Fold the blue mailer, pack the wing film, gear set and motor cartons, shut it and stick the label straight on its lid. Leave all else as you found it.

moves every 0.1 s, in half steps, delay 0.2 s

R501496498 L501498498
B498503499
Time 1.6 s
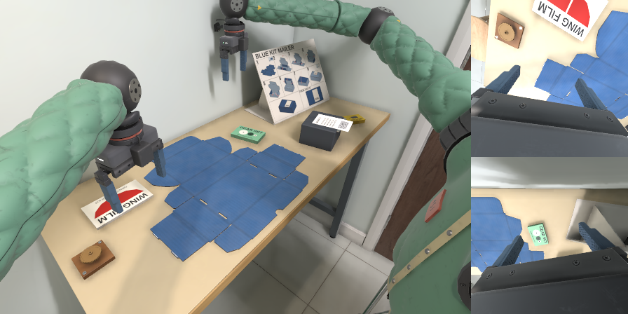C536 R501577479500600500550500587110e625541496 L452594350500600500550500587110e445556225

B494511496
B489521492
B484532488
B479541484
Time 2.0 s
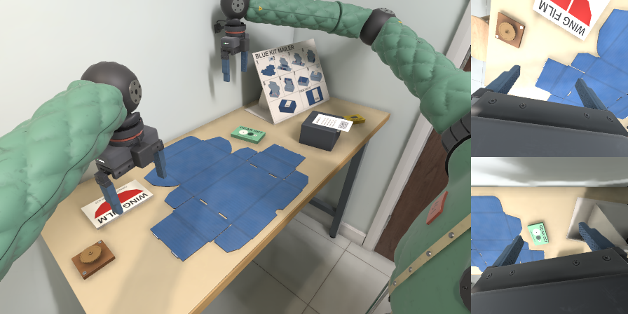C536 R503577476500600499551500586110e627541491 L452594348500600499551501586110e444556222

B475549481
B472556479
B471558478
B470560477
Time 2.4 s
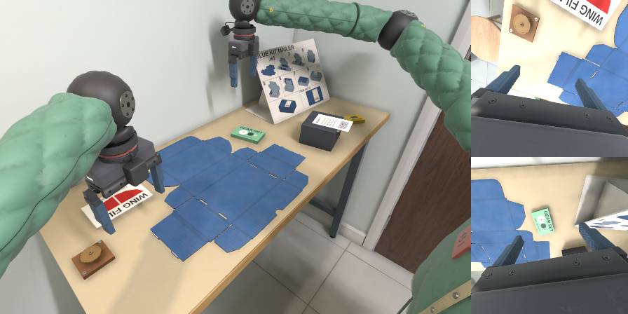C536 R509577462500600500555500584110e633541475 L453594336500600500555500584110e440556213

B469561477
B470558478
B473553480
B477546483
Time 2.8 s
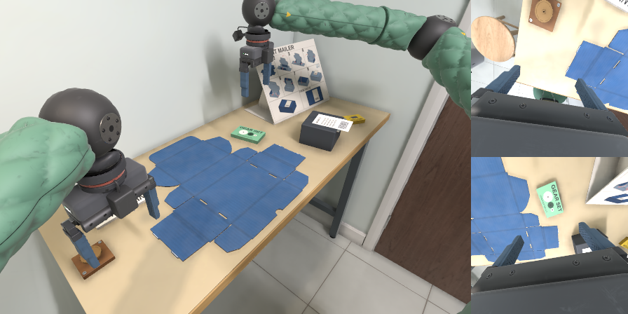C536 R518577441500600500560500580110e642541447 L454594319500600500560500580110e432556198

B481538486
B485528489
B491516494
R505500503
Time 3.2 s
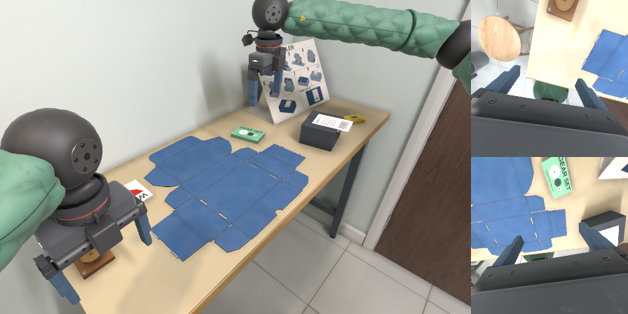C536 R523576426500600500564500577110e648541424 L453594307500600500564500577110e426556186

hold
hold
hold
hold
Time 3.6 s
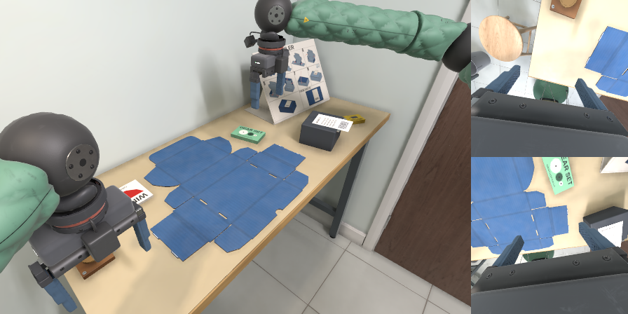C536 R524577424500600500564500577110e649541419 L453594305500600500564500577110e424556184

hold
hold
hold
hold
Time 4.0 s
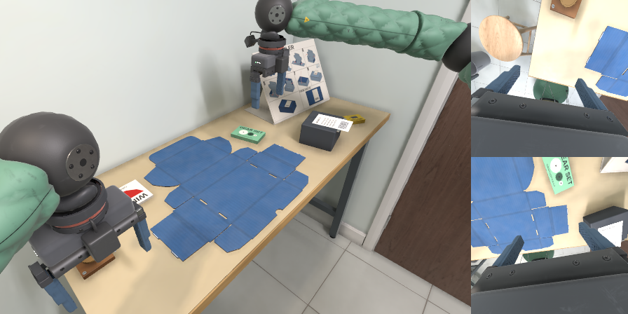C536 R524577423500600500564500577110e649541419 L453594305500600500564500577110e424556183

hold
hold
Re488496503 Le498500507
hold
Re488490503 Le497494505
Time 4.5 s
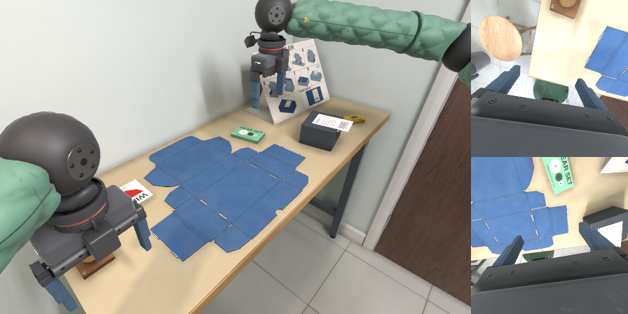C536 R524577424500600500564500577110e649541419 L453594305500600500564500577110e424556184

Re488488503 L501502498e497494505
Re489482505 L499498498e497488505
R501500496e489484505 Le497490505
Re489482505 Le497486505
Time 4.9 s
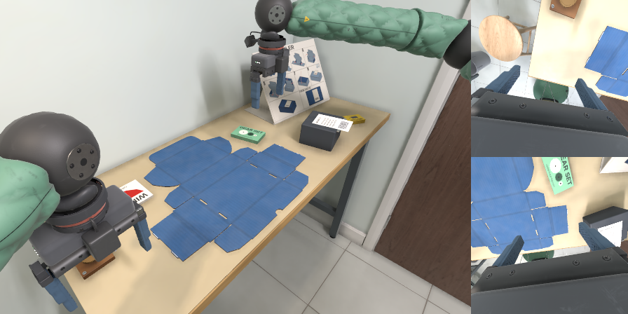C536 R524577424500600500564500577110e650538420 L453594305500600500564500577110e424553183

Re488482503 Le498486507
Re488480503 Le498484507
Re489480505 Le498486507
Re489474505 Le498482507
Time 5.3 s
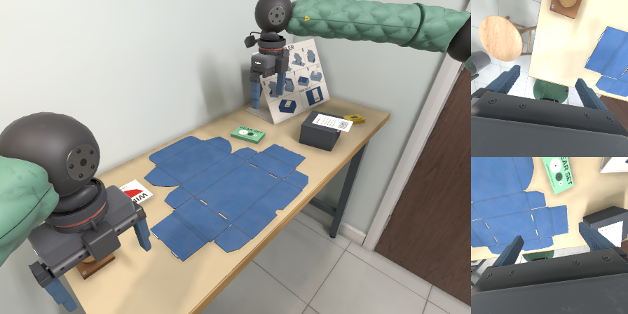C536 R524577423500600500564500577110e650533420 L453594305500600500564500577110e424549183

R501498498e489474505 Le498482507
Re489472505 Le498480507
Re487472506 Le498478507
Re486472504 Le498478507
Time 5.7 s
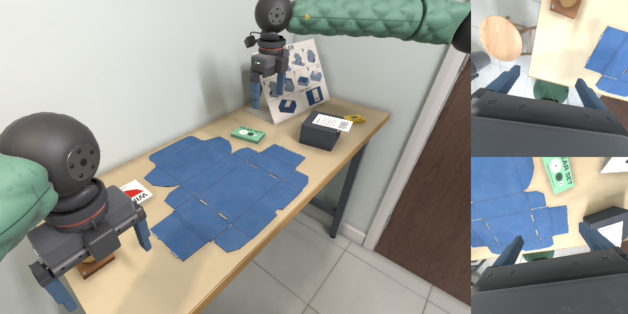C536 R524577424500600500564500577110e651527421 L453594305500600500564500577110e424544183

Re486476504 Le498482507
Re486478504 Le498484507
Re485478504 Le498484509
Re485476504 Le498482509
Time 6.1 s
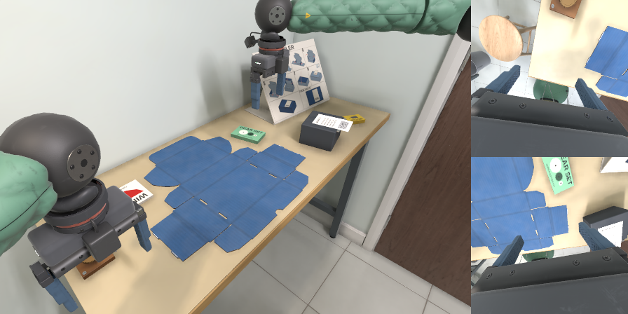C536 R524577424500600500564500577110e651523421 L453594305500600500564500577110e423540182

Re485476504 Le498482509
Re485476504 Le500482508
Re485476504 Le500482508
Re483472505 Le500480508
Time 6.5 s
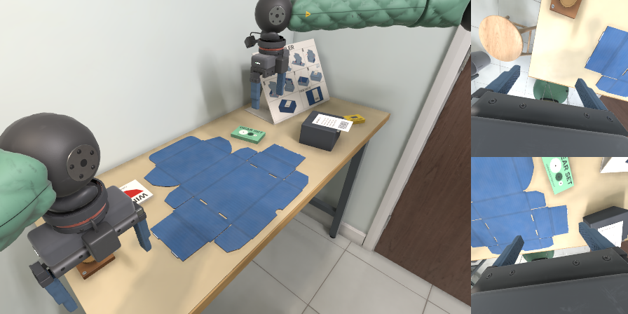C536 R524577424500600500564500577110e651517421 L453594305500600500564500577110e423536182

Re483472505 Le501478510
R501496498e482478503 Le501482510
Re484482502 L501496498e501488510
Re482488503 Le500492508
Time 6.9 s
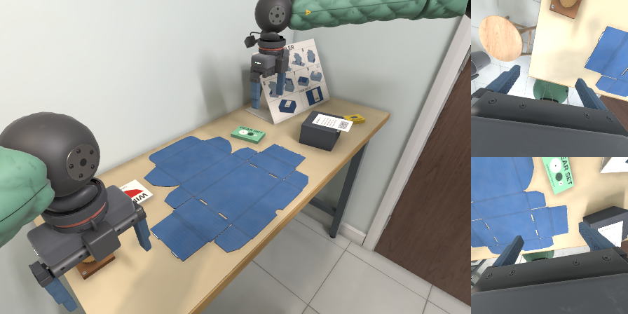C536 R524577424500600500564500577110e651510422 L453594305500600500564500577110e423529183

hold
Re484492502 Le500496508
hold
R499492496
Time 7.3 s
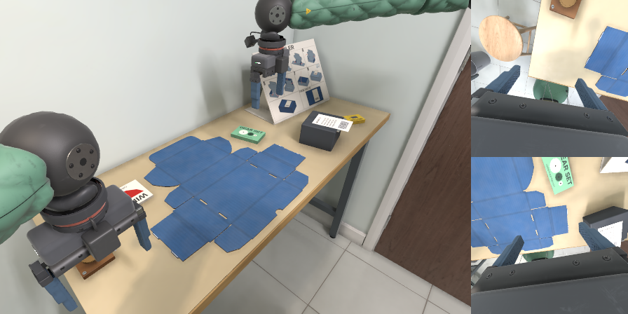C536 R524577424500600500564500577110e650508422 L453594305500600500564500577110e423528183

hold
hold
hold
hold
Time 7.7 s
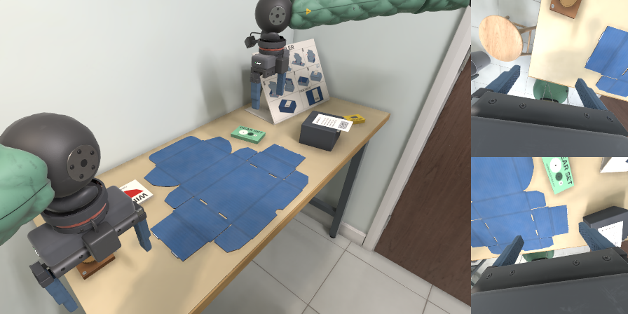C536 R524577423500600500564500577110e650507422 L453594305500600500564500577110e423527183

hold
Re484498502 Le500500508
hold
Re482492503 Le499494511
R501500498e482492503 Le499494511
Re482488503 L499496498e501490510
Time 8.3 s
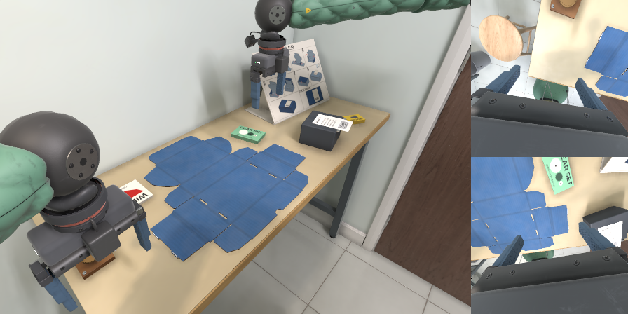C536 R524577424500600500564500577110e650506422 L453594305500600500564500577110e423526183

Re482488503 Le501492510
Re482484503 Le501490510
Re480484503 L501500498e499488513
Re480480503 Le501484512
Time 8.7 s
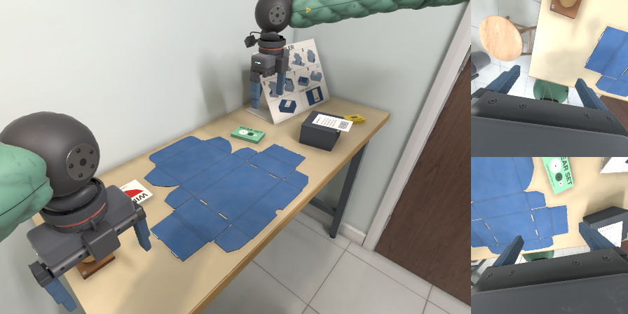C536 R524577424500600500564500577110e650503422 L453594305500600500564500577110e424523183

Re480478503 Le501484512
Re478476504 Le501482512
Re478476504 Le501482512
Re478476502 Le501482512
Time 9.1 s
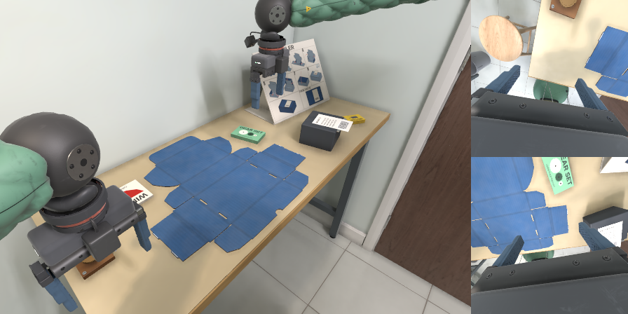C536 R524577424500600500564500577110e649497423 L453594305500600500564500577110e424518184

Re478476502 Le501482512
Re478480502 Le501484512
Re478482502 Le501484512
Re478484502 Le503486512
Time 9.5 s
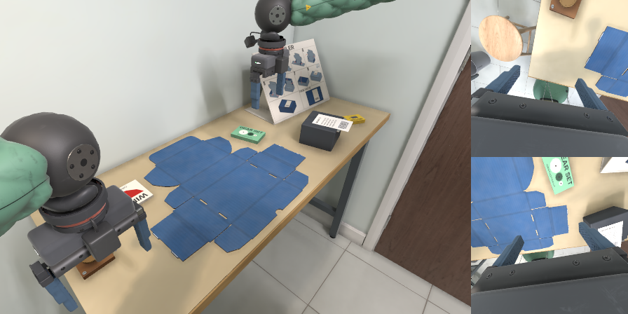C536 R524577424500600500564500577110e648492423 L453594305500600500564500577110e424515184

Re478480502 Le503484512
Re476476502 Le504480514
Re474474503 Le502480516
Re476478502 Le502482514
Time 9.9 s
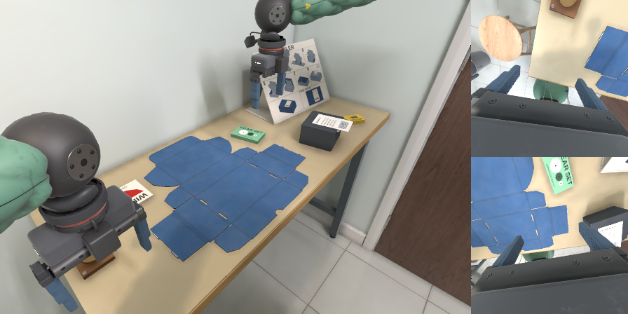C536 R524577424500600500564500577110e647488423 L453594305500600500564500577110e425511185

Re476484502 Le504486514
Re475480501 Le504482515
Re473474501 Le504478515
Re471476502 Le505478517
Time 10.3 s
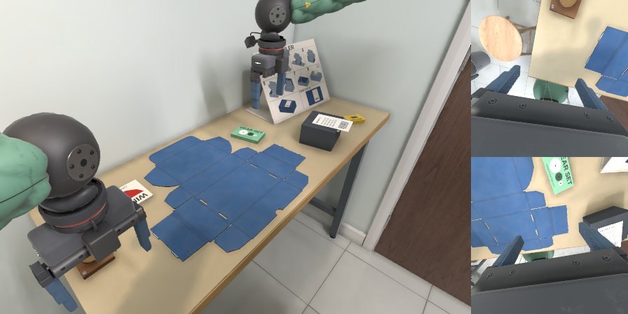C536 R524577424500600500564500577110e645481423 L453594305500600500564500577110e425505186

Re473480501 Le504482515
Re475486501 L501496496e504486514
Re477490500 Le502490514
Re477492500 Le502494514
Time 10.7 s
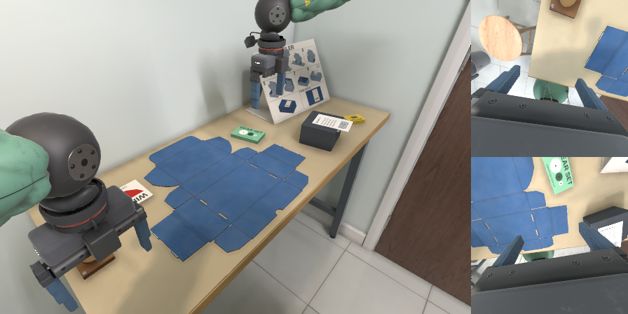C536 R524577424500600500564500577110e643475423 L453594305500600500564500577110e426500188

R499492498e479494499 Le501496512
Re479496499 Le501496512
R501494496 L501496498
Re482502501 Le501502512
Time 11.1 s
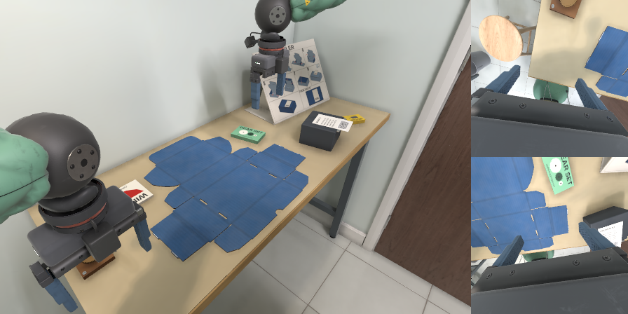C536 R524577424500600500564500577110e642473423 L453594305500600500564500577110e426498188

hold
hold
hold
hold
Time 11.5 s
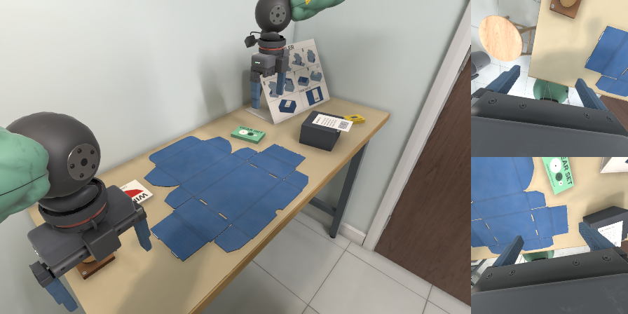C536 R524577424500600500564500577110e642472423 L453594305500600500564500577110e426497188

hold
R501496496
R498496492499502502500
R494498485495506504500
R490498478489510505500e484504500
R484496473488512508500e482502501
R481494468484516509500e484504500
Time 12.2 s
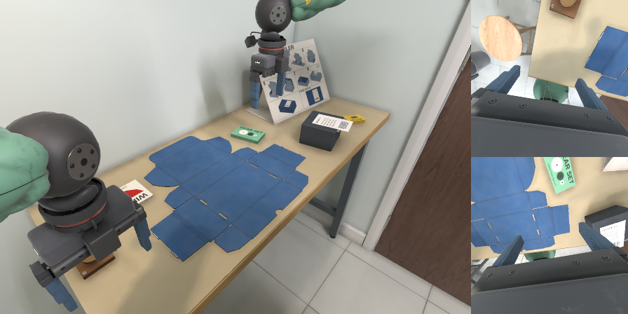C536 R523577422498600497566503575110e642473423 L453594305500600500564500577110e426497188

R477496461480520510500e485514500
R472490458476524513500e485510500
R468492453475526513500e484508500
R464484450471532514500e484506500
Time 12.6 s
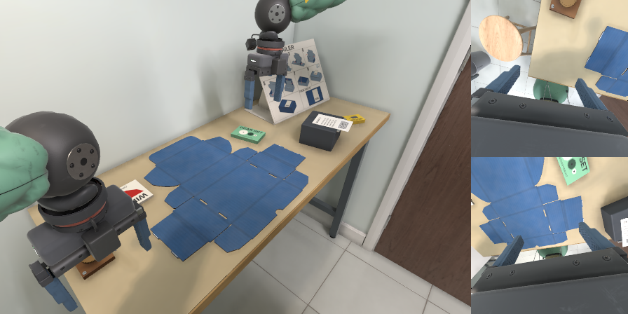C536 R519576416492599487573515566110e642473423 L453594305500600500564500577110e426497188

R459482449469534515500e485512500
R455476450464538514500e485512500
R452472453460542513500e485514500
R447466458458548513500e485512500
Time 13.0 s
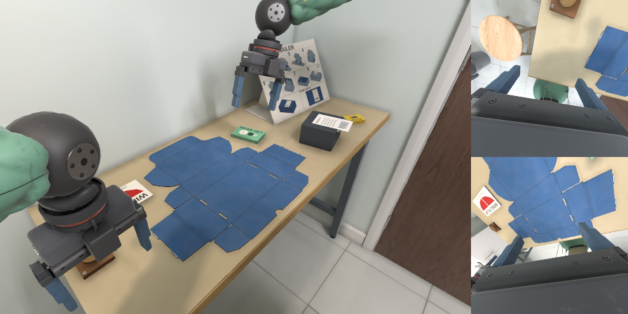C536 R511574405476592469584536540110e641474423 L453594305500600500564500577110e426497188

R442462464456550512500e485512500
R440454471453554511500e485512500
R441454481451556509500e485514500
R442452491448560508500e487518499
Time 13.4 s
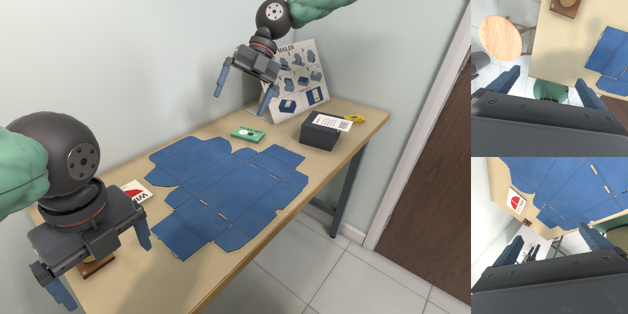C536 R501569398457579456587549502110e641474423 L453594305500600500564500577110e426497188

R442452501447562504500e487518499
R445454513445564503500e487516499
R449458524442566501500e487518499
R454466537442566499500e489522499
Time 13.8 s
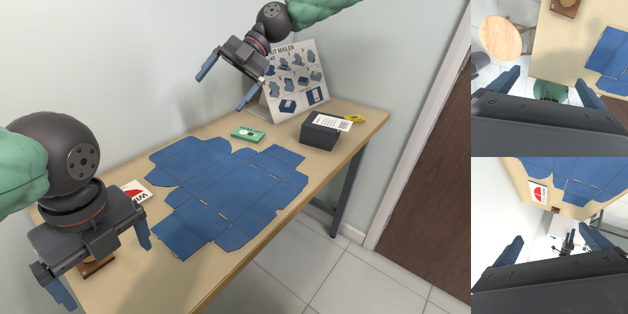C536 R488560397435560453575543450110e641475423 L453594305500600500564500577110e426497188

R459474546439568496500e487520499
R469482554440568493500e487518499
R477492560440570492500e489520499
R488502561442568491500
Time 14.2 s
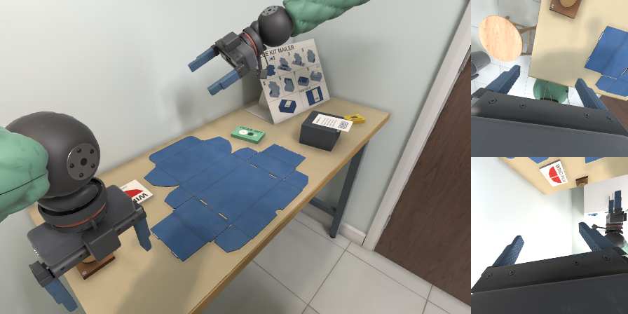C536 R478553404416544467541512410110e641476423 L453594305500600500564500577110e426497188

R496514563439568490500
R507524562441568487500e487518499
R517534555442566485500e487516499
R526544551441566483500e481516499
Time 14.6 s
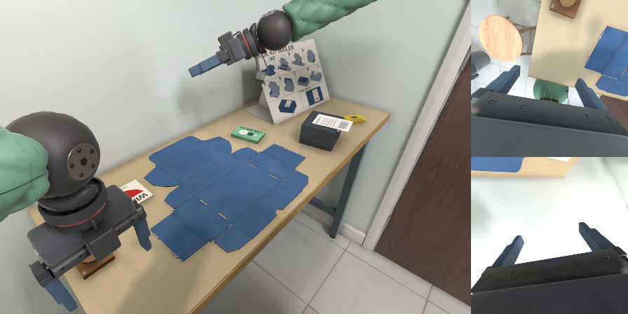C536 R475554418409541493493467406110e641478423 L453594305500600500564500577110e426497188

R532544543448562483500e479508499
R541552535449560481500e479510499
R548554531451560478500
R553552529454558477500
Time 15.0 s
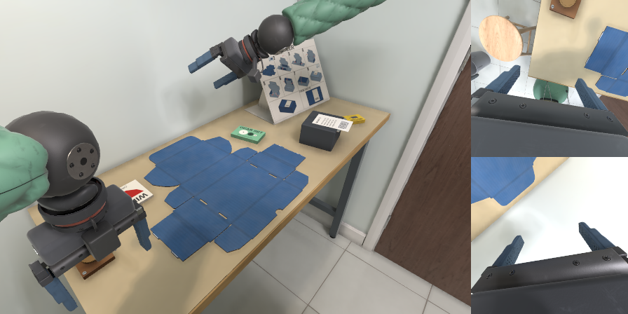C536 R481564430418555517445436446110e642481423 L453594305500600500564500577110e426497188

R561552527458558476500
R565550519462556475500
R565544511466552474500e473494501
R565538503468548474500e471494502
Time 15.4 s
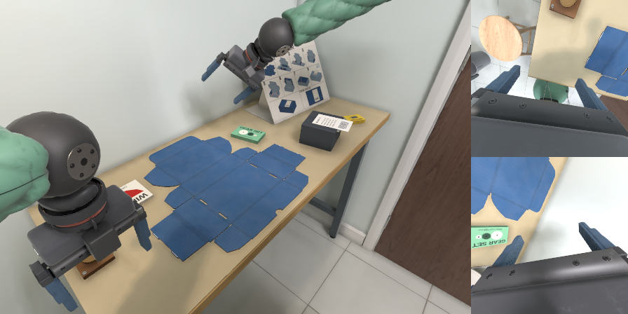C536 R491575436435572525424436490110e642480423 L453594305500600500564500577110e426497188

R561532496471544477500e478492502
R558530492473540478500e482500501
R553520490478534479500e477502500
R548516487480530481500e475500501
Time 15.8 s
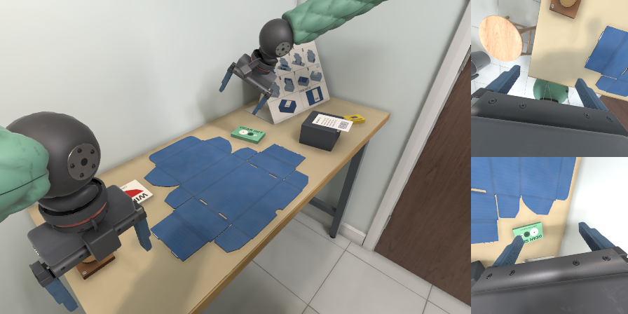C536 R506585437461589524419454536110e641479423 L453594305500600500564500577110e426497188

R542514487483528484500e475502501
R534510487486522485500e482504501
R527504486489518489500e477506500
R522504488491512490500e477506500
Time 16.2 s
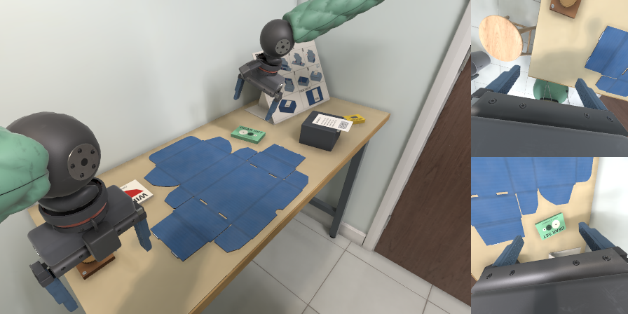C536 R514589436476595519423469557110e641478423 L453594305500600500564500577110e426497188

R514498492494508493500
R509500494497504497500
hold
hold
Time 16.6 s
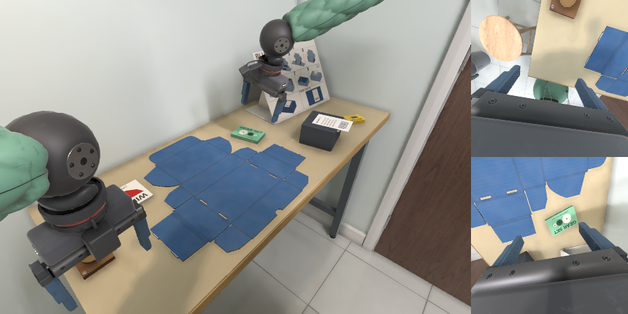C536 R519590434484598514428479566110e641477423 L453594305500600500564500577110e426497188

hold
hold
R501496496
R500494494
R502492493
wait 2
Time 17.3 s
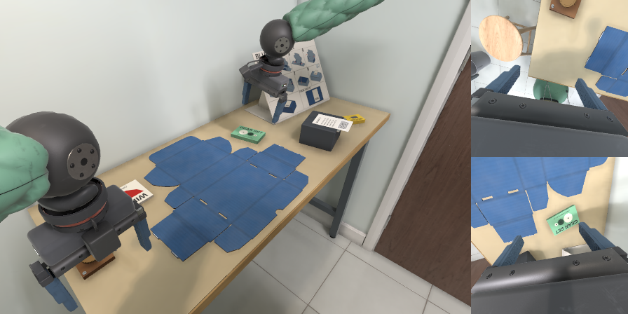C536 R519590433484598514428479566110e641477423 L453594305500600500564500577110e426497188

hold
R499508498502500499460 L501506541503502503460
R499520498502500499460 L501514587506502507460
R499528498500500500460 L504520613508502508460
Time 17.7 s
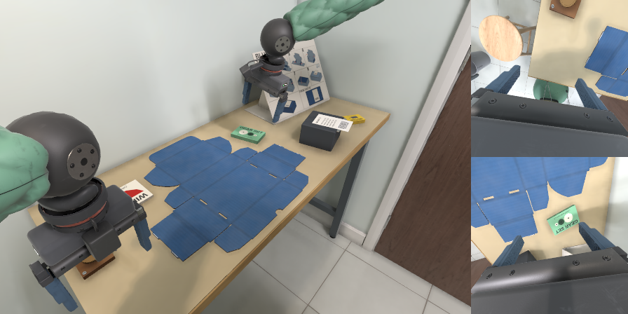C536 R519590433484598514428479566110e641477423 L453594305500600500564500577110e426497188

R502528499500502500460 L504520613509502510460e513528610
R502526499500502500460 L505518609509502510460e517524607
R501524498500500500460 L505516609509504510460e521524608
R501522496500500500460 L504516607509504510460e526526605
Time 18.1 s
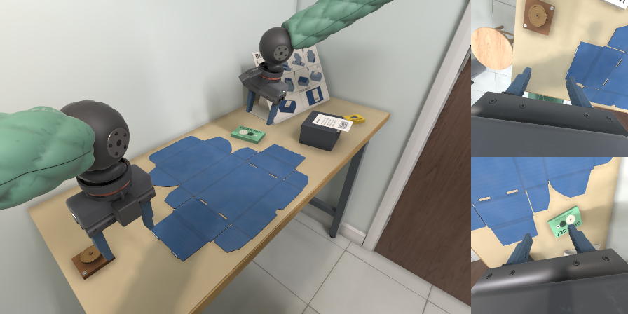C536 R519595433485598514428479567065e639480423 L453598326495600504565500576069e428502206

R500522494502500499476 L504516607509502510471e531524606
R500524494 L504516607509502510500
R501522496 L504516598508502508500
R502512499 L502510562507502504500
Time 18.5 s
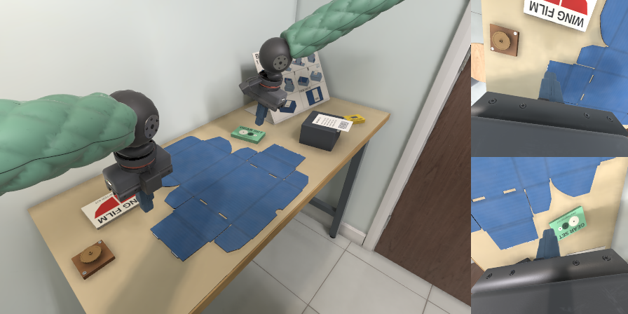C536 R519602433485598514428479567000e637483423 L454603352488599511567500574000e434507232

R499502498 L501502525
L498496501502500501500
hold
hold
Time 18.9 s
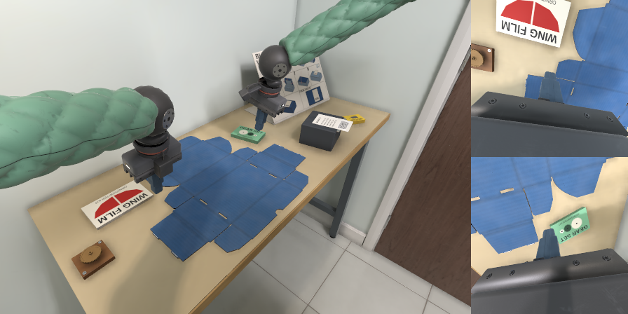C536 R519605433485598514428479567000e636484422 L454605363485598514568500573000e436509238

hold
L500498500
hold
hold
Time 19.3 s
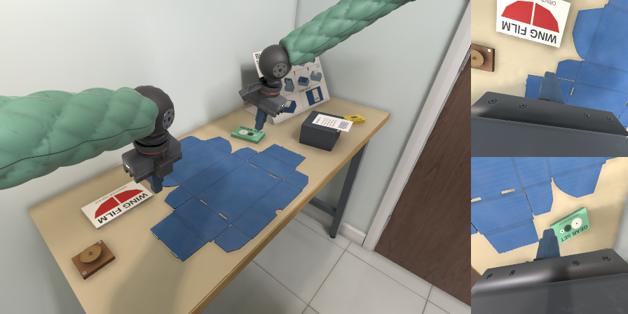C536 R519605433485598515428479567000e636484422 L454605363485598514568500573000e436509238

L500494494
hold
hold
hold
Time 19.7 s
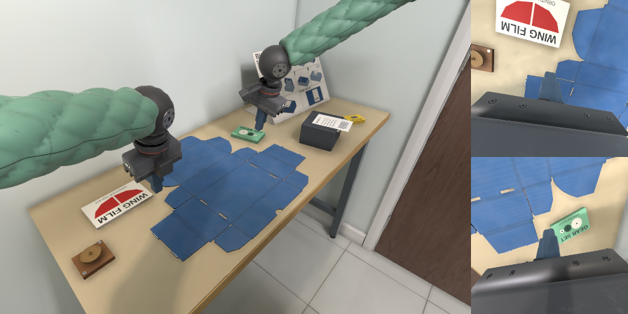C536 R519605433485598515428479567000e636484422 L454605363485598514568500573000e436509237

R501498498
R501518498e470514498 L501518498
R503554495e457532495 L501556498
R502572493e459542493 L501576496
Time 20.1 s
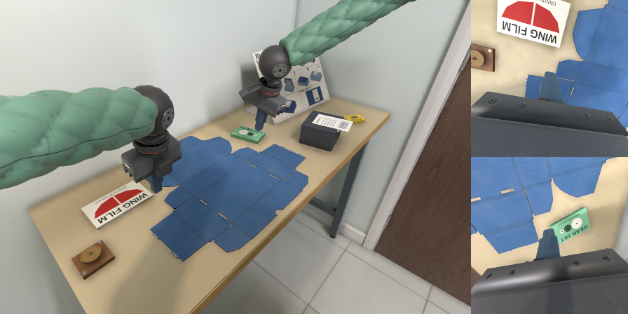C536 R519605433485598515428479567000e636484422 L454605363485598514568500573000e436509238

R501564496 L501566496
R503546495 L501546496
R505532495 L503534495e517522518
R504520493 L503522495
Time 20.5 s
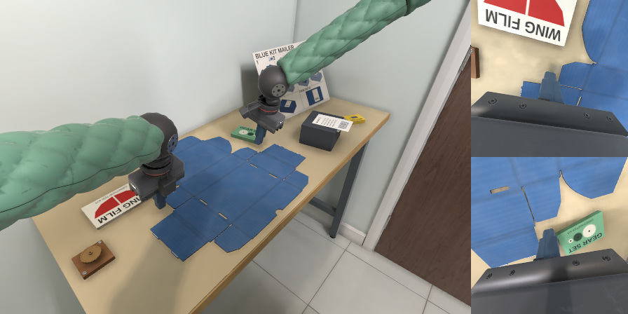C536 R519619433485598514428479567000e632490422 L454619363485598514568500574000e439515239

hold
R501496496 L499506498500500500510
L498504501500500500505
R499496498
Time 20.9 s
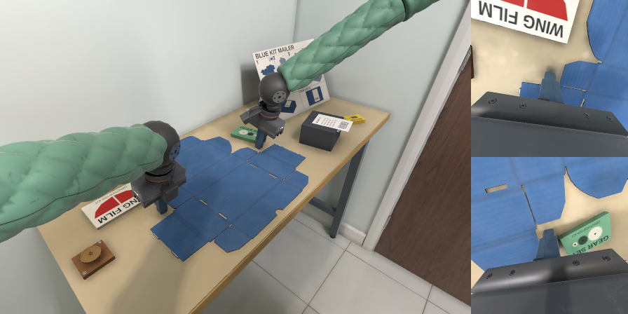C536 R520622433485598515428479567000e631492421 L455621362485598514568500573000e440517240

L499496498
hold
R506496492 L506496492
R521498478 L521498480
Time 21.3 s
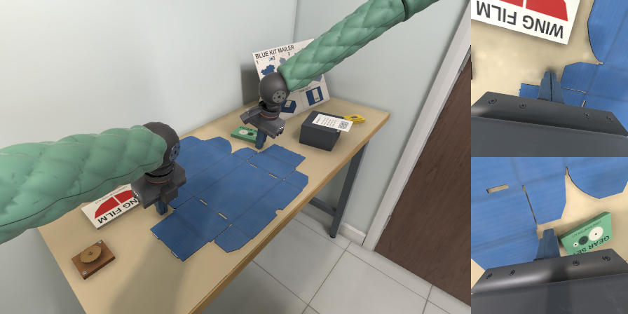C536 R520622432485598514428479567000e631492421 L455622362485598514568500573000e441517240

R536500465 L537500467
R542500457 L543500461
R544500457 L545500459500502500500e499508490
R542500457498500501500e515502500 L543500459e500506492
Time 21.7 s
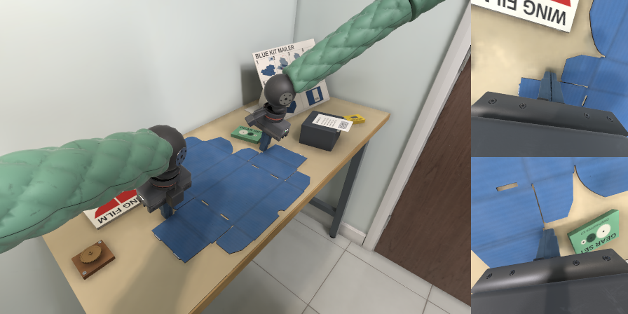C536 R524622428485598515429478567000e634492421 L459622359484598515568500573000e440518237

R543500459 L541500460e499506490
R541500460 L539500460
R543500459 L541500460
R543500459499502498500 L543500459
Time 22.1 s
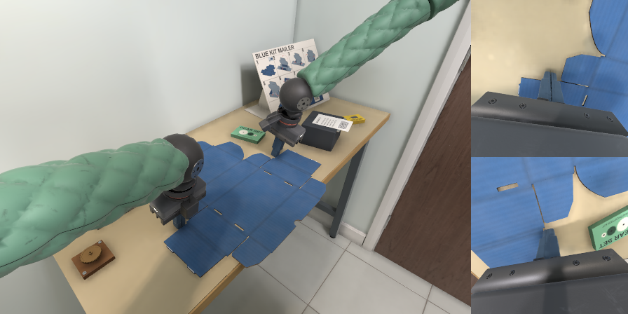C536 R533622420484598515429478567000e642491421 L468622351485598515568500573000e439518233

R540500458 L541500460
R536500463 L534500466e500506494
R529500471 L526500472
R523500477 L521500478
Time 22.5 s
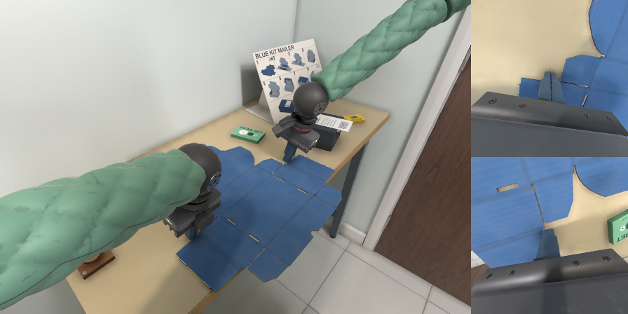C536 R542622412485598515429479567000e650492421 L477622343484598515568500573000e438520227

R513494486 L515494486
R502478493 L505478495
R494468502e486486504 L494466502
R495472504 L494474502
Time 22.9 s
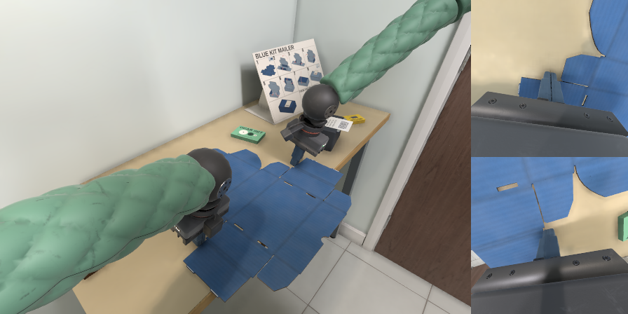C536 R545621409485598514429479567000e653491420 L480621340485598515569500573000e437520226

R498484501 L498486501
hold
hold
hold
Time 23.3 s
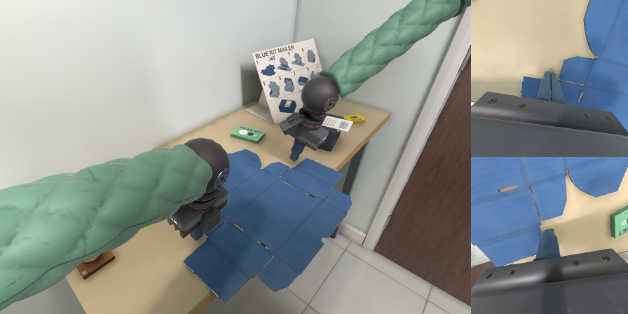C536 R544618410485598514429479567000e653489421 L479617341485598514568500573000e437518226

hold
R509474473511500511540 L487480514503500497500
R517452448523500523500 L474464532509500494500
R525450431526500528500 L464464543513500488500e496490501
R524462427526500528500 L463480545519500485500e499500498
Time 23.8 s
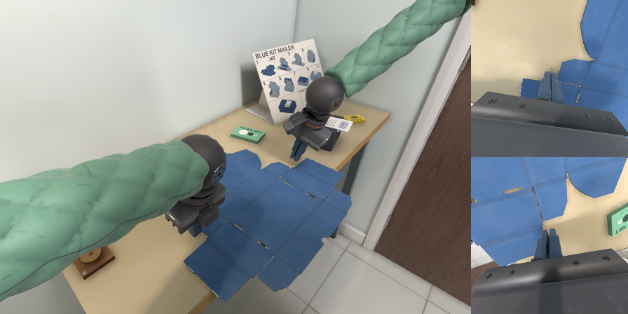C536 R545615407480596519430472566015e656489420 L477615343486598516569498573000e436518226

R524476421529500529500 L458488551522498484500e503510495
R522486419529500529500 L461494548521498484500e506514498
R523492417527500530500 L461494548520500482500e506516500
R525494417527500530500 L461492548521500484500e507516504
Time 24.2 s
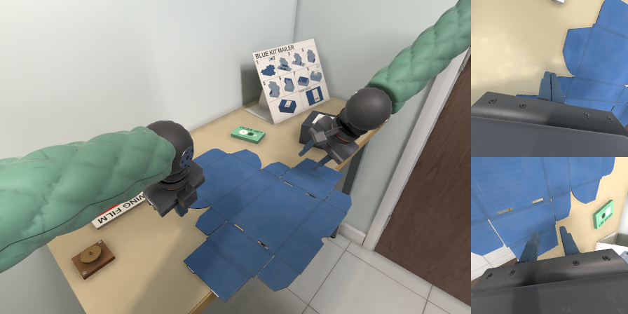C536 R550608392462585537439447558040e667493417 L469611353496596528567481572000e435516224

R528494414529500529500 L461490548522500484500
R526490414529500529500 L466488549522500484500
R528492412529498529500e485570481 L466492549522500482500
R528492412529498529500e476572480 L468494548520498482500
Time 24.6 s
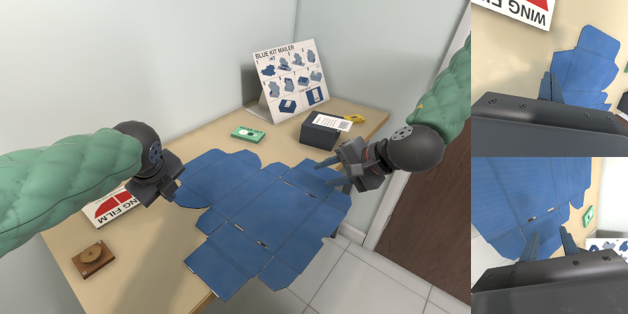C536 R555607375446567552452426546040e670505414 L461610364508591542563463568000e436519222

R525496417529500529500e472580474 L473498545521498484500
R525502418529500529500e467584470 L481502545519498487500
R519516426529500529500e460588467 L490510538517500487500
R512532437529500529500e455590463 L495508535516500489500
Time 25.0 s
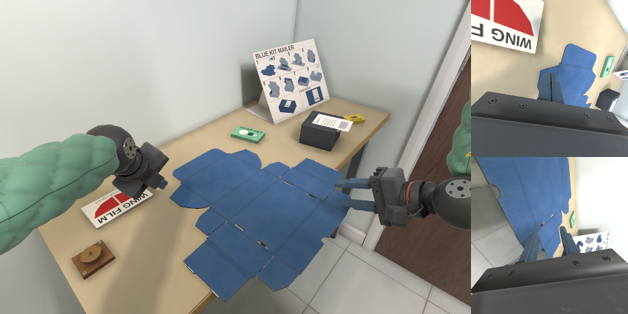C536 R561606356433540563471408527040e666524407 L454610375519581555557445561000e439525224

R504550447527500530500e460596453 L500512531514498490500
R497558457526500528500e478594444 L502510531514498490500
R482556478523500525500e476578451 L505514532514500490500
R466542503517500518500e484554463 L505514532512500491500
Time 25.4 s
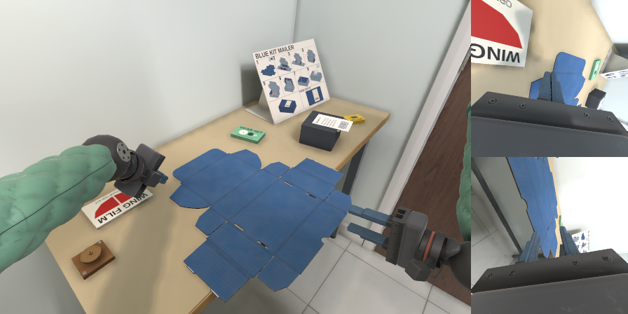C536 R563614346428516568489401511040e660538401 L453612382524574562552436556000e443530227

R454524527511500509500e494528479 L505516532512500491500
R453510540 L506512529512498491500
R450498545 L504506515509498494500
R449496543500500500500
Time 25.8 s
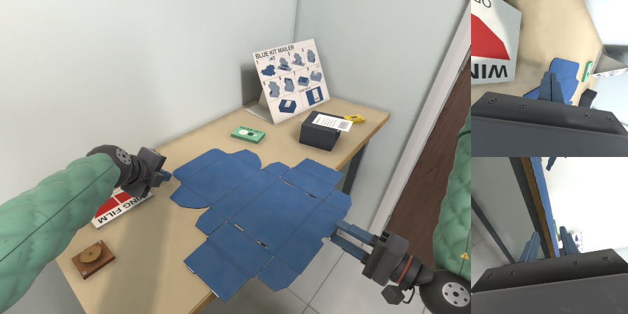C536 R555622348427500569500400500040e658551392 L454616389530567568547428550000e449538231

R450496545e475488515
R457498539e475488513
R470496527e482492509
R488496509e491496505
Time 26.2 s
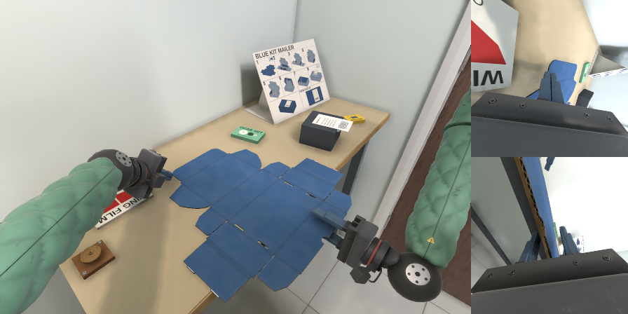C536 R545622358427500569500400499040e655549394 L455617391530564570545425549000e451542232

hold
hold
hold
hold
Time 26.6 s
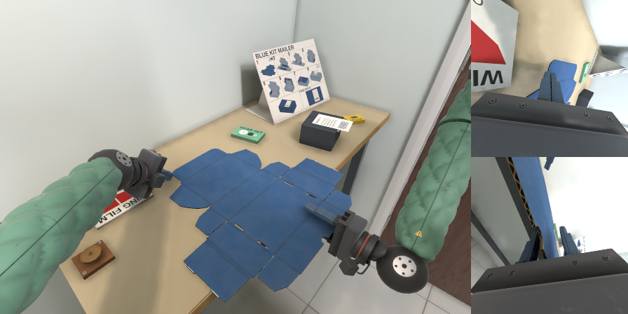C536 R542622360427500569500400500040e653548395 L455617391530564570545425549000e451542232

hold
hold
L501496498
R500498500 L501494498
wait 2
L501496498
hold
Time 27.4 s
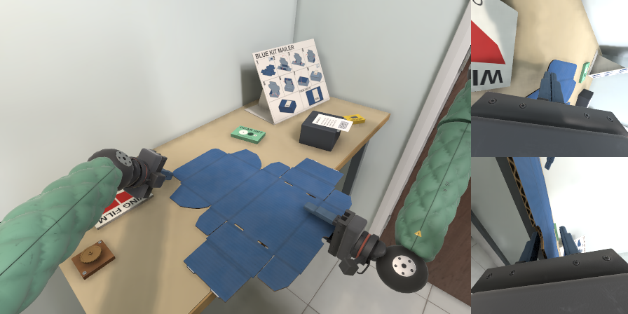C536 R542622361427500569500400500040e653548395 L455617391530564570545425549000e451542232

R501498498500500500460
hold
hold
hold
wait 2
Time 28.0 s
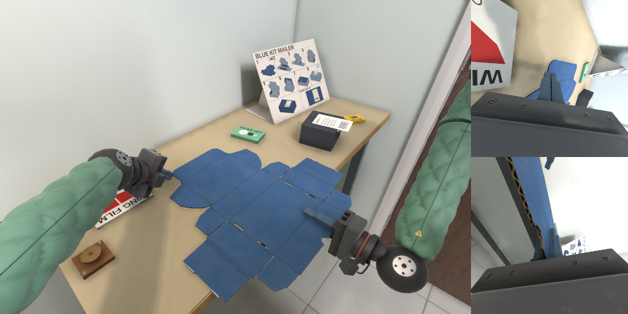C536 R542622361427500569500400500003e653548395 L455617391530564570545425549000e451542232

R499500496503500503500
R501502496509500510500
R501502496514500515500
R499502498517500516500
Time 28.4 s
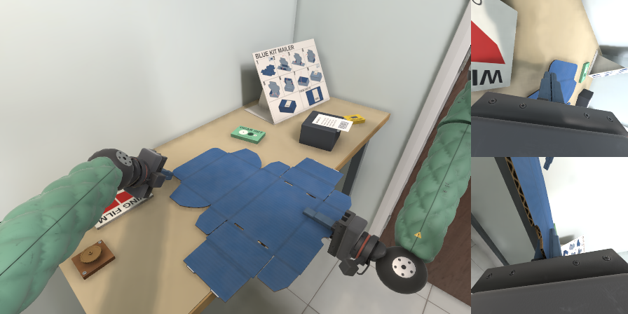C536 R542622361428497569502400498003e653548395 L455617391530564570545425549000e451542232

R499502498515500517500
R499502498514500515500
R499502498511500511500 L512498507
L531500523
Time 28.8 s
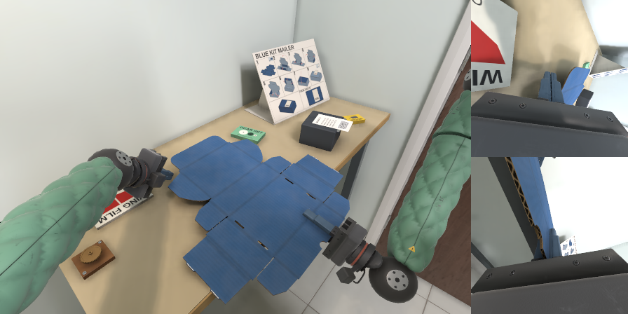C536 R542623361429479567515402486003e649554391 L455617391530564570545425549000e451542232

L541486535
L534460534e503482541
Re488498503 L526432518e483464521
L523410494
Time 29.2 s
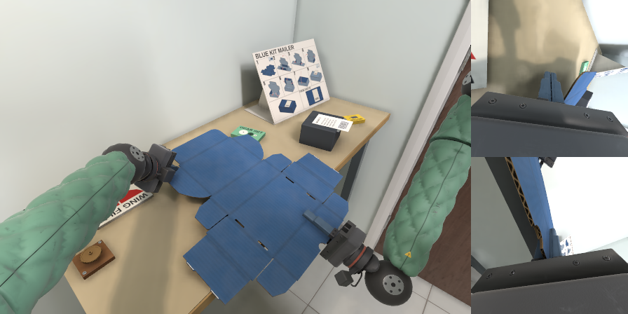C536 R542624361430475567518403483003e649555390 L460615396530564570545425549000e453542236

R499498496497498497500 L526396474
R501496496494496493500 L534396466
R501494496491496488500 L543402459e465452472
R501494496488498485500 L549408453
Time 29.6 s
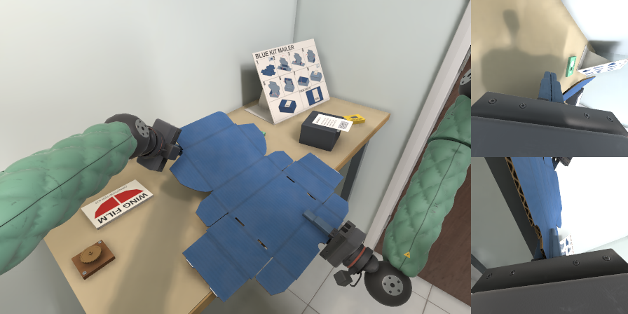C536 R542624361430477568517403485003e648555391 L466595394530564571545425549000e444530232

R499494498487498483500 L554418448
R499494498487498481500 L561426442
R498494499487498483500 L566434437e481478462
R499496496489498484500 L569444434
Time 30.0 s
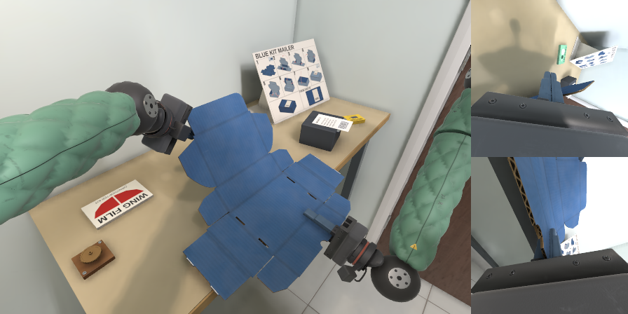C536 R543623361429488569510401493004e651552392 L476580386530564571546426549000e438522225

R499496498492498488500 L574456430
L578464429
L579476425e500512463
L581484424e502516462
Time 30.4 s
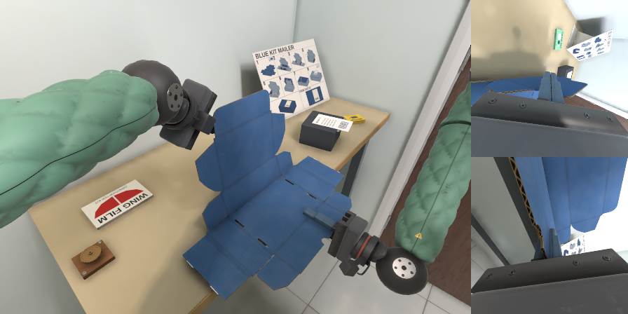C536 R542622361428499569502400500004e653549395 L490569372530564571545425549000e435520215

L579496425e508526462
L581506424e515536463
L579518425e519542462
L578528427e522546465
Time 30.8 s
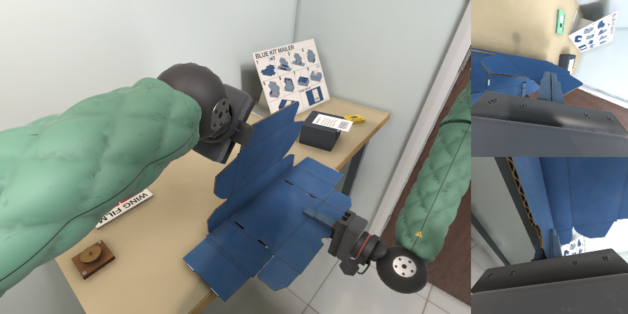C536 R542622361427499569501400500003e653549395 L506567357530564570545425549000e436524206

L578540427e525552464
L570548431e531554462
L566558437e533554462
L562566440e538554463
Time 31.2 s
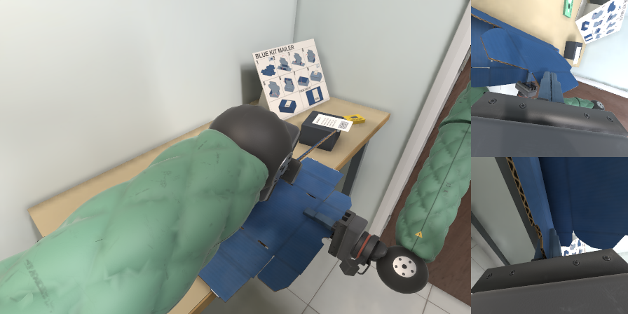C536 R542622361427499569501400500003e653549395 L524576341530564570546425549000e442537194

L548556454e531544471
L523526477e513518488
L495490504
R499498498 L465454530
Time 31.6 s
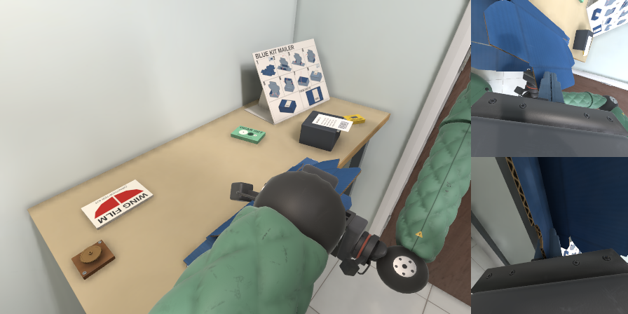C536 R542622361427499568501400500003e653548395 L533586332530564570545425549000e448545188

L447436550
L437434559e458434551
L434440562e460434550
L428448563e466436549
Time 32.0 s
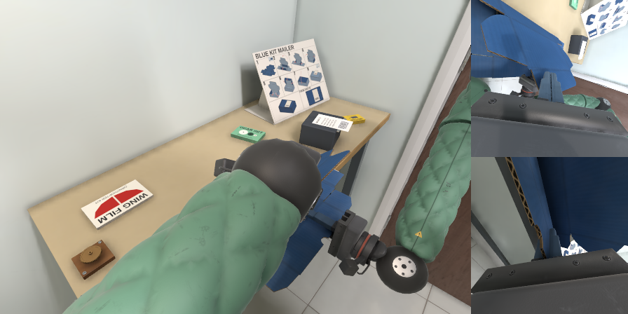C536 R542622361427499569501400500003e653549395 L526578339530564570545425549000e444540192

L428462563e473444547
L425472566e477448546
L423482569e484458548
L422492571e489464551
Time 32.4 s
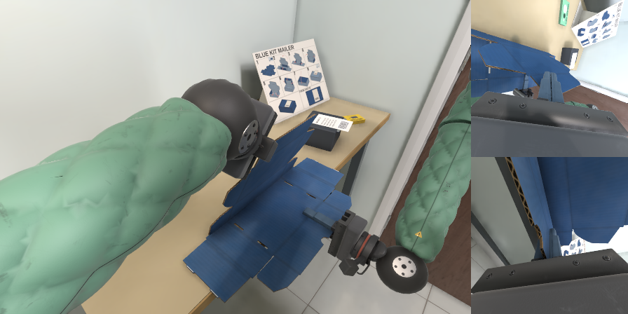C536 R542622361427499569501400500003e653549395 L511568353530564570545425549000e437528201

L424504570e493470552
L423514569e498478552
L425522566e503488555
L426530564e507496556
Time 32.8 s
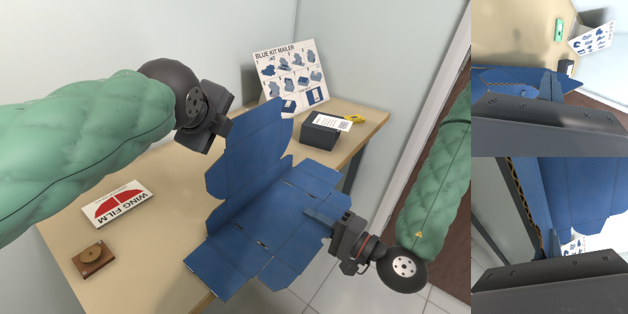C536 R542622361427499569501400500003e653548395 L494568369531564570545425549000e435520211

L445526550e509500549
L473512522e507504527
hold
hold
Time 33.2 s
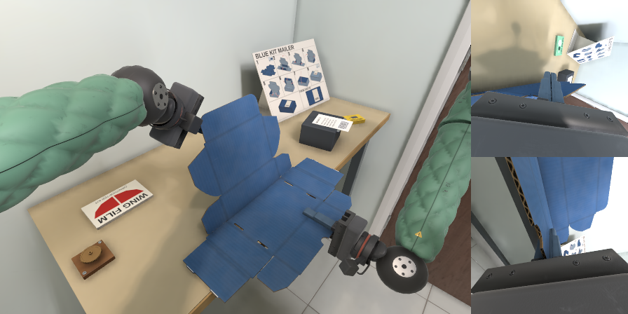C536 R542622361427499569501400500003e653549395 L481574381531564570545425549000e435518221

hold
hold
hold
L501498498
L503498497
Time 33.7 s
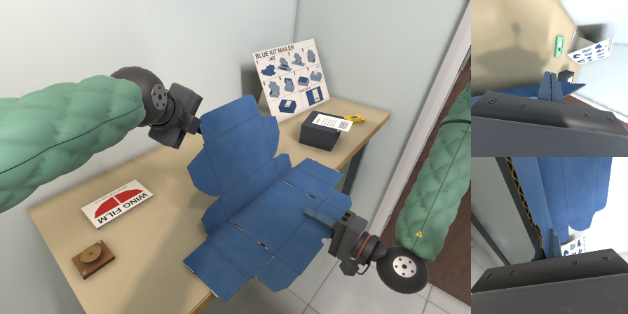C536 R542622360427499569501400500003e653549395 L481574381530564570545425549000e435518221

hold
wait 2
R501498498499500498513
hold
hold
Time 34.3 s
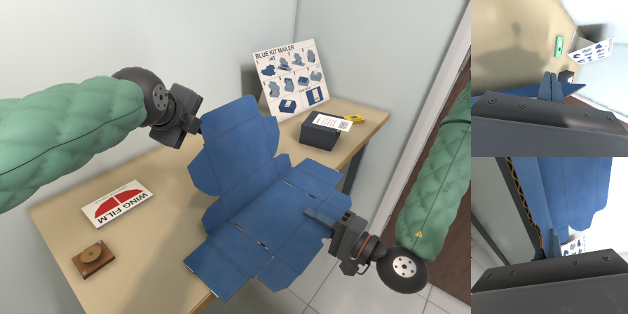C536 R542622360427499569501400500003e653549395 L481574381530564570545425549000e435518221

hold
R510496497 L479498485495500505500
R526496497 L442502464485500514500
R543498497e518488505 L427508439475500521500e479452485
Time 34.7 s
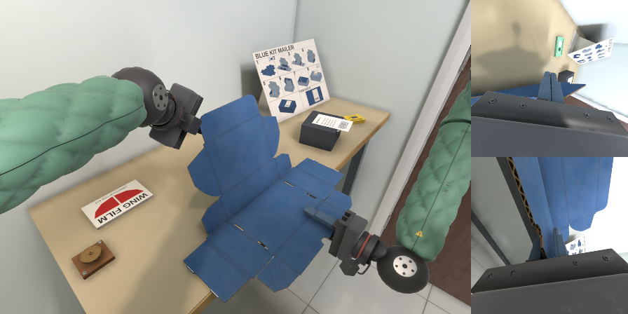C536 R542622360427500569500400500016e653548395 L481575381530565570546426549000e435518221

R546498496 L444516424471502524500e479450485
R536496496 L467516432476502519500e487466489
R518496497 L488510464486502510500e496488501
L497502488495500504500e501496510
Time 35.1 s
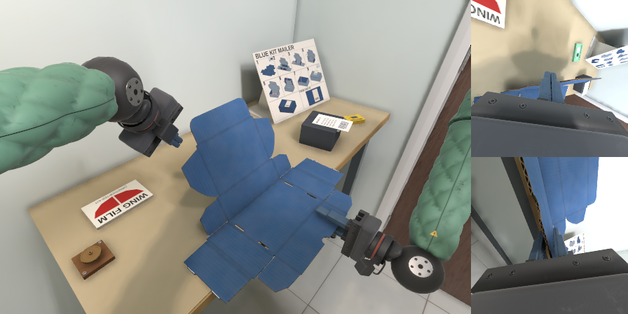C536 R551623360427500569500400500016e658546396 L468577369520579558556442559000e431510216

hold
R499498498
R501498498500500500484
hold
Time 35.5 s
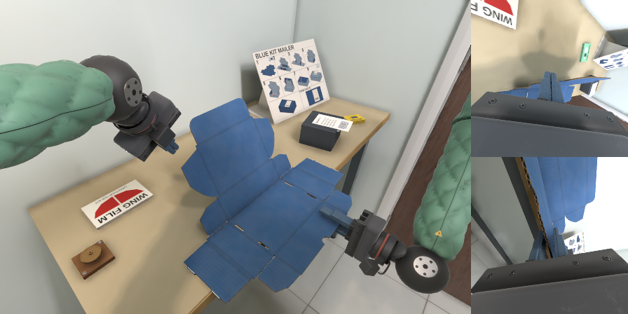C536 R552622360427500569500400500016e659546396 L467578366518582555557446562000e430507215

hold
hold
hold
hold
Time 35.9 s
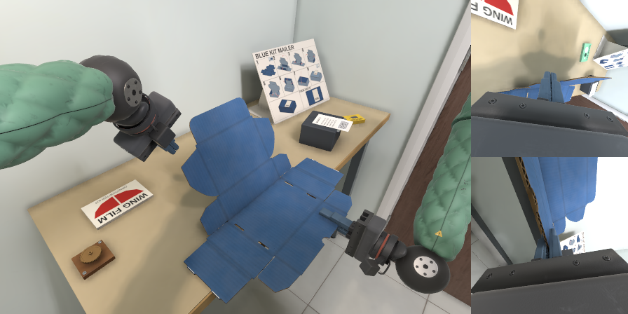C536 R552622360427500569500400500003e659546396 L467578366518582555557446562000e430507215

R499496498495500495500 L498508478493500506500
R499494498485500483500 L492524442481502515500
R499492498477498475500 L495548422478502516500
R499492496473498470500 L507572428480502512500e503512495
R499494498471500471500 L524592442485502506500e509530502
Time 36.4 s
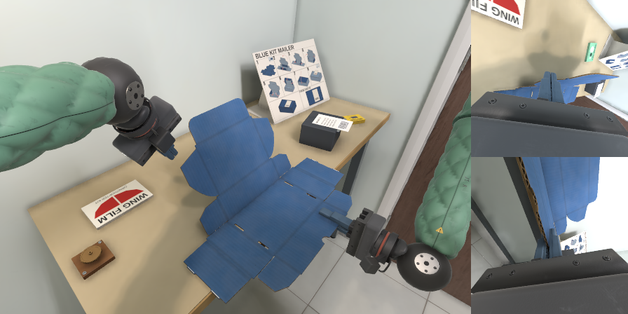C536 R552622360428507569495400505003e660544397 L467581361514585550560452564000e430506214

R498494499471500471500 L530596457490502503500e514540506
R498494501471500471500 L527578470
R498494499471500471500e499458525 L515536486
R500494500471500471500 L505506495
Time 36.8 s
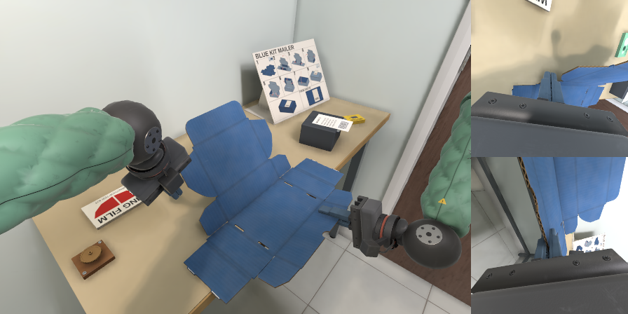C536 R552621360432537564473407525003e665534402 L471601348510591539564464568000e432512211

R498494501471500469500
R498494499471500471500
R496492501471500471500e484458525
R498496501471500471500e480458524
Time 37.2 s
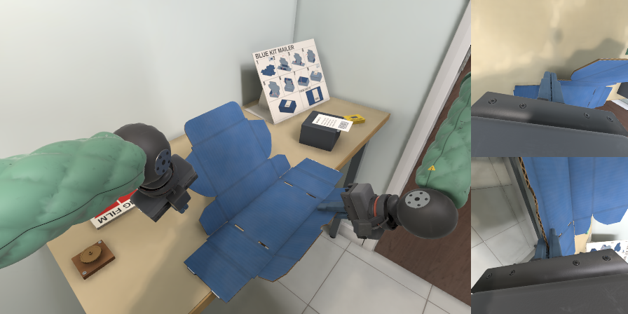C536 R551620361441559556457419540003e665529405 L472604348510591539564464568000e432513211

R496494501471500469500
R496496501471500471500
R496496501471500471500
R496496501471500471500
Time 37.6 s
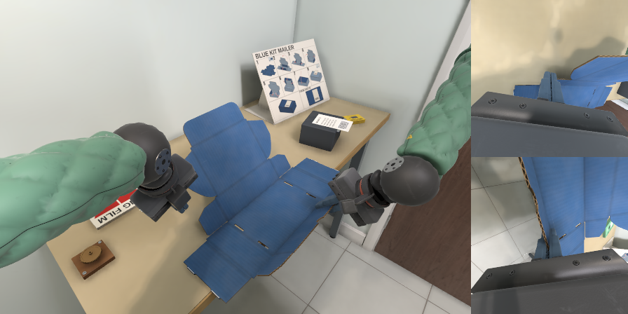C536 R551619361456579542442439554003e662520410 L472604348510591539564464568000e432513211

R496496501471500471500
R497496503473500470500
R497498503471500471500e457470518
R495498504471500471500
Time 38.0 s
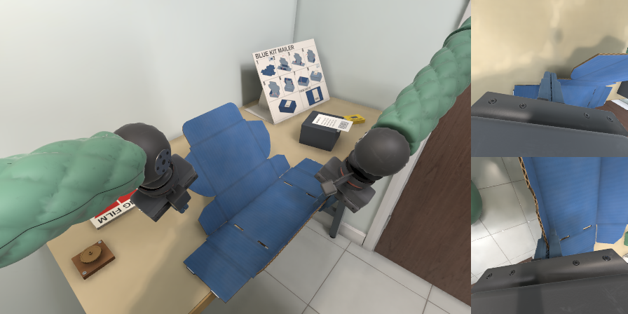C536 R550619362476594523431467564003e657513414 L472604348510591539564464568000e432513211

R494498502473500470500
R496498501473500470500
R497498503471500471500
R497498503471500471500
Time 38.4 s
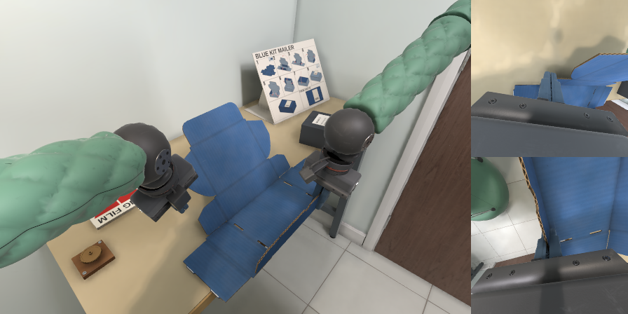C536 R549619362494600506427491568003e651509416 L472604348510591539564464568000e432513211

R497498503474502472500
R496500501473500470500
R496502501473500470500
R496500501474500472500
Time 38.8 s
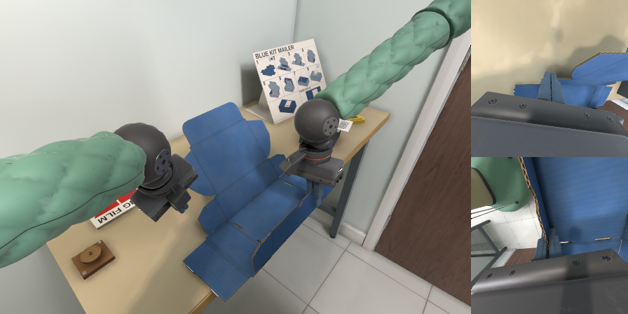C536 R549619363514598486429520567003e644508417 L472604348510591539564464568000e432513211

R498500501474500472500
R498500501473500470500e444520492
R498502501471500471500
R498500501477500477500
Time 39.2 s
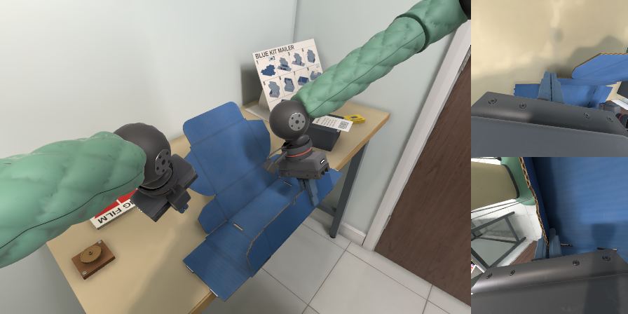C536 R548619364534589469435546561003e635510416 L472604348510591539564464568000e432513211

hold
R501498498503500503500
R505498495517500516500
R505496495525500524500
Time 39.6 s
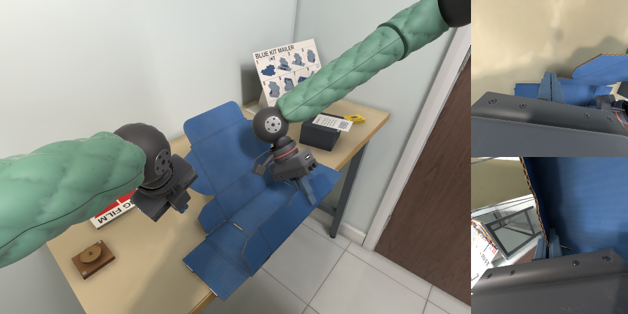C536 R547619365547577456444564553003e629514415 L472604348510591539564464568000e432513211

R507496494526500528500
R505496495526500528500e529482507
R505496495526500528500
R503496495526500528500
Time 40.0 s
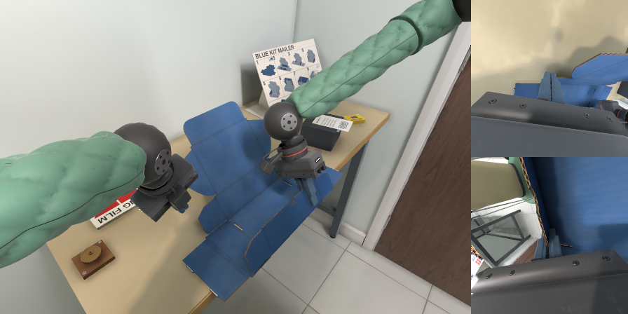C536 R548619364534588468436547561003e635511416 L472603348510591539564464568000e432513211

R505498495526500528500
R504498493526500528500
R504498493526498528500
R504498493520498521500
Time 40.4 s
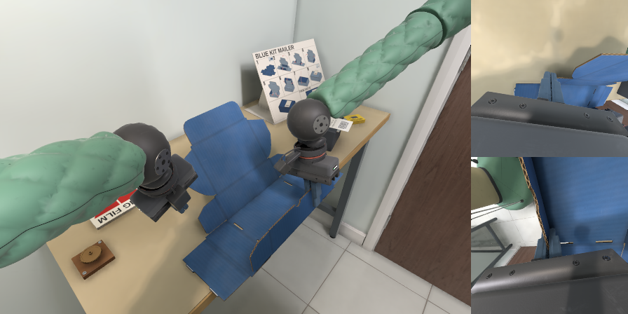C536 R548619364515598487429520567003e643507417 L472604348510591539564464568000e432513211

R503498495509500510500
hold
hold
R499498498
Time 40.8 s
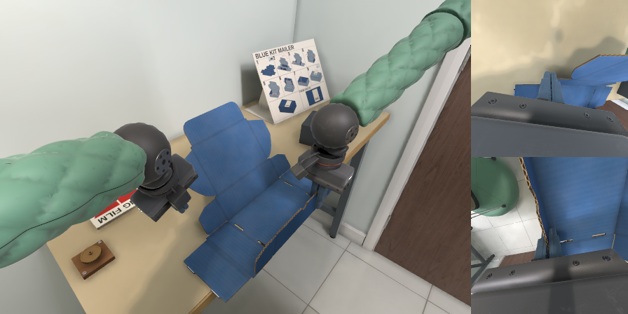C536 R549619363500600500427500568003e649508417 L472604348510591539564464568000e432513211

hold
L505510503503500497500
L509532512508502492500
L513550519513502486500
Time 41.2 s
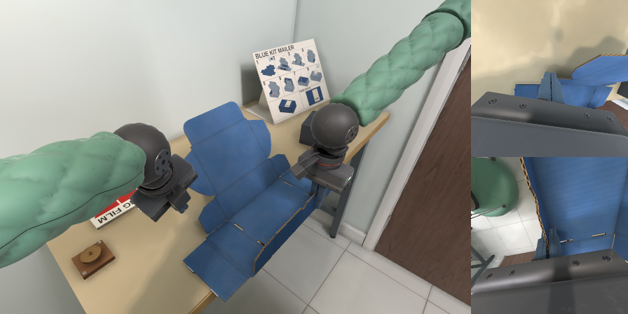C536 R549619363500600500427500569003e649508417 L472604348510591539564464568000e432513211

L515554523514500484500e521544515
L521550515513500486500e521544509
L527536501511500489500e517538502
L536524482
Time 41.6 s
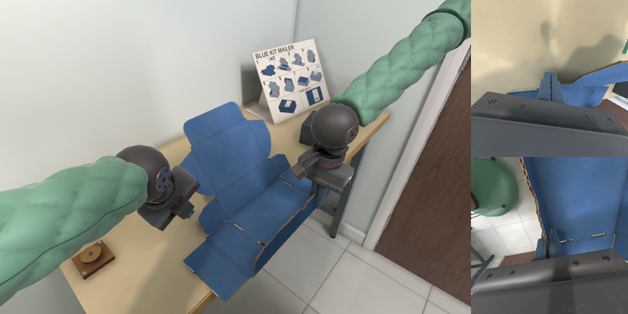C536 R549619363500600500427500568003e649508417 L475614352519586547560452564000e436522212

L544508465503500497500
L552500455
L556502454
L561502465e508516492
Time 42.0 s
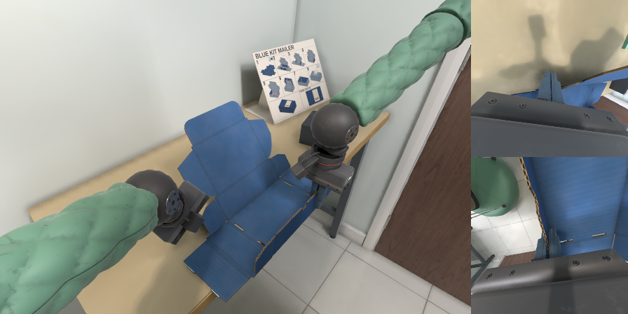C536 R549619363500600500427500568003e649508417 L481618350523583550558447562000e437526208

L561496479e507514504
L562486498
L558484515
L553484529
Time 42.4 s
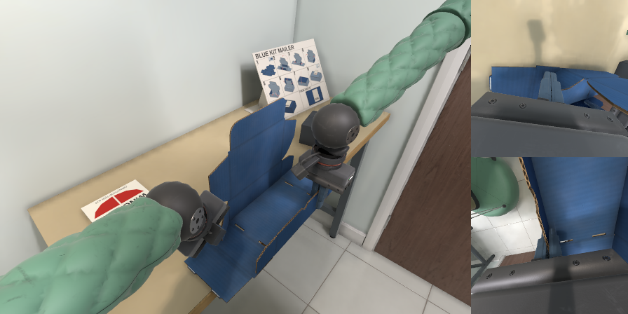C536 R549619363500600500427500568003e649508417 L492617343523583551558447562000e438529204

L548490539
L532494533e513510548
L517496518e506502531
L499496480497500505500e496492501
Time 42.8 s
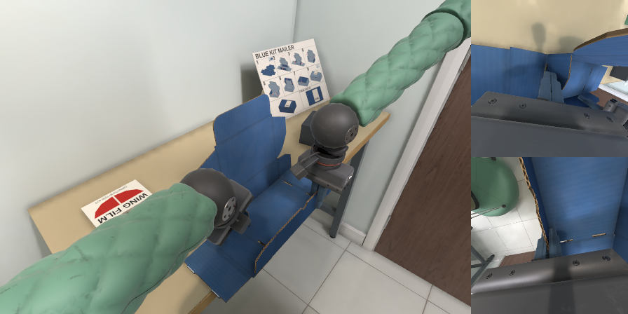C536 R549619363500600500427500568003e649508417 L503615348523584550558447562000e441533210

L490494432489500513500e487482475
L483492399482500519500e480474458
L482492389481500522500e482474455
L491496391481498520500e485478459
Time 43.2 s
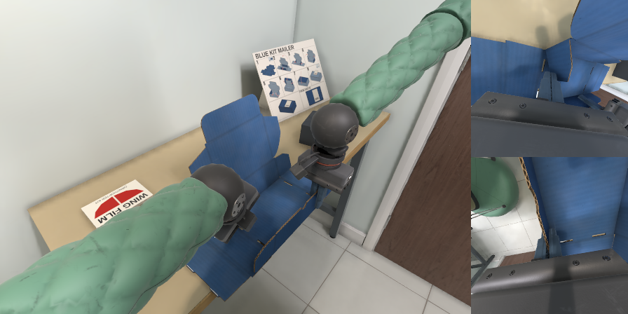C536 R549619363500600500427500569003e648508417 L504615345519586547560452564000e440532210

L502498394482498519500e489484461
L526502404485500514500e498498469
R502498499500500500500 L555504427e508516485
L570506468497500503500e515528517
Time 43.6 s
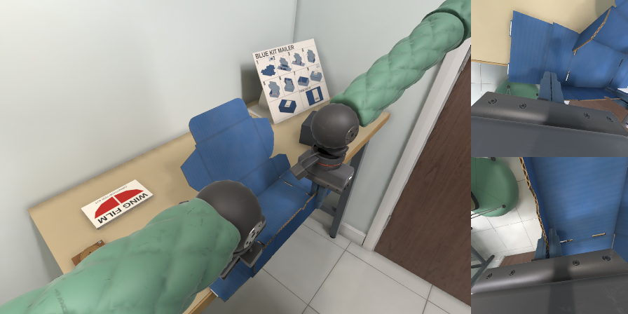C536 R549619363500600500427500568003e649508417 L502614323506593536565469570000e437527199

R499498498 L563504520e519530553
R499498498 L528498557e513516569
L482498565e503496555
L464498566e499488548
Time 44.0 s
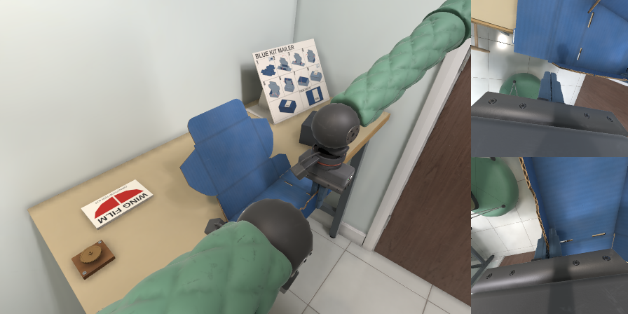C536 R549619363500600500427500569003e649508417 L514615316503594533566474570000e439532201

L476496571499500498500e504492559
L505496573496502495500e512502575
L535494569494504491500e519506584
L559494550491504490500e523512579
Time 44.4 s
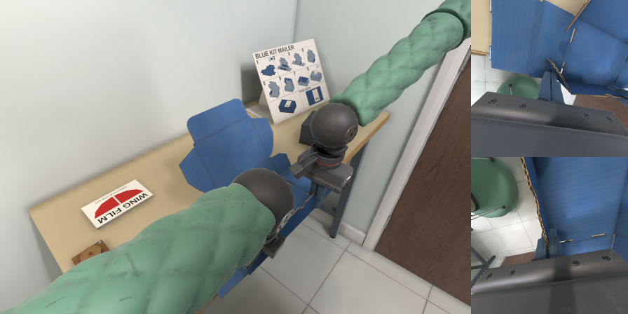C536 R549619363500600500428500570003e649508417 L510615331503595532566474571000e440531212

L578496528491504488500e527516567
L570498506491504490500
L538498496
L498484501499500502500
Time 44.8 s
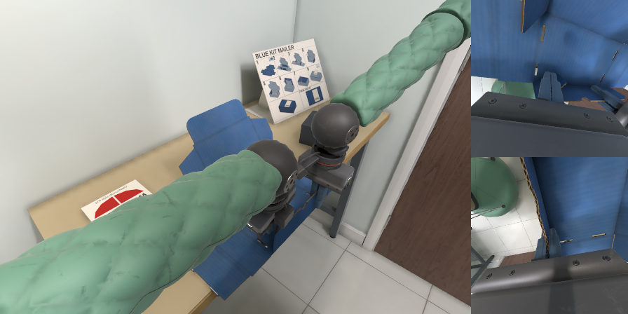C536 R549619363500600500427500569003e649508417 L520615343511596526566474571000e444533227

L471462514494500508500
L462436519491500511500
L472420512491500513500e484444540
L485430500492498510500
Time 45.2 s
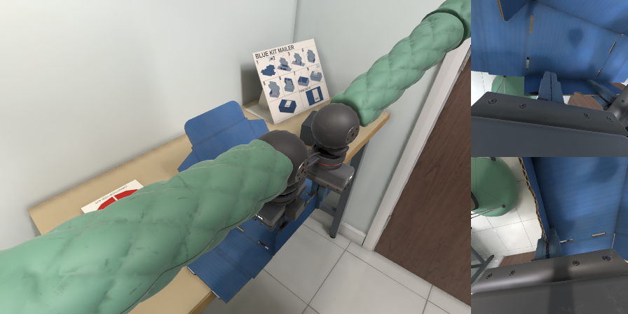C536 R549618363500600500427500568003e649508417 L521610345509597521567478571000e444529234

L493458498
L498486494499500502500
L499496496
hold
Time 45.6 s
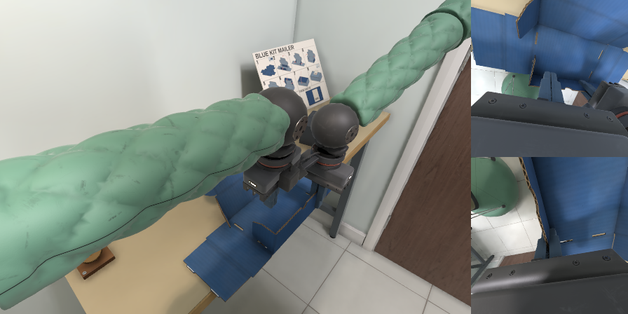C536 R549619363500600500427500568003e649508417 L518599346504599516567485572000e442523237

hold
hold
hold
L474496505497500505540
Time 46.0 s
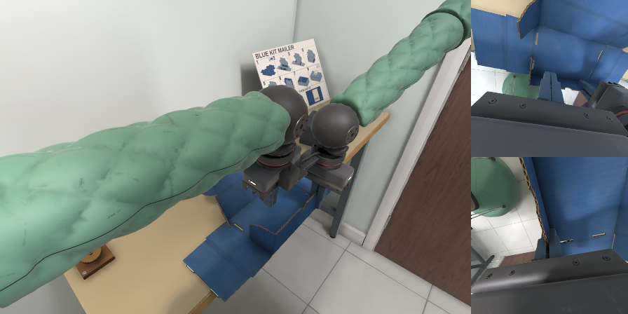C536 R549619363500600500427500569003e649508417 L518599346503599517568486572000e442522237

L446496515495500512540
L431496519494500514540e496472522
L432500518494500514540e498476521
L441510518495498512540e501486520
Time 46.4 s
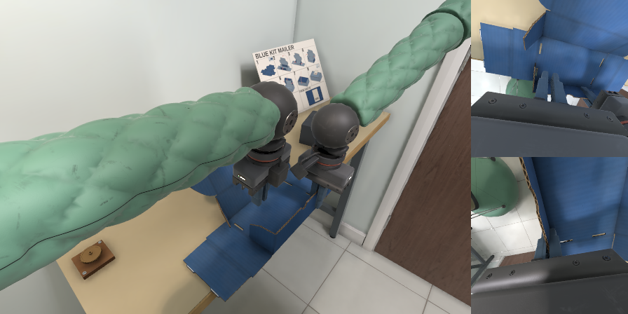C536 R549619363500600500427500568003e649508417 L509599348497599513569492572029e441519239

L454526513496498509532e507500519
L469542508498500507500e512514515
L483556507e518526514
L491562505e520532513
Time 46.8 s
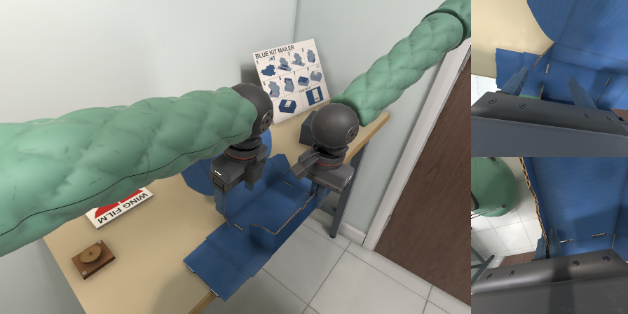C536 R549619363500600500427500568003e649508417 L499603352491599510568499573080e441517241

L495556504e520532511
L498534501e513520509
L499510498e508510508
hold
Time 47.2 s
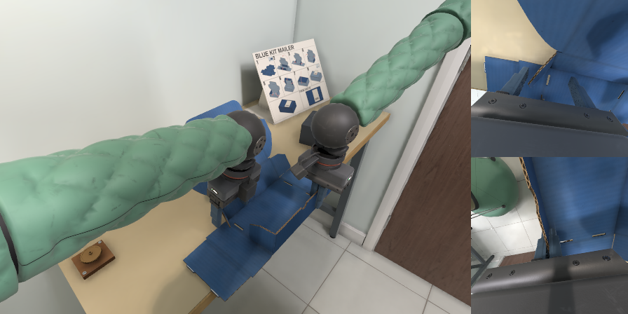C536 R549619363500600500427500568003e649508417 L497615353490599510568500573080e444523242

hold
L501496498500500500460
L501496498500500500460
L501498498500500500460
L501498498500500500460
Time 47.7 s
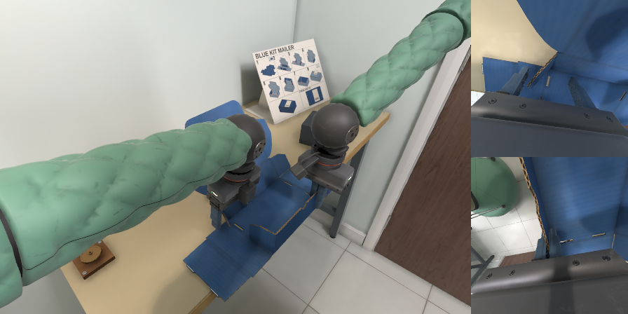C536 R549619363500600500427500568003e649508417 L497616353490599510568500573080e444523242

L499498498500500500460
L499496498500500500460
hold
hold
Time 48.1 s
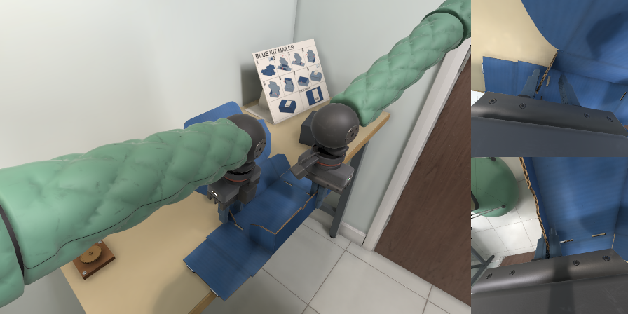C536 R549619363500600500427500569003e649508417 L497616353490599510568500573017e444523242

L501498498502500501500
L503500495511500509500
L504500493520500519500
L506500492523500525500
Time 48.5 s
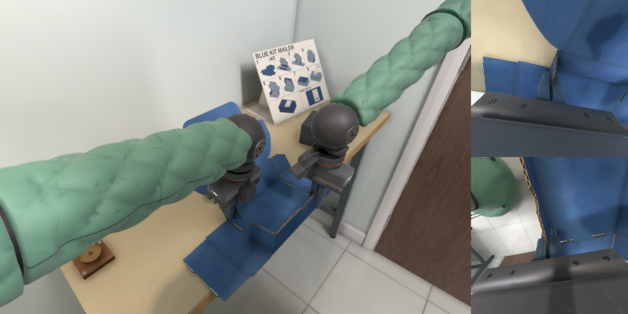C536 R549619363500600500427500569003e649508417 L497616353489599510568500573002e444523242

L506500492524500527500e506512498
L506500492523500525500e506512500
L504500493523500525500e508518500
L504502493526500526500
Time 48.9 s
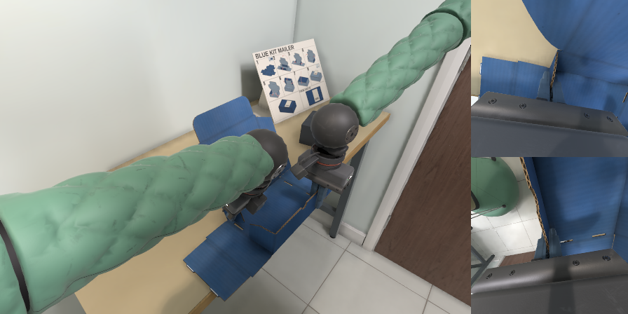C536 R549619363500600500427500568003e649508417 L498616352473593525568500573002e444525240

L504502493526500526500
L504502493524500527500e515524502
L505502495523500525500
L503500497514500515500
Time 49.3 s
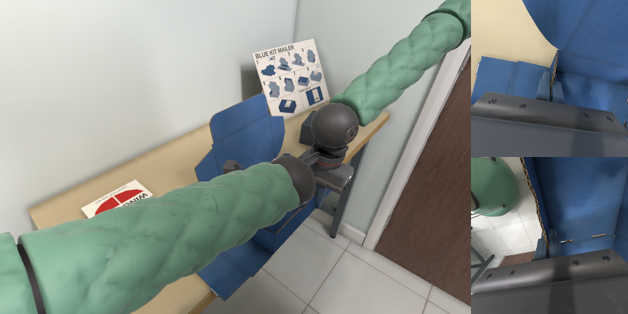C536 R549619363500600500427500568003e649508417 L499617351457581540568500573002e446530238

hold
L499496498
hold
hold
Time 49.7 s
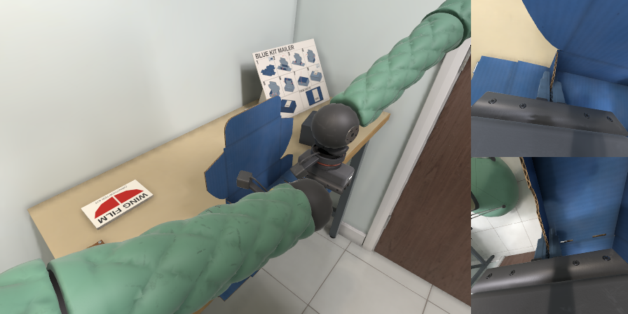C536 R549619363500600500427500569003e649508417 L500618351449571548568500573002e448533239

hold
L501504498503500503506
L501512498
L501518498503500503500e508510506
L501524496e510512508
L501524496
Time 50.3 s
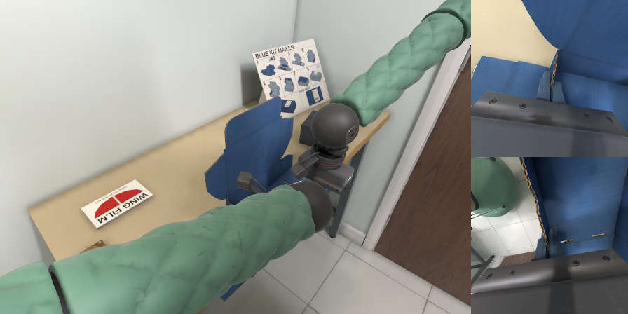C536 R549619363500600500427500569003e649508417 L500618351448571548568500573003e448533238

L499522496503500503506
L499516496
L499510496
hold
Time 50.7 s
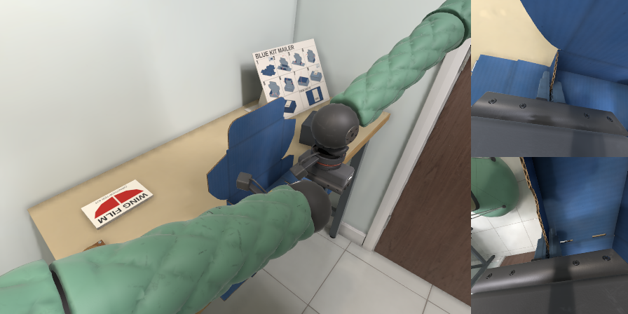C536 R549619363500600500427500569003e648508417 L500619351449572548569500573003e448533239

hold
R499496498500500500513 L499510498505500505490
hold
hold
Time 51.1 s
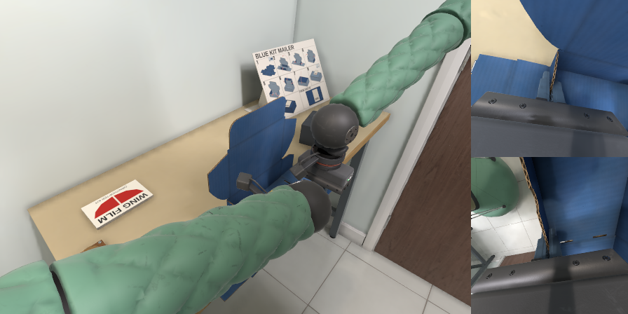C536 R549619363500600500427500569003e648508417 L500619351449572548568500573003e448533239

hold
R501490498
R501454498e500478506
R504420499501502502500e513462509 L499510496
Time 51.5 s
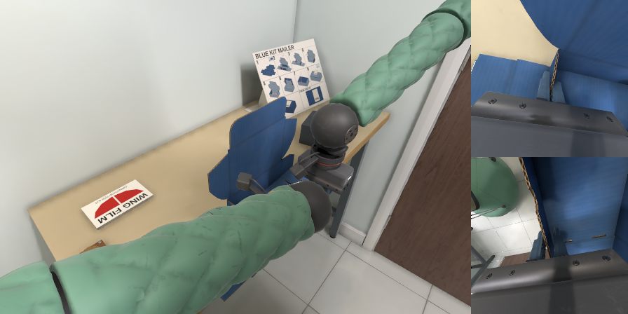C536 R549619363500600500427500569016e649508417 L500619351449571548569500573003e448533239

R518420504499512504500
R536448511496522509500
R548474516493528512500
R549490520494532514500
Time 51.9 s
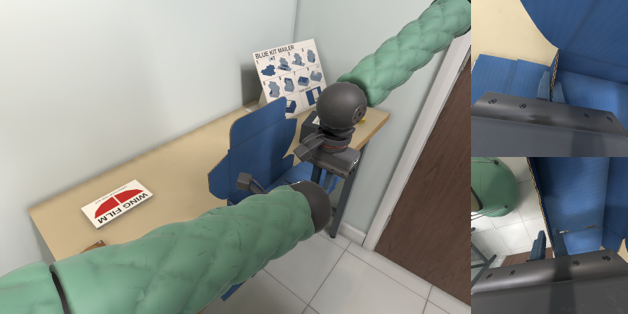C536 R551605364497600499431499573016e658500418 L500619351449571548569500573003e448533239

R549498520494534514500
R545506519493532512500
R538524519491532511500
R531542516488534509500
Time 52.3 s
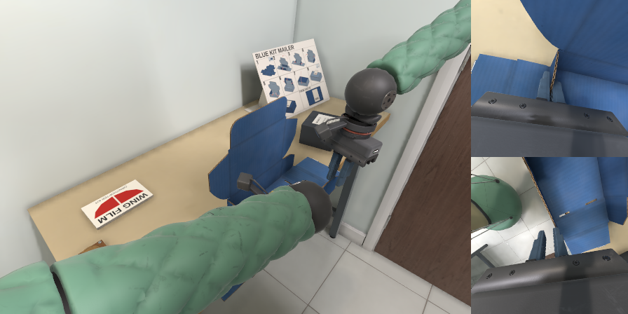C536 R562604368487599496450497586016e676497414 L500619351449571548569500573003e448533238

R520548519488534508500
R507544527489534505500
R481526538489534505500e490506503
R458510545488534503500
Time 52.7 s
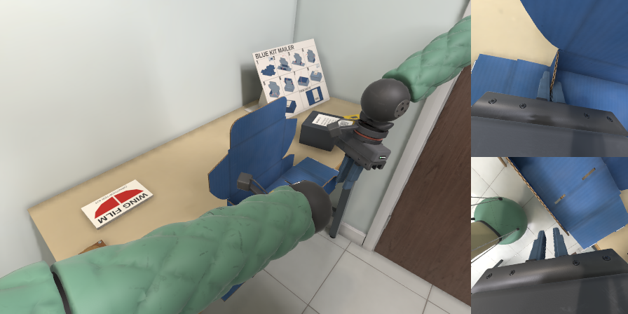C536 R567613373480598492472502596016e683498411 L500619351449571548568500573003e448533238

R442500539490534501500
R438498523489534497500
R439496504491536496500
R442496485490534494500
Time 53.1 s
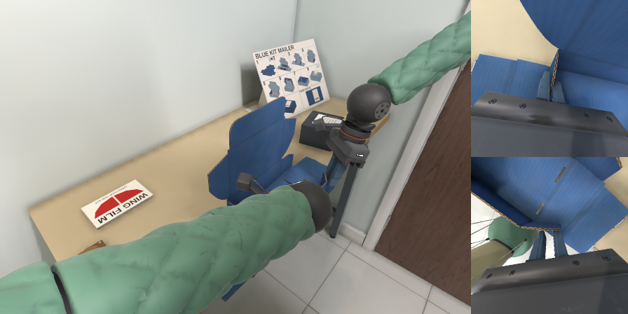C536 R558615381476597490497510599016e677500413 L500619351449571548568500573003e448533239

R447496465490534494500
R453496449490534492500e441530506 L502510499
R470498429490532492500
R487498423490528494500
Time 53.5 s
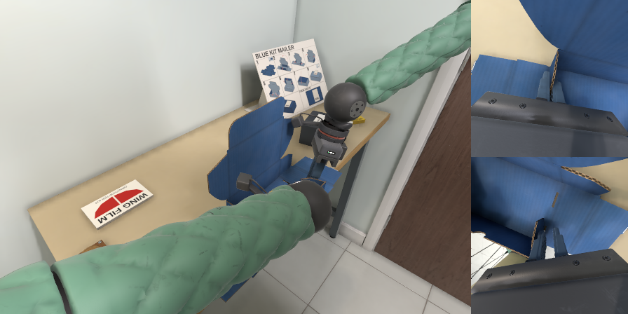C536 R548615379478597488519516597016e669505414 L500619351449571548568500573003e448533238

R500498448495518495500
R499498480498510499500
R479496522498516507500
R462496550495526512500
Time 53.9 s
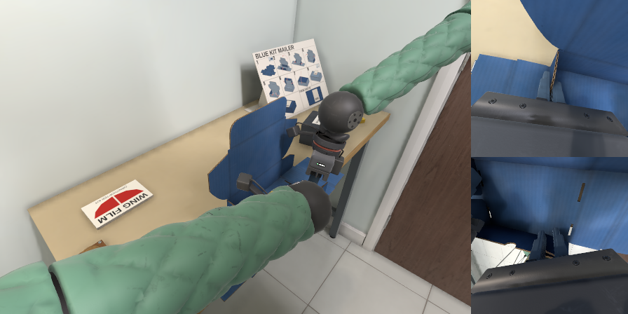C536 R544615366480597486539521590016e663510414 L500619351449571549569500572003e448533239

R465494570489532513500
R482494579485530512500
R513496586480524510500e537474500
R539498589476516511500
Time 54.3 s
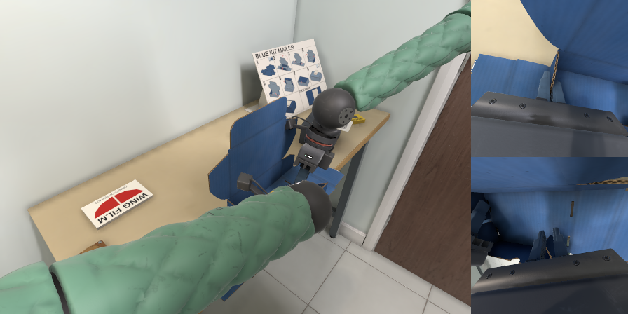C536 R538615375471595486551527582016e664511413 L500619351449571548569500573003e448533239

R554500585475510509500
R560502585477506508500
R539502583479502506500
R511502580479500506500
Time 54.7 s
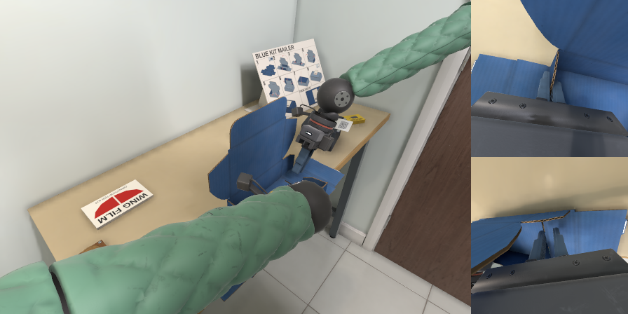C536 R544615393463590475559543568016e675505412 L500619351449571548569500573003e448533239

R467502553485500506500
R441502518494502508500
R458500474507508511500e478516502
R498496447518514514500e516486500
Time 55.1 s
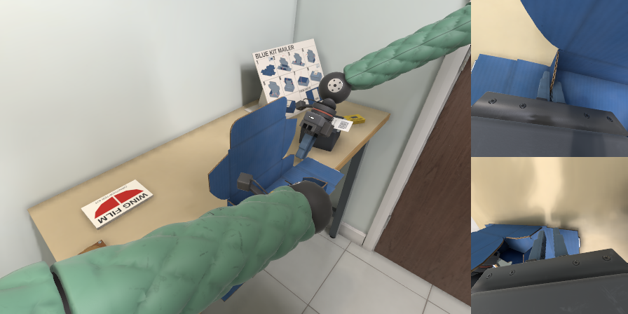C536 R547616409459583463557555561016e677505411 L500619351449571548569500573003e448533238

R517492439524516510500e523472502
R514490446526512503500e509484502
R504492447526508497500e496498501
R491494438528504488500
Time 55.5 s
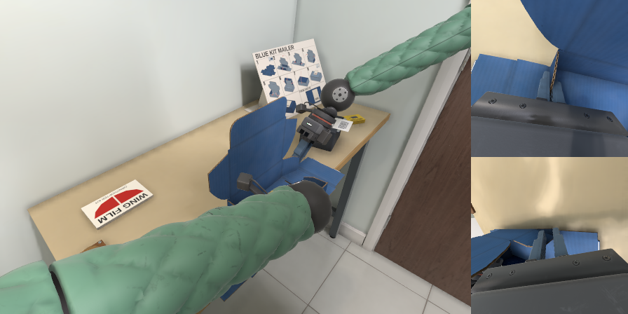C536 R543616400449583477558552562016e679503412 L500619351449571549569500573003e448533238

R477496432531504483500
R460496430534506487500
R442498441534508495500
R424496463533508506500
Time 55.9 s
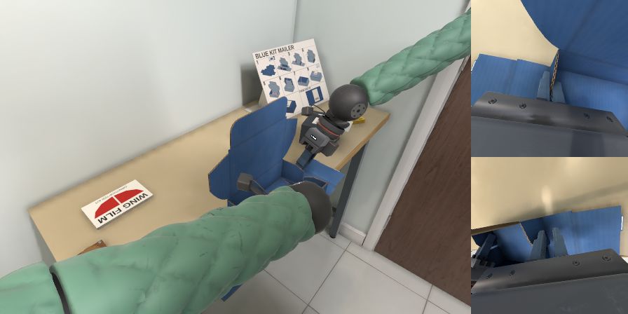C536 R542615390455589495563536568016e676506412 L500619351449571549569500573003e448533238

R427496483528506511500e434554495
R457498493517504508500
R494488491507502504500
R530466479503502503500
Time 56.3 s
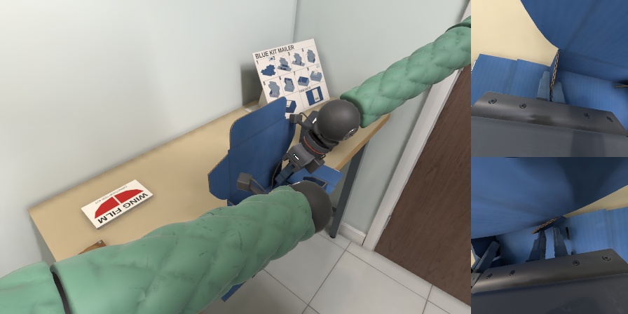C536 R529615382454587517567522571016e664518411 L500619351449571548568500573003e448533239

R550444470504502505500
R554430471504502507500
R557436480504500507500
R571460493504500505500
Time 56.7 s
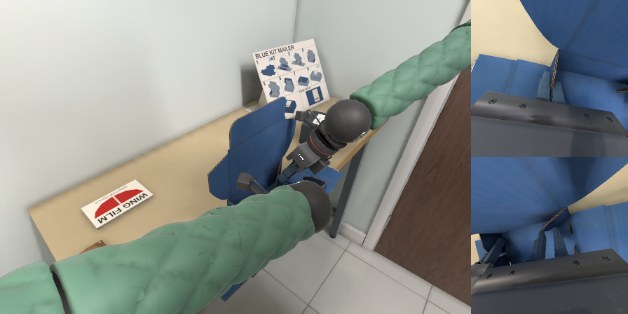C536 R532609378451585521567522571016e668517410 L500619351449571548568500573003e448533239

R585482502504502505500e578454489
R591492506504502507500e579452485
R591494506504502507500e578452481
R590496504504502505500e573450480
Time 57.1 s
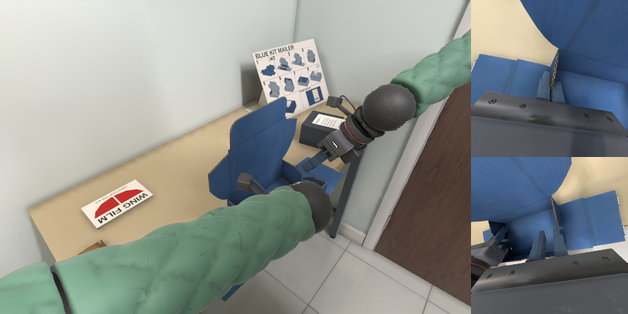C536 R547600377447582523567523571016e684508408 L500619351449571548569500573003e448533239

R574496505
R544496502501500504500
R516498500501500502500
hold
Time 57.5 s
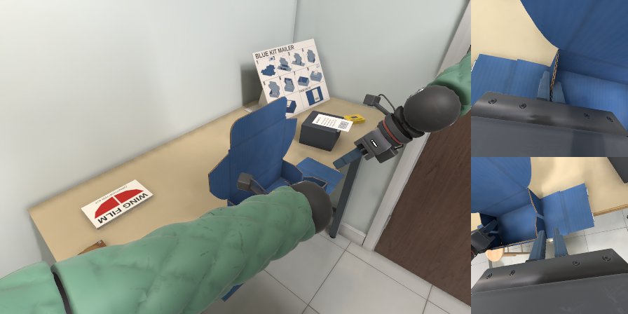C536 R565599378444579526567524571016e699498404 L500619351449571548569500573003e448533238

hold
hold
hold
R523528508506504513536
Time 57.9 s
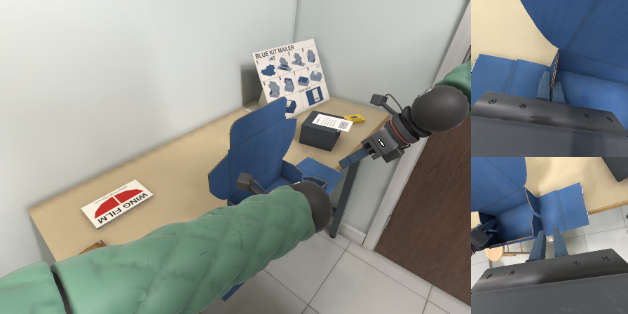C536 R567599379444578526566524571016e701496403 L500619351449571548569500573003e448533239

R546560517509508526500
R561578519510510530500
R558576522510508530500
R543584521510508530500
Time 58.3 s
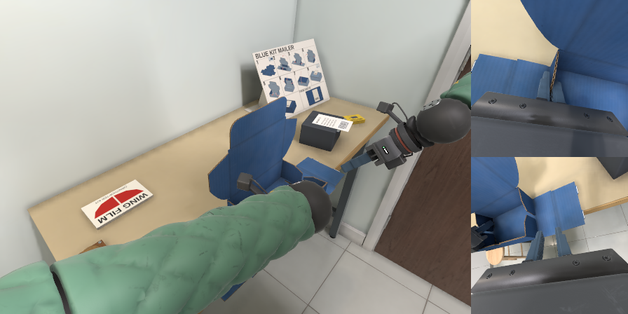C536 R571606381438572530566528570035e704497401 L500619351449571548569500573003e448533239

R521588523510508528500e488568485
R502584529506508523500e474574488
R487566537505508517500
R478530541503504510500
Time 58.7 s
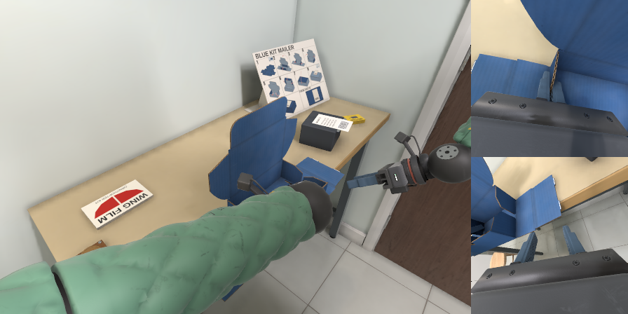C536 R580626387425554539563538568052e705511396 L500619351449571548568500573003e448533238

R472498543503502503500
R479460531
R492436510499500498500
R495424495495498497500
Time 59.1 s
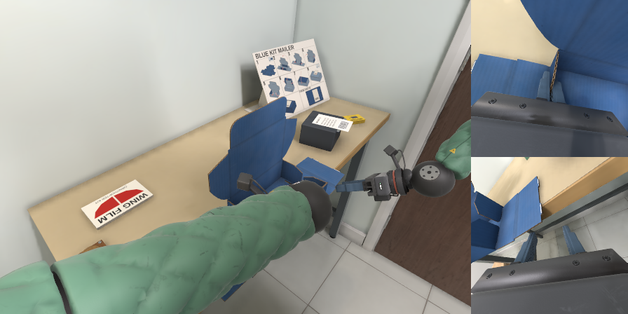C536 R575631396423548543562541567052e703514396 L500619351449571548569500573003e448533238

R488422487495498497500
R480426479491496498500
R474434472490496501500e499470511
R467440470486496504500
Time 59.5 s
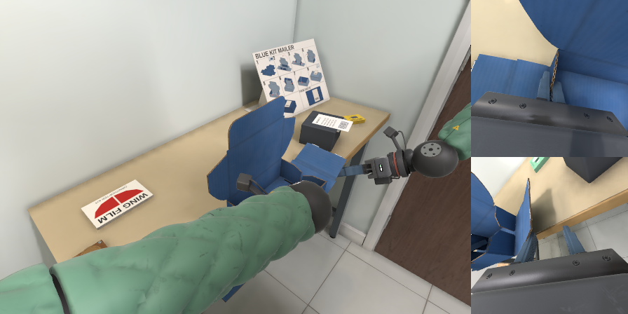C536 R574617395424550541562541566052e706506398 L500619351449571548568499573003e448533238

R461448469483496505500
R454458482478492504500
R445470505474490505500
R437482519472490505500
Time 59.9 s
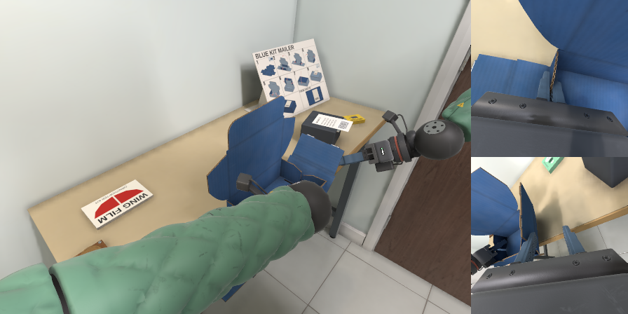C536 R567606389422553533560548564052e706500399 L500619351449572548568499573003e448533238

R432492523472490510500
R431498515472492512500
R436500501473494514500
R443498482475496515500
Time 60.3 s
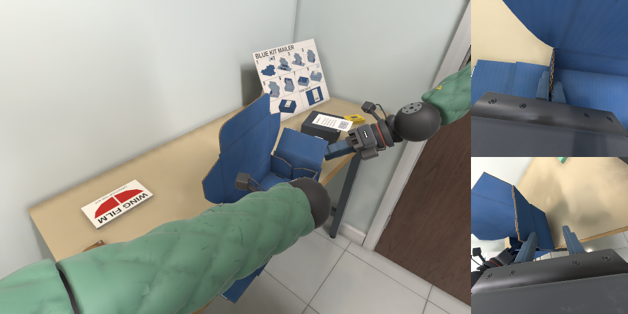C536 R556602392418554517553562558052e703501401 L499619350447573543564501576005e449534239

R450500470479496514500
R457502464491498505500e472548497
R463506464505500495500e456524514
R469510469517500485500e445508525
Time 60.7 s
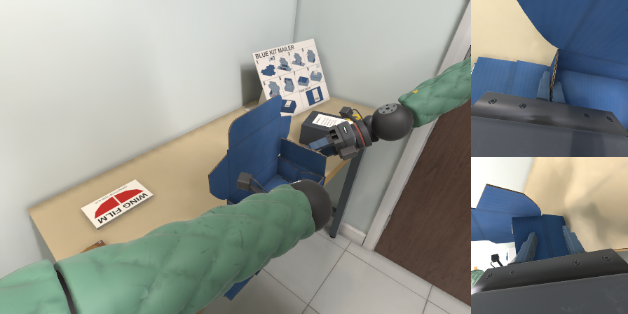C536 R544602390412548505544576547052e699511400 L500619351449571548567499574003e449534239

R476518473525500479500e441504526
R487518483528500474500e445498525
R492514486528498472500e445496525
R492514488528498472500e444500523
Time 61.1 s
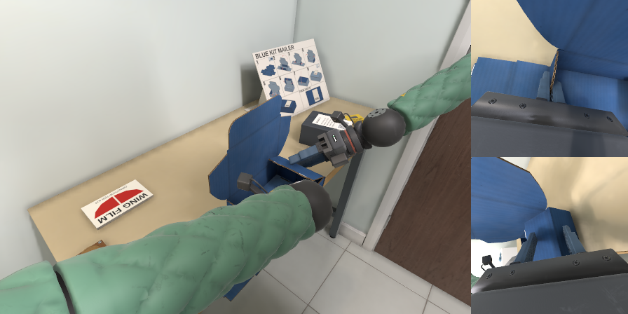C536 R537605384418556511552565555053e688512405 L500619351449572547567500574003e448533239

R495514489528498472500e445506519
R495514489528500472500e445510517
R495514491526500474500
R496516493526498474500
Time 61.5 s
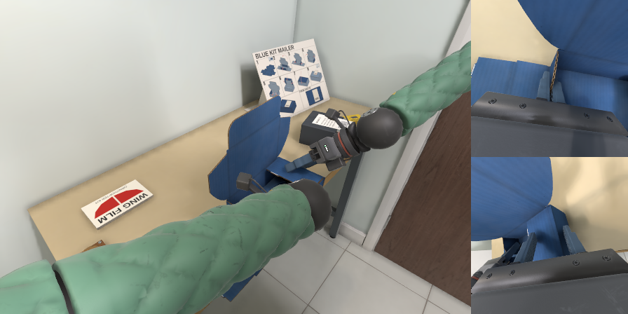C536 R537607383428566522561544565053e681512408 L500619351449572547567500574003e448533239

R496518495528498472500
R495520497526500472500
R494524502524500475500e439524506
R497526511518498481500e452512507
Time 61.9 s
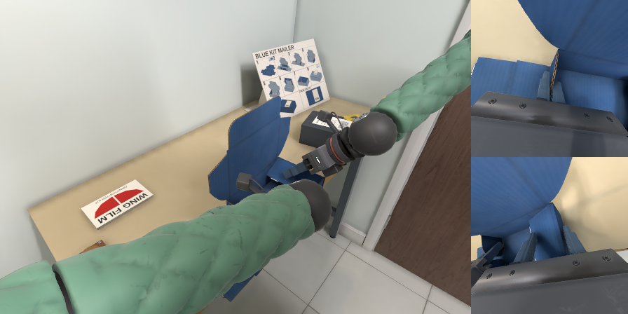C536 R536609383441572537567518572053e671515410 L500619351449572547567500574003e449534239

R501524520507500488500
R506522523498500494500
R508518523497500497500
R509514518
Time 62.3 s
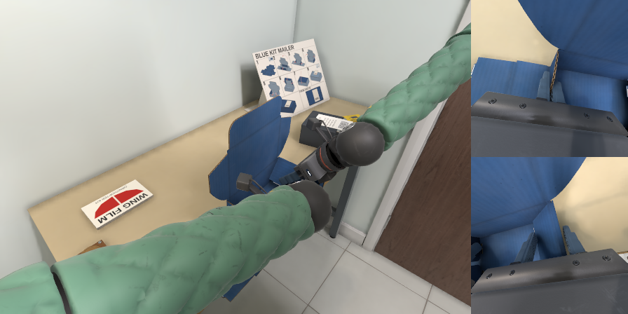C536 R535614385452575545569500573052e664518411 L500619351449572547568500573003e448533239

hold
hold
hold
R499498498501500498460
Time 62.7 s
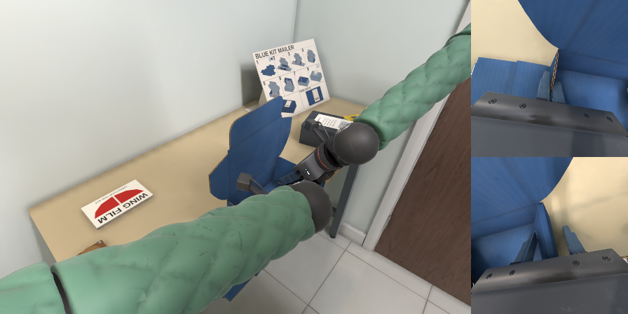C536 R537617388452576544568501573052e664517411 L500619351449571548568500573003e448533239

R500498500499500498460
R500498500500500500460
R500496500502500499477
hold
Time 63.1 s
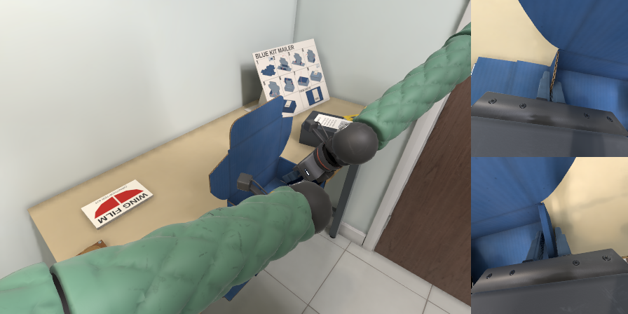C536 R537617388453577544568500573014e664517411 L500619351449571548568499573003e448533239

hold
hold
R497498497501504502500
hold
hold
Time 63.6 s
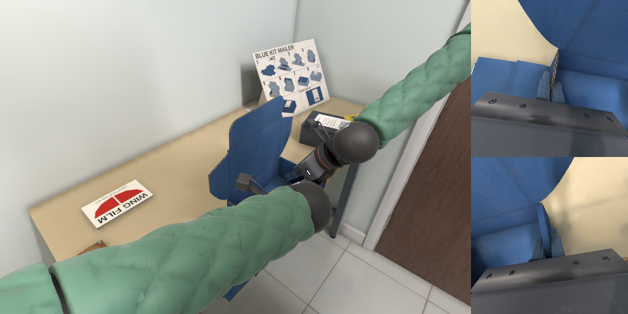C536 R537617389452577543567500574009e665517411 L500619351449571548569500573003e448533238

R497498497500504500506
R497504497
R497512497
R499518496
R499526496502504499506
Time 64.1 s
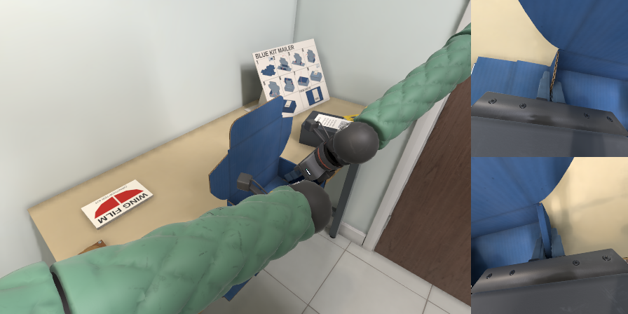C536 R537617389452577543567501574009e665517411 L500619351449571548568500573003e448533239

R499530496
R497532497
R498532499507502502506
R496528499
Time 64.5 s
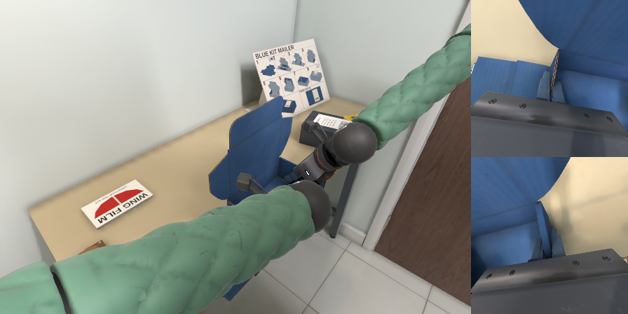C536 R537619388454578542568501574010e664517411 L500619351449572548568500573003e448533239

R496518499
R496508499
R496506499
hold
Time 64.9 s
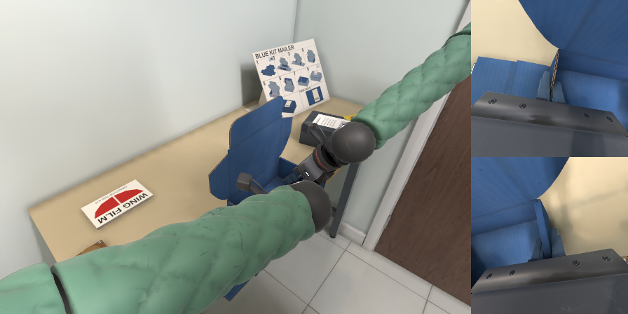C536 R537619388455580541567501574010e664517411 L500619351449571548568500573003e448533239

hold
R494508500508504506490 L499510498503500503540
L499510498503500503540
L499512498503500503540
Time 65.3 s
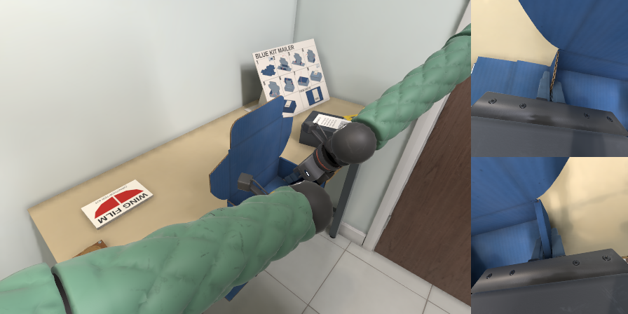C536 R537619388454579541567501574010e664518411 L500619351449571548568500573003e448533239

L498510499503500503531
R496510499
Re485512498
hold
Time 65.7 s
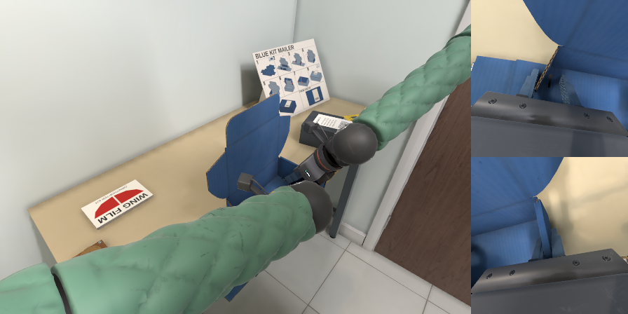C536 R537619388453578542567501574009e664518411 L500619351449572548569500573043e448533239

hold
L506494492
L522466484503500503500e500496506
L541454489e503494518
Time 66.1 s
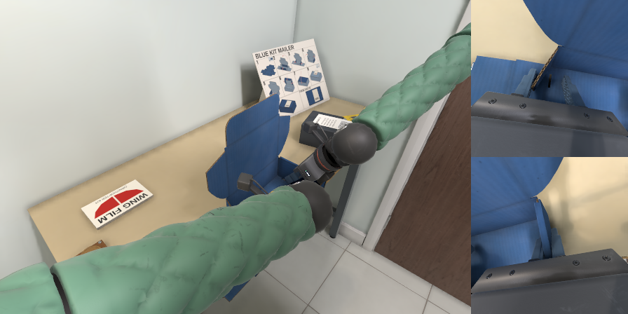C536 R537619388454578541567501574009e664517411 L500619351449572548569500573052e448533239

L548464510502500501500e516502537
L546486531e530512548
L532496547e531510552
L515496556e528504548
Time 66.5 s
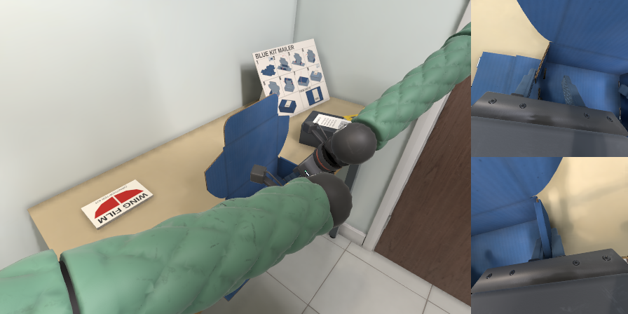C536 R537619388454578542568501574009e664517411 L508613351449571549569499573052e450533244

L495498557e519498540
L487498543e512496528
L491496521500500500500
L507486488
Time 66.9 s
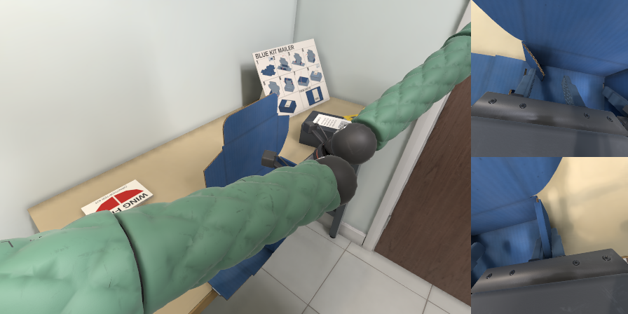C536 R537619388454578542568501573009e664517411 L510612363448571548568500573052e454533252

L525464456e493496489
L536448434e484490479
L532440427501500498500e479486475
L518452421502500493500e471490454
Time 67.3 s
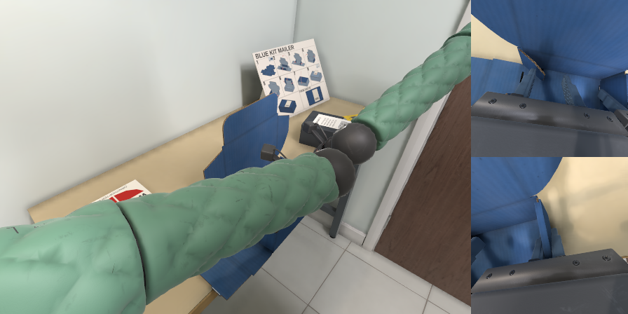C536 R537619388454578542568501573009e664517411 L512609360448571548568500573052e453533250

L501472411504500484500e462494423
L489488406504502478500e458494399
L486494402506502476500e458492385
L487496406506502476500e465490385
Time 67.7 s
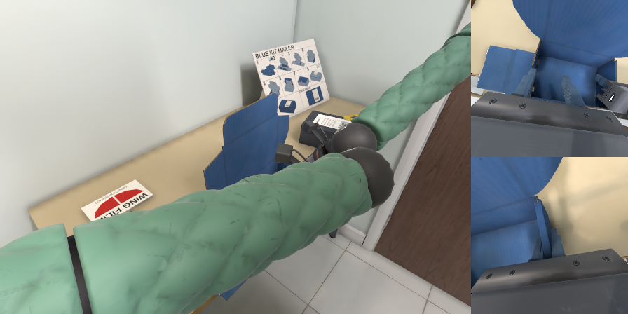C536 R537619388454578542568501573009e664517411 L516600344453573550568495573052e447531240

L487498406506502476500e468488382
L491498428505500482500e477488409
L495498460503500489500
L499498488
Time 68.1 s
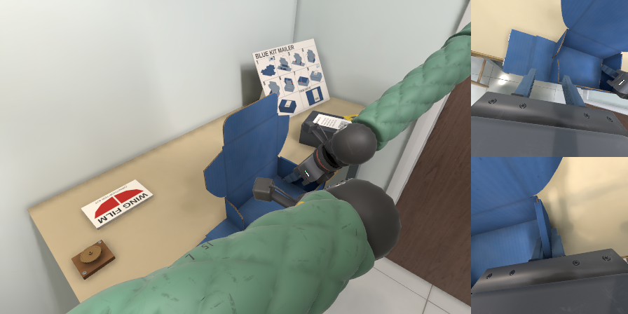C536 R537619388454578542568501573009e664517411 L513599325467578553567480571052e439529215

hold
hold
hold
hold
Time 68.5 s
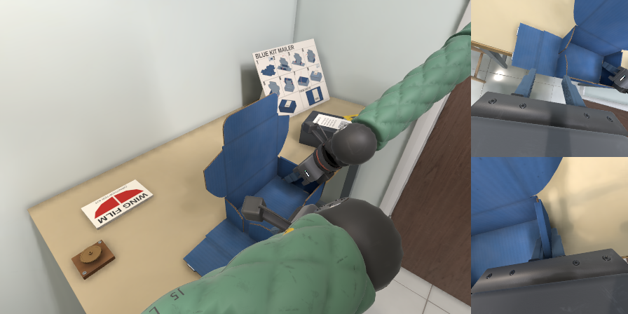C536 R537619388454578542568501573009e664517411 L513599320471579555566476571052e438528208

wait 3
L499498498
hold
hold
L491532475514494506500
L485566454528488511500e525558433
L483588438533486514500e536570418
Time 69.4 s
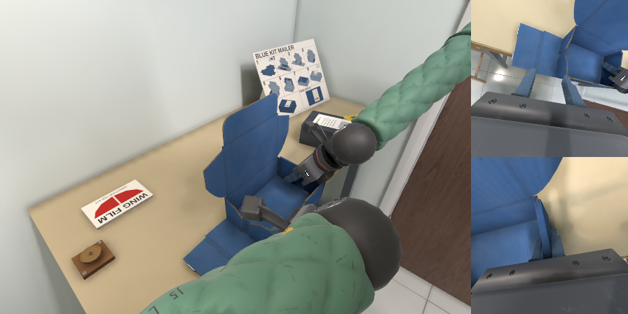C536 R537619388454578542568501573009e664517411 L513599320471579554566476571052e438527208

L481584445533486516500e538566427
L479590462530488512500e541562445
L476594480528490511500e539554467
L466578499521494509500e529538486
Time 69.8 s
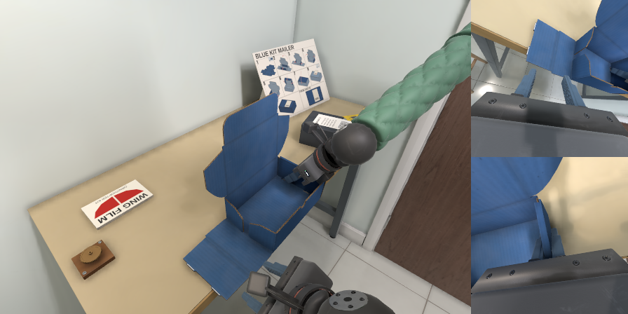C536 R537619388454578542568501573009e664517411 L508617309457561567562466571052e446543191

L459558511516496506500e517524495
L453520519e499500502
L456488520e486482504
L468454513e477468500
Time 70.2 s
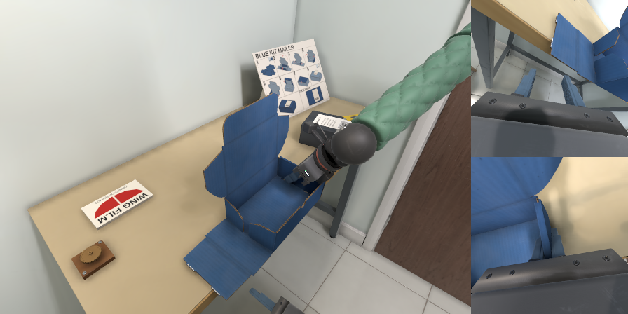C536 R537619388454578542568501573009e664517411 L502631309452549572561460568052e450549188

L491434505499500498500e477466498
L508424506499502496500e478468502
L514424513498502494500e480470510
L518428522499502490500e481474515
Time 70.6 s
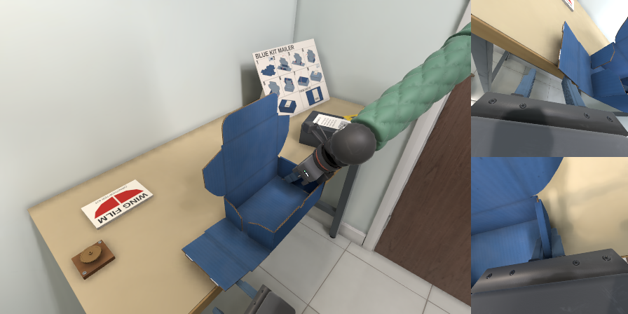C536 R537619388455578542569500573009e664517411 L496624312452549573561459568052e447544188

L522436529501504487500e487480520
L526442536504504484500e490486524
L524448541505504482500e490486525
L505462548506508478500e486476518
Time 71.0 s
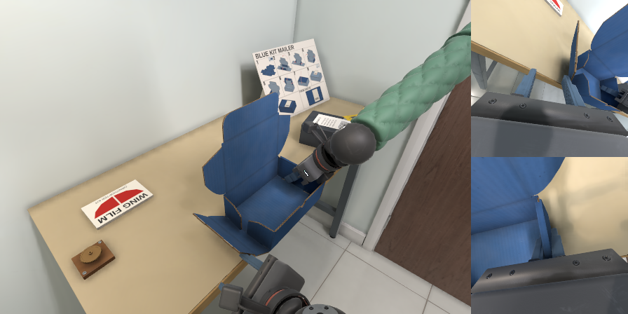C536 R537619388455579542569500572009e664517411 L500610317456552573560456567052e443538190

L483476552508510475500e482468509
L472488555512510474500e485472504
L473494559514510474500e491484505
L485498558515508473500e500500506
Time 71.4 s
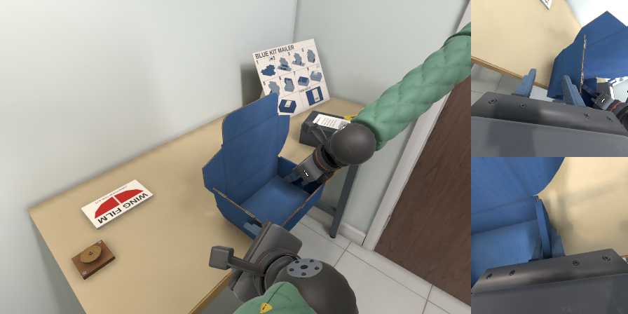C536 R537619388455578543569500573009e663517411 L501602327468555577555445562052e441534193

L499498556518506474500
L516500552516506477500
L526500549512504484500e519532526
L531504544503502497500e510516553
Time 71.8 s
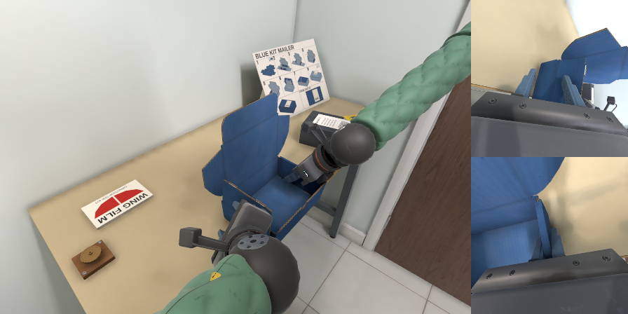C536 R537619388455579543569500573009e663517411 L498602341484550585545427551052e441536194

L531510537490500509500
L527516530480500518500
L520516521475500523500
L513516509472500526500e493466587
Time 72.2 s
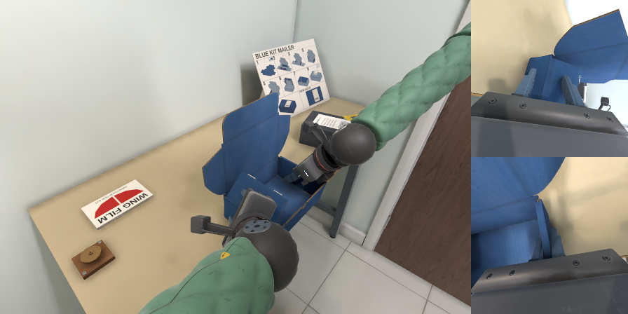C536 R537619388455578543569500572009e663518411 L504603349486551585545427551052e443537207

L509514504469502525500e495462588
L507514504469502525500e498464583
L505512505469500525500e504470582
L505512503469500525500e510472582
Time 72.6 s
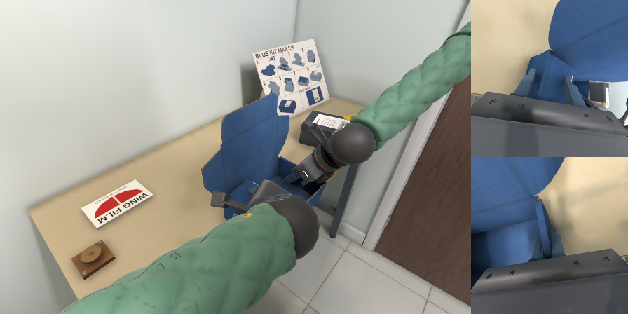C536 R537619388456579543569500572009e663517411 L505606351476562575556445563053e441531219

L504512501469500525500e513476579
L502514499469500525500e517480576
L502516499469500525500e520484573
L496522501471500524500e523488568
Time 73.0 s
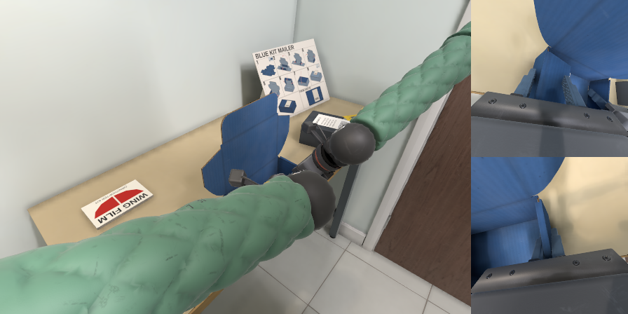C536 R537619388456579543569500572009e663517411 L506608352464571561563471572053e443525235

L490526501474502519500e522492556
L481526497482500511500e512498528
L477522492490500503500e501500504
L476520488496500499500e495500491
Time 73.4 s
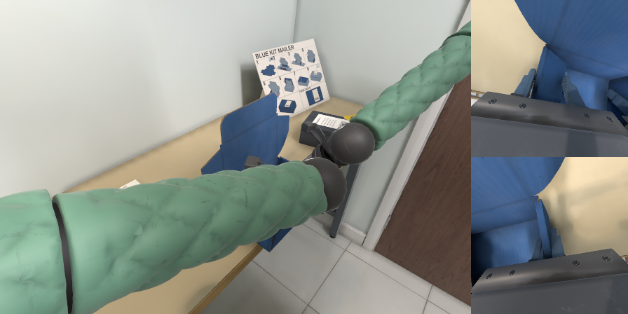C536 R537619388456579542569500572009e663517411 L506611353452574547566496575052e447523248

L476518488497500497500
L485510490
L494504493
hold
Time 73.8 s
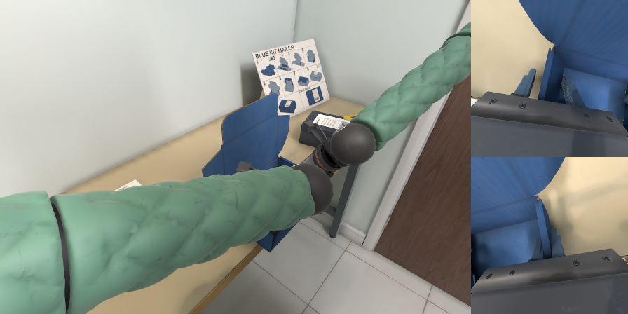C536 R537619388455578543569500573009e663518411 L501616351452577543566499575052e446522246

hold
L499498498500500500460
L499498498500500500460
L499498498501500502460
L499498498501500502460
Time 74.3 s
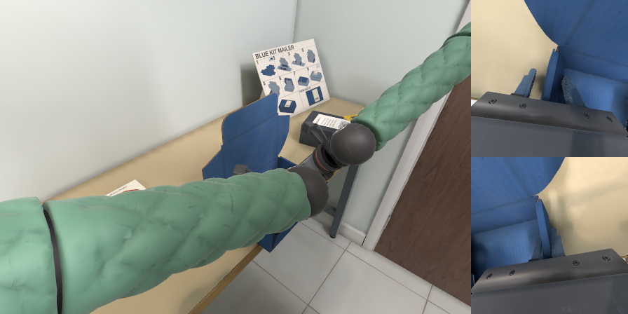C536 R537619388455578543568500573009e663518411 L501617351452577543566499575052e446523246

L499498496500500500473
L499498496
hold
hold
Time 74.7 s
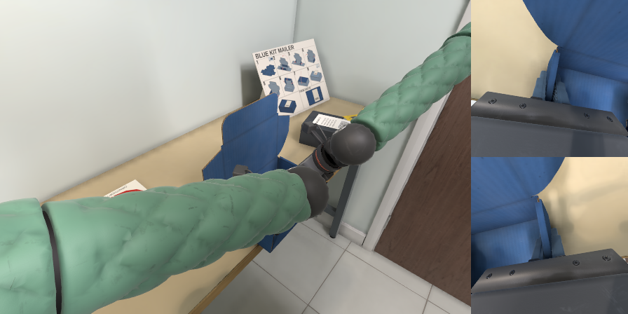C536 R537619388455578542568500573009e663517411 L500617351452576543567499575010e445522246

hold
hold
L502506501500498500506
L502514501
L504522499
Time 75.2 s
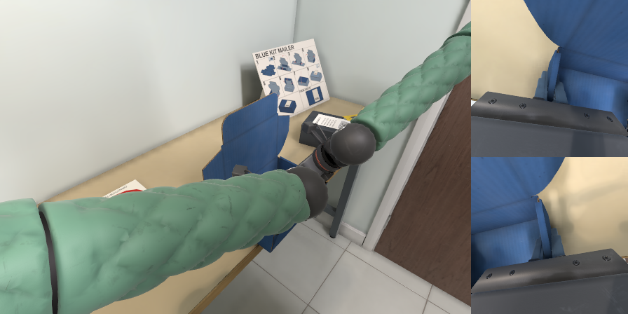C536 R537619388455578542568500573009e663517411 L500617351452577543567500574009e445522246

L504528499500498500506
L502530499e513516509
L502530501e513516511
L501528502
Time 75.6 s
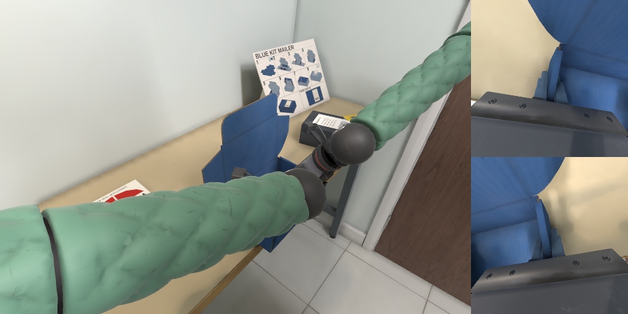C536 R537619388455579542568500573009e663517411 L500619350454578542567500574010e446523246

L499524502
L499514504
L499504504
hold
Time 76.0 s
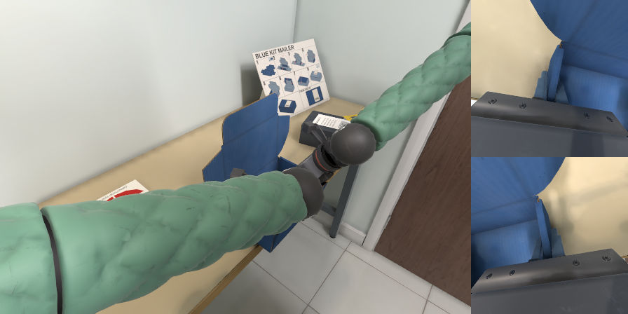C536 R537619388455578543568500573009e663517411 L501620350455580541567500574010e446523246

L499504504
hold
L499504504506498507500
L499504504506498507490
R496506501503500503500 L499502502503498503500
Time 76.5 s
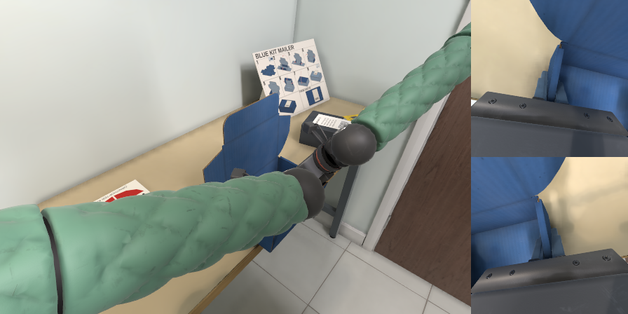C536 R537619388454578543568500573009e663518411 L501619350454579541567500574010e446524246

R493504506501500502500 L497498503502500501500
R487502512 L488498509502500499500e500494508
R480500518502500501500 L481496515
R473500522 L474496519501500502500
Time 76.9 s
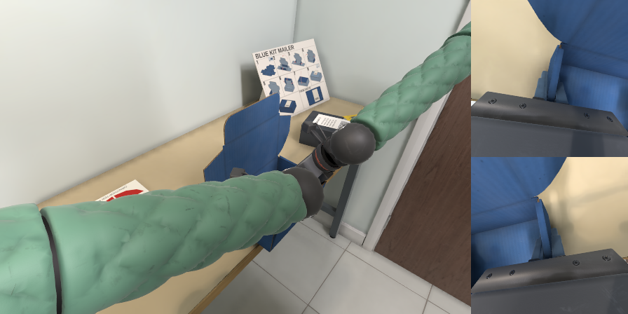C536 R536619389454578542568500573009e663517411 L500619351455579541567499574009e446524246

R468502525 L469498523
R466504528502502501500 L468500525e504494514
R468504527 L469500525e504494514
R477504521 L480500518e505498511
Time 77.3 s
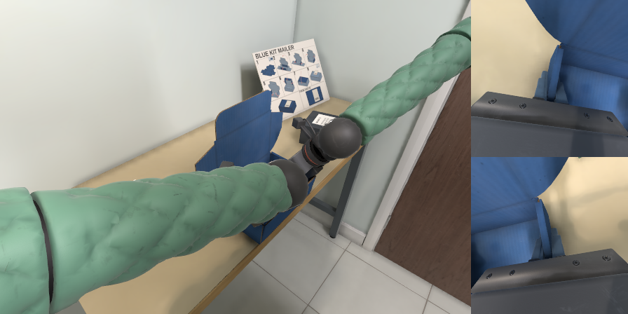C536 R531619394455579542568500573009e660517412 L495619356455580541567500574009e445521246

hold
hold
hold
R500518500503502503506 L501514498503500503506
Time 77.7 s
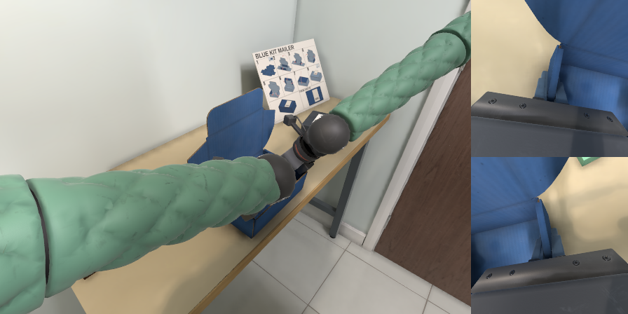C536 R527619397455579542568500573009e657517412 L491619359456580540567500574009e445520248

R500534500 L501528498
R500542500e481526493 L501536498505500503500
R501542498508502506506 L501538496
R501540498 L501536496508500508506
hold
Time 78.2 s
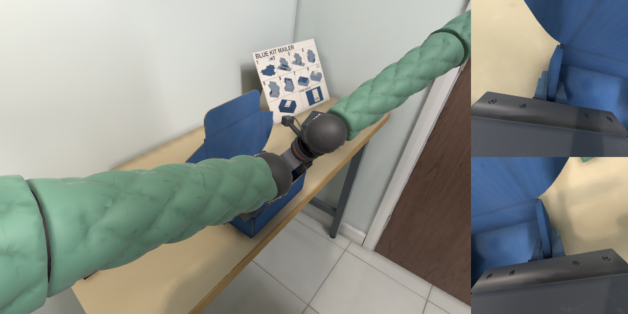C536 R527620397457581540568500573010e656517412 L491620359458582538567500574010e446520248

hold
R500534500 L501532498
R500514500511502511500 L501512498e507512502
R502496499 L501492498e501500502
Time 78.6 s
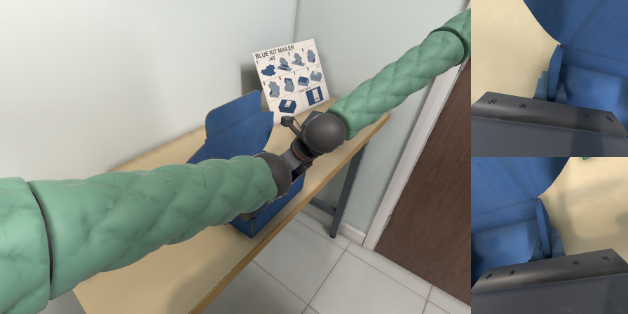C536 R527620397458582539568500573010e655517413 L491621359458582538567500574010e446521248

R502492499 L501488498
R501494498
hold
L503496495
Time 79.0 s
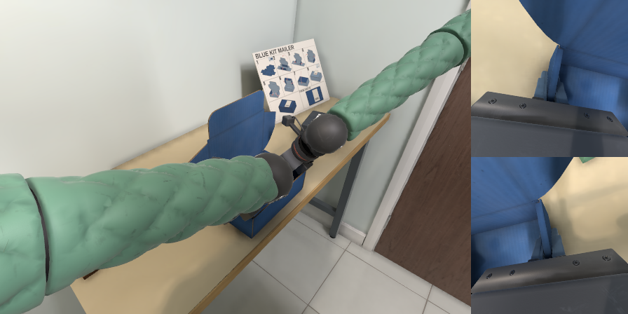C536 R527619397456580541568500573010e657517412 L491620359456581540567500574010e445520248

R501502498503500503540 L503498495502500501540
R499504498502500501540 L501500496502500501540
R499504498502502501540 L501500498502500501540
R501502498502502501540 L501500498501500502540
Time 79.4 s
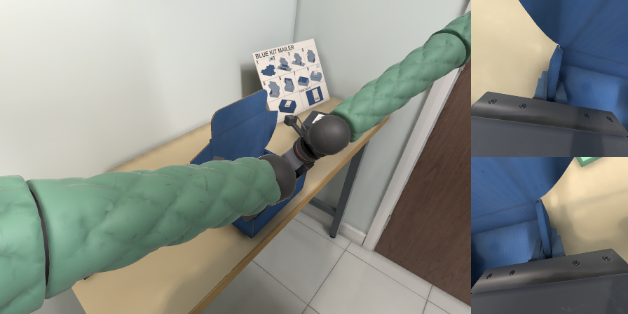C536 R527619397455579542568500573013e657517412 L491619359455580541567499574015e445520248

R501502498502500501540 L501500498501500502540
R501504498502500501540 L499500498501500502540
R501504498502500501532 L499500496502500499540
L499500496502500499540
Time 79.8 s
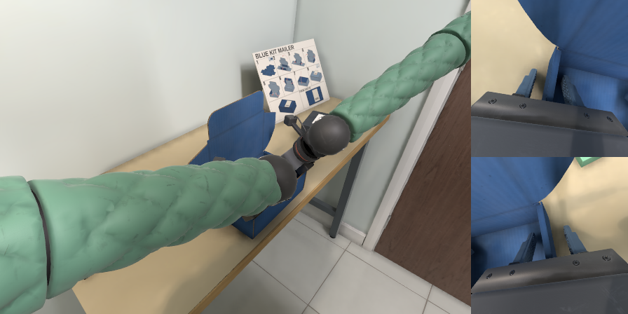C536 R527619397455578543568500573077e657517412 L491619359455579541567500574060e445520248

hold
L499500498501500502500
hold
hold
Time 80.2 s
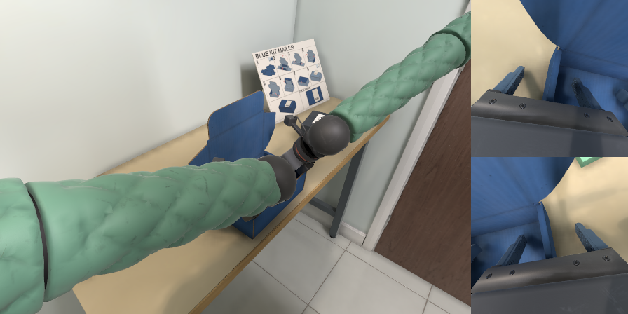C536 R527619397455578543568499573098e657517412 L491619359455579541567499574106e445520247

R503496495 L503492497
R511462489 L511458489e493482504
R520424482 L518420481e483462498
R530398479500500500500 L515396473498504501500e473444491
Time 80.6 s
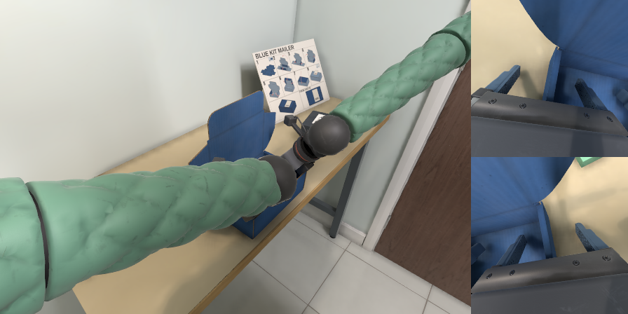C536 R527618397455578543568499573098e658516412 L492618359455579541567500574110e444519247

R538400486498500499500 L508400469496510499500e471440485
R548416508496498495500 L480418472492520500500e464428475
R557430534493496489500 L454440477485528500500
R566440551490494486500 L438456479484534500500
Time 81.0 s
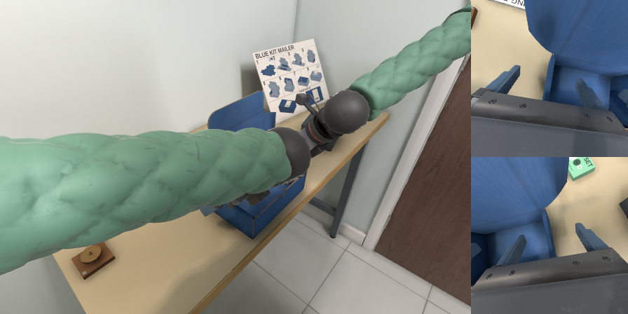C536 R533601394455579542568500573098e666508414 L494601354456580542569500572110e439509245

R568444558488494487500 L437464480483536498500
R567448556490494486500 L438468478483534498500e474424464
R561448558489494484500 L438464478483532498500e477420467
R533456568487494483500 L436462478484534500500e482424472
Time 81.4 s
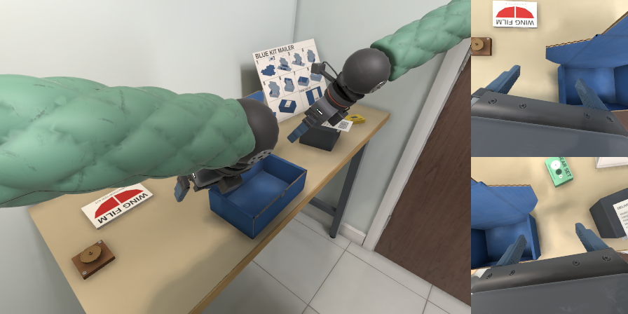C536 R546588404460585536565499576098e681494413 L483591350466584542584507554110e431493235

R494468576487494483500 L438466478484534500500e484426473
R456484574487494483500e435498526 L439472481483534498500
R435494572489494484500e411502532 L437478488483534498500
R425498568489494484500 L440490500483534498500
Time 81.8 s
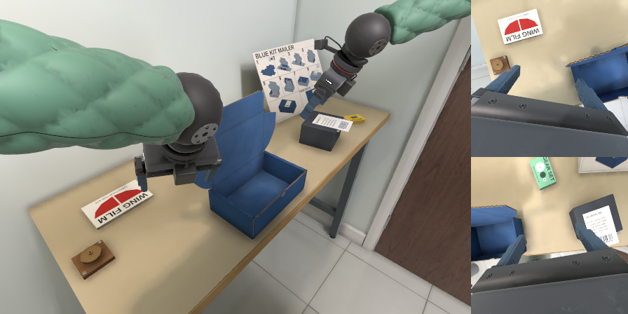C536 R553580418469591527562498579098e688485412 L471584346476589539594513531110e427477227

R426500564489494484500 L446506508483534498500
R426498564490494486500 L452514521484534500500
R431508560490494486500 L454524527484534500500
R434528553490494486500e380526516 L453530533484534500500
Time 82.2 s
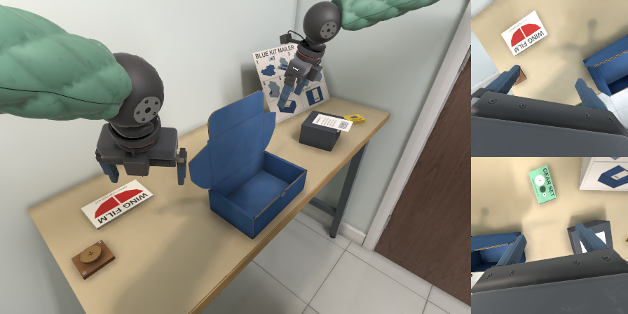C536 R538580433479596517558498582098e671486418 L458582346486594532599513504110e426465227

R436546546490494486500e375530511 L452532536485534500500
R442566537491494484500e374540503 L452534536485534500500
R446576529492494486500e377550496 L449536535484534500500
R449582524492494486500e375556489 L450534536484534500500
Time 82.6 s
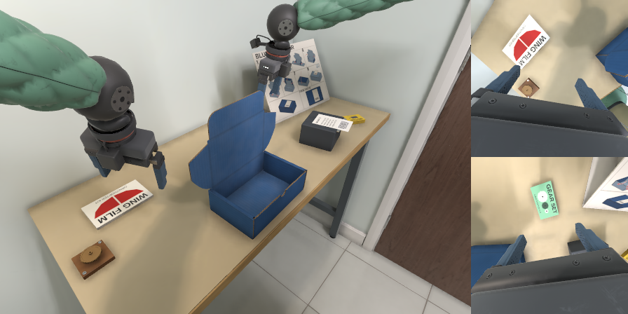C536 R524586445488599508554499584098e650490421 L448588353493597524597512479110e429465236

R456576522492496488500e382554485 L451534534484534500500
R474546511496498493500 L451530534485534500500
R492514502 L453532533485534500500
R504496499500500500500 L453530533485534500500
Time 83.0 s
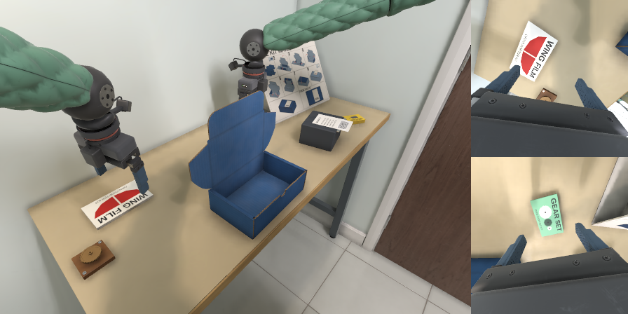C536 R513603451499600501550500586098e628499420 L437596361498599513589508454110e433473246

R503494497 L458526530486530502500e548566578
L472518518490520503500
L488506508
L495500497
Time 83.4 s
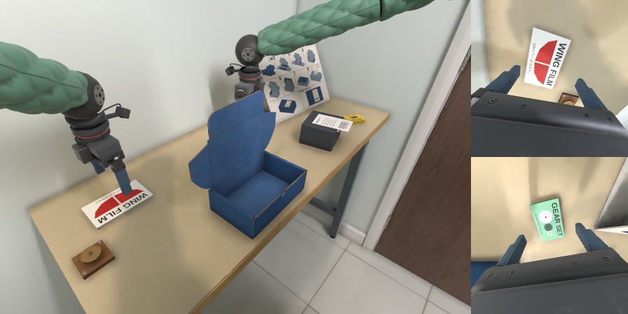C536 R512605452500600500550501587098e626500419 L427604369501600502575501434110e439483257

hold
hold
L501496498500500500500
hold
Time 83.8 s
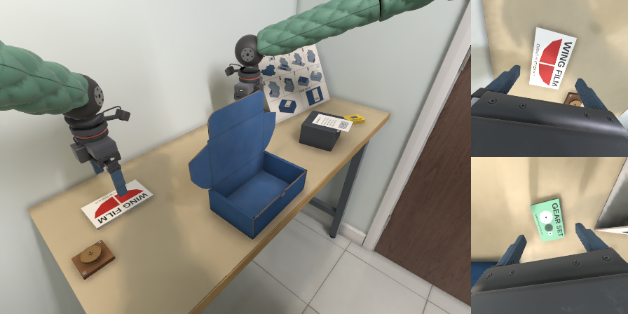C536 R512605452500600500550500587098e626500419 L425605370500600500573500431110e440485260

hold
L502528499
L500556500
L501572498e538576539
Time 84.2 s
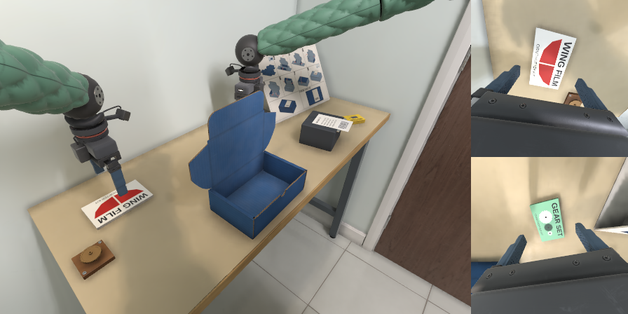C536 R512605452500600500550500587098e626500419 L425605370500600500573500431110e440485260

L499562498e537568538
L501548498e535558528
L501530496e529546523
L501512496
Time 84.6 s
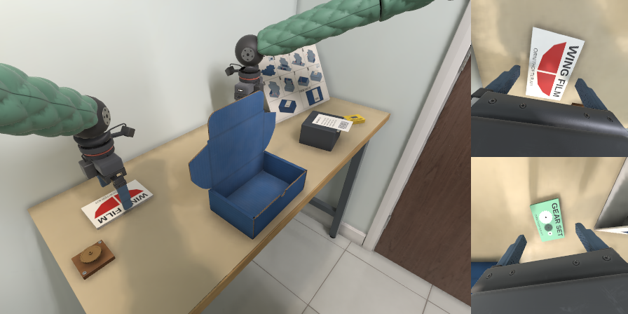C536 R512605452500600500550500587098e626500419 L425618371500600500573499431110e444494263

hold
hold
hold
hold
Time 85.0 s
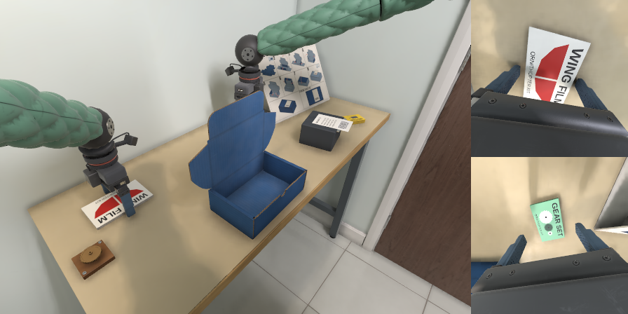C536 R512605452500600500550500587098e626500419 L425622371500600500573500431110e446497264

hold
hold
L501494496
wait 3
L501496498500500500460
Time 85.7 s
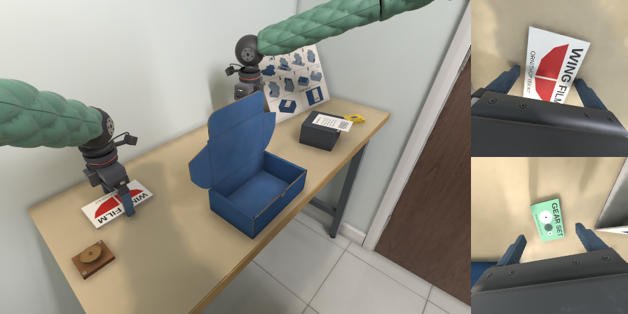C536 R512605452500600500550500587098e626500419 L425622371500600500573500431110e445497264

L501496498500500500460
L499496498500500500460
L499496498500500500490
L501492498500500500490
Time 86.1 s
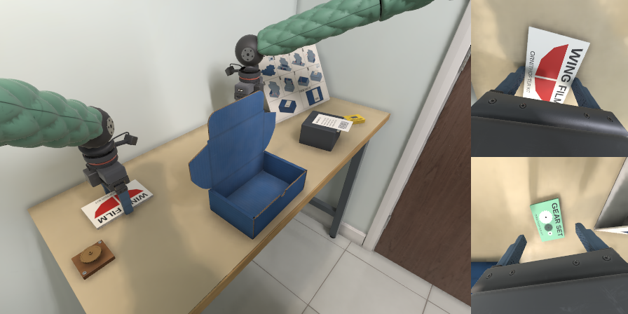C536 R512605452500600500550500587098e626500419 L425622371500600500573500431091e446497264

L501472496500500500490
L502448493
L512422482e485462492
L530414467e477444475
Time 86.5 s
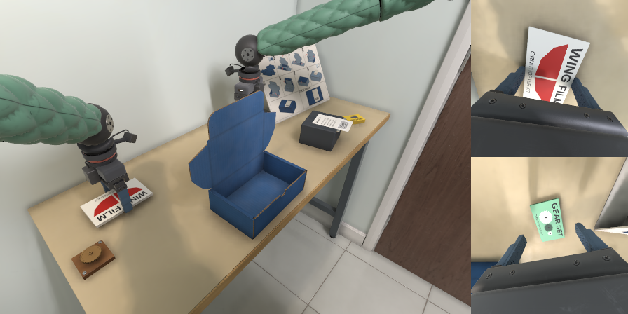C536 R512605452500600500550500587098e626500419 L425619371500600500573500431091e445496264

L547426446e472448464
L565448426500500500500e471456454
L573464418e475462455
L576466415e478468458
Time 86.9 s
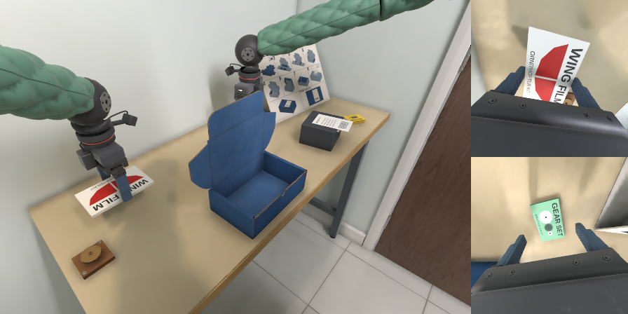C536 R512605452500600500550500587098e626500419 L432604363500600500573500431091e438482255

L577468417e482468457
Re474512495 L577470417e486472462
L578466423e487478466
L587468422499498498500e485510452
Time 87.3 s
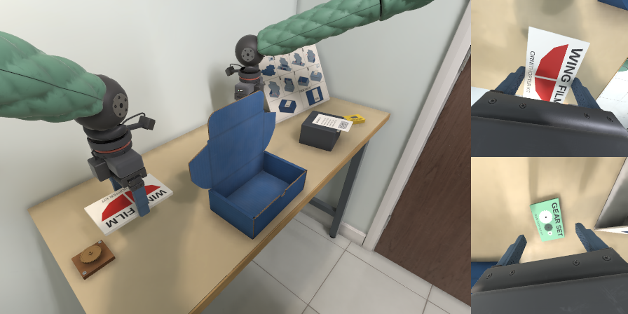C536 R512604452500600500550500586098e625499419 L450596344499600501573501431091e431467241

L587462433e486512456
L593466439
L603472468
L607476498
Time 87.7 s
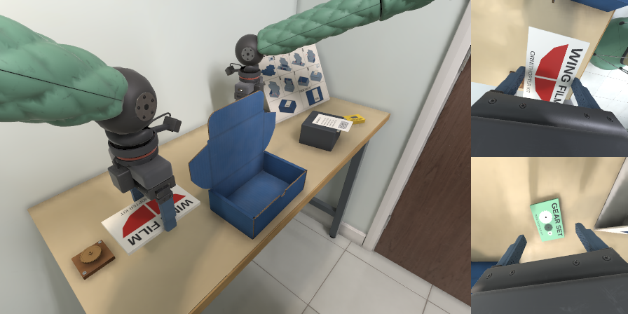C536 R512605452500600500550500587098e626500419 L466590332500600501573501432091e428466232

L608482524e525510576
L606488540e530510587
L599498552500500500500e537518598
L590510563
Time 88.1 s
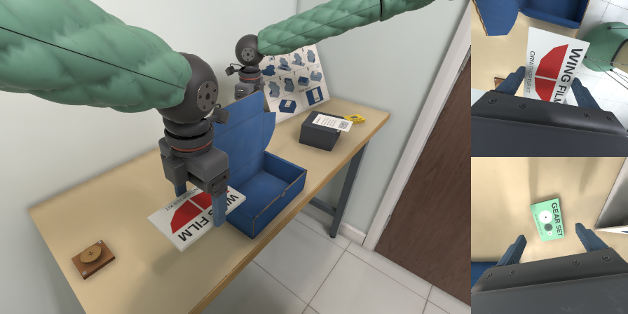C536 R512605452500600500550500587098e626500419 L487586332500600500573500432091e430465238

L574524573
L559534581e550550592
L555540587e556554592
L553540587e562558591
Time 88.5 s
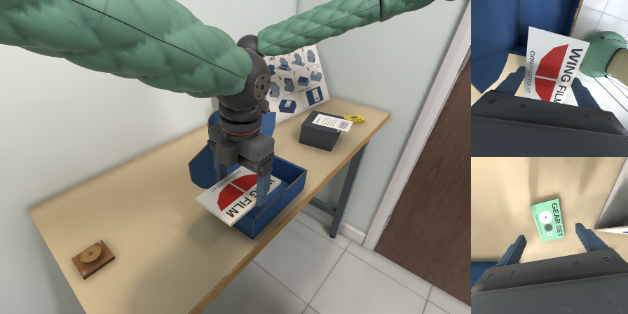C536 R512605452500600500550500587098e626500419 L504590347500600500574500432091e438470257

L553540587e565558586
L546536579e562552574
L530520550
L511506518
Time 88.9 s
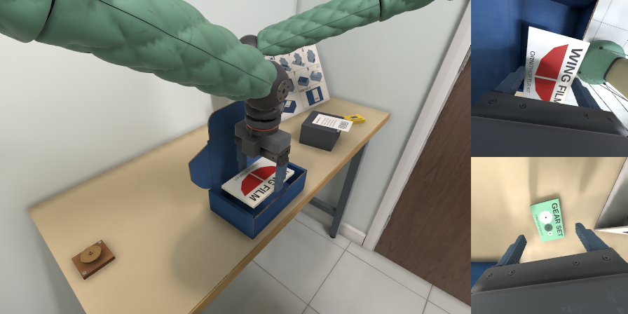C536 R512605452500600500550500587098e625500419 L515599366500600500574500432091e449479275

L500498500
hold
hold
hold
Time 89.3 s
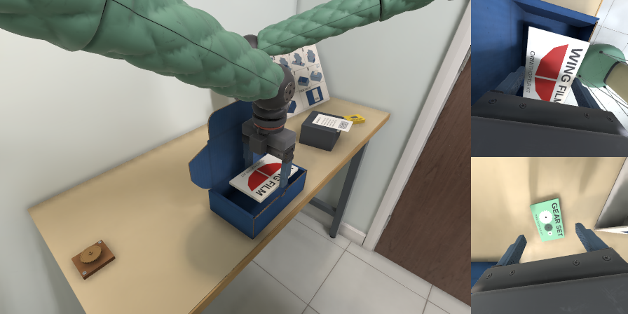C536 R512605452500600500550500587098e625500419 L518601371500600500574500432091e454482281

hold
hold
L491518506500502500500
L483538513500504500500
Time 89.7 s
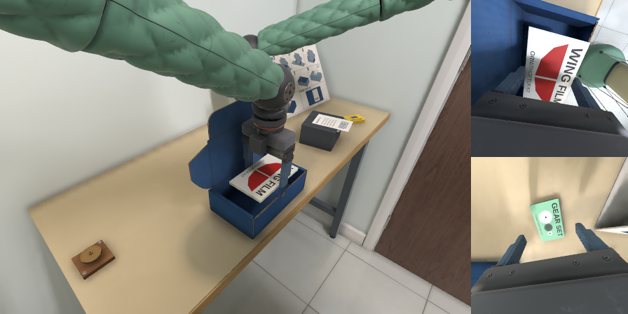C536 R512605452500600500550500587098e625500419 L518601371500600500574500432091e454482281

L486552510
L495554504e523550515
L501556498e522548513
L501548498e522546513
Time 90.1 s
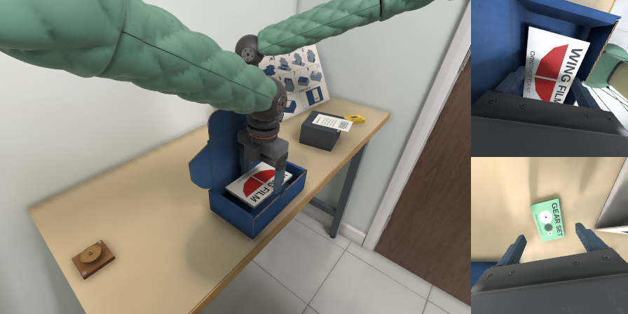C536 R512605452500600500550500587098e625500419 L516610373500600500572500431091e456488282

L501536496e516536506
L501522496
L499510498
hold
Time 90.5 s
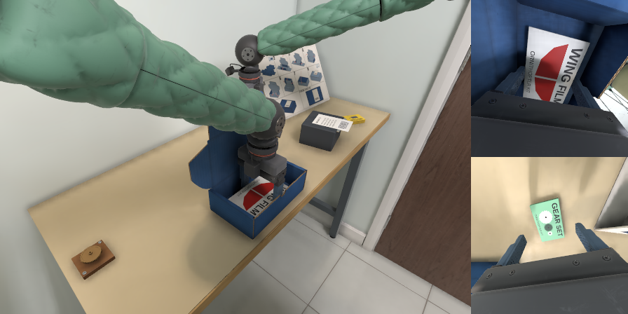C536 R512605452500600500550500587098e626500419 L516620373500600500572500431091e459495283

hold
hold
R501526496 L501496498500500500510
R500554494 L501490498500500500507
R502570491 L501460498
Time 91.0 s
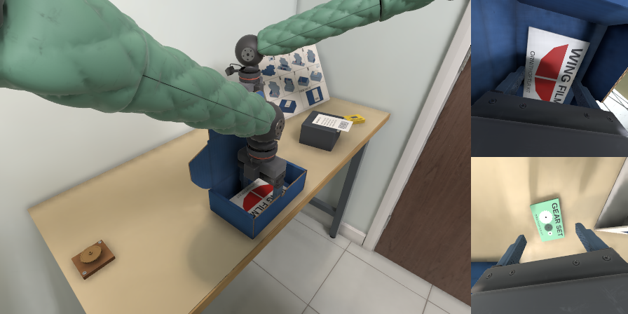C536 R512605452500600500550500587098e625500419 L516621373500600500572500431091e459496283

R499562496 L499426498
R501544496 L499408496e487450499
R501526496 L500414494
R503512495 L503440495
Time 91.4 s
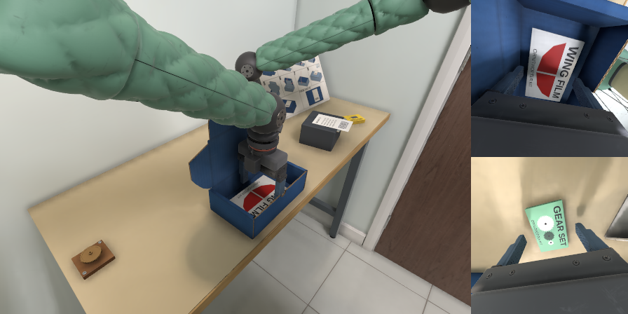C536 R512618452500600499550500587098e622507417 L516614373500600500572500431098e457491282

hold
hold
hold
L499498498
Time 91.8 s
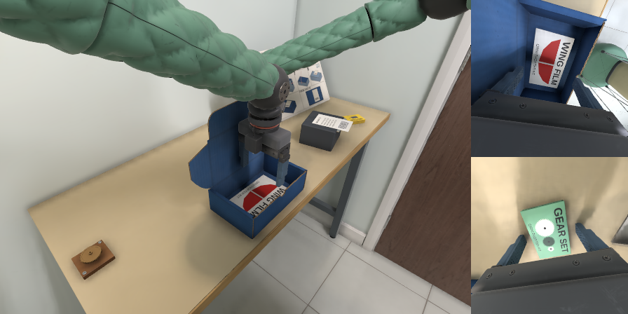C536 R512622451500600500550500587098e621509416 L516602373500600500572500431098e455483281

hold
R501492498
Re474502497
hold
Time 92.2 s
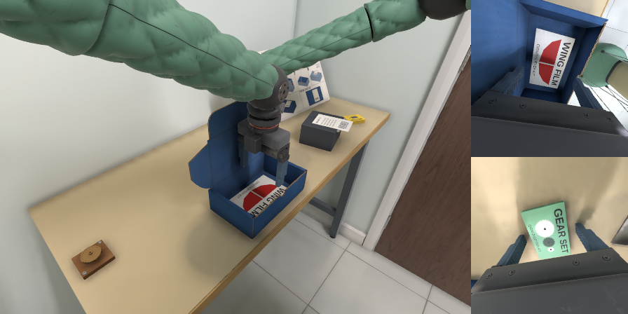C536 R512622451500600500550500587098e621509416 L516602373500600500572500431098e455483281

R499494496
R499496496
hold
R501496498502500499460 L503478487502500499500
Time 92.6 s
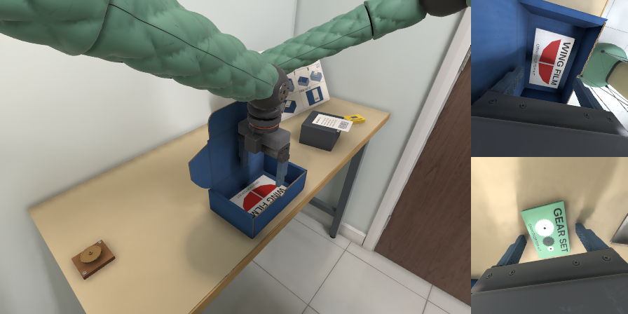C536 R512622451500600500550500587098e621508416 L516602373500600500572500431098e455483281

R501496498502500499460 L504446468503500497500
R501482496500500500460 L494422448505500496500e461456457
R501462496500500500460 L479422431507500494500e450452437
R506436492500500500460 L471430425508500492500
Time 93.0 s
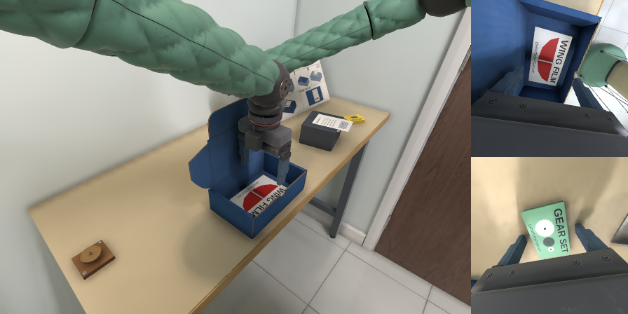C536 R512622452500600500550500587075e621507417 L516596369501600501572500431098e449477275

R516416483500500500490 L464432423509500489500
R537414469500502500490 L456432431511500489500
R560428453500504500490 L443434443515500486500e445482389
R575446440500506500500 L432436463518500483500e451490389
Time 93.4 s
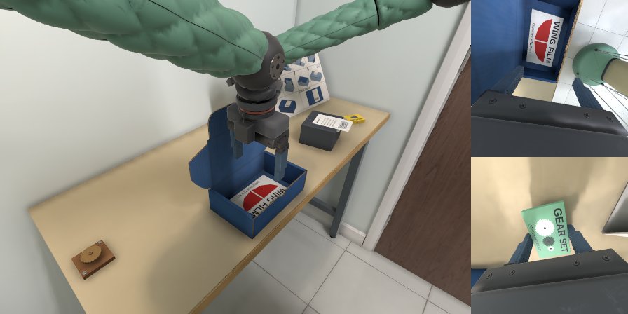C536 R513611450500600500550500586067e626502418 L511583356506600507572500431098e440470261

R580456435498506499500 L419438478519500480500
R582458434498506499500e568480500 L415448492521500478500
R580458435499506498500e568476498 L413460509523500477500
R580456435500506500500e569476496 L416486527525500477500
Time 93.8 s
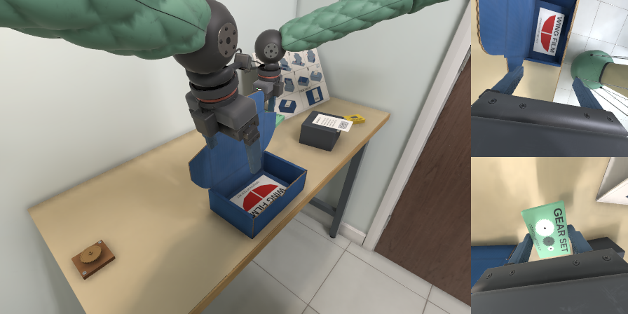C536 R529598438500600501554500584067e649494420 L495568347520596521572500431098e427467230

R580458435498506501500e568482492 L423518544525500477500
R580458435498508499500e570480489 L445528540518500483500
R581460432498508499500e569478487 L471520522510500491500
R561468425499506498500
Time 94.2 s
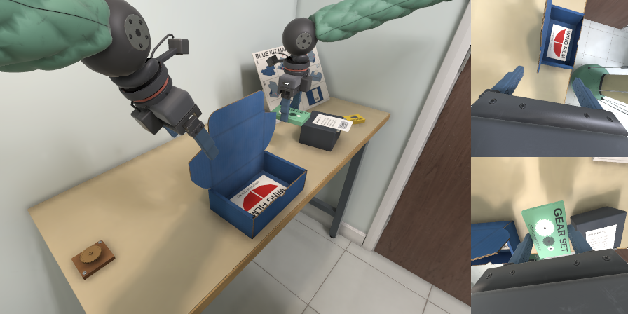C536 R543590426499600501557500582067e663489419 L480566353533588535572500431098e425475220

R526484414500508500500 L501496498502498499500
R484508409500508500500
R449526419499506498500
R428534426499506498500
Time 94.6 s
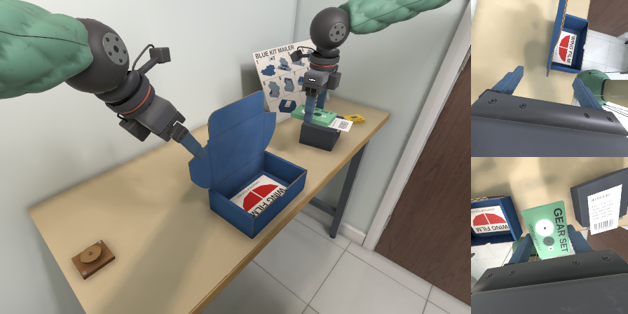C536 R555584409499600501562500578067e673487417 L476569356536585539573500431098e425480218

R423538430500506500500e400540513 L499500498
R427536429501506502500e401538508
R429534428501506502500e402542504
R433534429500506500500e400546498
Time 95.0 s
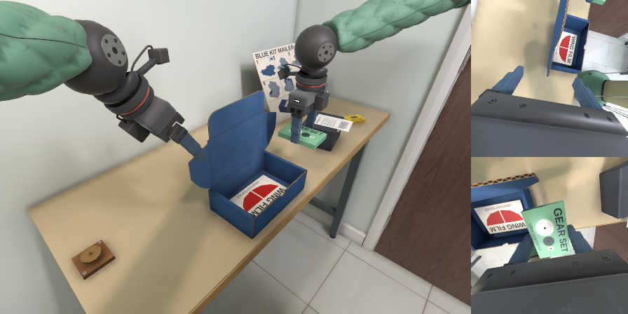C536 R540592394500600500565500576067e654495420 L476570356537585539573500431098e425480219

R434532431500506500500e403548493
R445526444e421538492
R468516467e451524495
R489502489e477508498
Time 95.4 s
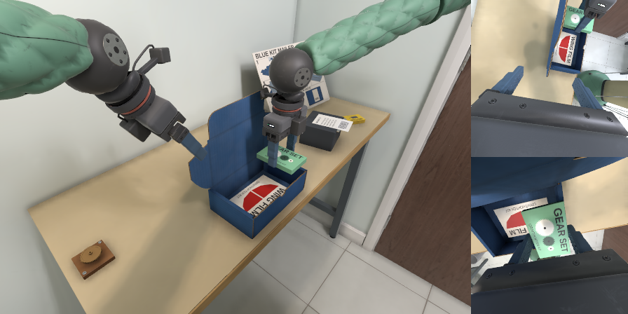C536 R526600380500600500569500573067e637503419 L476569356537585539573500431098e425480219

hold
hold
hold
hold
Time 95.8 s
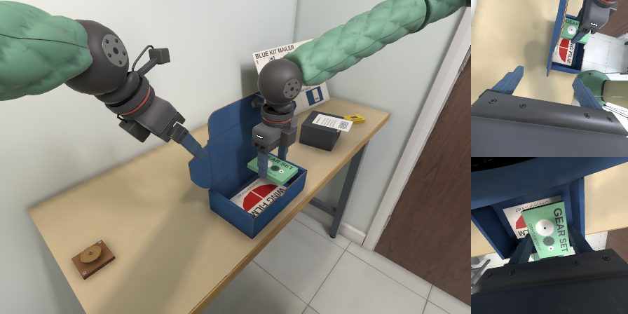C536 R523602377500600500569500573067e635504419 L476569356537585539573500431098e425480219

R499496498500502500500
R498500501
R491512513500498500500
R484528523500496500500
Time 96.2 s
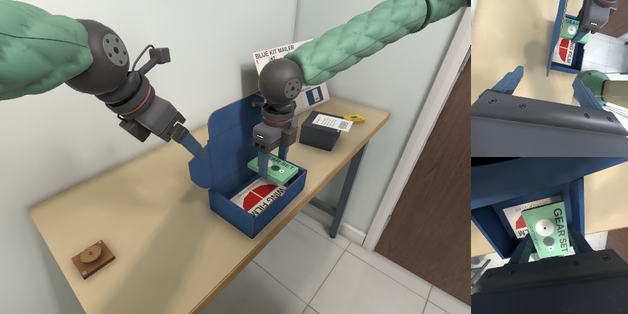C536 R523601378500600500569500572067e635504419 L476569356537585539573500431098e425480218

R486544518
R495552505
R501552498
R501544498e479524491
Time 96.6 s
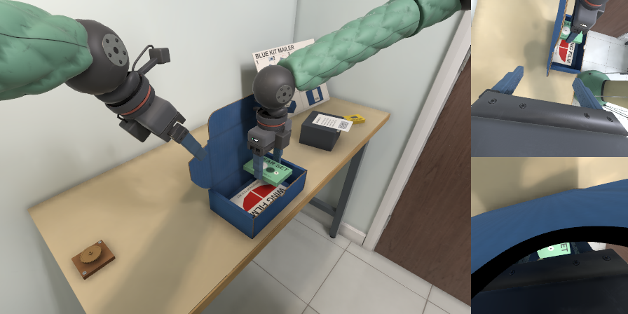C536 R521607381500600500568500573067e633506418 L476569356537585539573500431098e425480219

R501532496e479516493
R499520498
R501510498
hold
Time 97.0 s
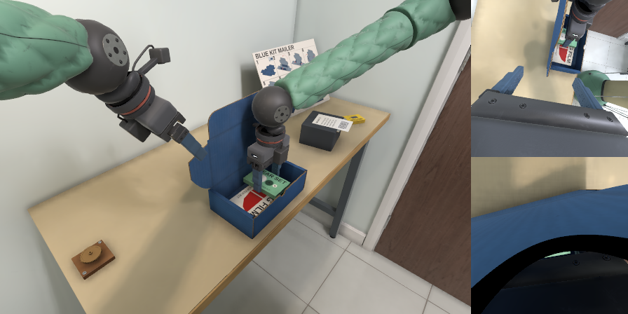C536 R521617381500600500568500573067e631510416 L476569356537585539573500431098e425480219

hold
R501498498500500500511
hold
hold
hold
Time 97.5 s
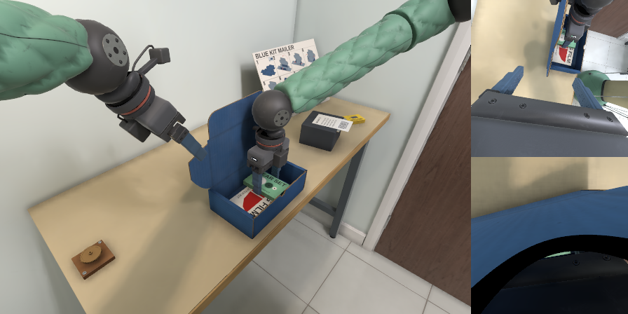C536 R521619381500600500568500573067e631511416 L476569356537585539573500431098e425480219

R499476496
R499440496
R503412495
R510402491e512460513
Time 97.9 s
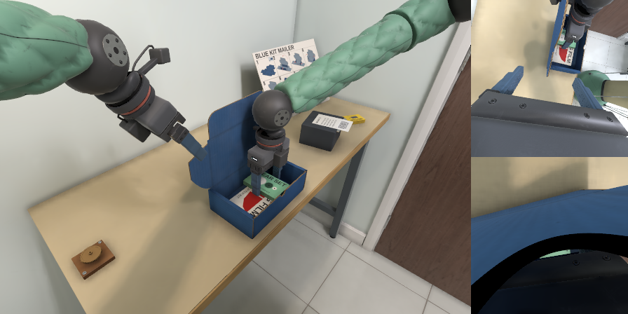C536 R521616381500600500568500573078e632509417 L476569356537585539573500431098e425480219

R531422506500494500500e528458513
R554444537502486501500e559460511
R573468563501480504500e580466505
R578478572501478504500e587468501
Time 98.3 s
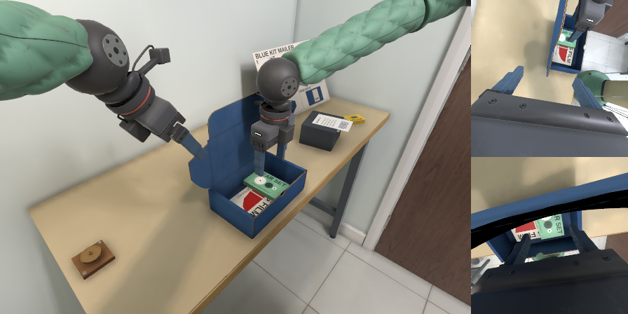C536 R523600381499600500567501574078e637502419 L476569356537585539573500431098e425480219

R577482577501476504500e580468497
R574482575501476504500e577470494
R575480577502476506500e578468491
R572480574502478506500
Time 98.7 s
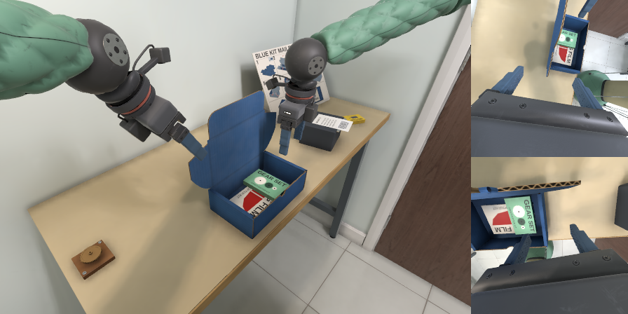C536 R539595396496600501554502584078e657494419 L476569356536585539573500431098e425480219

R573480578503478503500
R572482576501478504500
R575484577501476504500
R577486578501476504500
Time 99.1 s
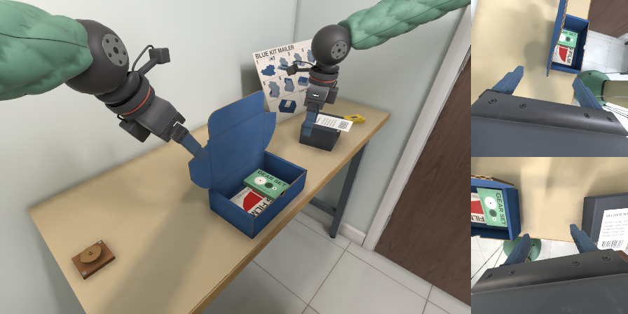C536 R554592413492600501539503592078e675487416 L476569356537585539573500431098e425480218

R574494573504478505500
R575504577504478505500e539482485
R572512574501476504500
R572516576501476504500
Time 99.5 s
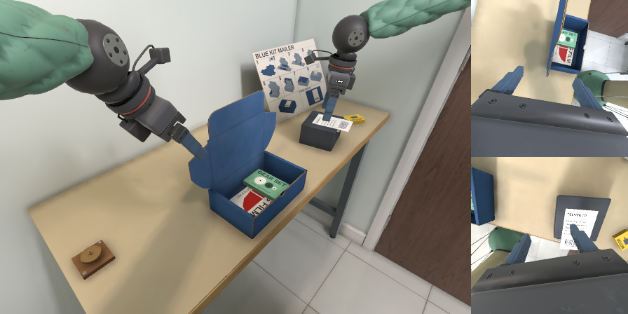C536 R572590431488599500521503598078e693481410 L476569356536585539573500431098e425480218

R572520576502478506500
R574520575504478505500
R574520573503478503500
R574520573501476504500
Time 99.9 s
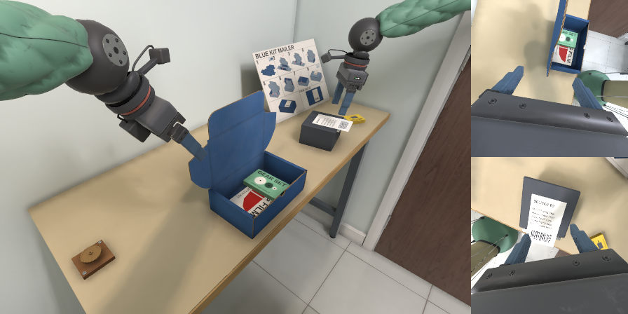C536 R585594446485599498506503600078e699479408 L476569356537585539573500431098e425480218

R572520576502476506500
R574520575504476505500
R574520573503478503500e484508509
R569518570503478503500
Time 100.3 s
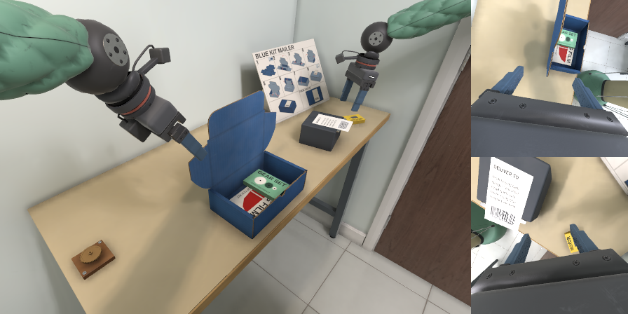C536 R600599462482598496489502599078e703479405 L476569356536585539573500431098e425480218

R553512556503482503500
R532506526501490502500
R510498508
hold
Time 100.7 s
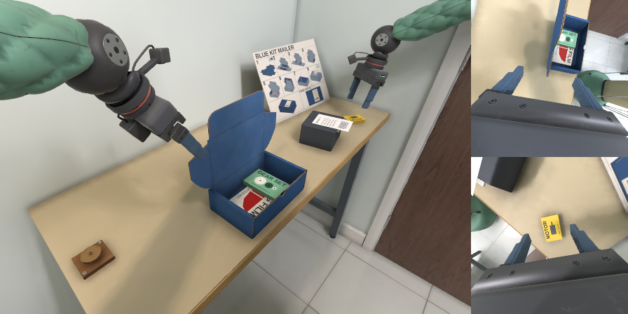C536 R614604477480598495474500597078e703480405 L476569356536585539573500431098e425480218

hold
hold
R501496498
R501512496500502500497
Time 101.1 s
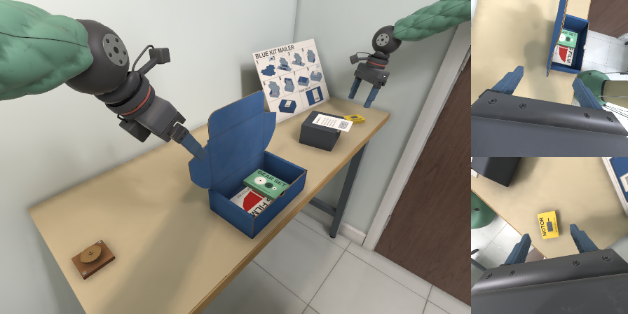C536 R615604478480598494473500596078e703480406 L476569356537585539573500431098e425480218

R498542492500504500497
R495564489502506499500
R495566491
R498554494
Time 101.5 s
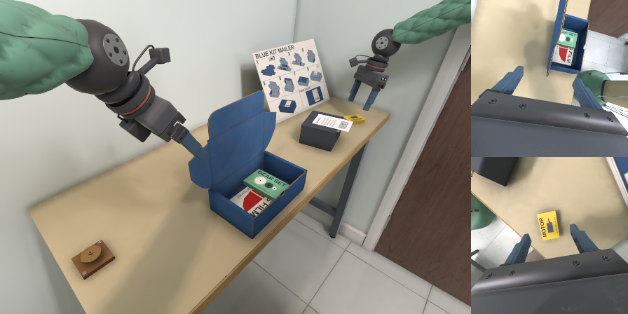C536 R615608478480598494474500597078e701481406 L476569356536585539573500431098e425480218

R501536498
R499520496
hold
hold
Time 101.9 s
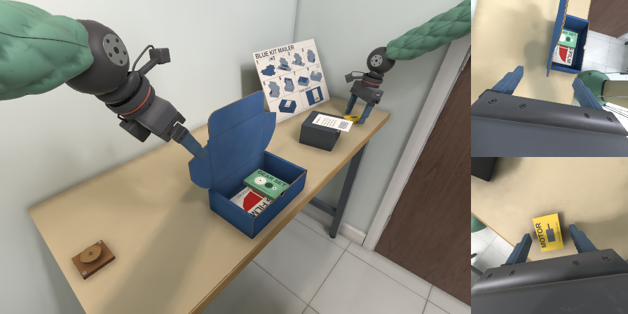C536 R615620477480598495476500597075e696487408 L476569356537585539573500431098e425480218

hold
hold
R499496498500500500460
R499496498500500500460
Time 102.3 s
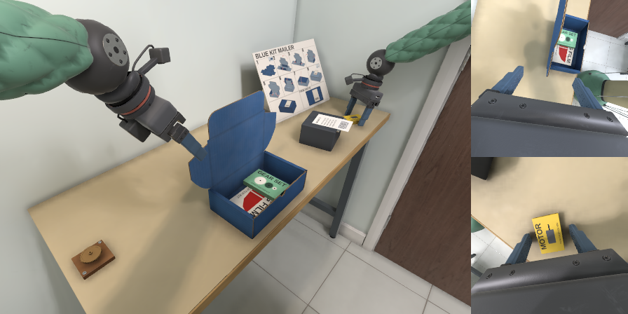C536 R615622477480598495476500597075e696487408 L476569356537585539573500431098e425480218

R501496498500500500460
R501496496500500500460
R501496496500500500460
R499496498500500500490
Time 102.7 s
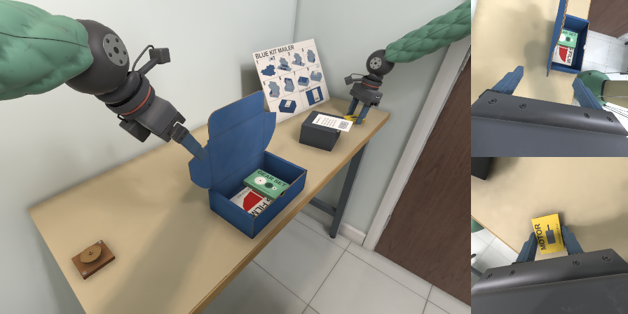C536 R615622477480598495476500597046e696487408 L476569356537585539573500431098e425480218

R499482498500500500490
R499460498500500500490
R495434491e506478500
R485414477500498500500
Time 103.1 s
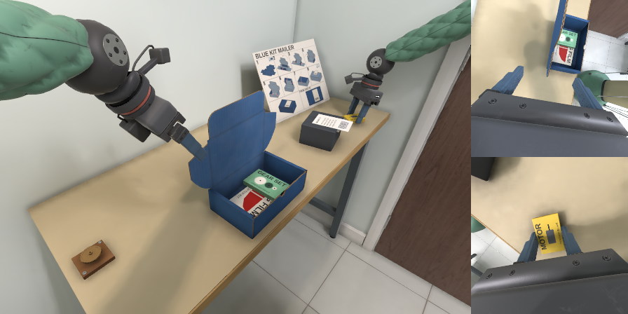C536 R615620477480598495476500597045e696487408 L476569356537585539573500431098e425480218

R464410460500494500500
R448428438500490500500
R432446425500488500500
R430454424500490500500
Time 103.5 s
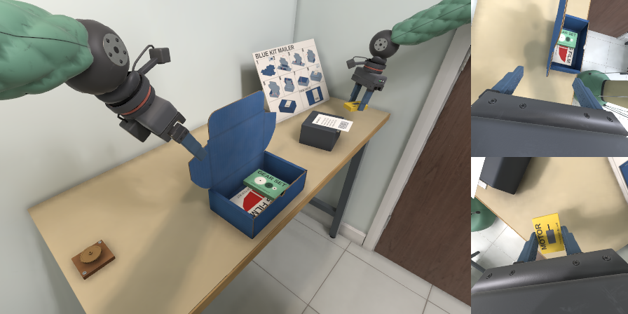C536 R608603469480598495472499596045e703479405 L476569356537585539573500431098e425480218

R427456421498488501500
R427458421498488501500
R425468417500488500500
R425480415500488500500e458510522
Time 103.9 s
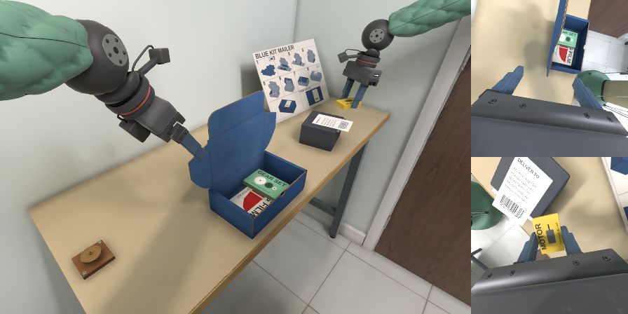C536 R595595456481598493465500594045e703478405 L476569356537585539573500431098e425480218

R425492415500488500500e449512526
R425500417500488500500
R423506415498488501500
R423506415498488501500
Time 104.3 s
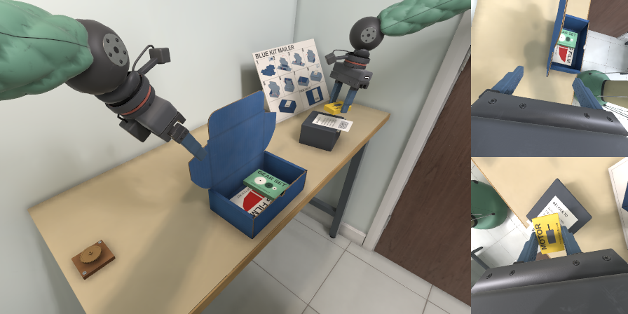C536 R577593437482598492456499590045e696480409 L476569356537585539573500431098e425481218

R423506415500488500500
R425506415501488502500
R427506414501488502500
R425506415500488500500e418524525
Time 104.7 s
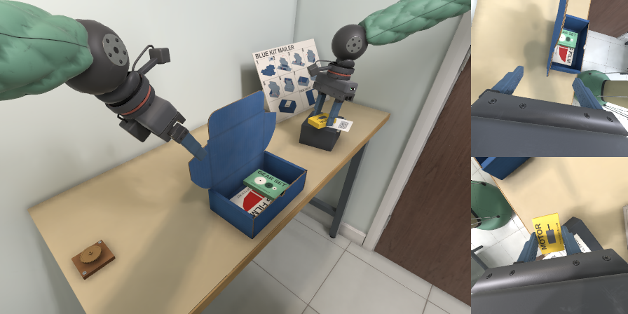C536 R563594421482598490449500586045e688484412 L476569356537585539573500431098e425481218

R423504415500488500500
R421504416500488500500
R425508415500488500500
R425506417500488500500
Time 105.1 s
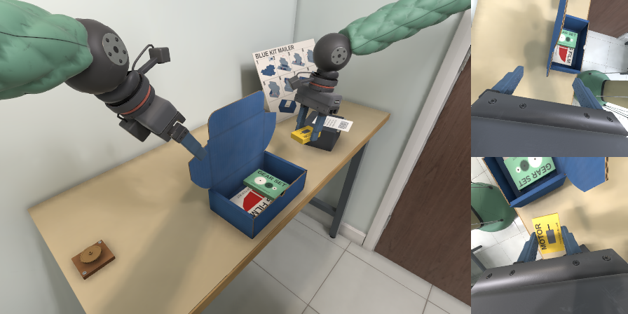C536 R547596404483598488442500582045e674488416 L476569356537585539573500431098e425480218

R425506417500488500500e402530512
R425506417500488500500e397526509
R425506417500488500500
R425506417501488502500
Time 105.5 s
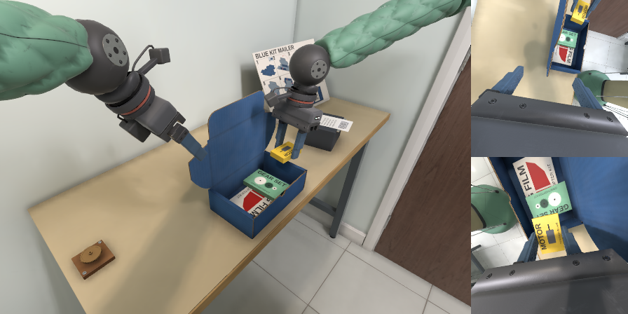C536 R529599385484598486434500575045e652496420 L476569356537585539573500431098e425480218

R425506417501488502500
R428504418500488500500e394530492
R443504435500492500500e411522491
R469500463500496500500
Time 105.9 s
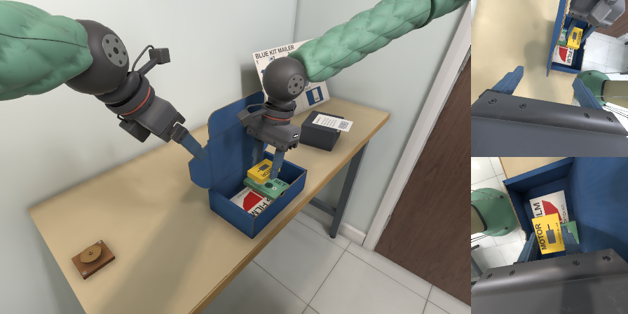C536 R515600370485598485429500570045e637501419 L476569356537585539573500431098e425480219

R492498488
hold
hold
hold
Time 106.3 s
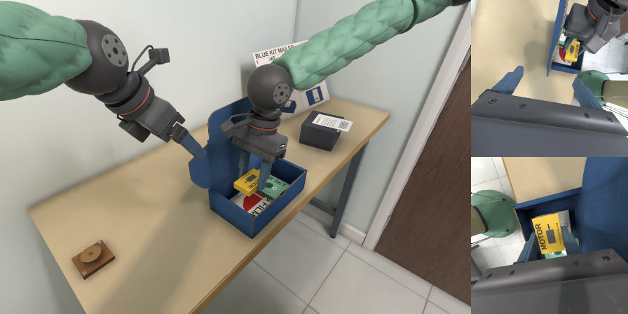C536 R509601363486598485427500568045e627503418 L476569356537585539573500431098e425480219

hold
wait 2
R499498498
hold
hold
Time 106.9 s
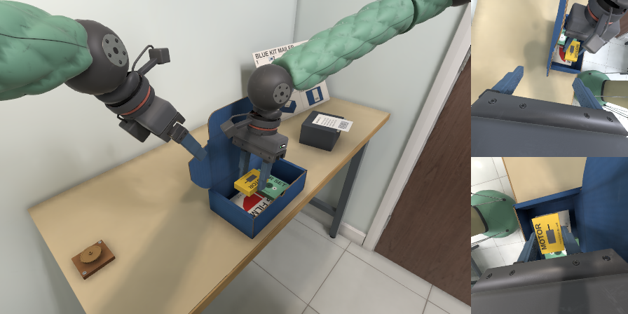C536 R509601364486598485427500568045e627503418 L476569356537585539573500431098e425480219

hold
R493526504
R486554508500502500500
R489568505
R496564499
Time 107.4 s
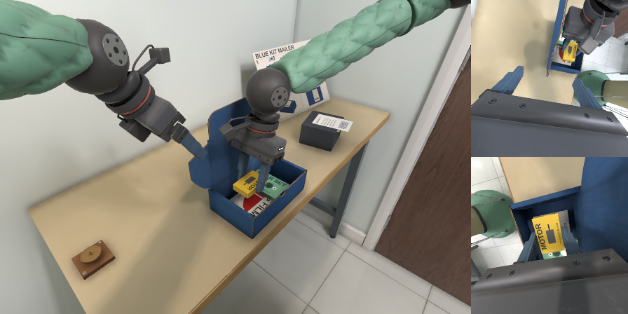C536 R508605365486598485427500568045e626504418 L476569356536585539573500431098e425480219

R501552498e478526489
R503532497
R501512498
hold
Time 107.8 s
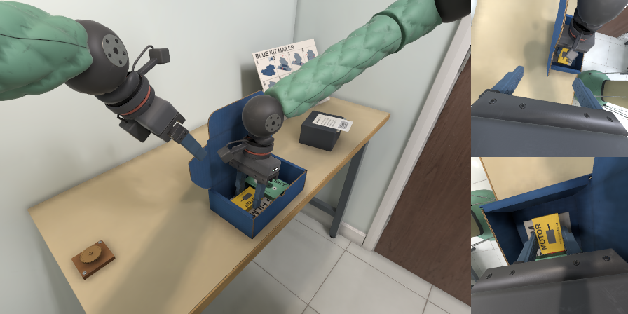C536 R507618365486598485427500569045e623511416 L476569356537585539573500431098e425480219

hold
hold
R499498498500500500512 L504498499502500501460
R501492498 L508496498503500503460
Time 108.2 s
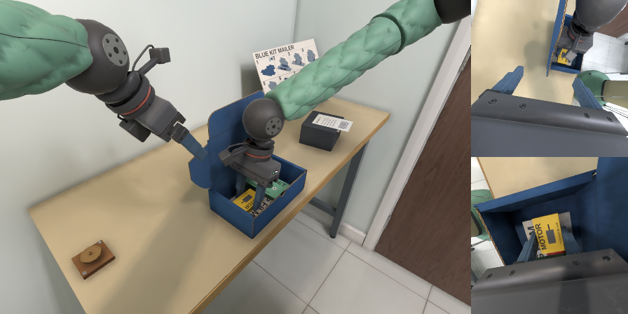C536 R508619365486598485427500569045e623512415 L476569356537585539573500431098e425480219

R501460496 L506496498503500503460
R501424496 L503496497502500501460
R506404492 L503496495501500502469
R514404490502500499500e510458514 L501496496500500500500
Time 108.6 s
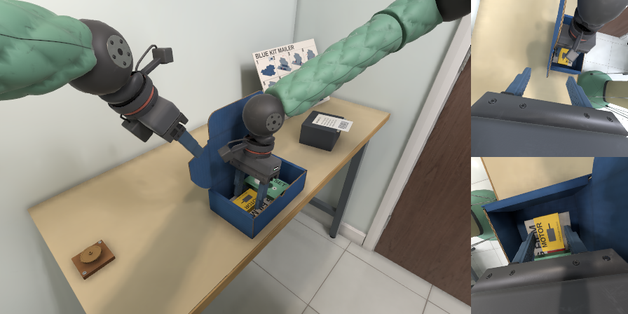C536 R507614365485598485427500569057e623511416 L477569356535585540573502431060e425480219

R524398496503500497500e514450515 L501496498
R532396504505500495500e521446515
R537396513507500494500
R536394517507500494500
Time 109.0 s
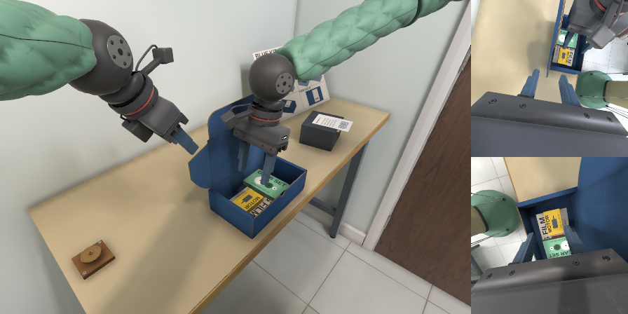C536 R511594365486598486428499569057e628501419 L477569356535585540573502431040e425480218

R536398517507500494500
R534396518509500494500e521448509
R531394521509500494500e517444508
R522400529508500492500
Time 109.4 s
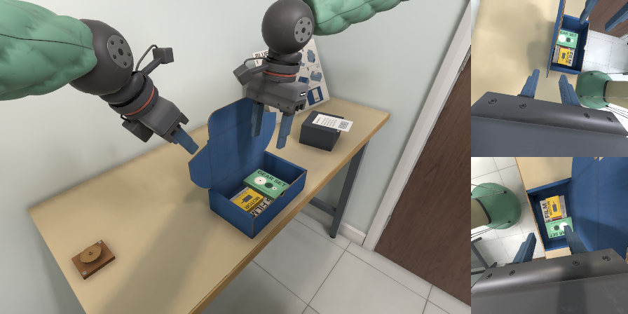C536 R519573369490599492428498569057e636490422 L477569356535585540573502431040e425480219

R498422552508500492500
R470450572508500492500
R450478582509500494500
R447492579509500494500e444490501
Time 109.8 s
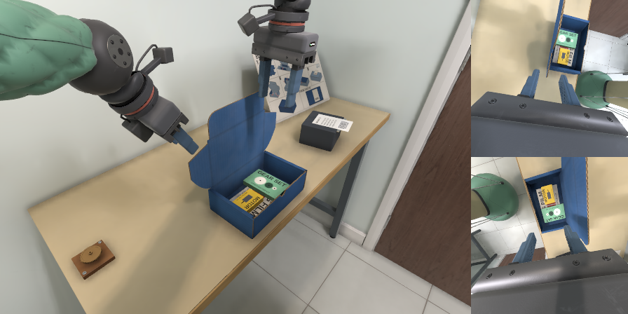C536 R521555378495600498428498569057e641479423 L477569356535585540573502431040e425480218

R464498549
R483494521
hold
hold
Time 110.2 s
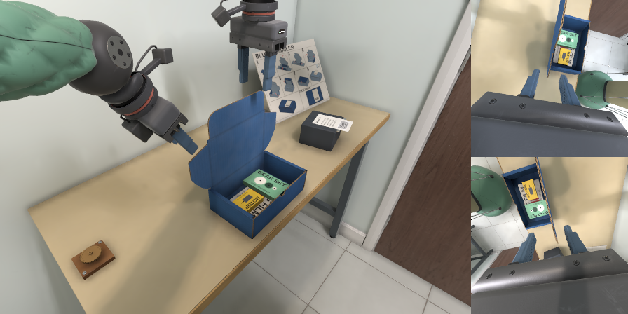C536 R511554391498600501427498569057e633476423 L477570356535585540573502431040e425480219

hold
hold
hold
hold
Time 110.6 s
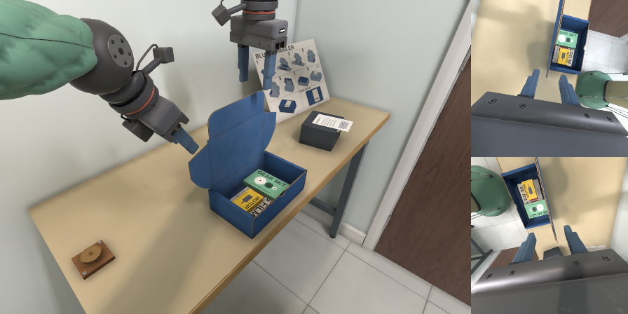C536 R512553391498600502427497569057e633476423 L477569356535585540573502431040e425480218

L499498498
hold
L501498496
hold
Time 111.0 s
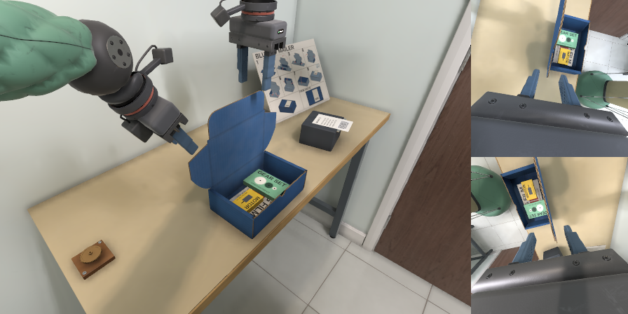C536 R511553392498600502427497569057e633476423 L477569356535585540573502431040e425480218

hold
hold
R497518497500500500484 L508518506
R495538497499500498500 L516538514498500499500
R495548497497498497500 L520550519e515540546
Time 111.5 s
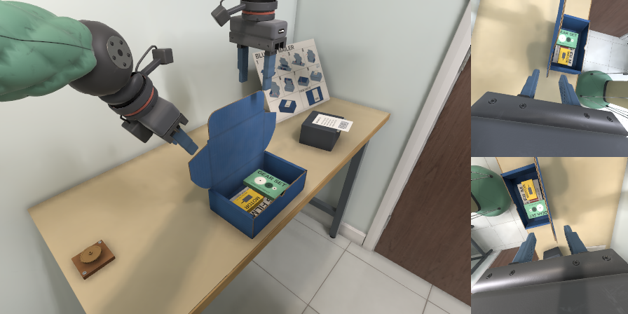C536 R511553392498600502427497569057e633477423 L477570356535585540573502431040e426481219

R494546500 L518548522499498498500e515534546
R496546499 L519548518499498498500e515538541
R497542497499498498500 L520544513498498499500
R496524495 L512524507
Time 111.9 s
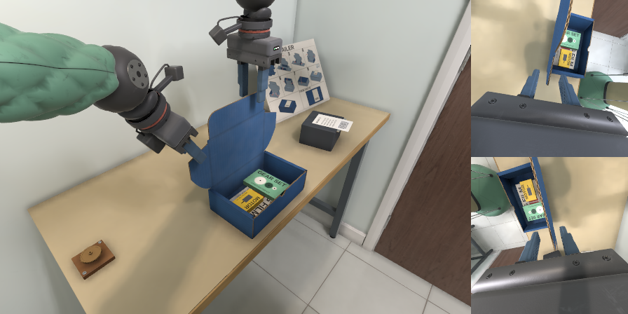C536 R510563392500600500427500568041e631480423 L480579360536585539573501431040e427485225

L506508500
hold
hold
hold
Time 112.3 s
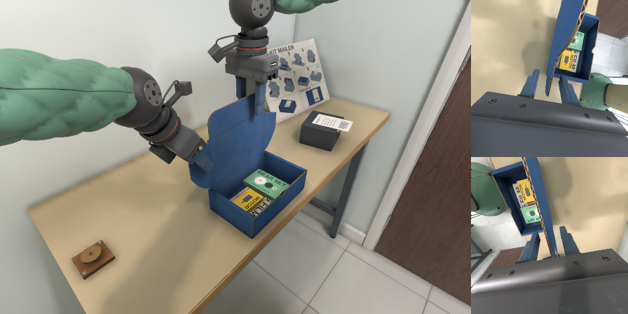C536 R510569392501600500426501568041e629483422 L483585363536585538573499432040e429489229

hold
hold
hold
hold
R501496496500500500460 L501496498500500500460
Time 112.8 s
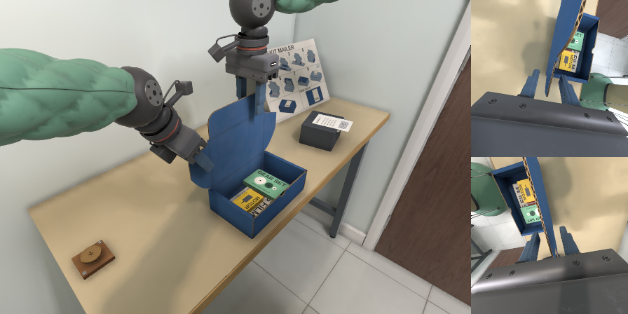C536 R510569392500600500426501568041e629483422 L483585363536585538573499432040e429489229

hold
hold
hold
hold
hold
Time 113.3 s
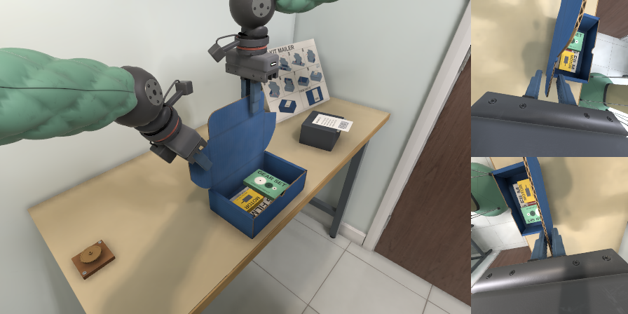C536 R510569392500600500426501568003e629483422 L483585363536585538573499432019e429489229

R501498498506500507500
R503498495515500517500
R505498495523500525500 L499496498499500498500
R505498495526500528500
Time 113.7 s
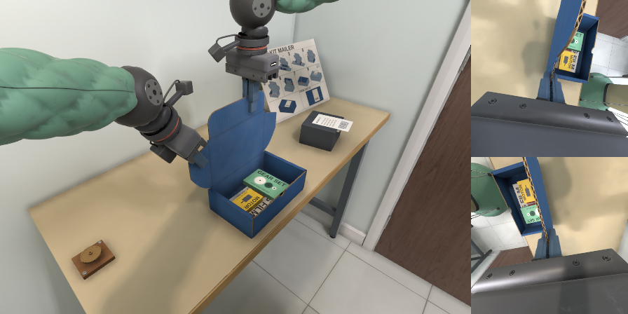C536 R510569392497600502427496568003e631483422 L483585363536585538573499432002e429489229

R505500495527500530500
R503500495527498530500e518512497 L499496496499498496500
R503500495526498528500
R503502495527500530500 L498496499
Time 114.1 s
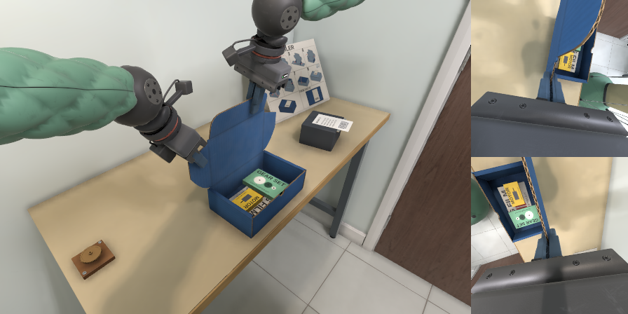C536 R510569391480596518430473566003e637485422 L483585363537585538573499432002e429489230

R505502495527500530500 L499496498497500497500
R505502495527500530500 L499496498
R505502495526500528500 L499496498499500496500
R503504495526500528500 L499498496
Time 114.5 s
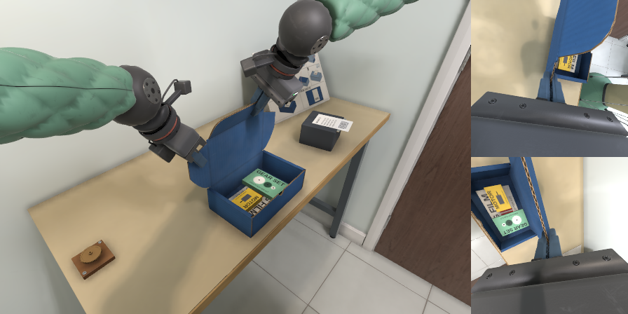C536 R511569391461585536438447558003e643488422 L482585363537585537573498432003e429489230

R503504495528498528500 L499498496498498494500
R503504495526498528500e506534492
R503504495526500528500
R501506496526500528500 L499496496499500496500
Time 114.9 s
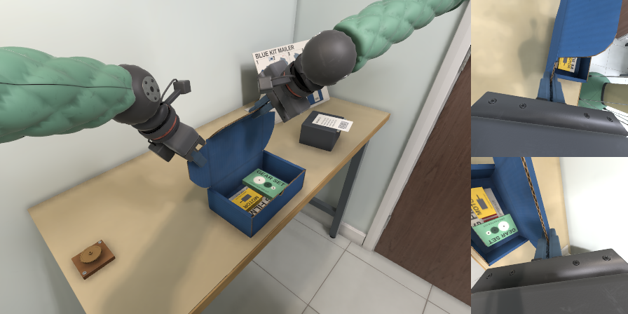C536 R511570390444565552453424544003e647497420 L482585363538585536573496432003e429490230

R501506498529500529500 L499496498
R501506498529500529500 L499496498498500494500
R501506498526500528500e491540488
R501506498526500528500
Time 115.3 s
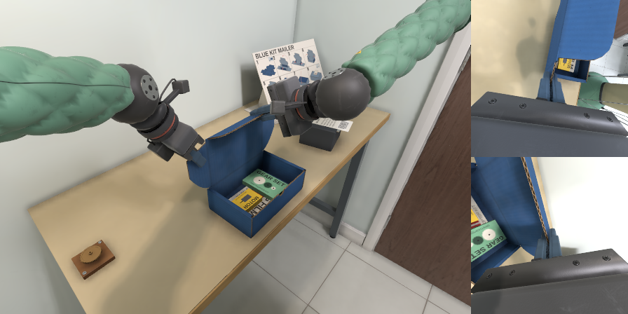C536 R511571390434544561468410530003e648504418 L482585363539585535573495432003e429490231

R499506498526500526500 L499496498
R499506498528500528500 L499496498499500496500
R500506500528500528500e476540488
R500506500526500528500
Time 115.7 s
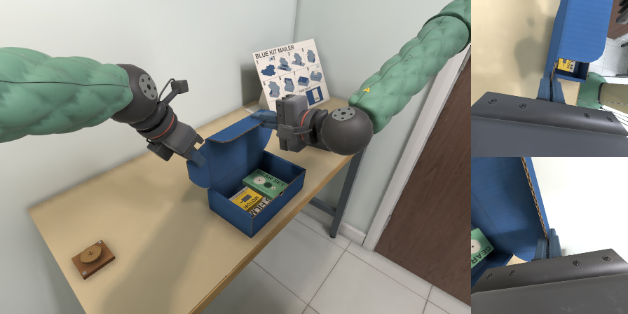C536 R511573390427514567490401510003e648514415 L482585364540585535573493432003e430491231

R500506500526502528500 L499496498499500496500
R500506500526502526500e465538485
R498506501526502526500 L499496498499500496500
R498506501526502528500 L501496496499500496500
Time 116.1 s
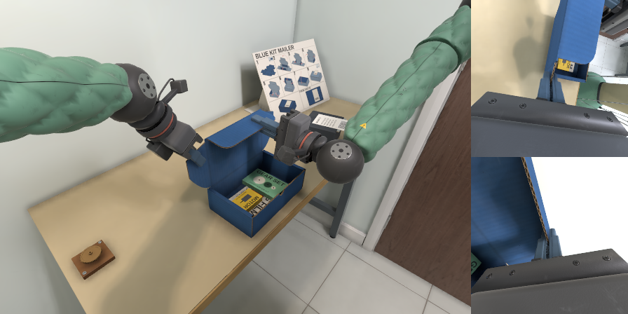C536 R511574390427489567509401493003e645520413 L482585364540585534573492432003e430491231

R499506498521502523500 L501496496
R501502498511502511500 L501496496499500496500
hold
R501500498
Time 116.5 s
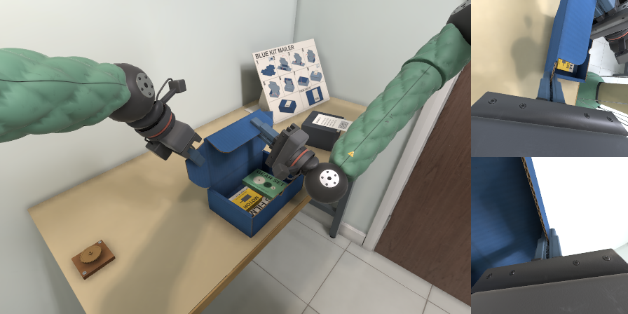C536 R511575391431463563527407476003e639526410 L481585364541585533573491432003e430492231

hold
hold
R501500498500500500538
hold
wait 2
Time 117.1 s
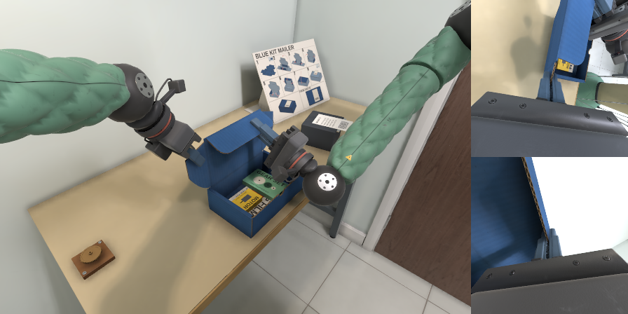C536 R511576390432462563528408474003e639527410 L481585364542585533573490432003e430492231

hold
hold
R517496485494500493500e505494503
R547496458485500481500e531484506
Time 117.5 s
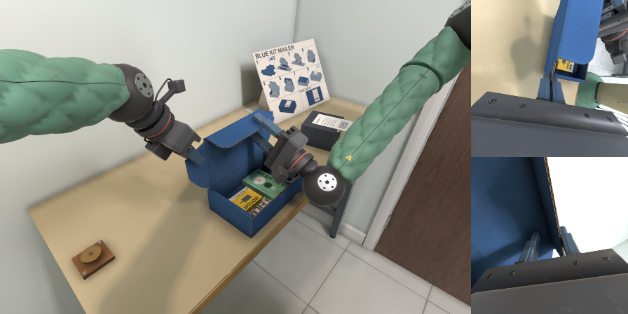C536 R511576391432462563528407475041e639527409 L481585364542585533573490432002e430492231

R565494449474498474500e552474509
R560492463470496475500e559466511 L503496497
R546490485471492477500e559456513
R538490502469490477500e560444515
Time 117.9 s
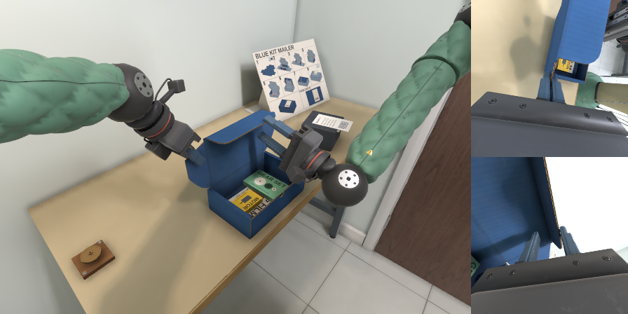C536 R518576385428477566517403485041e646524411 L481585364542585533573490432003e430492231

R534488511469490477500 L501498496502500501500
R529486517469490477500 L504498493508500506500
R528486519469490477500 L506496490509500510500
R529484521469488477500 L508496490509498510500e499490502
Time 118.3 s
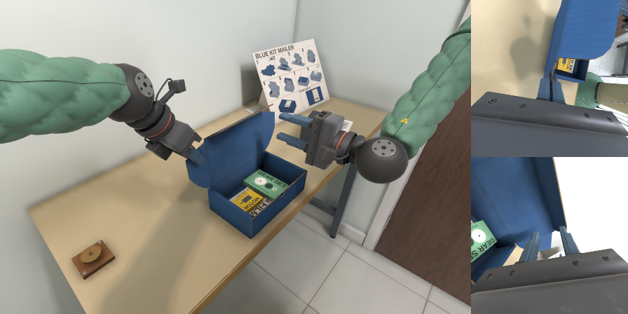C536 R527574384423504563501400507041e660513414 L482585364542585533573490432002e430492231

R531484521467488478500 L506496492508500506500e501496502
R531484521468488480500 L505496495
R528484519469490479500
R526486520469490477500
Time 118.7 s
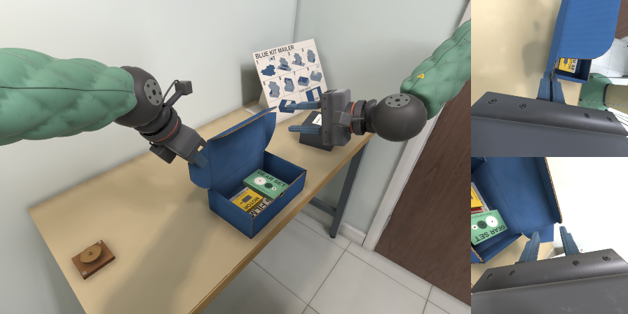C536 R533572389421530553484406529041e675498414 L483585362536585539574499432002e429489229

R522486519467488478500
R518488522467488478500
R510490522467488478500
R504492522467488478500
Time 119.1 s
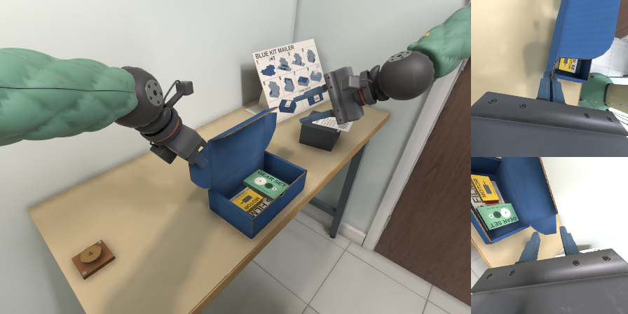C536 R539569394424555535465421550041e689483412 L483585362536585539573500432002e429489229

R496494524469490479500e478460512
R492496525469490479500e467458517
R488496524472490481500e458460520
R487496520472492481500
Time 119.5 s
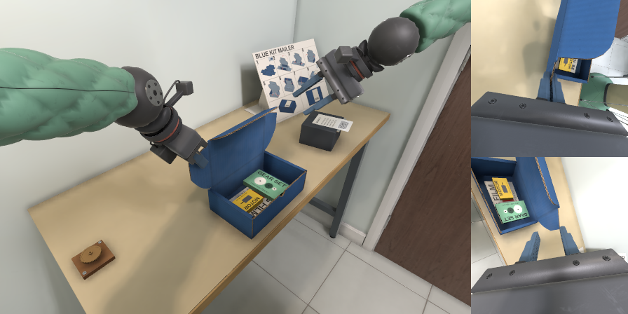C536 R540568399431570518452437561041e690477412 L483585362536585539573500432002e429489229

R487498520472492481500
R485498523472492481500e444478522
R484496523472490481500e445496519
R483498521471490479500
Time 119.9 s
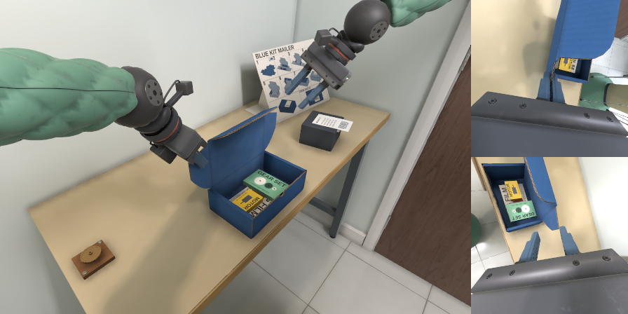C536 R537568406442581496439460569041e682468416 L483585362536585539573500432002e429489229

R481500520469490479500
R475510515469490479500
R471526506470490481500
R469540494478492487500
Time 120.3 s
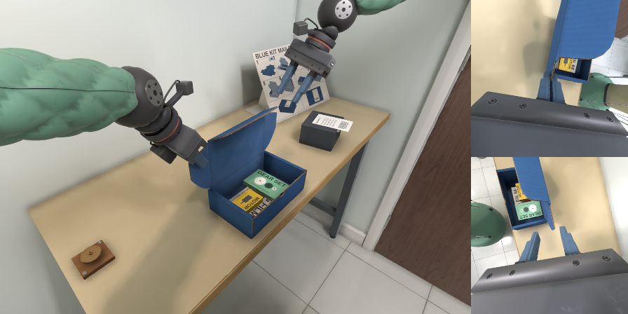C536 R533569410454586477431482570041e674468418 L483585362536585539573500432002e429489229

R472550481490496494500
R476556471e430526511
R477556467
R483540476
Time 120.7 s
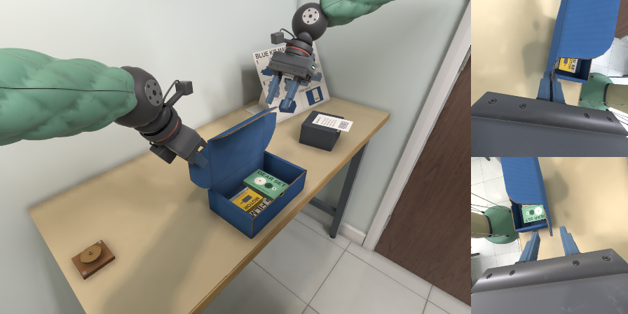C536 R527577411463585461427499568041e661472421 L483585363536585538573499432002e429489229

hold
R499500496
R501496498
hold
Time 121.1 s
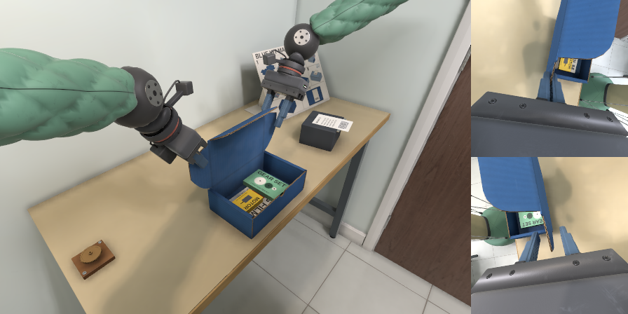C536 R523586406463585461426499568041e654475422 L483585362536585539573500432002e429489229

hold
R499496496499500498460
hold
R501496498
hold
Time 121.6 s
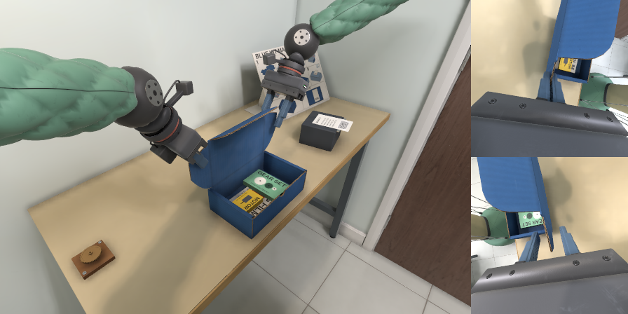C536 R523586406464585461426500568041e653475422 L483585362536585539573500432002e429489229

hold
hold
R501496496501504502500 L501496498500496500500
R502496493501516502500 L503498495501482502500
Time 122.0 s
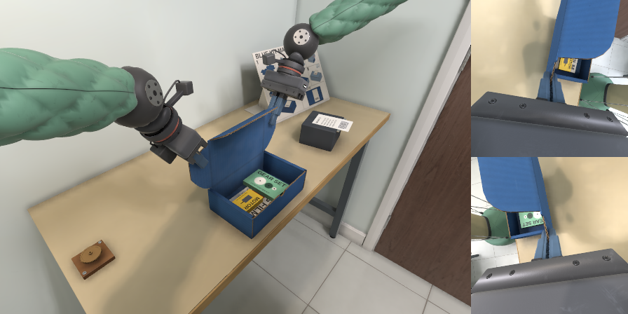C536 R523586406464585461426500568003e654475422 L483585362536585539573500432002e429489229

R504496493500530500500 L506498492502470501500
R504496491500536500500 L508498492502464499500e501488510
R506498490501538502500 L508498492500462500500
R506498490502538501500 L509498494500462500500
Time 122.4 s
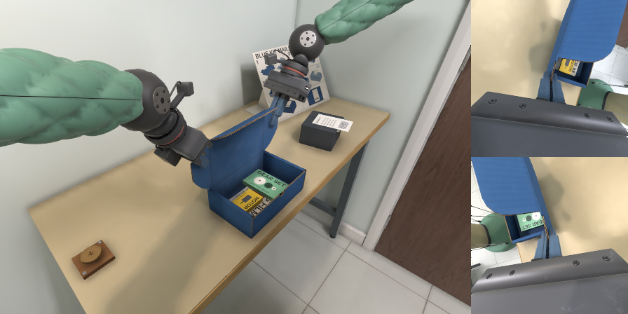C536 R524586405457585468440499580003e657473422 L484585362528585545584501446002e428485228

R506498490502538501500e502500499 L509498494502462501500
R504498491502538501500e502506499 L509498494502462501500
R505498488501538502500e502508499 L509498494502462501500
R505498486501538502500e500510500 L511500493502462501500
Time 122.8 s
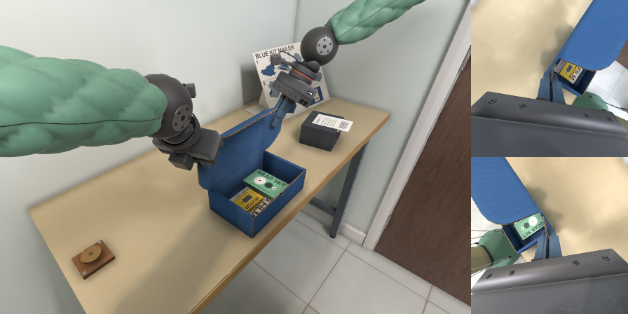C536 R525586404449584482464498593003e661472421 L485585361514584552596502471002e428489227

R505500486501538504500e504520499 L511500493502462501500
R505500486501538504500 L511500495505462503500
R505500486502538506500 L511500495505462503500
R503500487502538506500 L511500495505462503500
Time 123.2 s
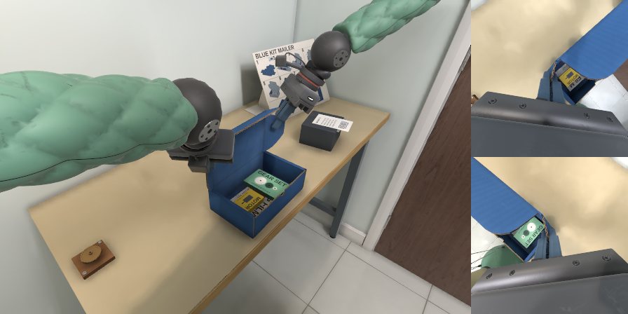C536 R526586402445583495487497599003e663474421 L487585360501583555600503494002e429496225

R503500487502538506500 L510500497507462502500e519548518
R501500487502538506500 L510500497507462502500
R501500487502538508500 L510500497507462502500
R500500485502536508500 L512500497509464502500
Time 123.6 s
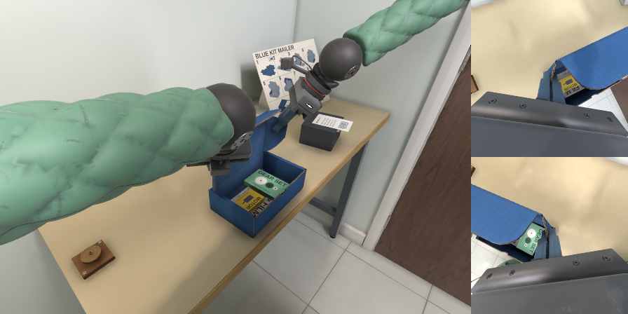C536 R526586400443581512515495599003e667482419 L489586360483581556597505522002e432507225

R500500485502536508500 L512500497509464502500e523544525
R500500485503536510500e477534500 L512500497509464502500e527542530
R501500487503536510500 L512502497509462502500e529544531
R501502487503536510500 L512502497511464501500
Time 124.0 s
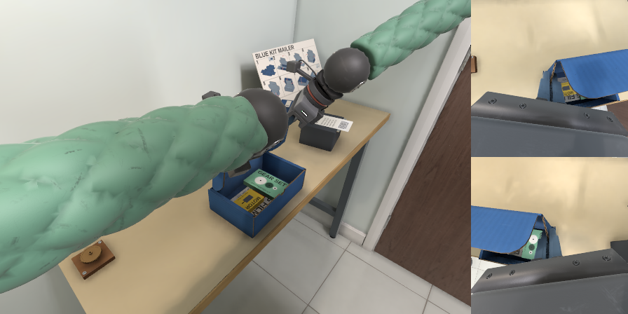C536 R526586398444577529541496591003e667491418 L491586360467577554588504548002e437517229

R501502487501536512500 L512502499511464501500
R501502487501536512500 L510502499511464503500
R501502487504534514500 L512504497514468505500e533540528
R506506486511520518500 L512506492517480510500e523530516
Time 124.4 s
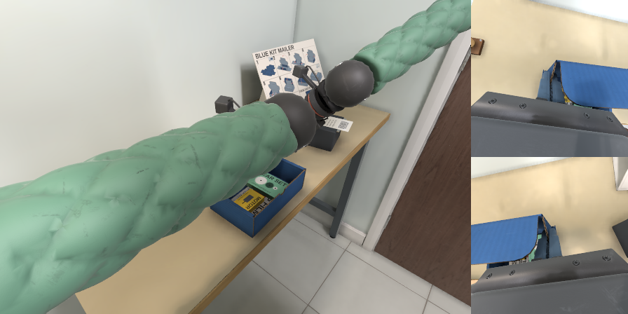C536 R527587396448572546566500575003e662500417 L494587360450572548569500572003e445529235

R512510482518506520500 L515510486519492518500e517524508
R514512482520500521500 L516512483520500521500e513524501
R514512484520500521500 L516514483520502521500e515524500
R512514484523500523500 L515516486521500523500e515524502
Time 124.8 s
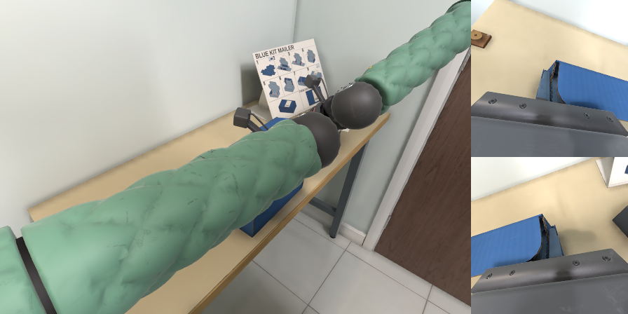C536 R528589394444561556572503569003e662506415 L496588359439561550562498578002e448533237

R513516486523500523500 L513518486521500523500e518524505
R511518487522500521500 L513520486521500523500e518524505
R509516487520500521500 L511520487520500521500e519524507
R509518487520500521500 L511520489520500521500e519524509
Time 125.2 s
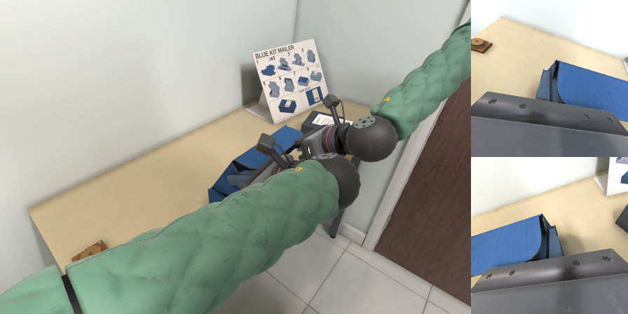C536 R531592391436541564572504569003e664513412 L498591356431542559563496577002e450538237

R509518487520500519500 L509520489520500521500e522524511
R509518489520500519500 L509522489520500521500e522522511
R508518490520500519500 L509520489518500520500
R504512493511500511500 L506514492509500512500
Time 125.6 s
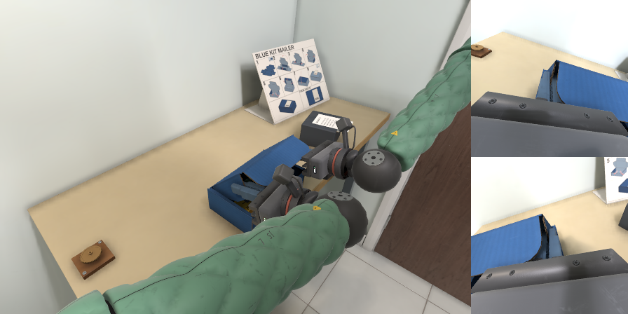C536 R533596389431520569571505570003e664522409 L500595354425520563564494577002e454542238

L503506497
hold
hold
L501502498498502499514
hold
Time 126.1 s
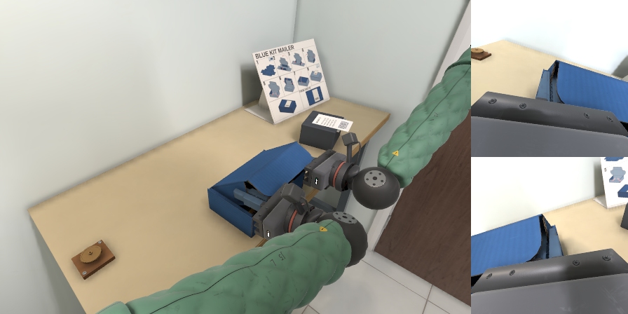C536 R533598389429509570571506570003e662527407 L501597354424509564564494577002e457545239

hold
hold
L506494492
L534490466e506508498
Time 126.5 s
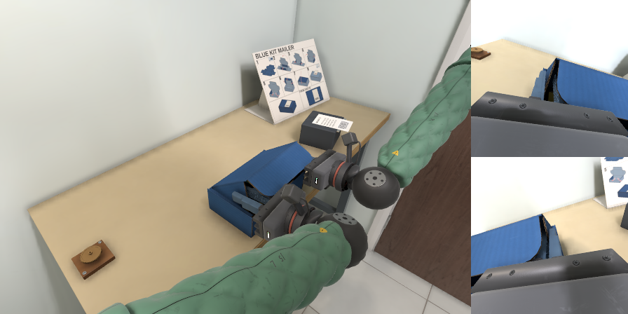C536 R533598389429510570571506570003e662526407 L501598354424510565565494576016e457545239

L564488437e515526486
L574488420e527558447
L562484415497500497500e530572413
L528466426490502486500e501534413
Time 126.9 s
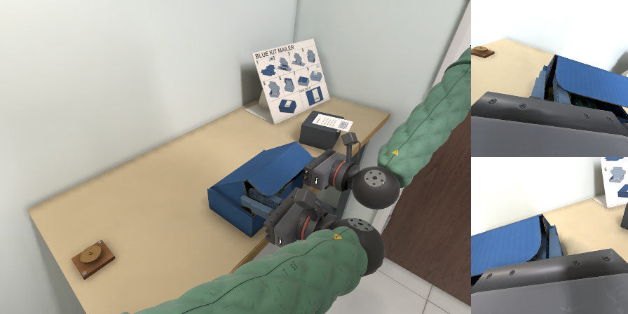C536 R533598388429510570571506570003e662526407 L508597347425511565565494576016e458548237

L496446439485506475500e467488426
L474436459482506472500e449460443
L468438475479508470500e450452453
L471450506479508468500e461454478
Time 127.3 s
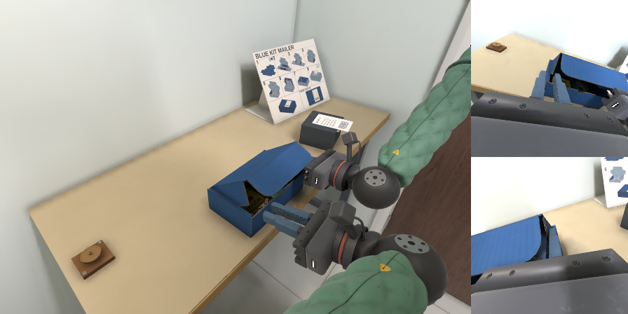C536 R533598388429510570571505570003e662526407 L515590333427522565565493575016e458555221

L475462532479506468500e469460500
L482472557479506470500e480466526
L484478571481508468500e485468537
L484480579481508468500e487468545
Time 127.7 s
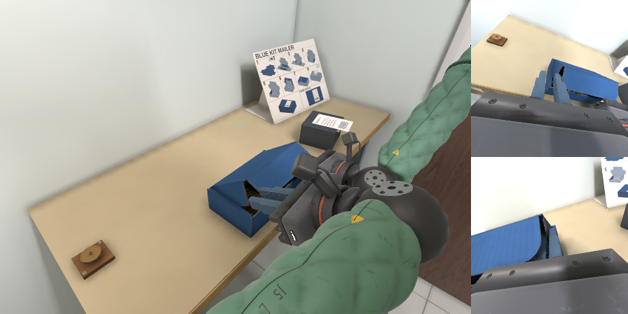C536 R533598388429510570571505570003e662526407 L509580333439547563567489573016e450546215

L486482576479508468500e490470548
L485486575479508468500e495470551
L488494576478508466500
L493512572481506468500
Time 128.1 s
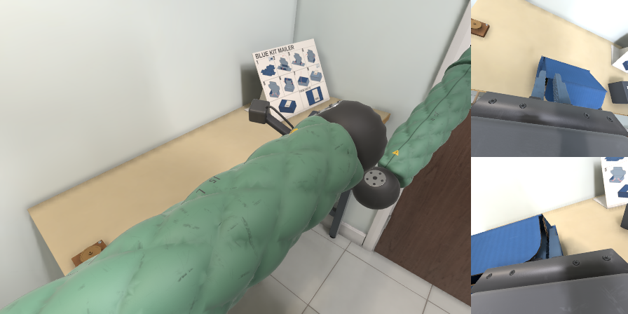C536 R533598388429510570571505571003e662526407 L505576351457571556568484571016e447538226

L498528569481506468500
L500540568479508468500
L498542567479508468500e522498558
L498544569479508468500e525498562
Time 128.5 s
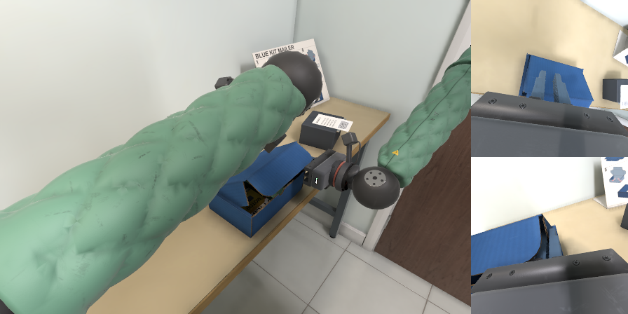C536 R533598388429510570571505571003e662526407 L504580365475585547567480571016e449537233

L500544562481508470500e531504560
L507538542487506476500e529512546
L510534520492502486500
L512528499496502495500
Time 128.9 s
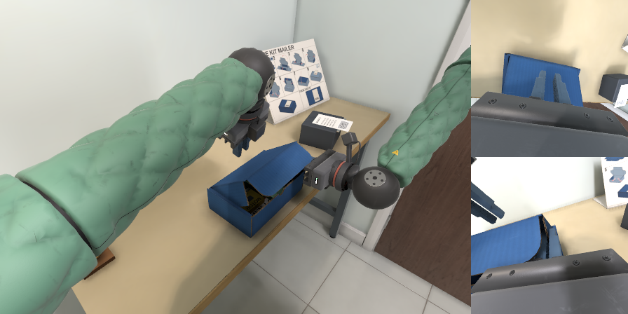C536 R533598388429510570571505571003e662526407 L504589380498594534566476571016e454537245

L512522491
L513520486499500498500
L513516488
L508508492
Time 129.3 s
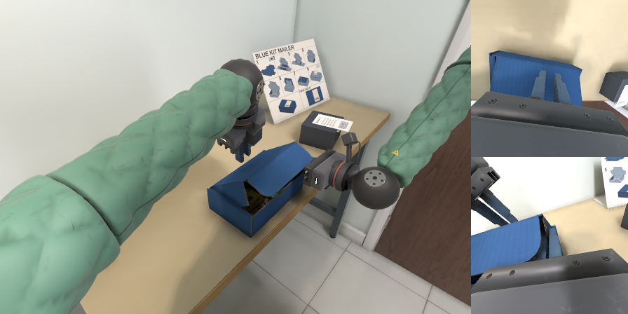C536 R533598388429510570571505571003e662527407 L506596382505595531566474571016e456540247

hold
hold
R501498498500500500514
hold
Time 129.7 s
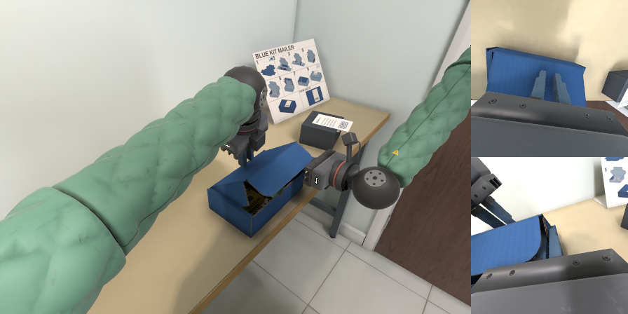C536 R533598388429510570571505571003e662526407 L507598381505595530565474571016e457541247

hold
hold
R506494492e493496504
R534490464e508496500
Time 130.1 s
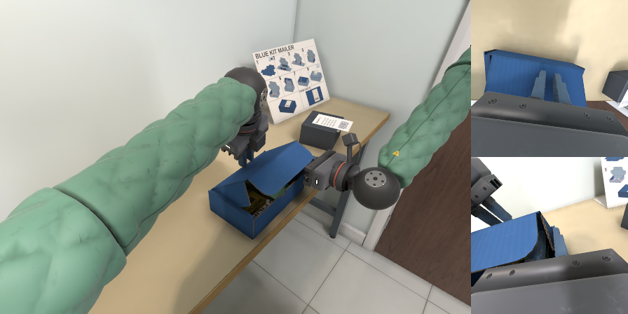C536 R534599388429509570570506571017e662527407 L507599381505595530565474571016e457542246

R563486435e527500493
R582486422e538504488
R577484425500498500500e539500489 L501498498
R552478434498486494500e535482499
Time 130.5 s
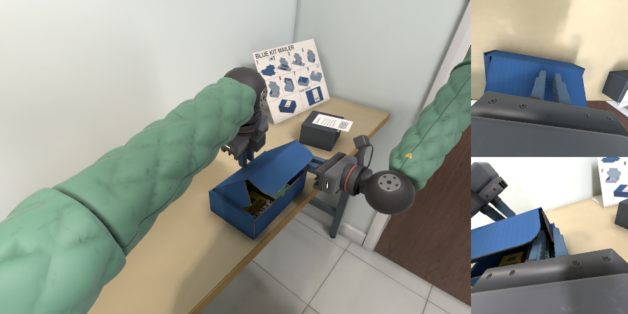C536 R540597382429510570571505571017e666526406 L507599381505595530565474571016e457541246

R521470440499474490500e531464508
R497464449499466488500e525452514
R480462456499464488500
R459460463499464488500
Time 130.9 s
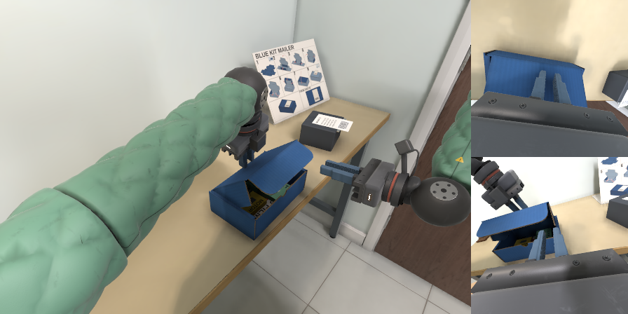C536 R551592367422514561562503579017e675520407 L507598381505595530565474571016e457541246

R439458465497466488500
R420458472497470490500e467470523
R415462478498474492500e451476524
R440476485498484494500
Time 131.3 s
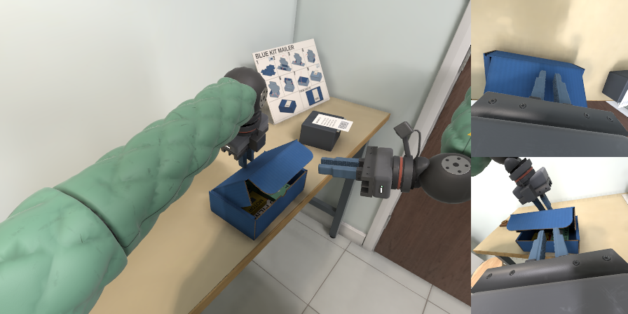C536 R542585360411523540541500591017e673513410 L507599381505595530565474571016e457542246

R475488492
R495494495500498500500
R501496498
hold
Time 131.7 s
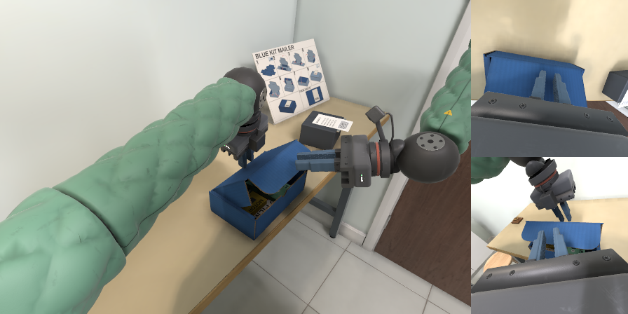C536 R532581358409526532533500595017e669511412 L507599381505595530565474571016e457541247

hold
R494516502
R489536505
R487546506500498500500 L499498496
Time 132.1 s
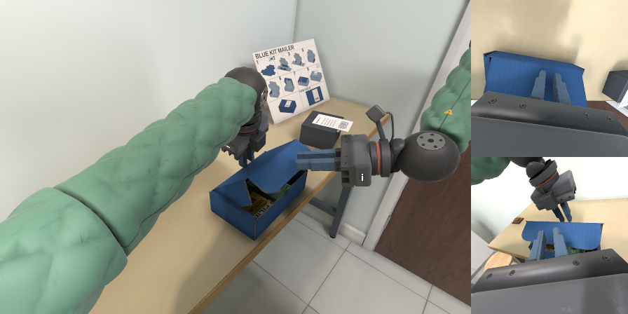C536 R532581358408525531532500595017e669511412 L507599381505595530565474571016e457541246

R489542507e479516499
R488538509 L498498494500498500500
R486528510
R485524512 L501498496
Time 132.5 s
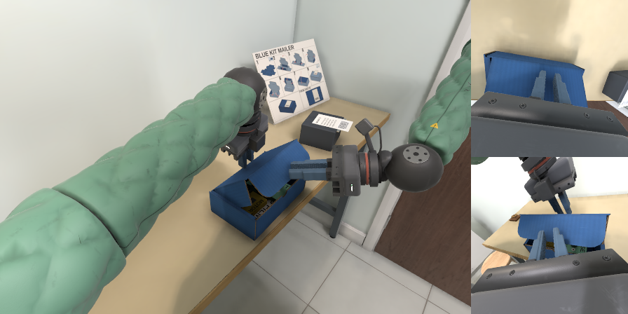C536 R529589359408525530531500595016e666515411 L507599380505595530565474571016e457542246

R483520513
R485516512 L503500495
R489512507 L503500495
R496514501 L505502495
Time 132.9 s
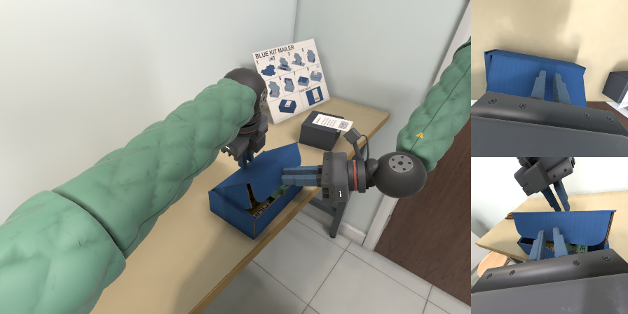C536 R526596363408525530531500595016e663518411 L507599380505595530565474572016e457542246

R499518498e485506500 L506504492
R503522495 L506506492
R504522493 L506506492
R506520490 L506508492
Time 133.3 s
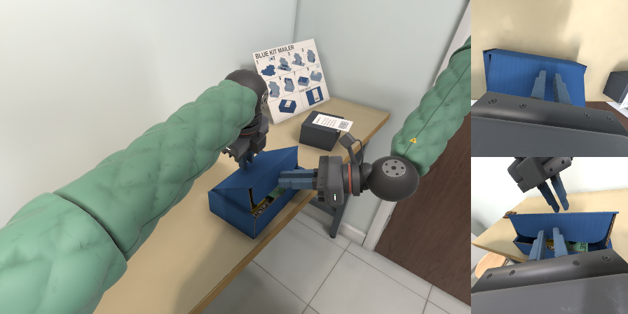C536 R526598363408525530531500595016e662519411 L507599380505595530565474572016e457542246

R506514490 L506508492
R508506490 L508510492
R511498487502498499500 L508514492
R531488475506498498500e513492501 L508518492
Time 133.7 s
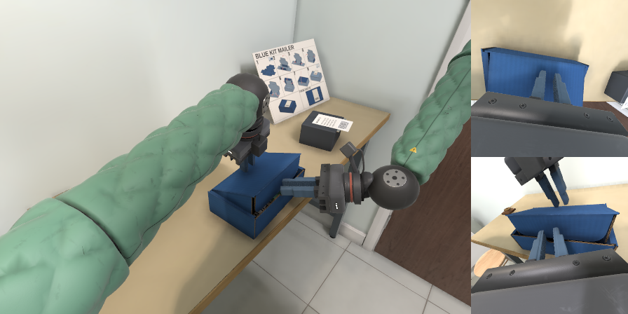C536 R527603362408525530531500595016e662522409 L508601379505595531565474571016e458543245

R553482465514496496500e525486501 L508520492
R559482474521494492500 L505516495
R550484493528492490500 L503514495
R542486503530492490500 L501512496
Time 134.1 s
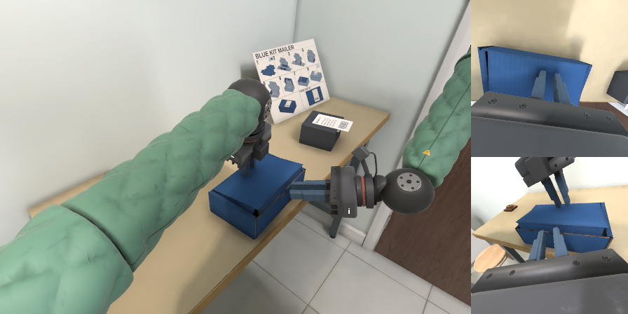C536 R533602358408526530530495595017e665520409 L509603379505595530565474571016e459544245

R539488506532490489500 L501510496
R533488508533490491500e520472505
R536488509533492491500e520472505
R533486508530492490500
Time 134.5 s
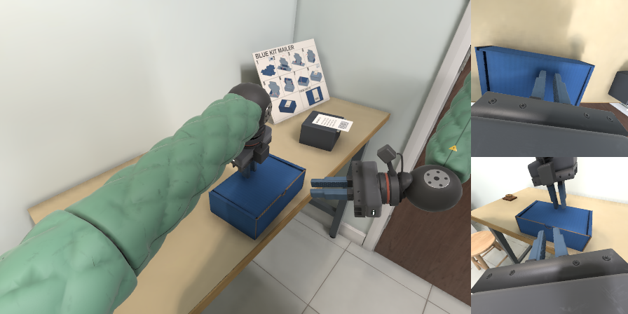C536 R544599358408526530522470593017e673514410 L509605378505595530565474572016e459545244

R533488506528492490500
R520490505519494495500
hold
hold
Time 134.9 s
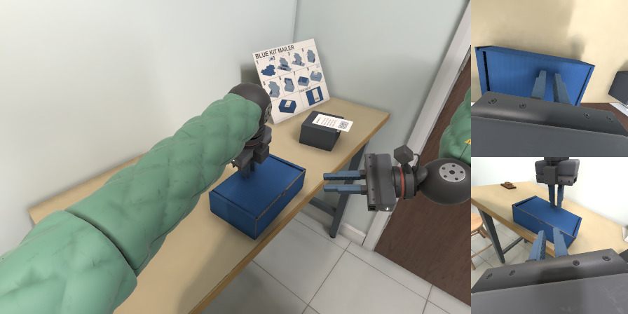C536 R550597360408526530515452586017e677510410 L509605378505595530565474572016e459545244

hold
R527492530512500492514 L489472482503496497500e486490487
R554488562524498487500 L474438466507492494500e467482463
R567484577529496484500 L452424447510494491500e457480433
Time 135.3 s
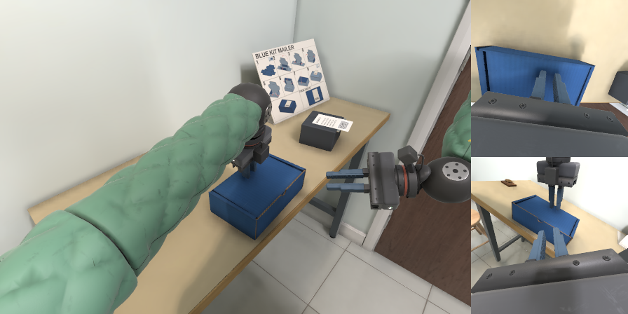C536 R551597360408525530513449585017e678509410 L509605378505595530565474572016e459545244

R566484575529496484500 L442440433513498488500e457486410
R564482576531498483500 L432452427515500486500
R564486576531498483500 L434458431513500486500
R563486578529498484500 L457470456508500492500
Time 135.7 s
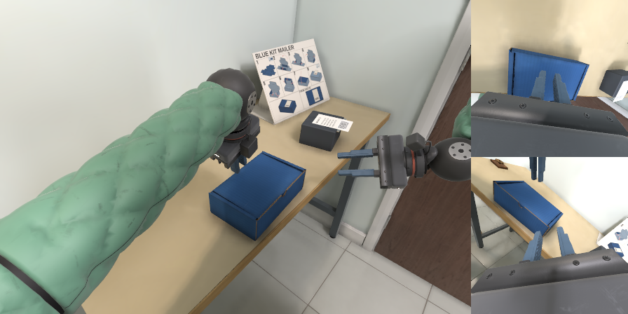C536 R563595375410529533506433574031e692497408 L501593369509593537561466572016e451541230

R566488582529498484500
R566488582529496484500
R565486580529496484500
R565484578529498484500 L499498496
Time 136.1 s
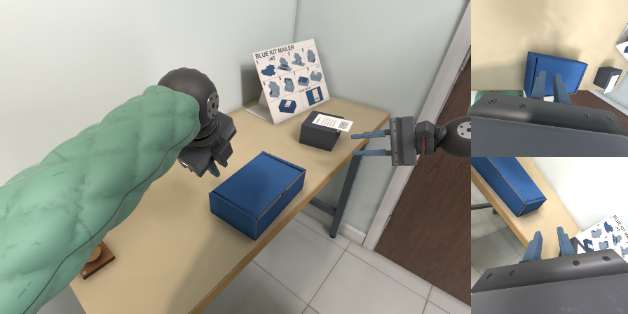C536 R578592393414532539494417556031e710483401 L492587360515589542558458569016e446540216

R564482576531498483500
R564482574531498483500
R564484576529498484500
R561486572527498484500
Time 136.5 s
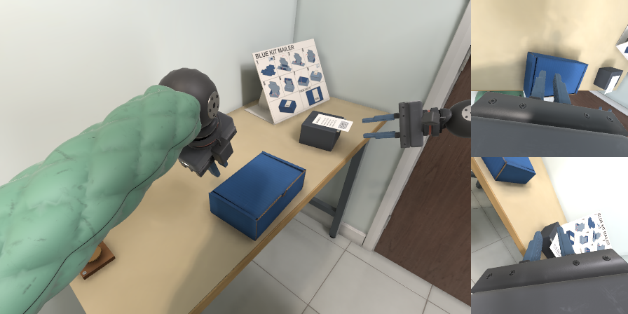C536 R591589411416534543482409537031e720474394 L492587360514590542558458569016e446540216

R559486571525498485500e525482477
R539490545518498491500e514494484
R515492517
R502494501
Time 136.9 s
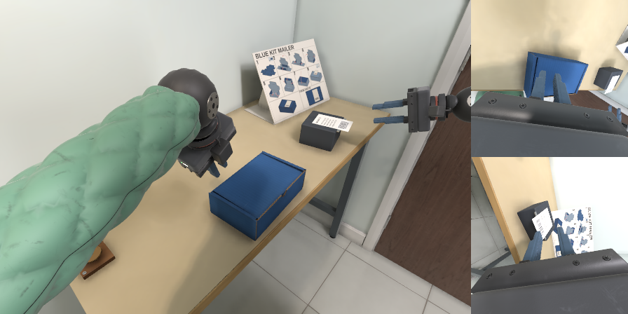C536 R604587426419534548472406520031e727470389 L492588360515590542558458569016e446540216

hold
hold
hold
R491528505506500507500 L501496498500500500484
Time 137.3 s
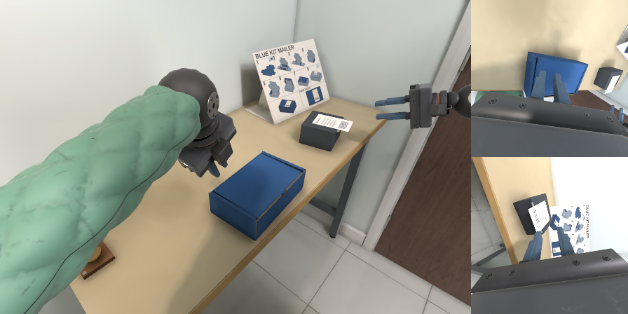C536 R604587427419534549472406518031e727469389 L492588360515590542558458569016e446540216

R482558509510500514500
R474572509512500520500
R474566509511500518500
R470546512508500512500
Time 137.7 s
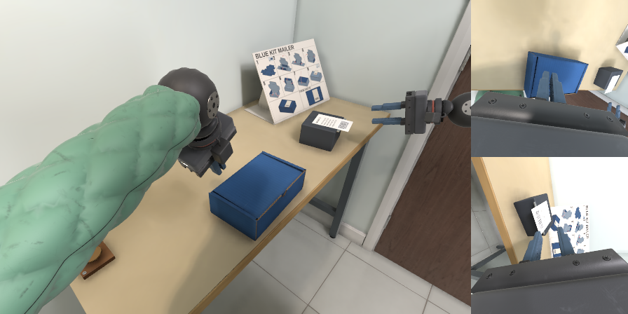C536 R602593428418528550476404514031e721474394 L492587360514590542558458570000e446540216

R469522515
R471504514502502501500
R471498514
R469500517e467514517
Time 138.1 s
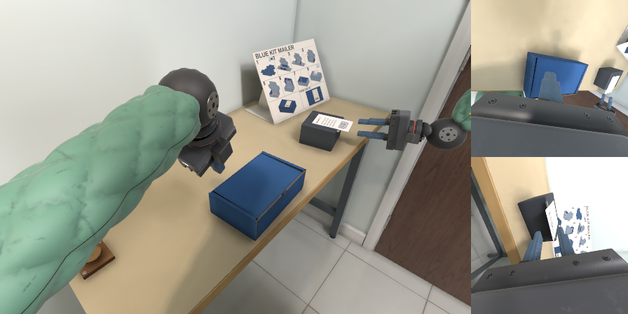C536 R596604431416518551485402509031e708485402 L492588360515590542558458570000e446540216

R471500516500500500500e467512517
R478500510
hold
hold
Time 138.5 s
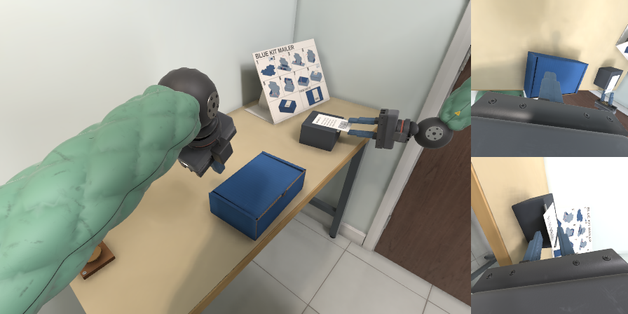C536 R590604435416517551486401509031e703487404 L492587360515590542558458570000e446540216

hold
hold
hold
R499496498500500500470
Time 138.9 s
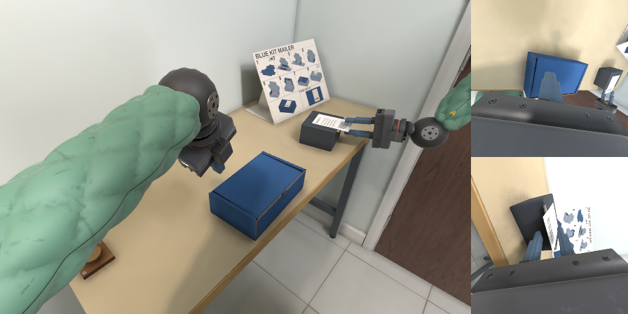C536 R589604436416517551485401509031e703487405 L492587360515590542558458570000e446540216

hold
hold
R501496498
R503494497
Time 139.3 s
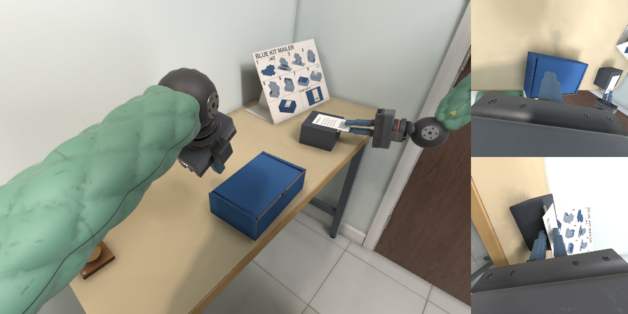C536 R589604436416517551485401509004e702487405 L492587360515590542558458570000e446540216

R507480494
R512454491
R519432485
R505428472
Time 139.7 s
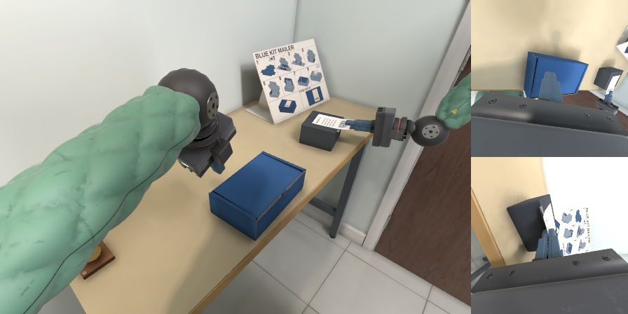C536 R589602436416516551486401508000e704486404 L492588360515590542558458570000e446540216

R477444454500502500500
R451466443500504500500
R438486440500504500500
R432498440500504500500
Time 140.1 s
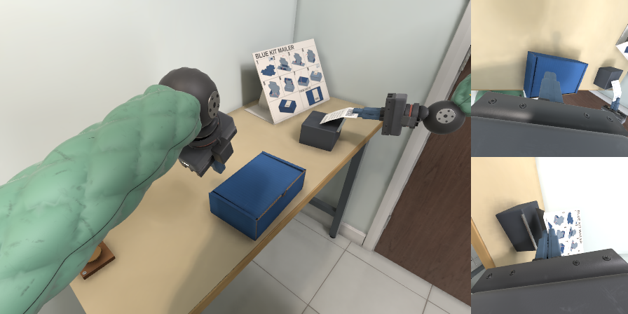C536 R588589429416517552485401509000e711480400 L492587359514590542558458570000e446540216

R432500440500504500500e440536531
R435498437501504502500e434536532
R438496438502504501500e434536530
R433496435500504500500e429542528
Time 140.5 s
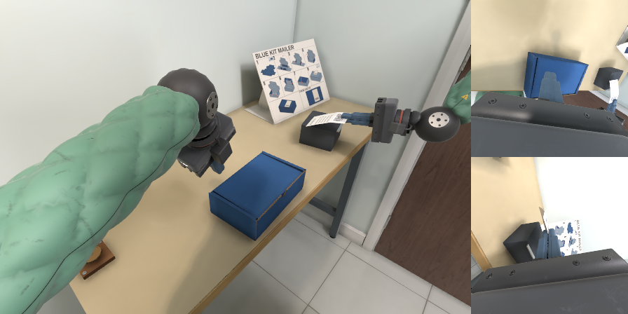C536 R574588417418517555486402510000e701487405 L492588360515590542558458570000e446540216

R433496437500504500500e428542526
R433498437500504500500e428544524
R434500439500504500500e425548520
R434498439500504500500e418548518
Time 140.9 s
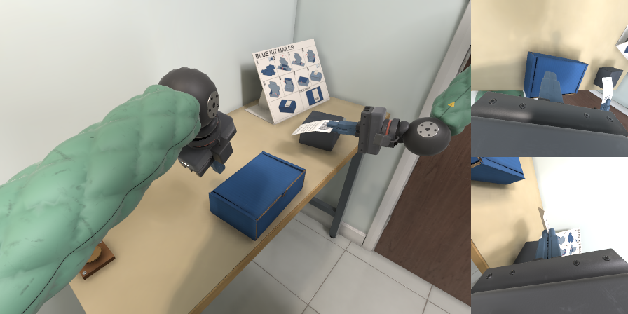C536 R562588406420517557486401510000e691493409 L492587360515590542558458570000e446539216

R433498437500504500500e415546517
R436498439500504500500e412548512
R433498437500504500500e411548510
R433498437500504500500e412552503
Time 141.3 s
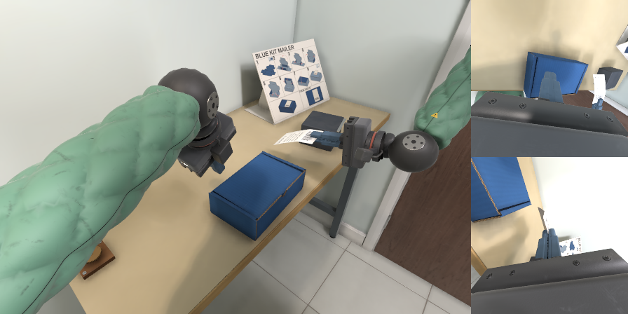C536 R548589393421517559486401510000e676502413 L492587360515590542558458570000e446540216

R433498435500504500500e409552500
R436498439500506500500e410550498
R439498442e414546495
R450496453e429536492
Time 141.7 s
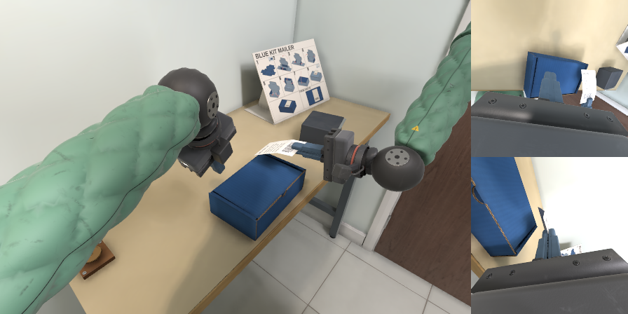C536 R532589379423517562487402511000e654515414 L492587360515590542558458570000e446540216

R474496474502502499500
hold
R501498496
hold
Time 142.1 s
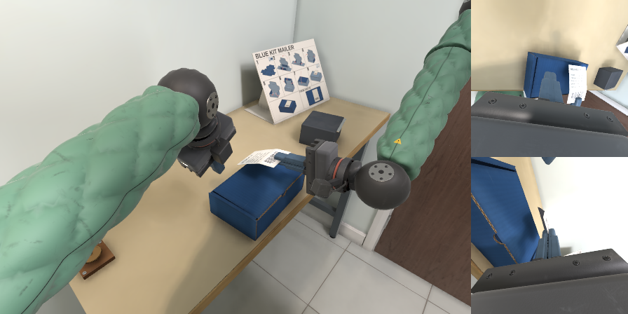C536 R524589372425517564487401511000e645520413 L492587360515590542558458570000e446540216

hold
hold
R500510494500498500500 L514504515
R502522491 L529510531
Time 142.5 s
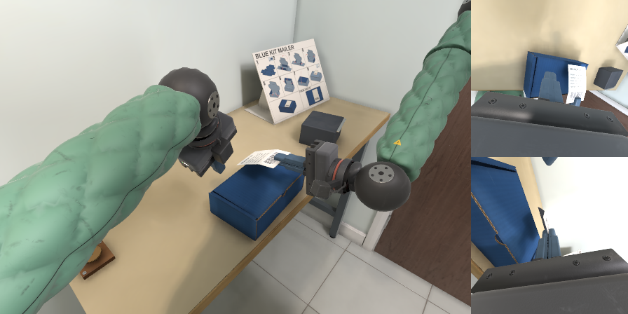C536 R524589372425517564487401511000e645520413 L492587360515590542558458570000e446540216

R502528493500498500500 L540514541e521512554
R501526496 L538512541
R503524497 L536510540
R505522495 L535512538502498499500
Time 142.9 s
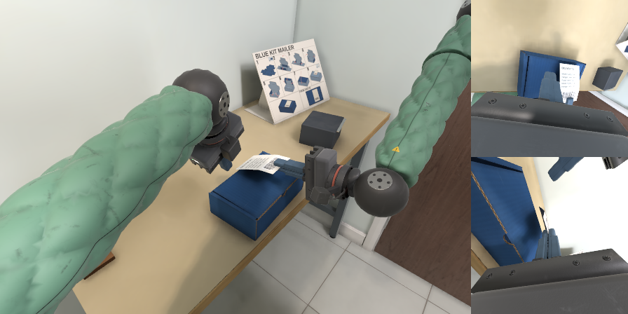C536 R524593371424517563487401511000e645522412 L497590365515590542558458570000e448542223

R506520490e489510497 L537512538
R506520490e486510495 L537512538
R506518492e491508496 L535510538
R507516494 L535514538
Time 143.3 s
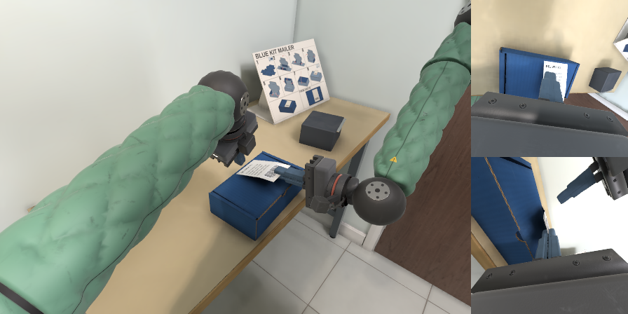C536 R525599370424517563487401511000e644525411 L504593375515589542558457570000e453545232

R503508495 L522528521
L511540503
L503540495e512512505
L501530496
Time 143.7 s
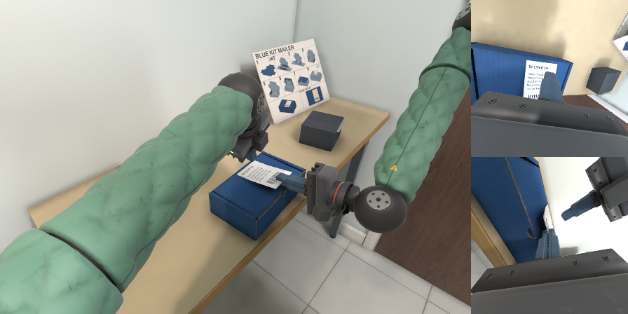C536 R526602369424517563487401511000e643526410 L511597382515589542558457570000e459547240

L499518498
L501510496
L501504498
hold
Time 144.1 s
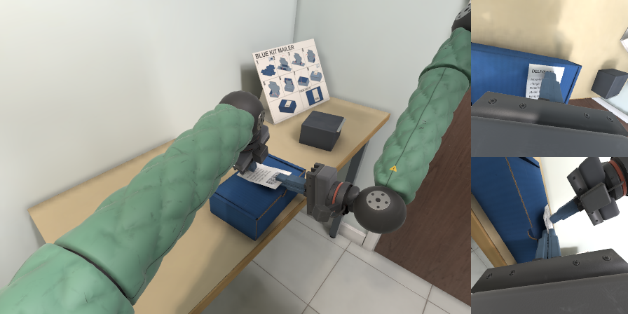C536 R525602369424517563487401511000e643526410 L511604382515589543558457570000e460550239

hold
R501498498500500500514
hold
hold
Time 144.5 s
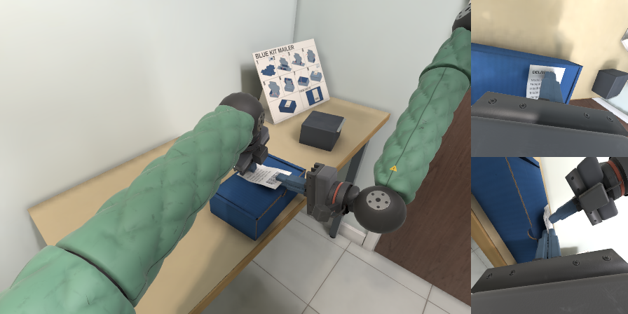C536 R526602369424517563487401511000e643526410 L511605382514589543558457570000e460550239

hold
R501496498
R506494492
R515492486
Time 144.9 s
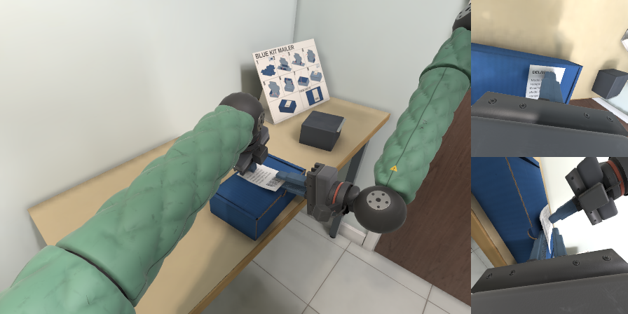C536 R526602369424517562487401511014e643526410 L511605382514589543558457570000e460550239

R527490478
R540488472e516498500
R562482477497500497500e538484504
R581474486494500491500e563464510
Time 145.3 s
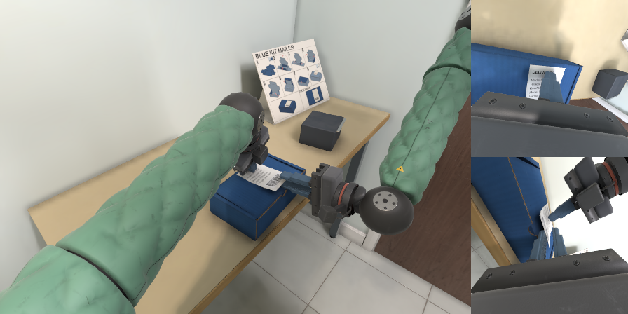C536 R530601367424517563487402511014e646526409 L511605382515589543558457570000e460550239

R596466497491500488500e584448510 L501504498
R599462500491500488500e591440508
R598464502491500488500e598438502 L501496498
R592464504491500488500e595434499 L503486495
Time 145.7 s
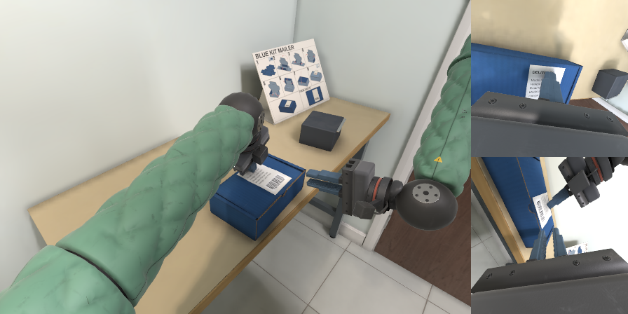C536 R545597365425524562481403515014e658520411 L511605382515589543558457570000e460550239

R558476501494500491500 L517478485
R520490497 L528476474
L534496466
L533514468
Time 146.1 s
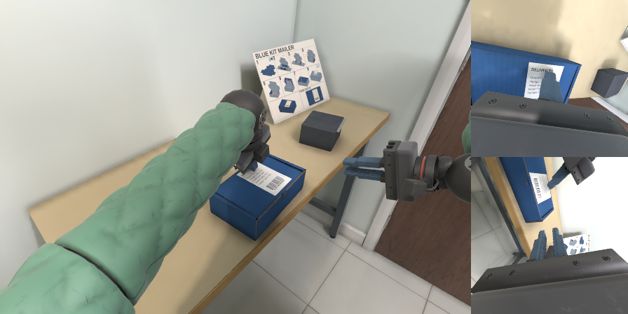C536 R562591366427534560474406522014e676508411 L512603381514589543558457570000e460549239

R499496498 L523522479
L510518491
L501500498
L503486495e497492511
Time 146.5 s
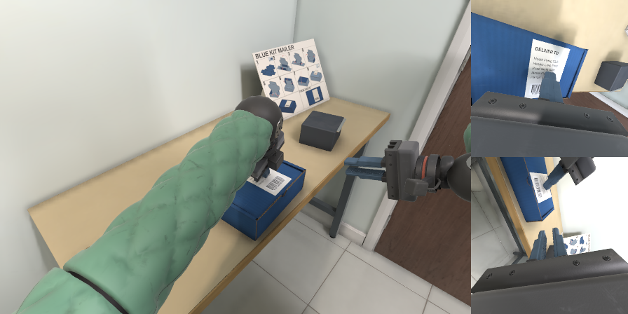C536 R562591365427534560474406522014e676508411 L519604375514589543558457570000e461553236

R499498498 L515478486e496492507
L528476474
L539494467
L539514467
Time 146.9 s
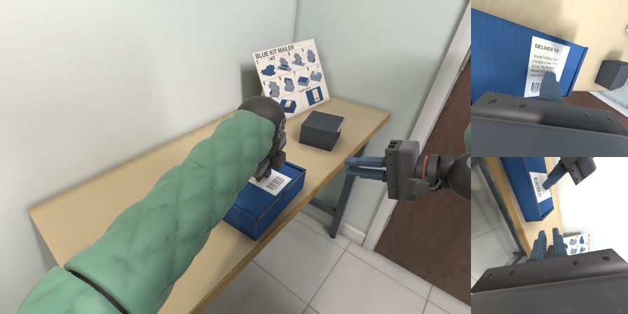C536 R562591366427534560474406522014e676508411 L520603375514589543558457570000e461552235

L527524476
L510520491
L501512498
L499506498
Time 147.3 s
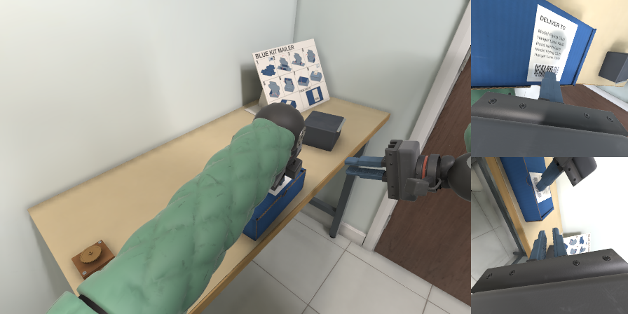C536 R562590365427534560474406521014e676508411 L527605369514589543558457570000e462555232

L499496498
L499486498
hold
L501490498
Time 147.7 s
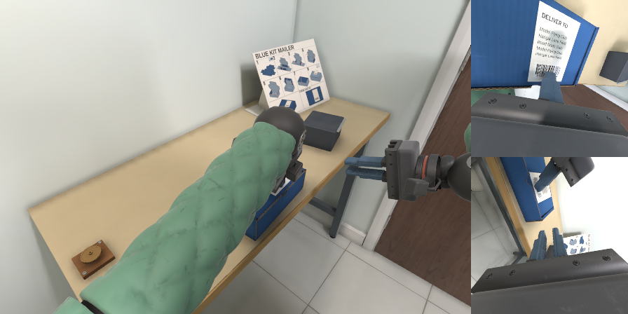C536 R562591365427534560474406522014e676508411 L527605369515589543558457570000e463556232

hold
hold
R501498496500500500540 L498460492499500502540e487480512
R501498498500500500540 L493424483499498504540e475466513
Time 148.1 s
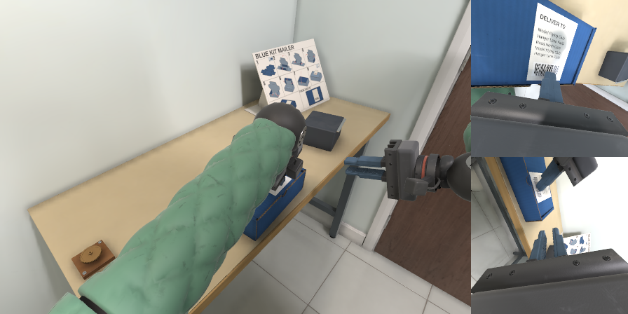C536 R562590366427534560474406522014e676508411 L527604369514589543558457570000e462555232

R499498498500500500540 L483412467496498507540e466460503
R499498498500500500540 L474420449495498512540e464460491
R499496496500500500526 L467426441494498514540e463458487
L469428438494498514500e465458487
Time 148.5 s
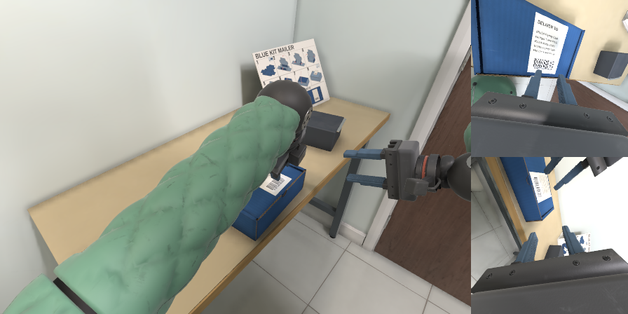C536 R562591366427534560474406522054e676508411 L525590364510591541558461571050e455548231

L466428437492496517500e465456487
L469434440492496517500e468458488
L481456462
R501498498 L494484485
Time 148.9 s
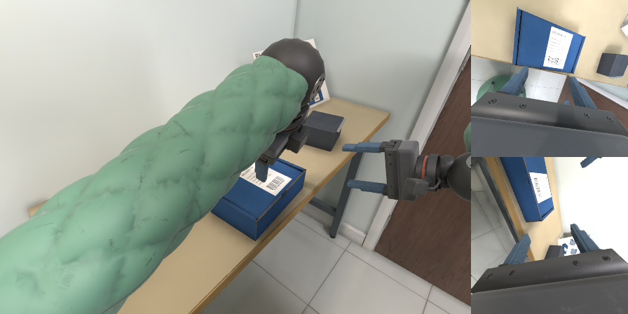C536 R562590365427534560474406522081e676508411 L518576352499593537561471574080e448539227

L499496496
hold
hold
hold
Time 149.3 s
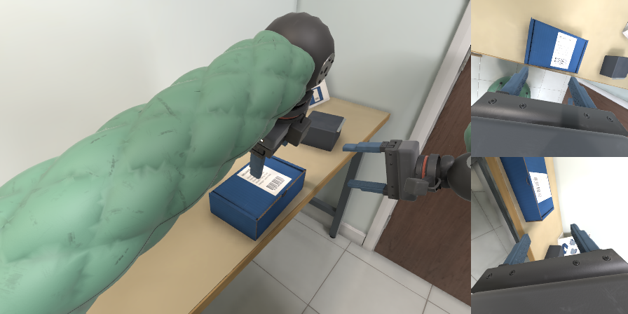C536 R562591366427534560474406522081e676508411 L516572349497593536561474575080e447538227

hold
hold
hold
hold
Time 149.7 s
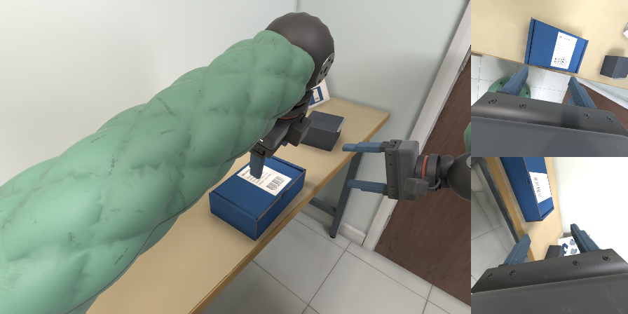C536 R562591365427534560474406522081e676508411 L516572349497593536561474575080e447538226

hold
hold
hold
hold
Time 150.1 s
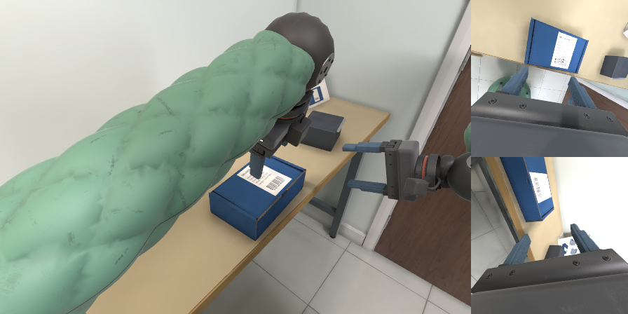C536 R562591365427534560474406522081e676508411 L516572349497593535561474575080e447538227

done
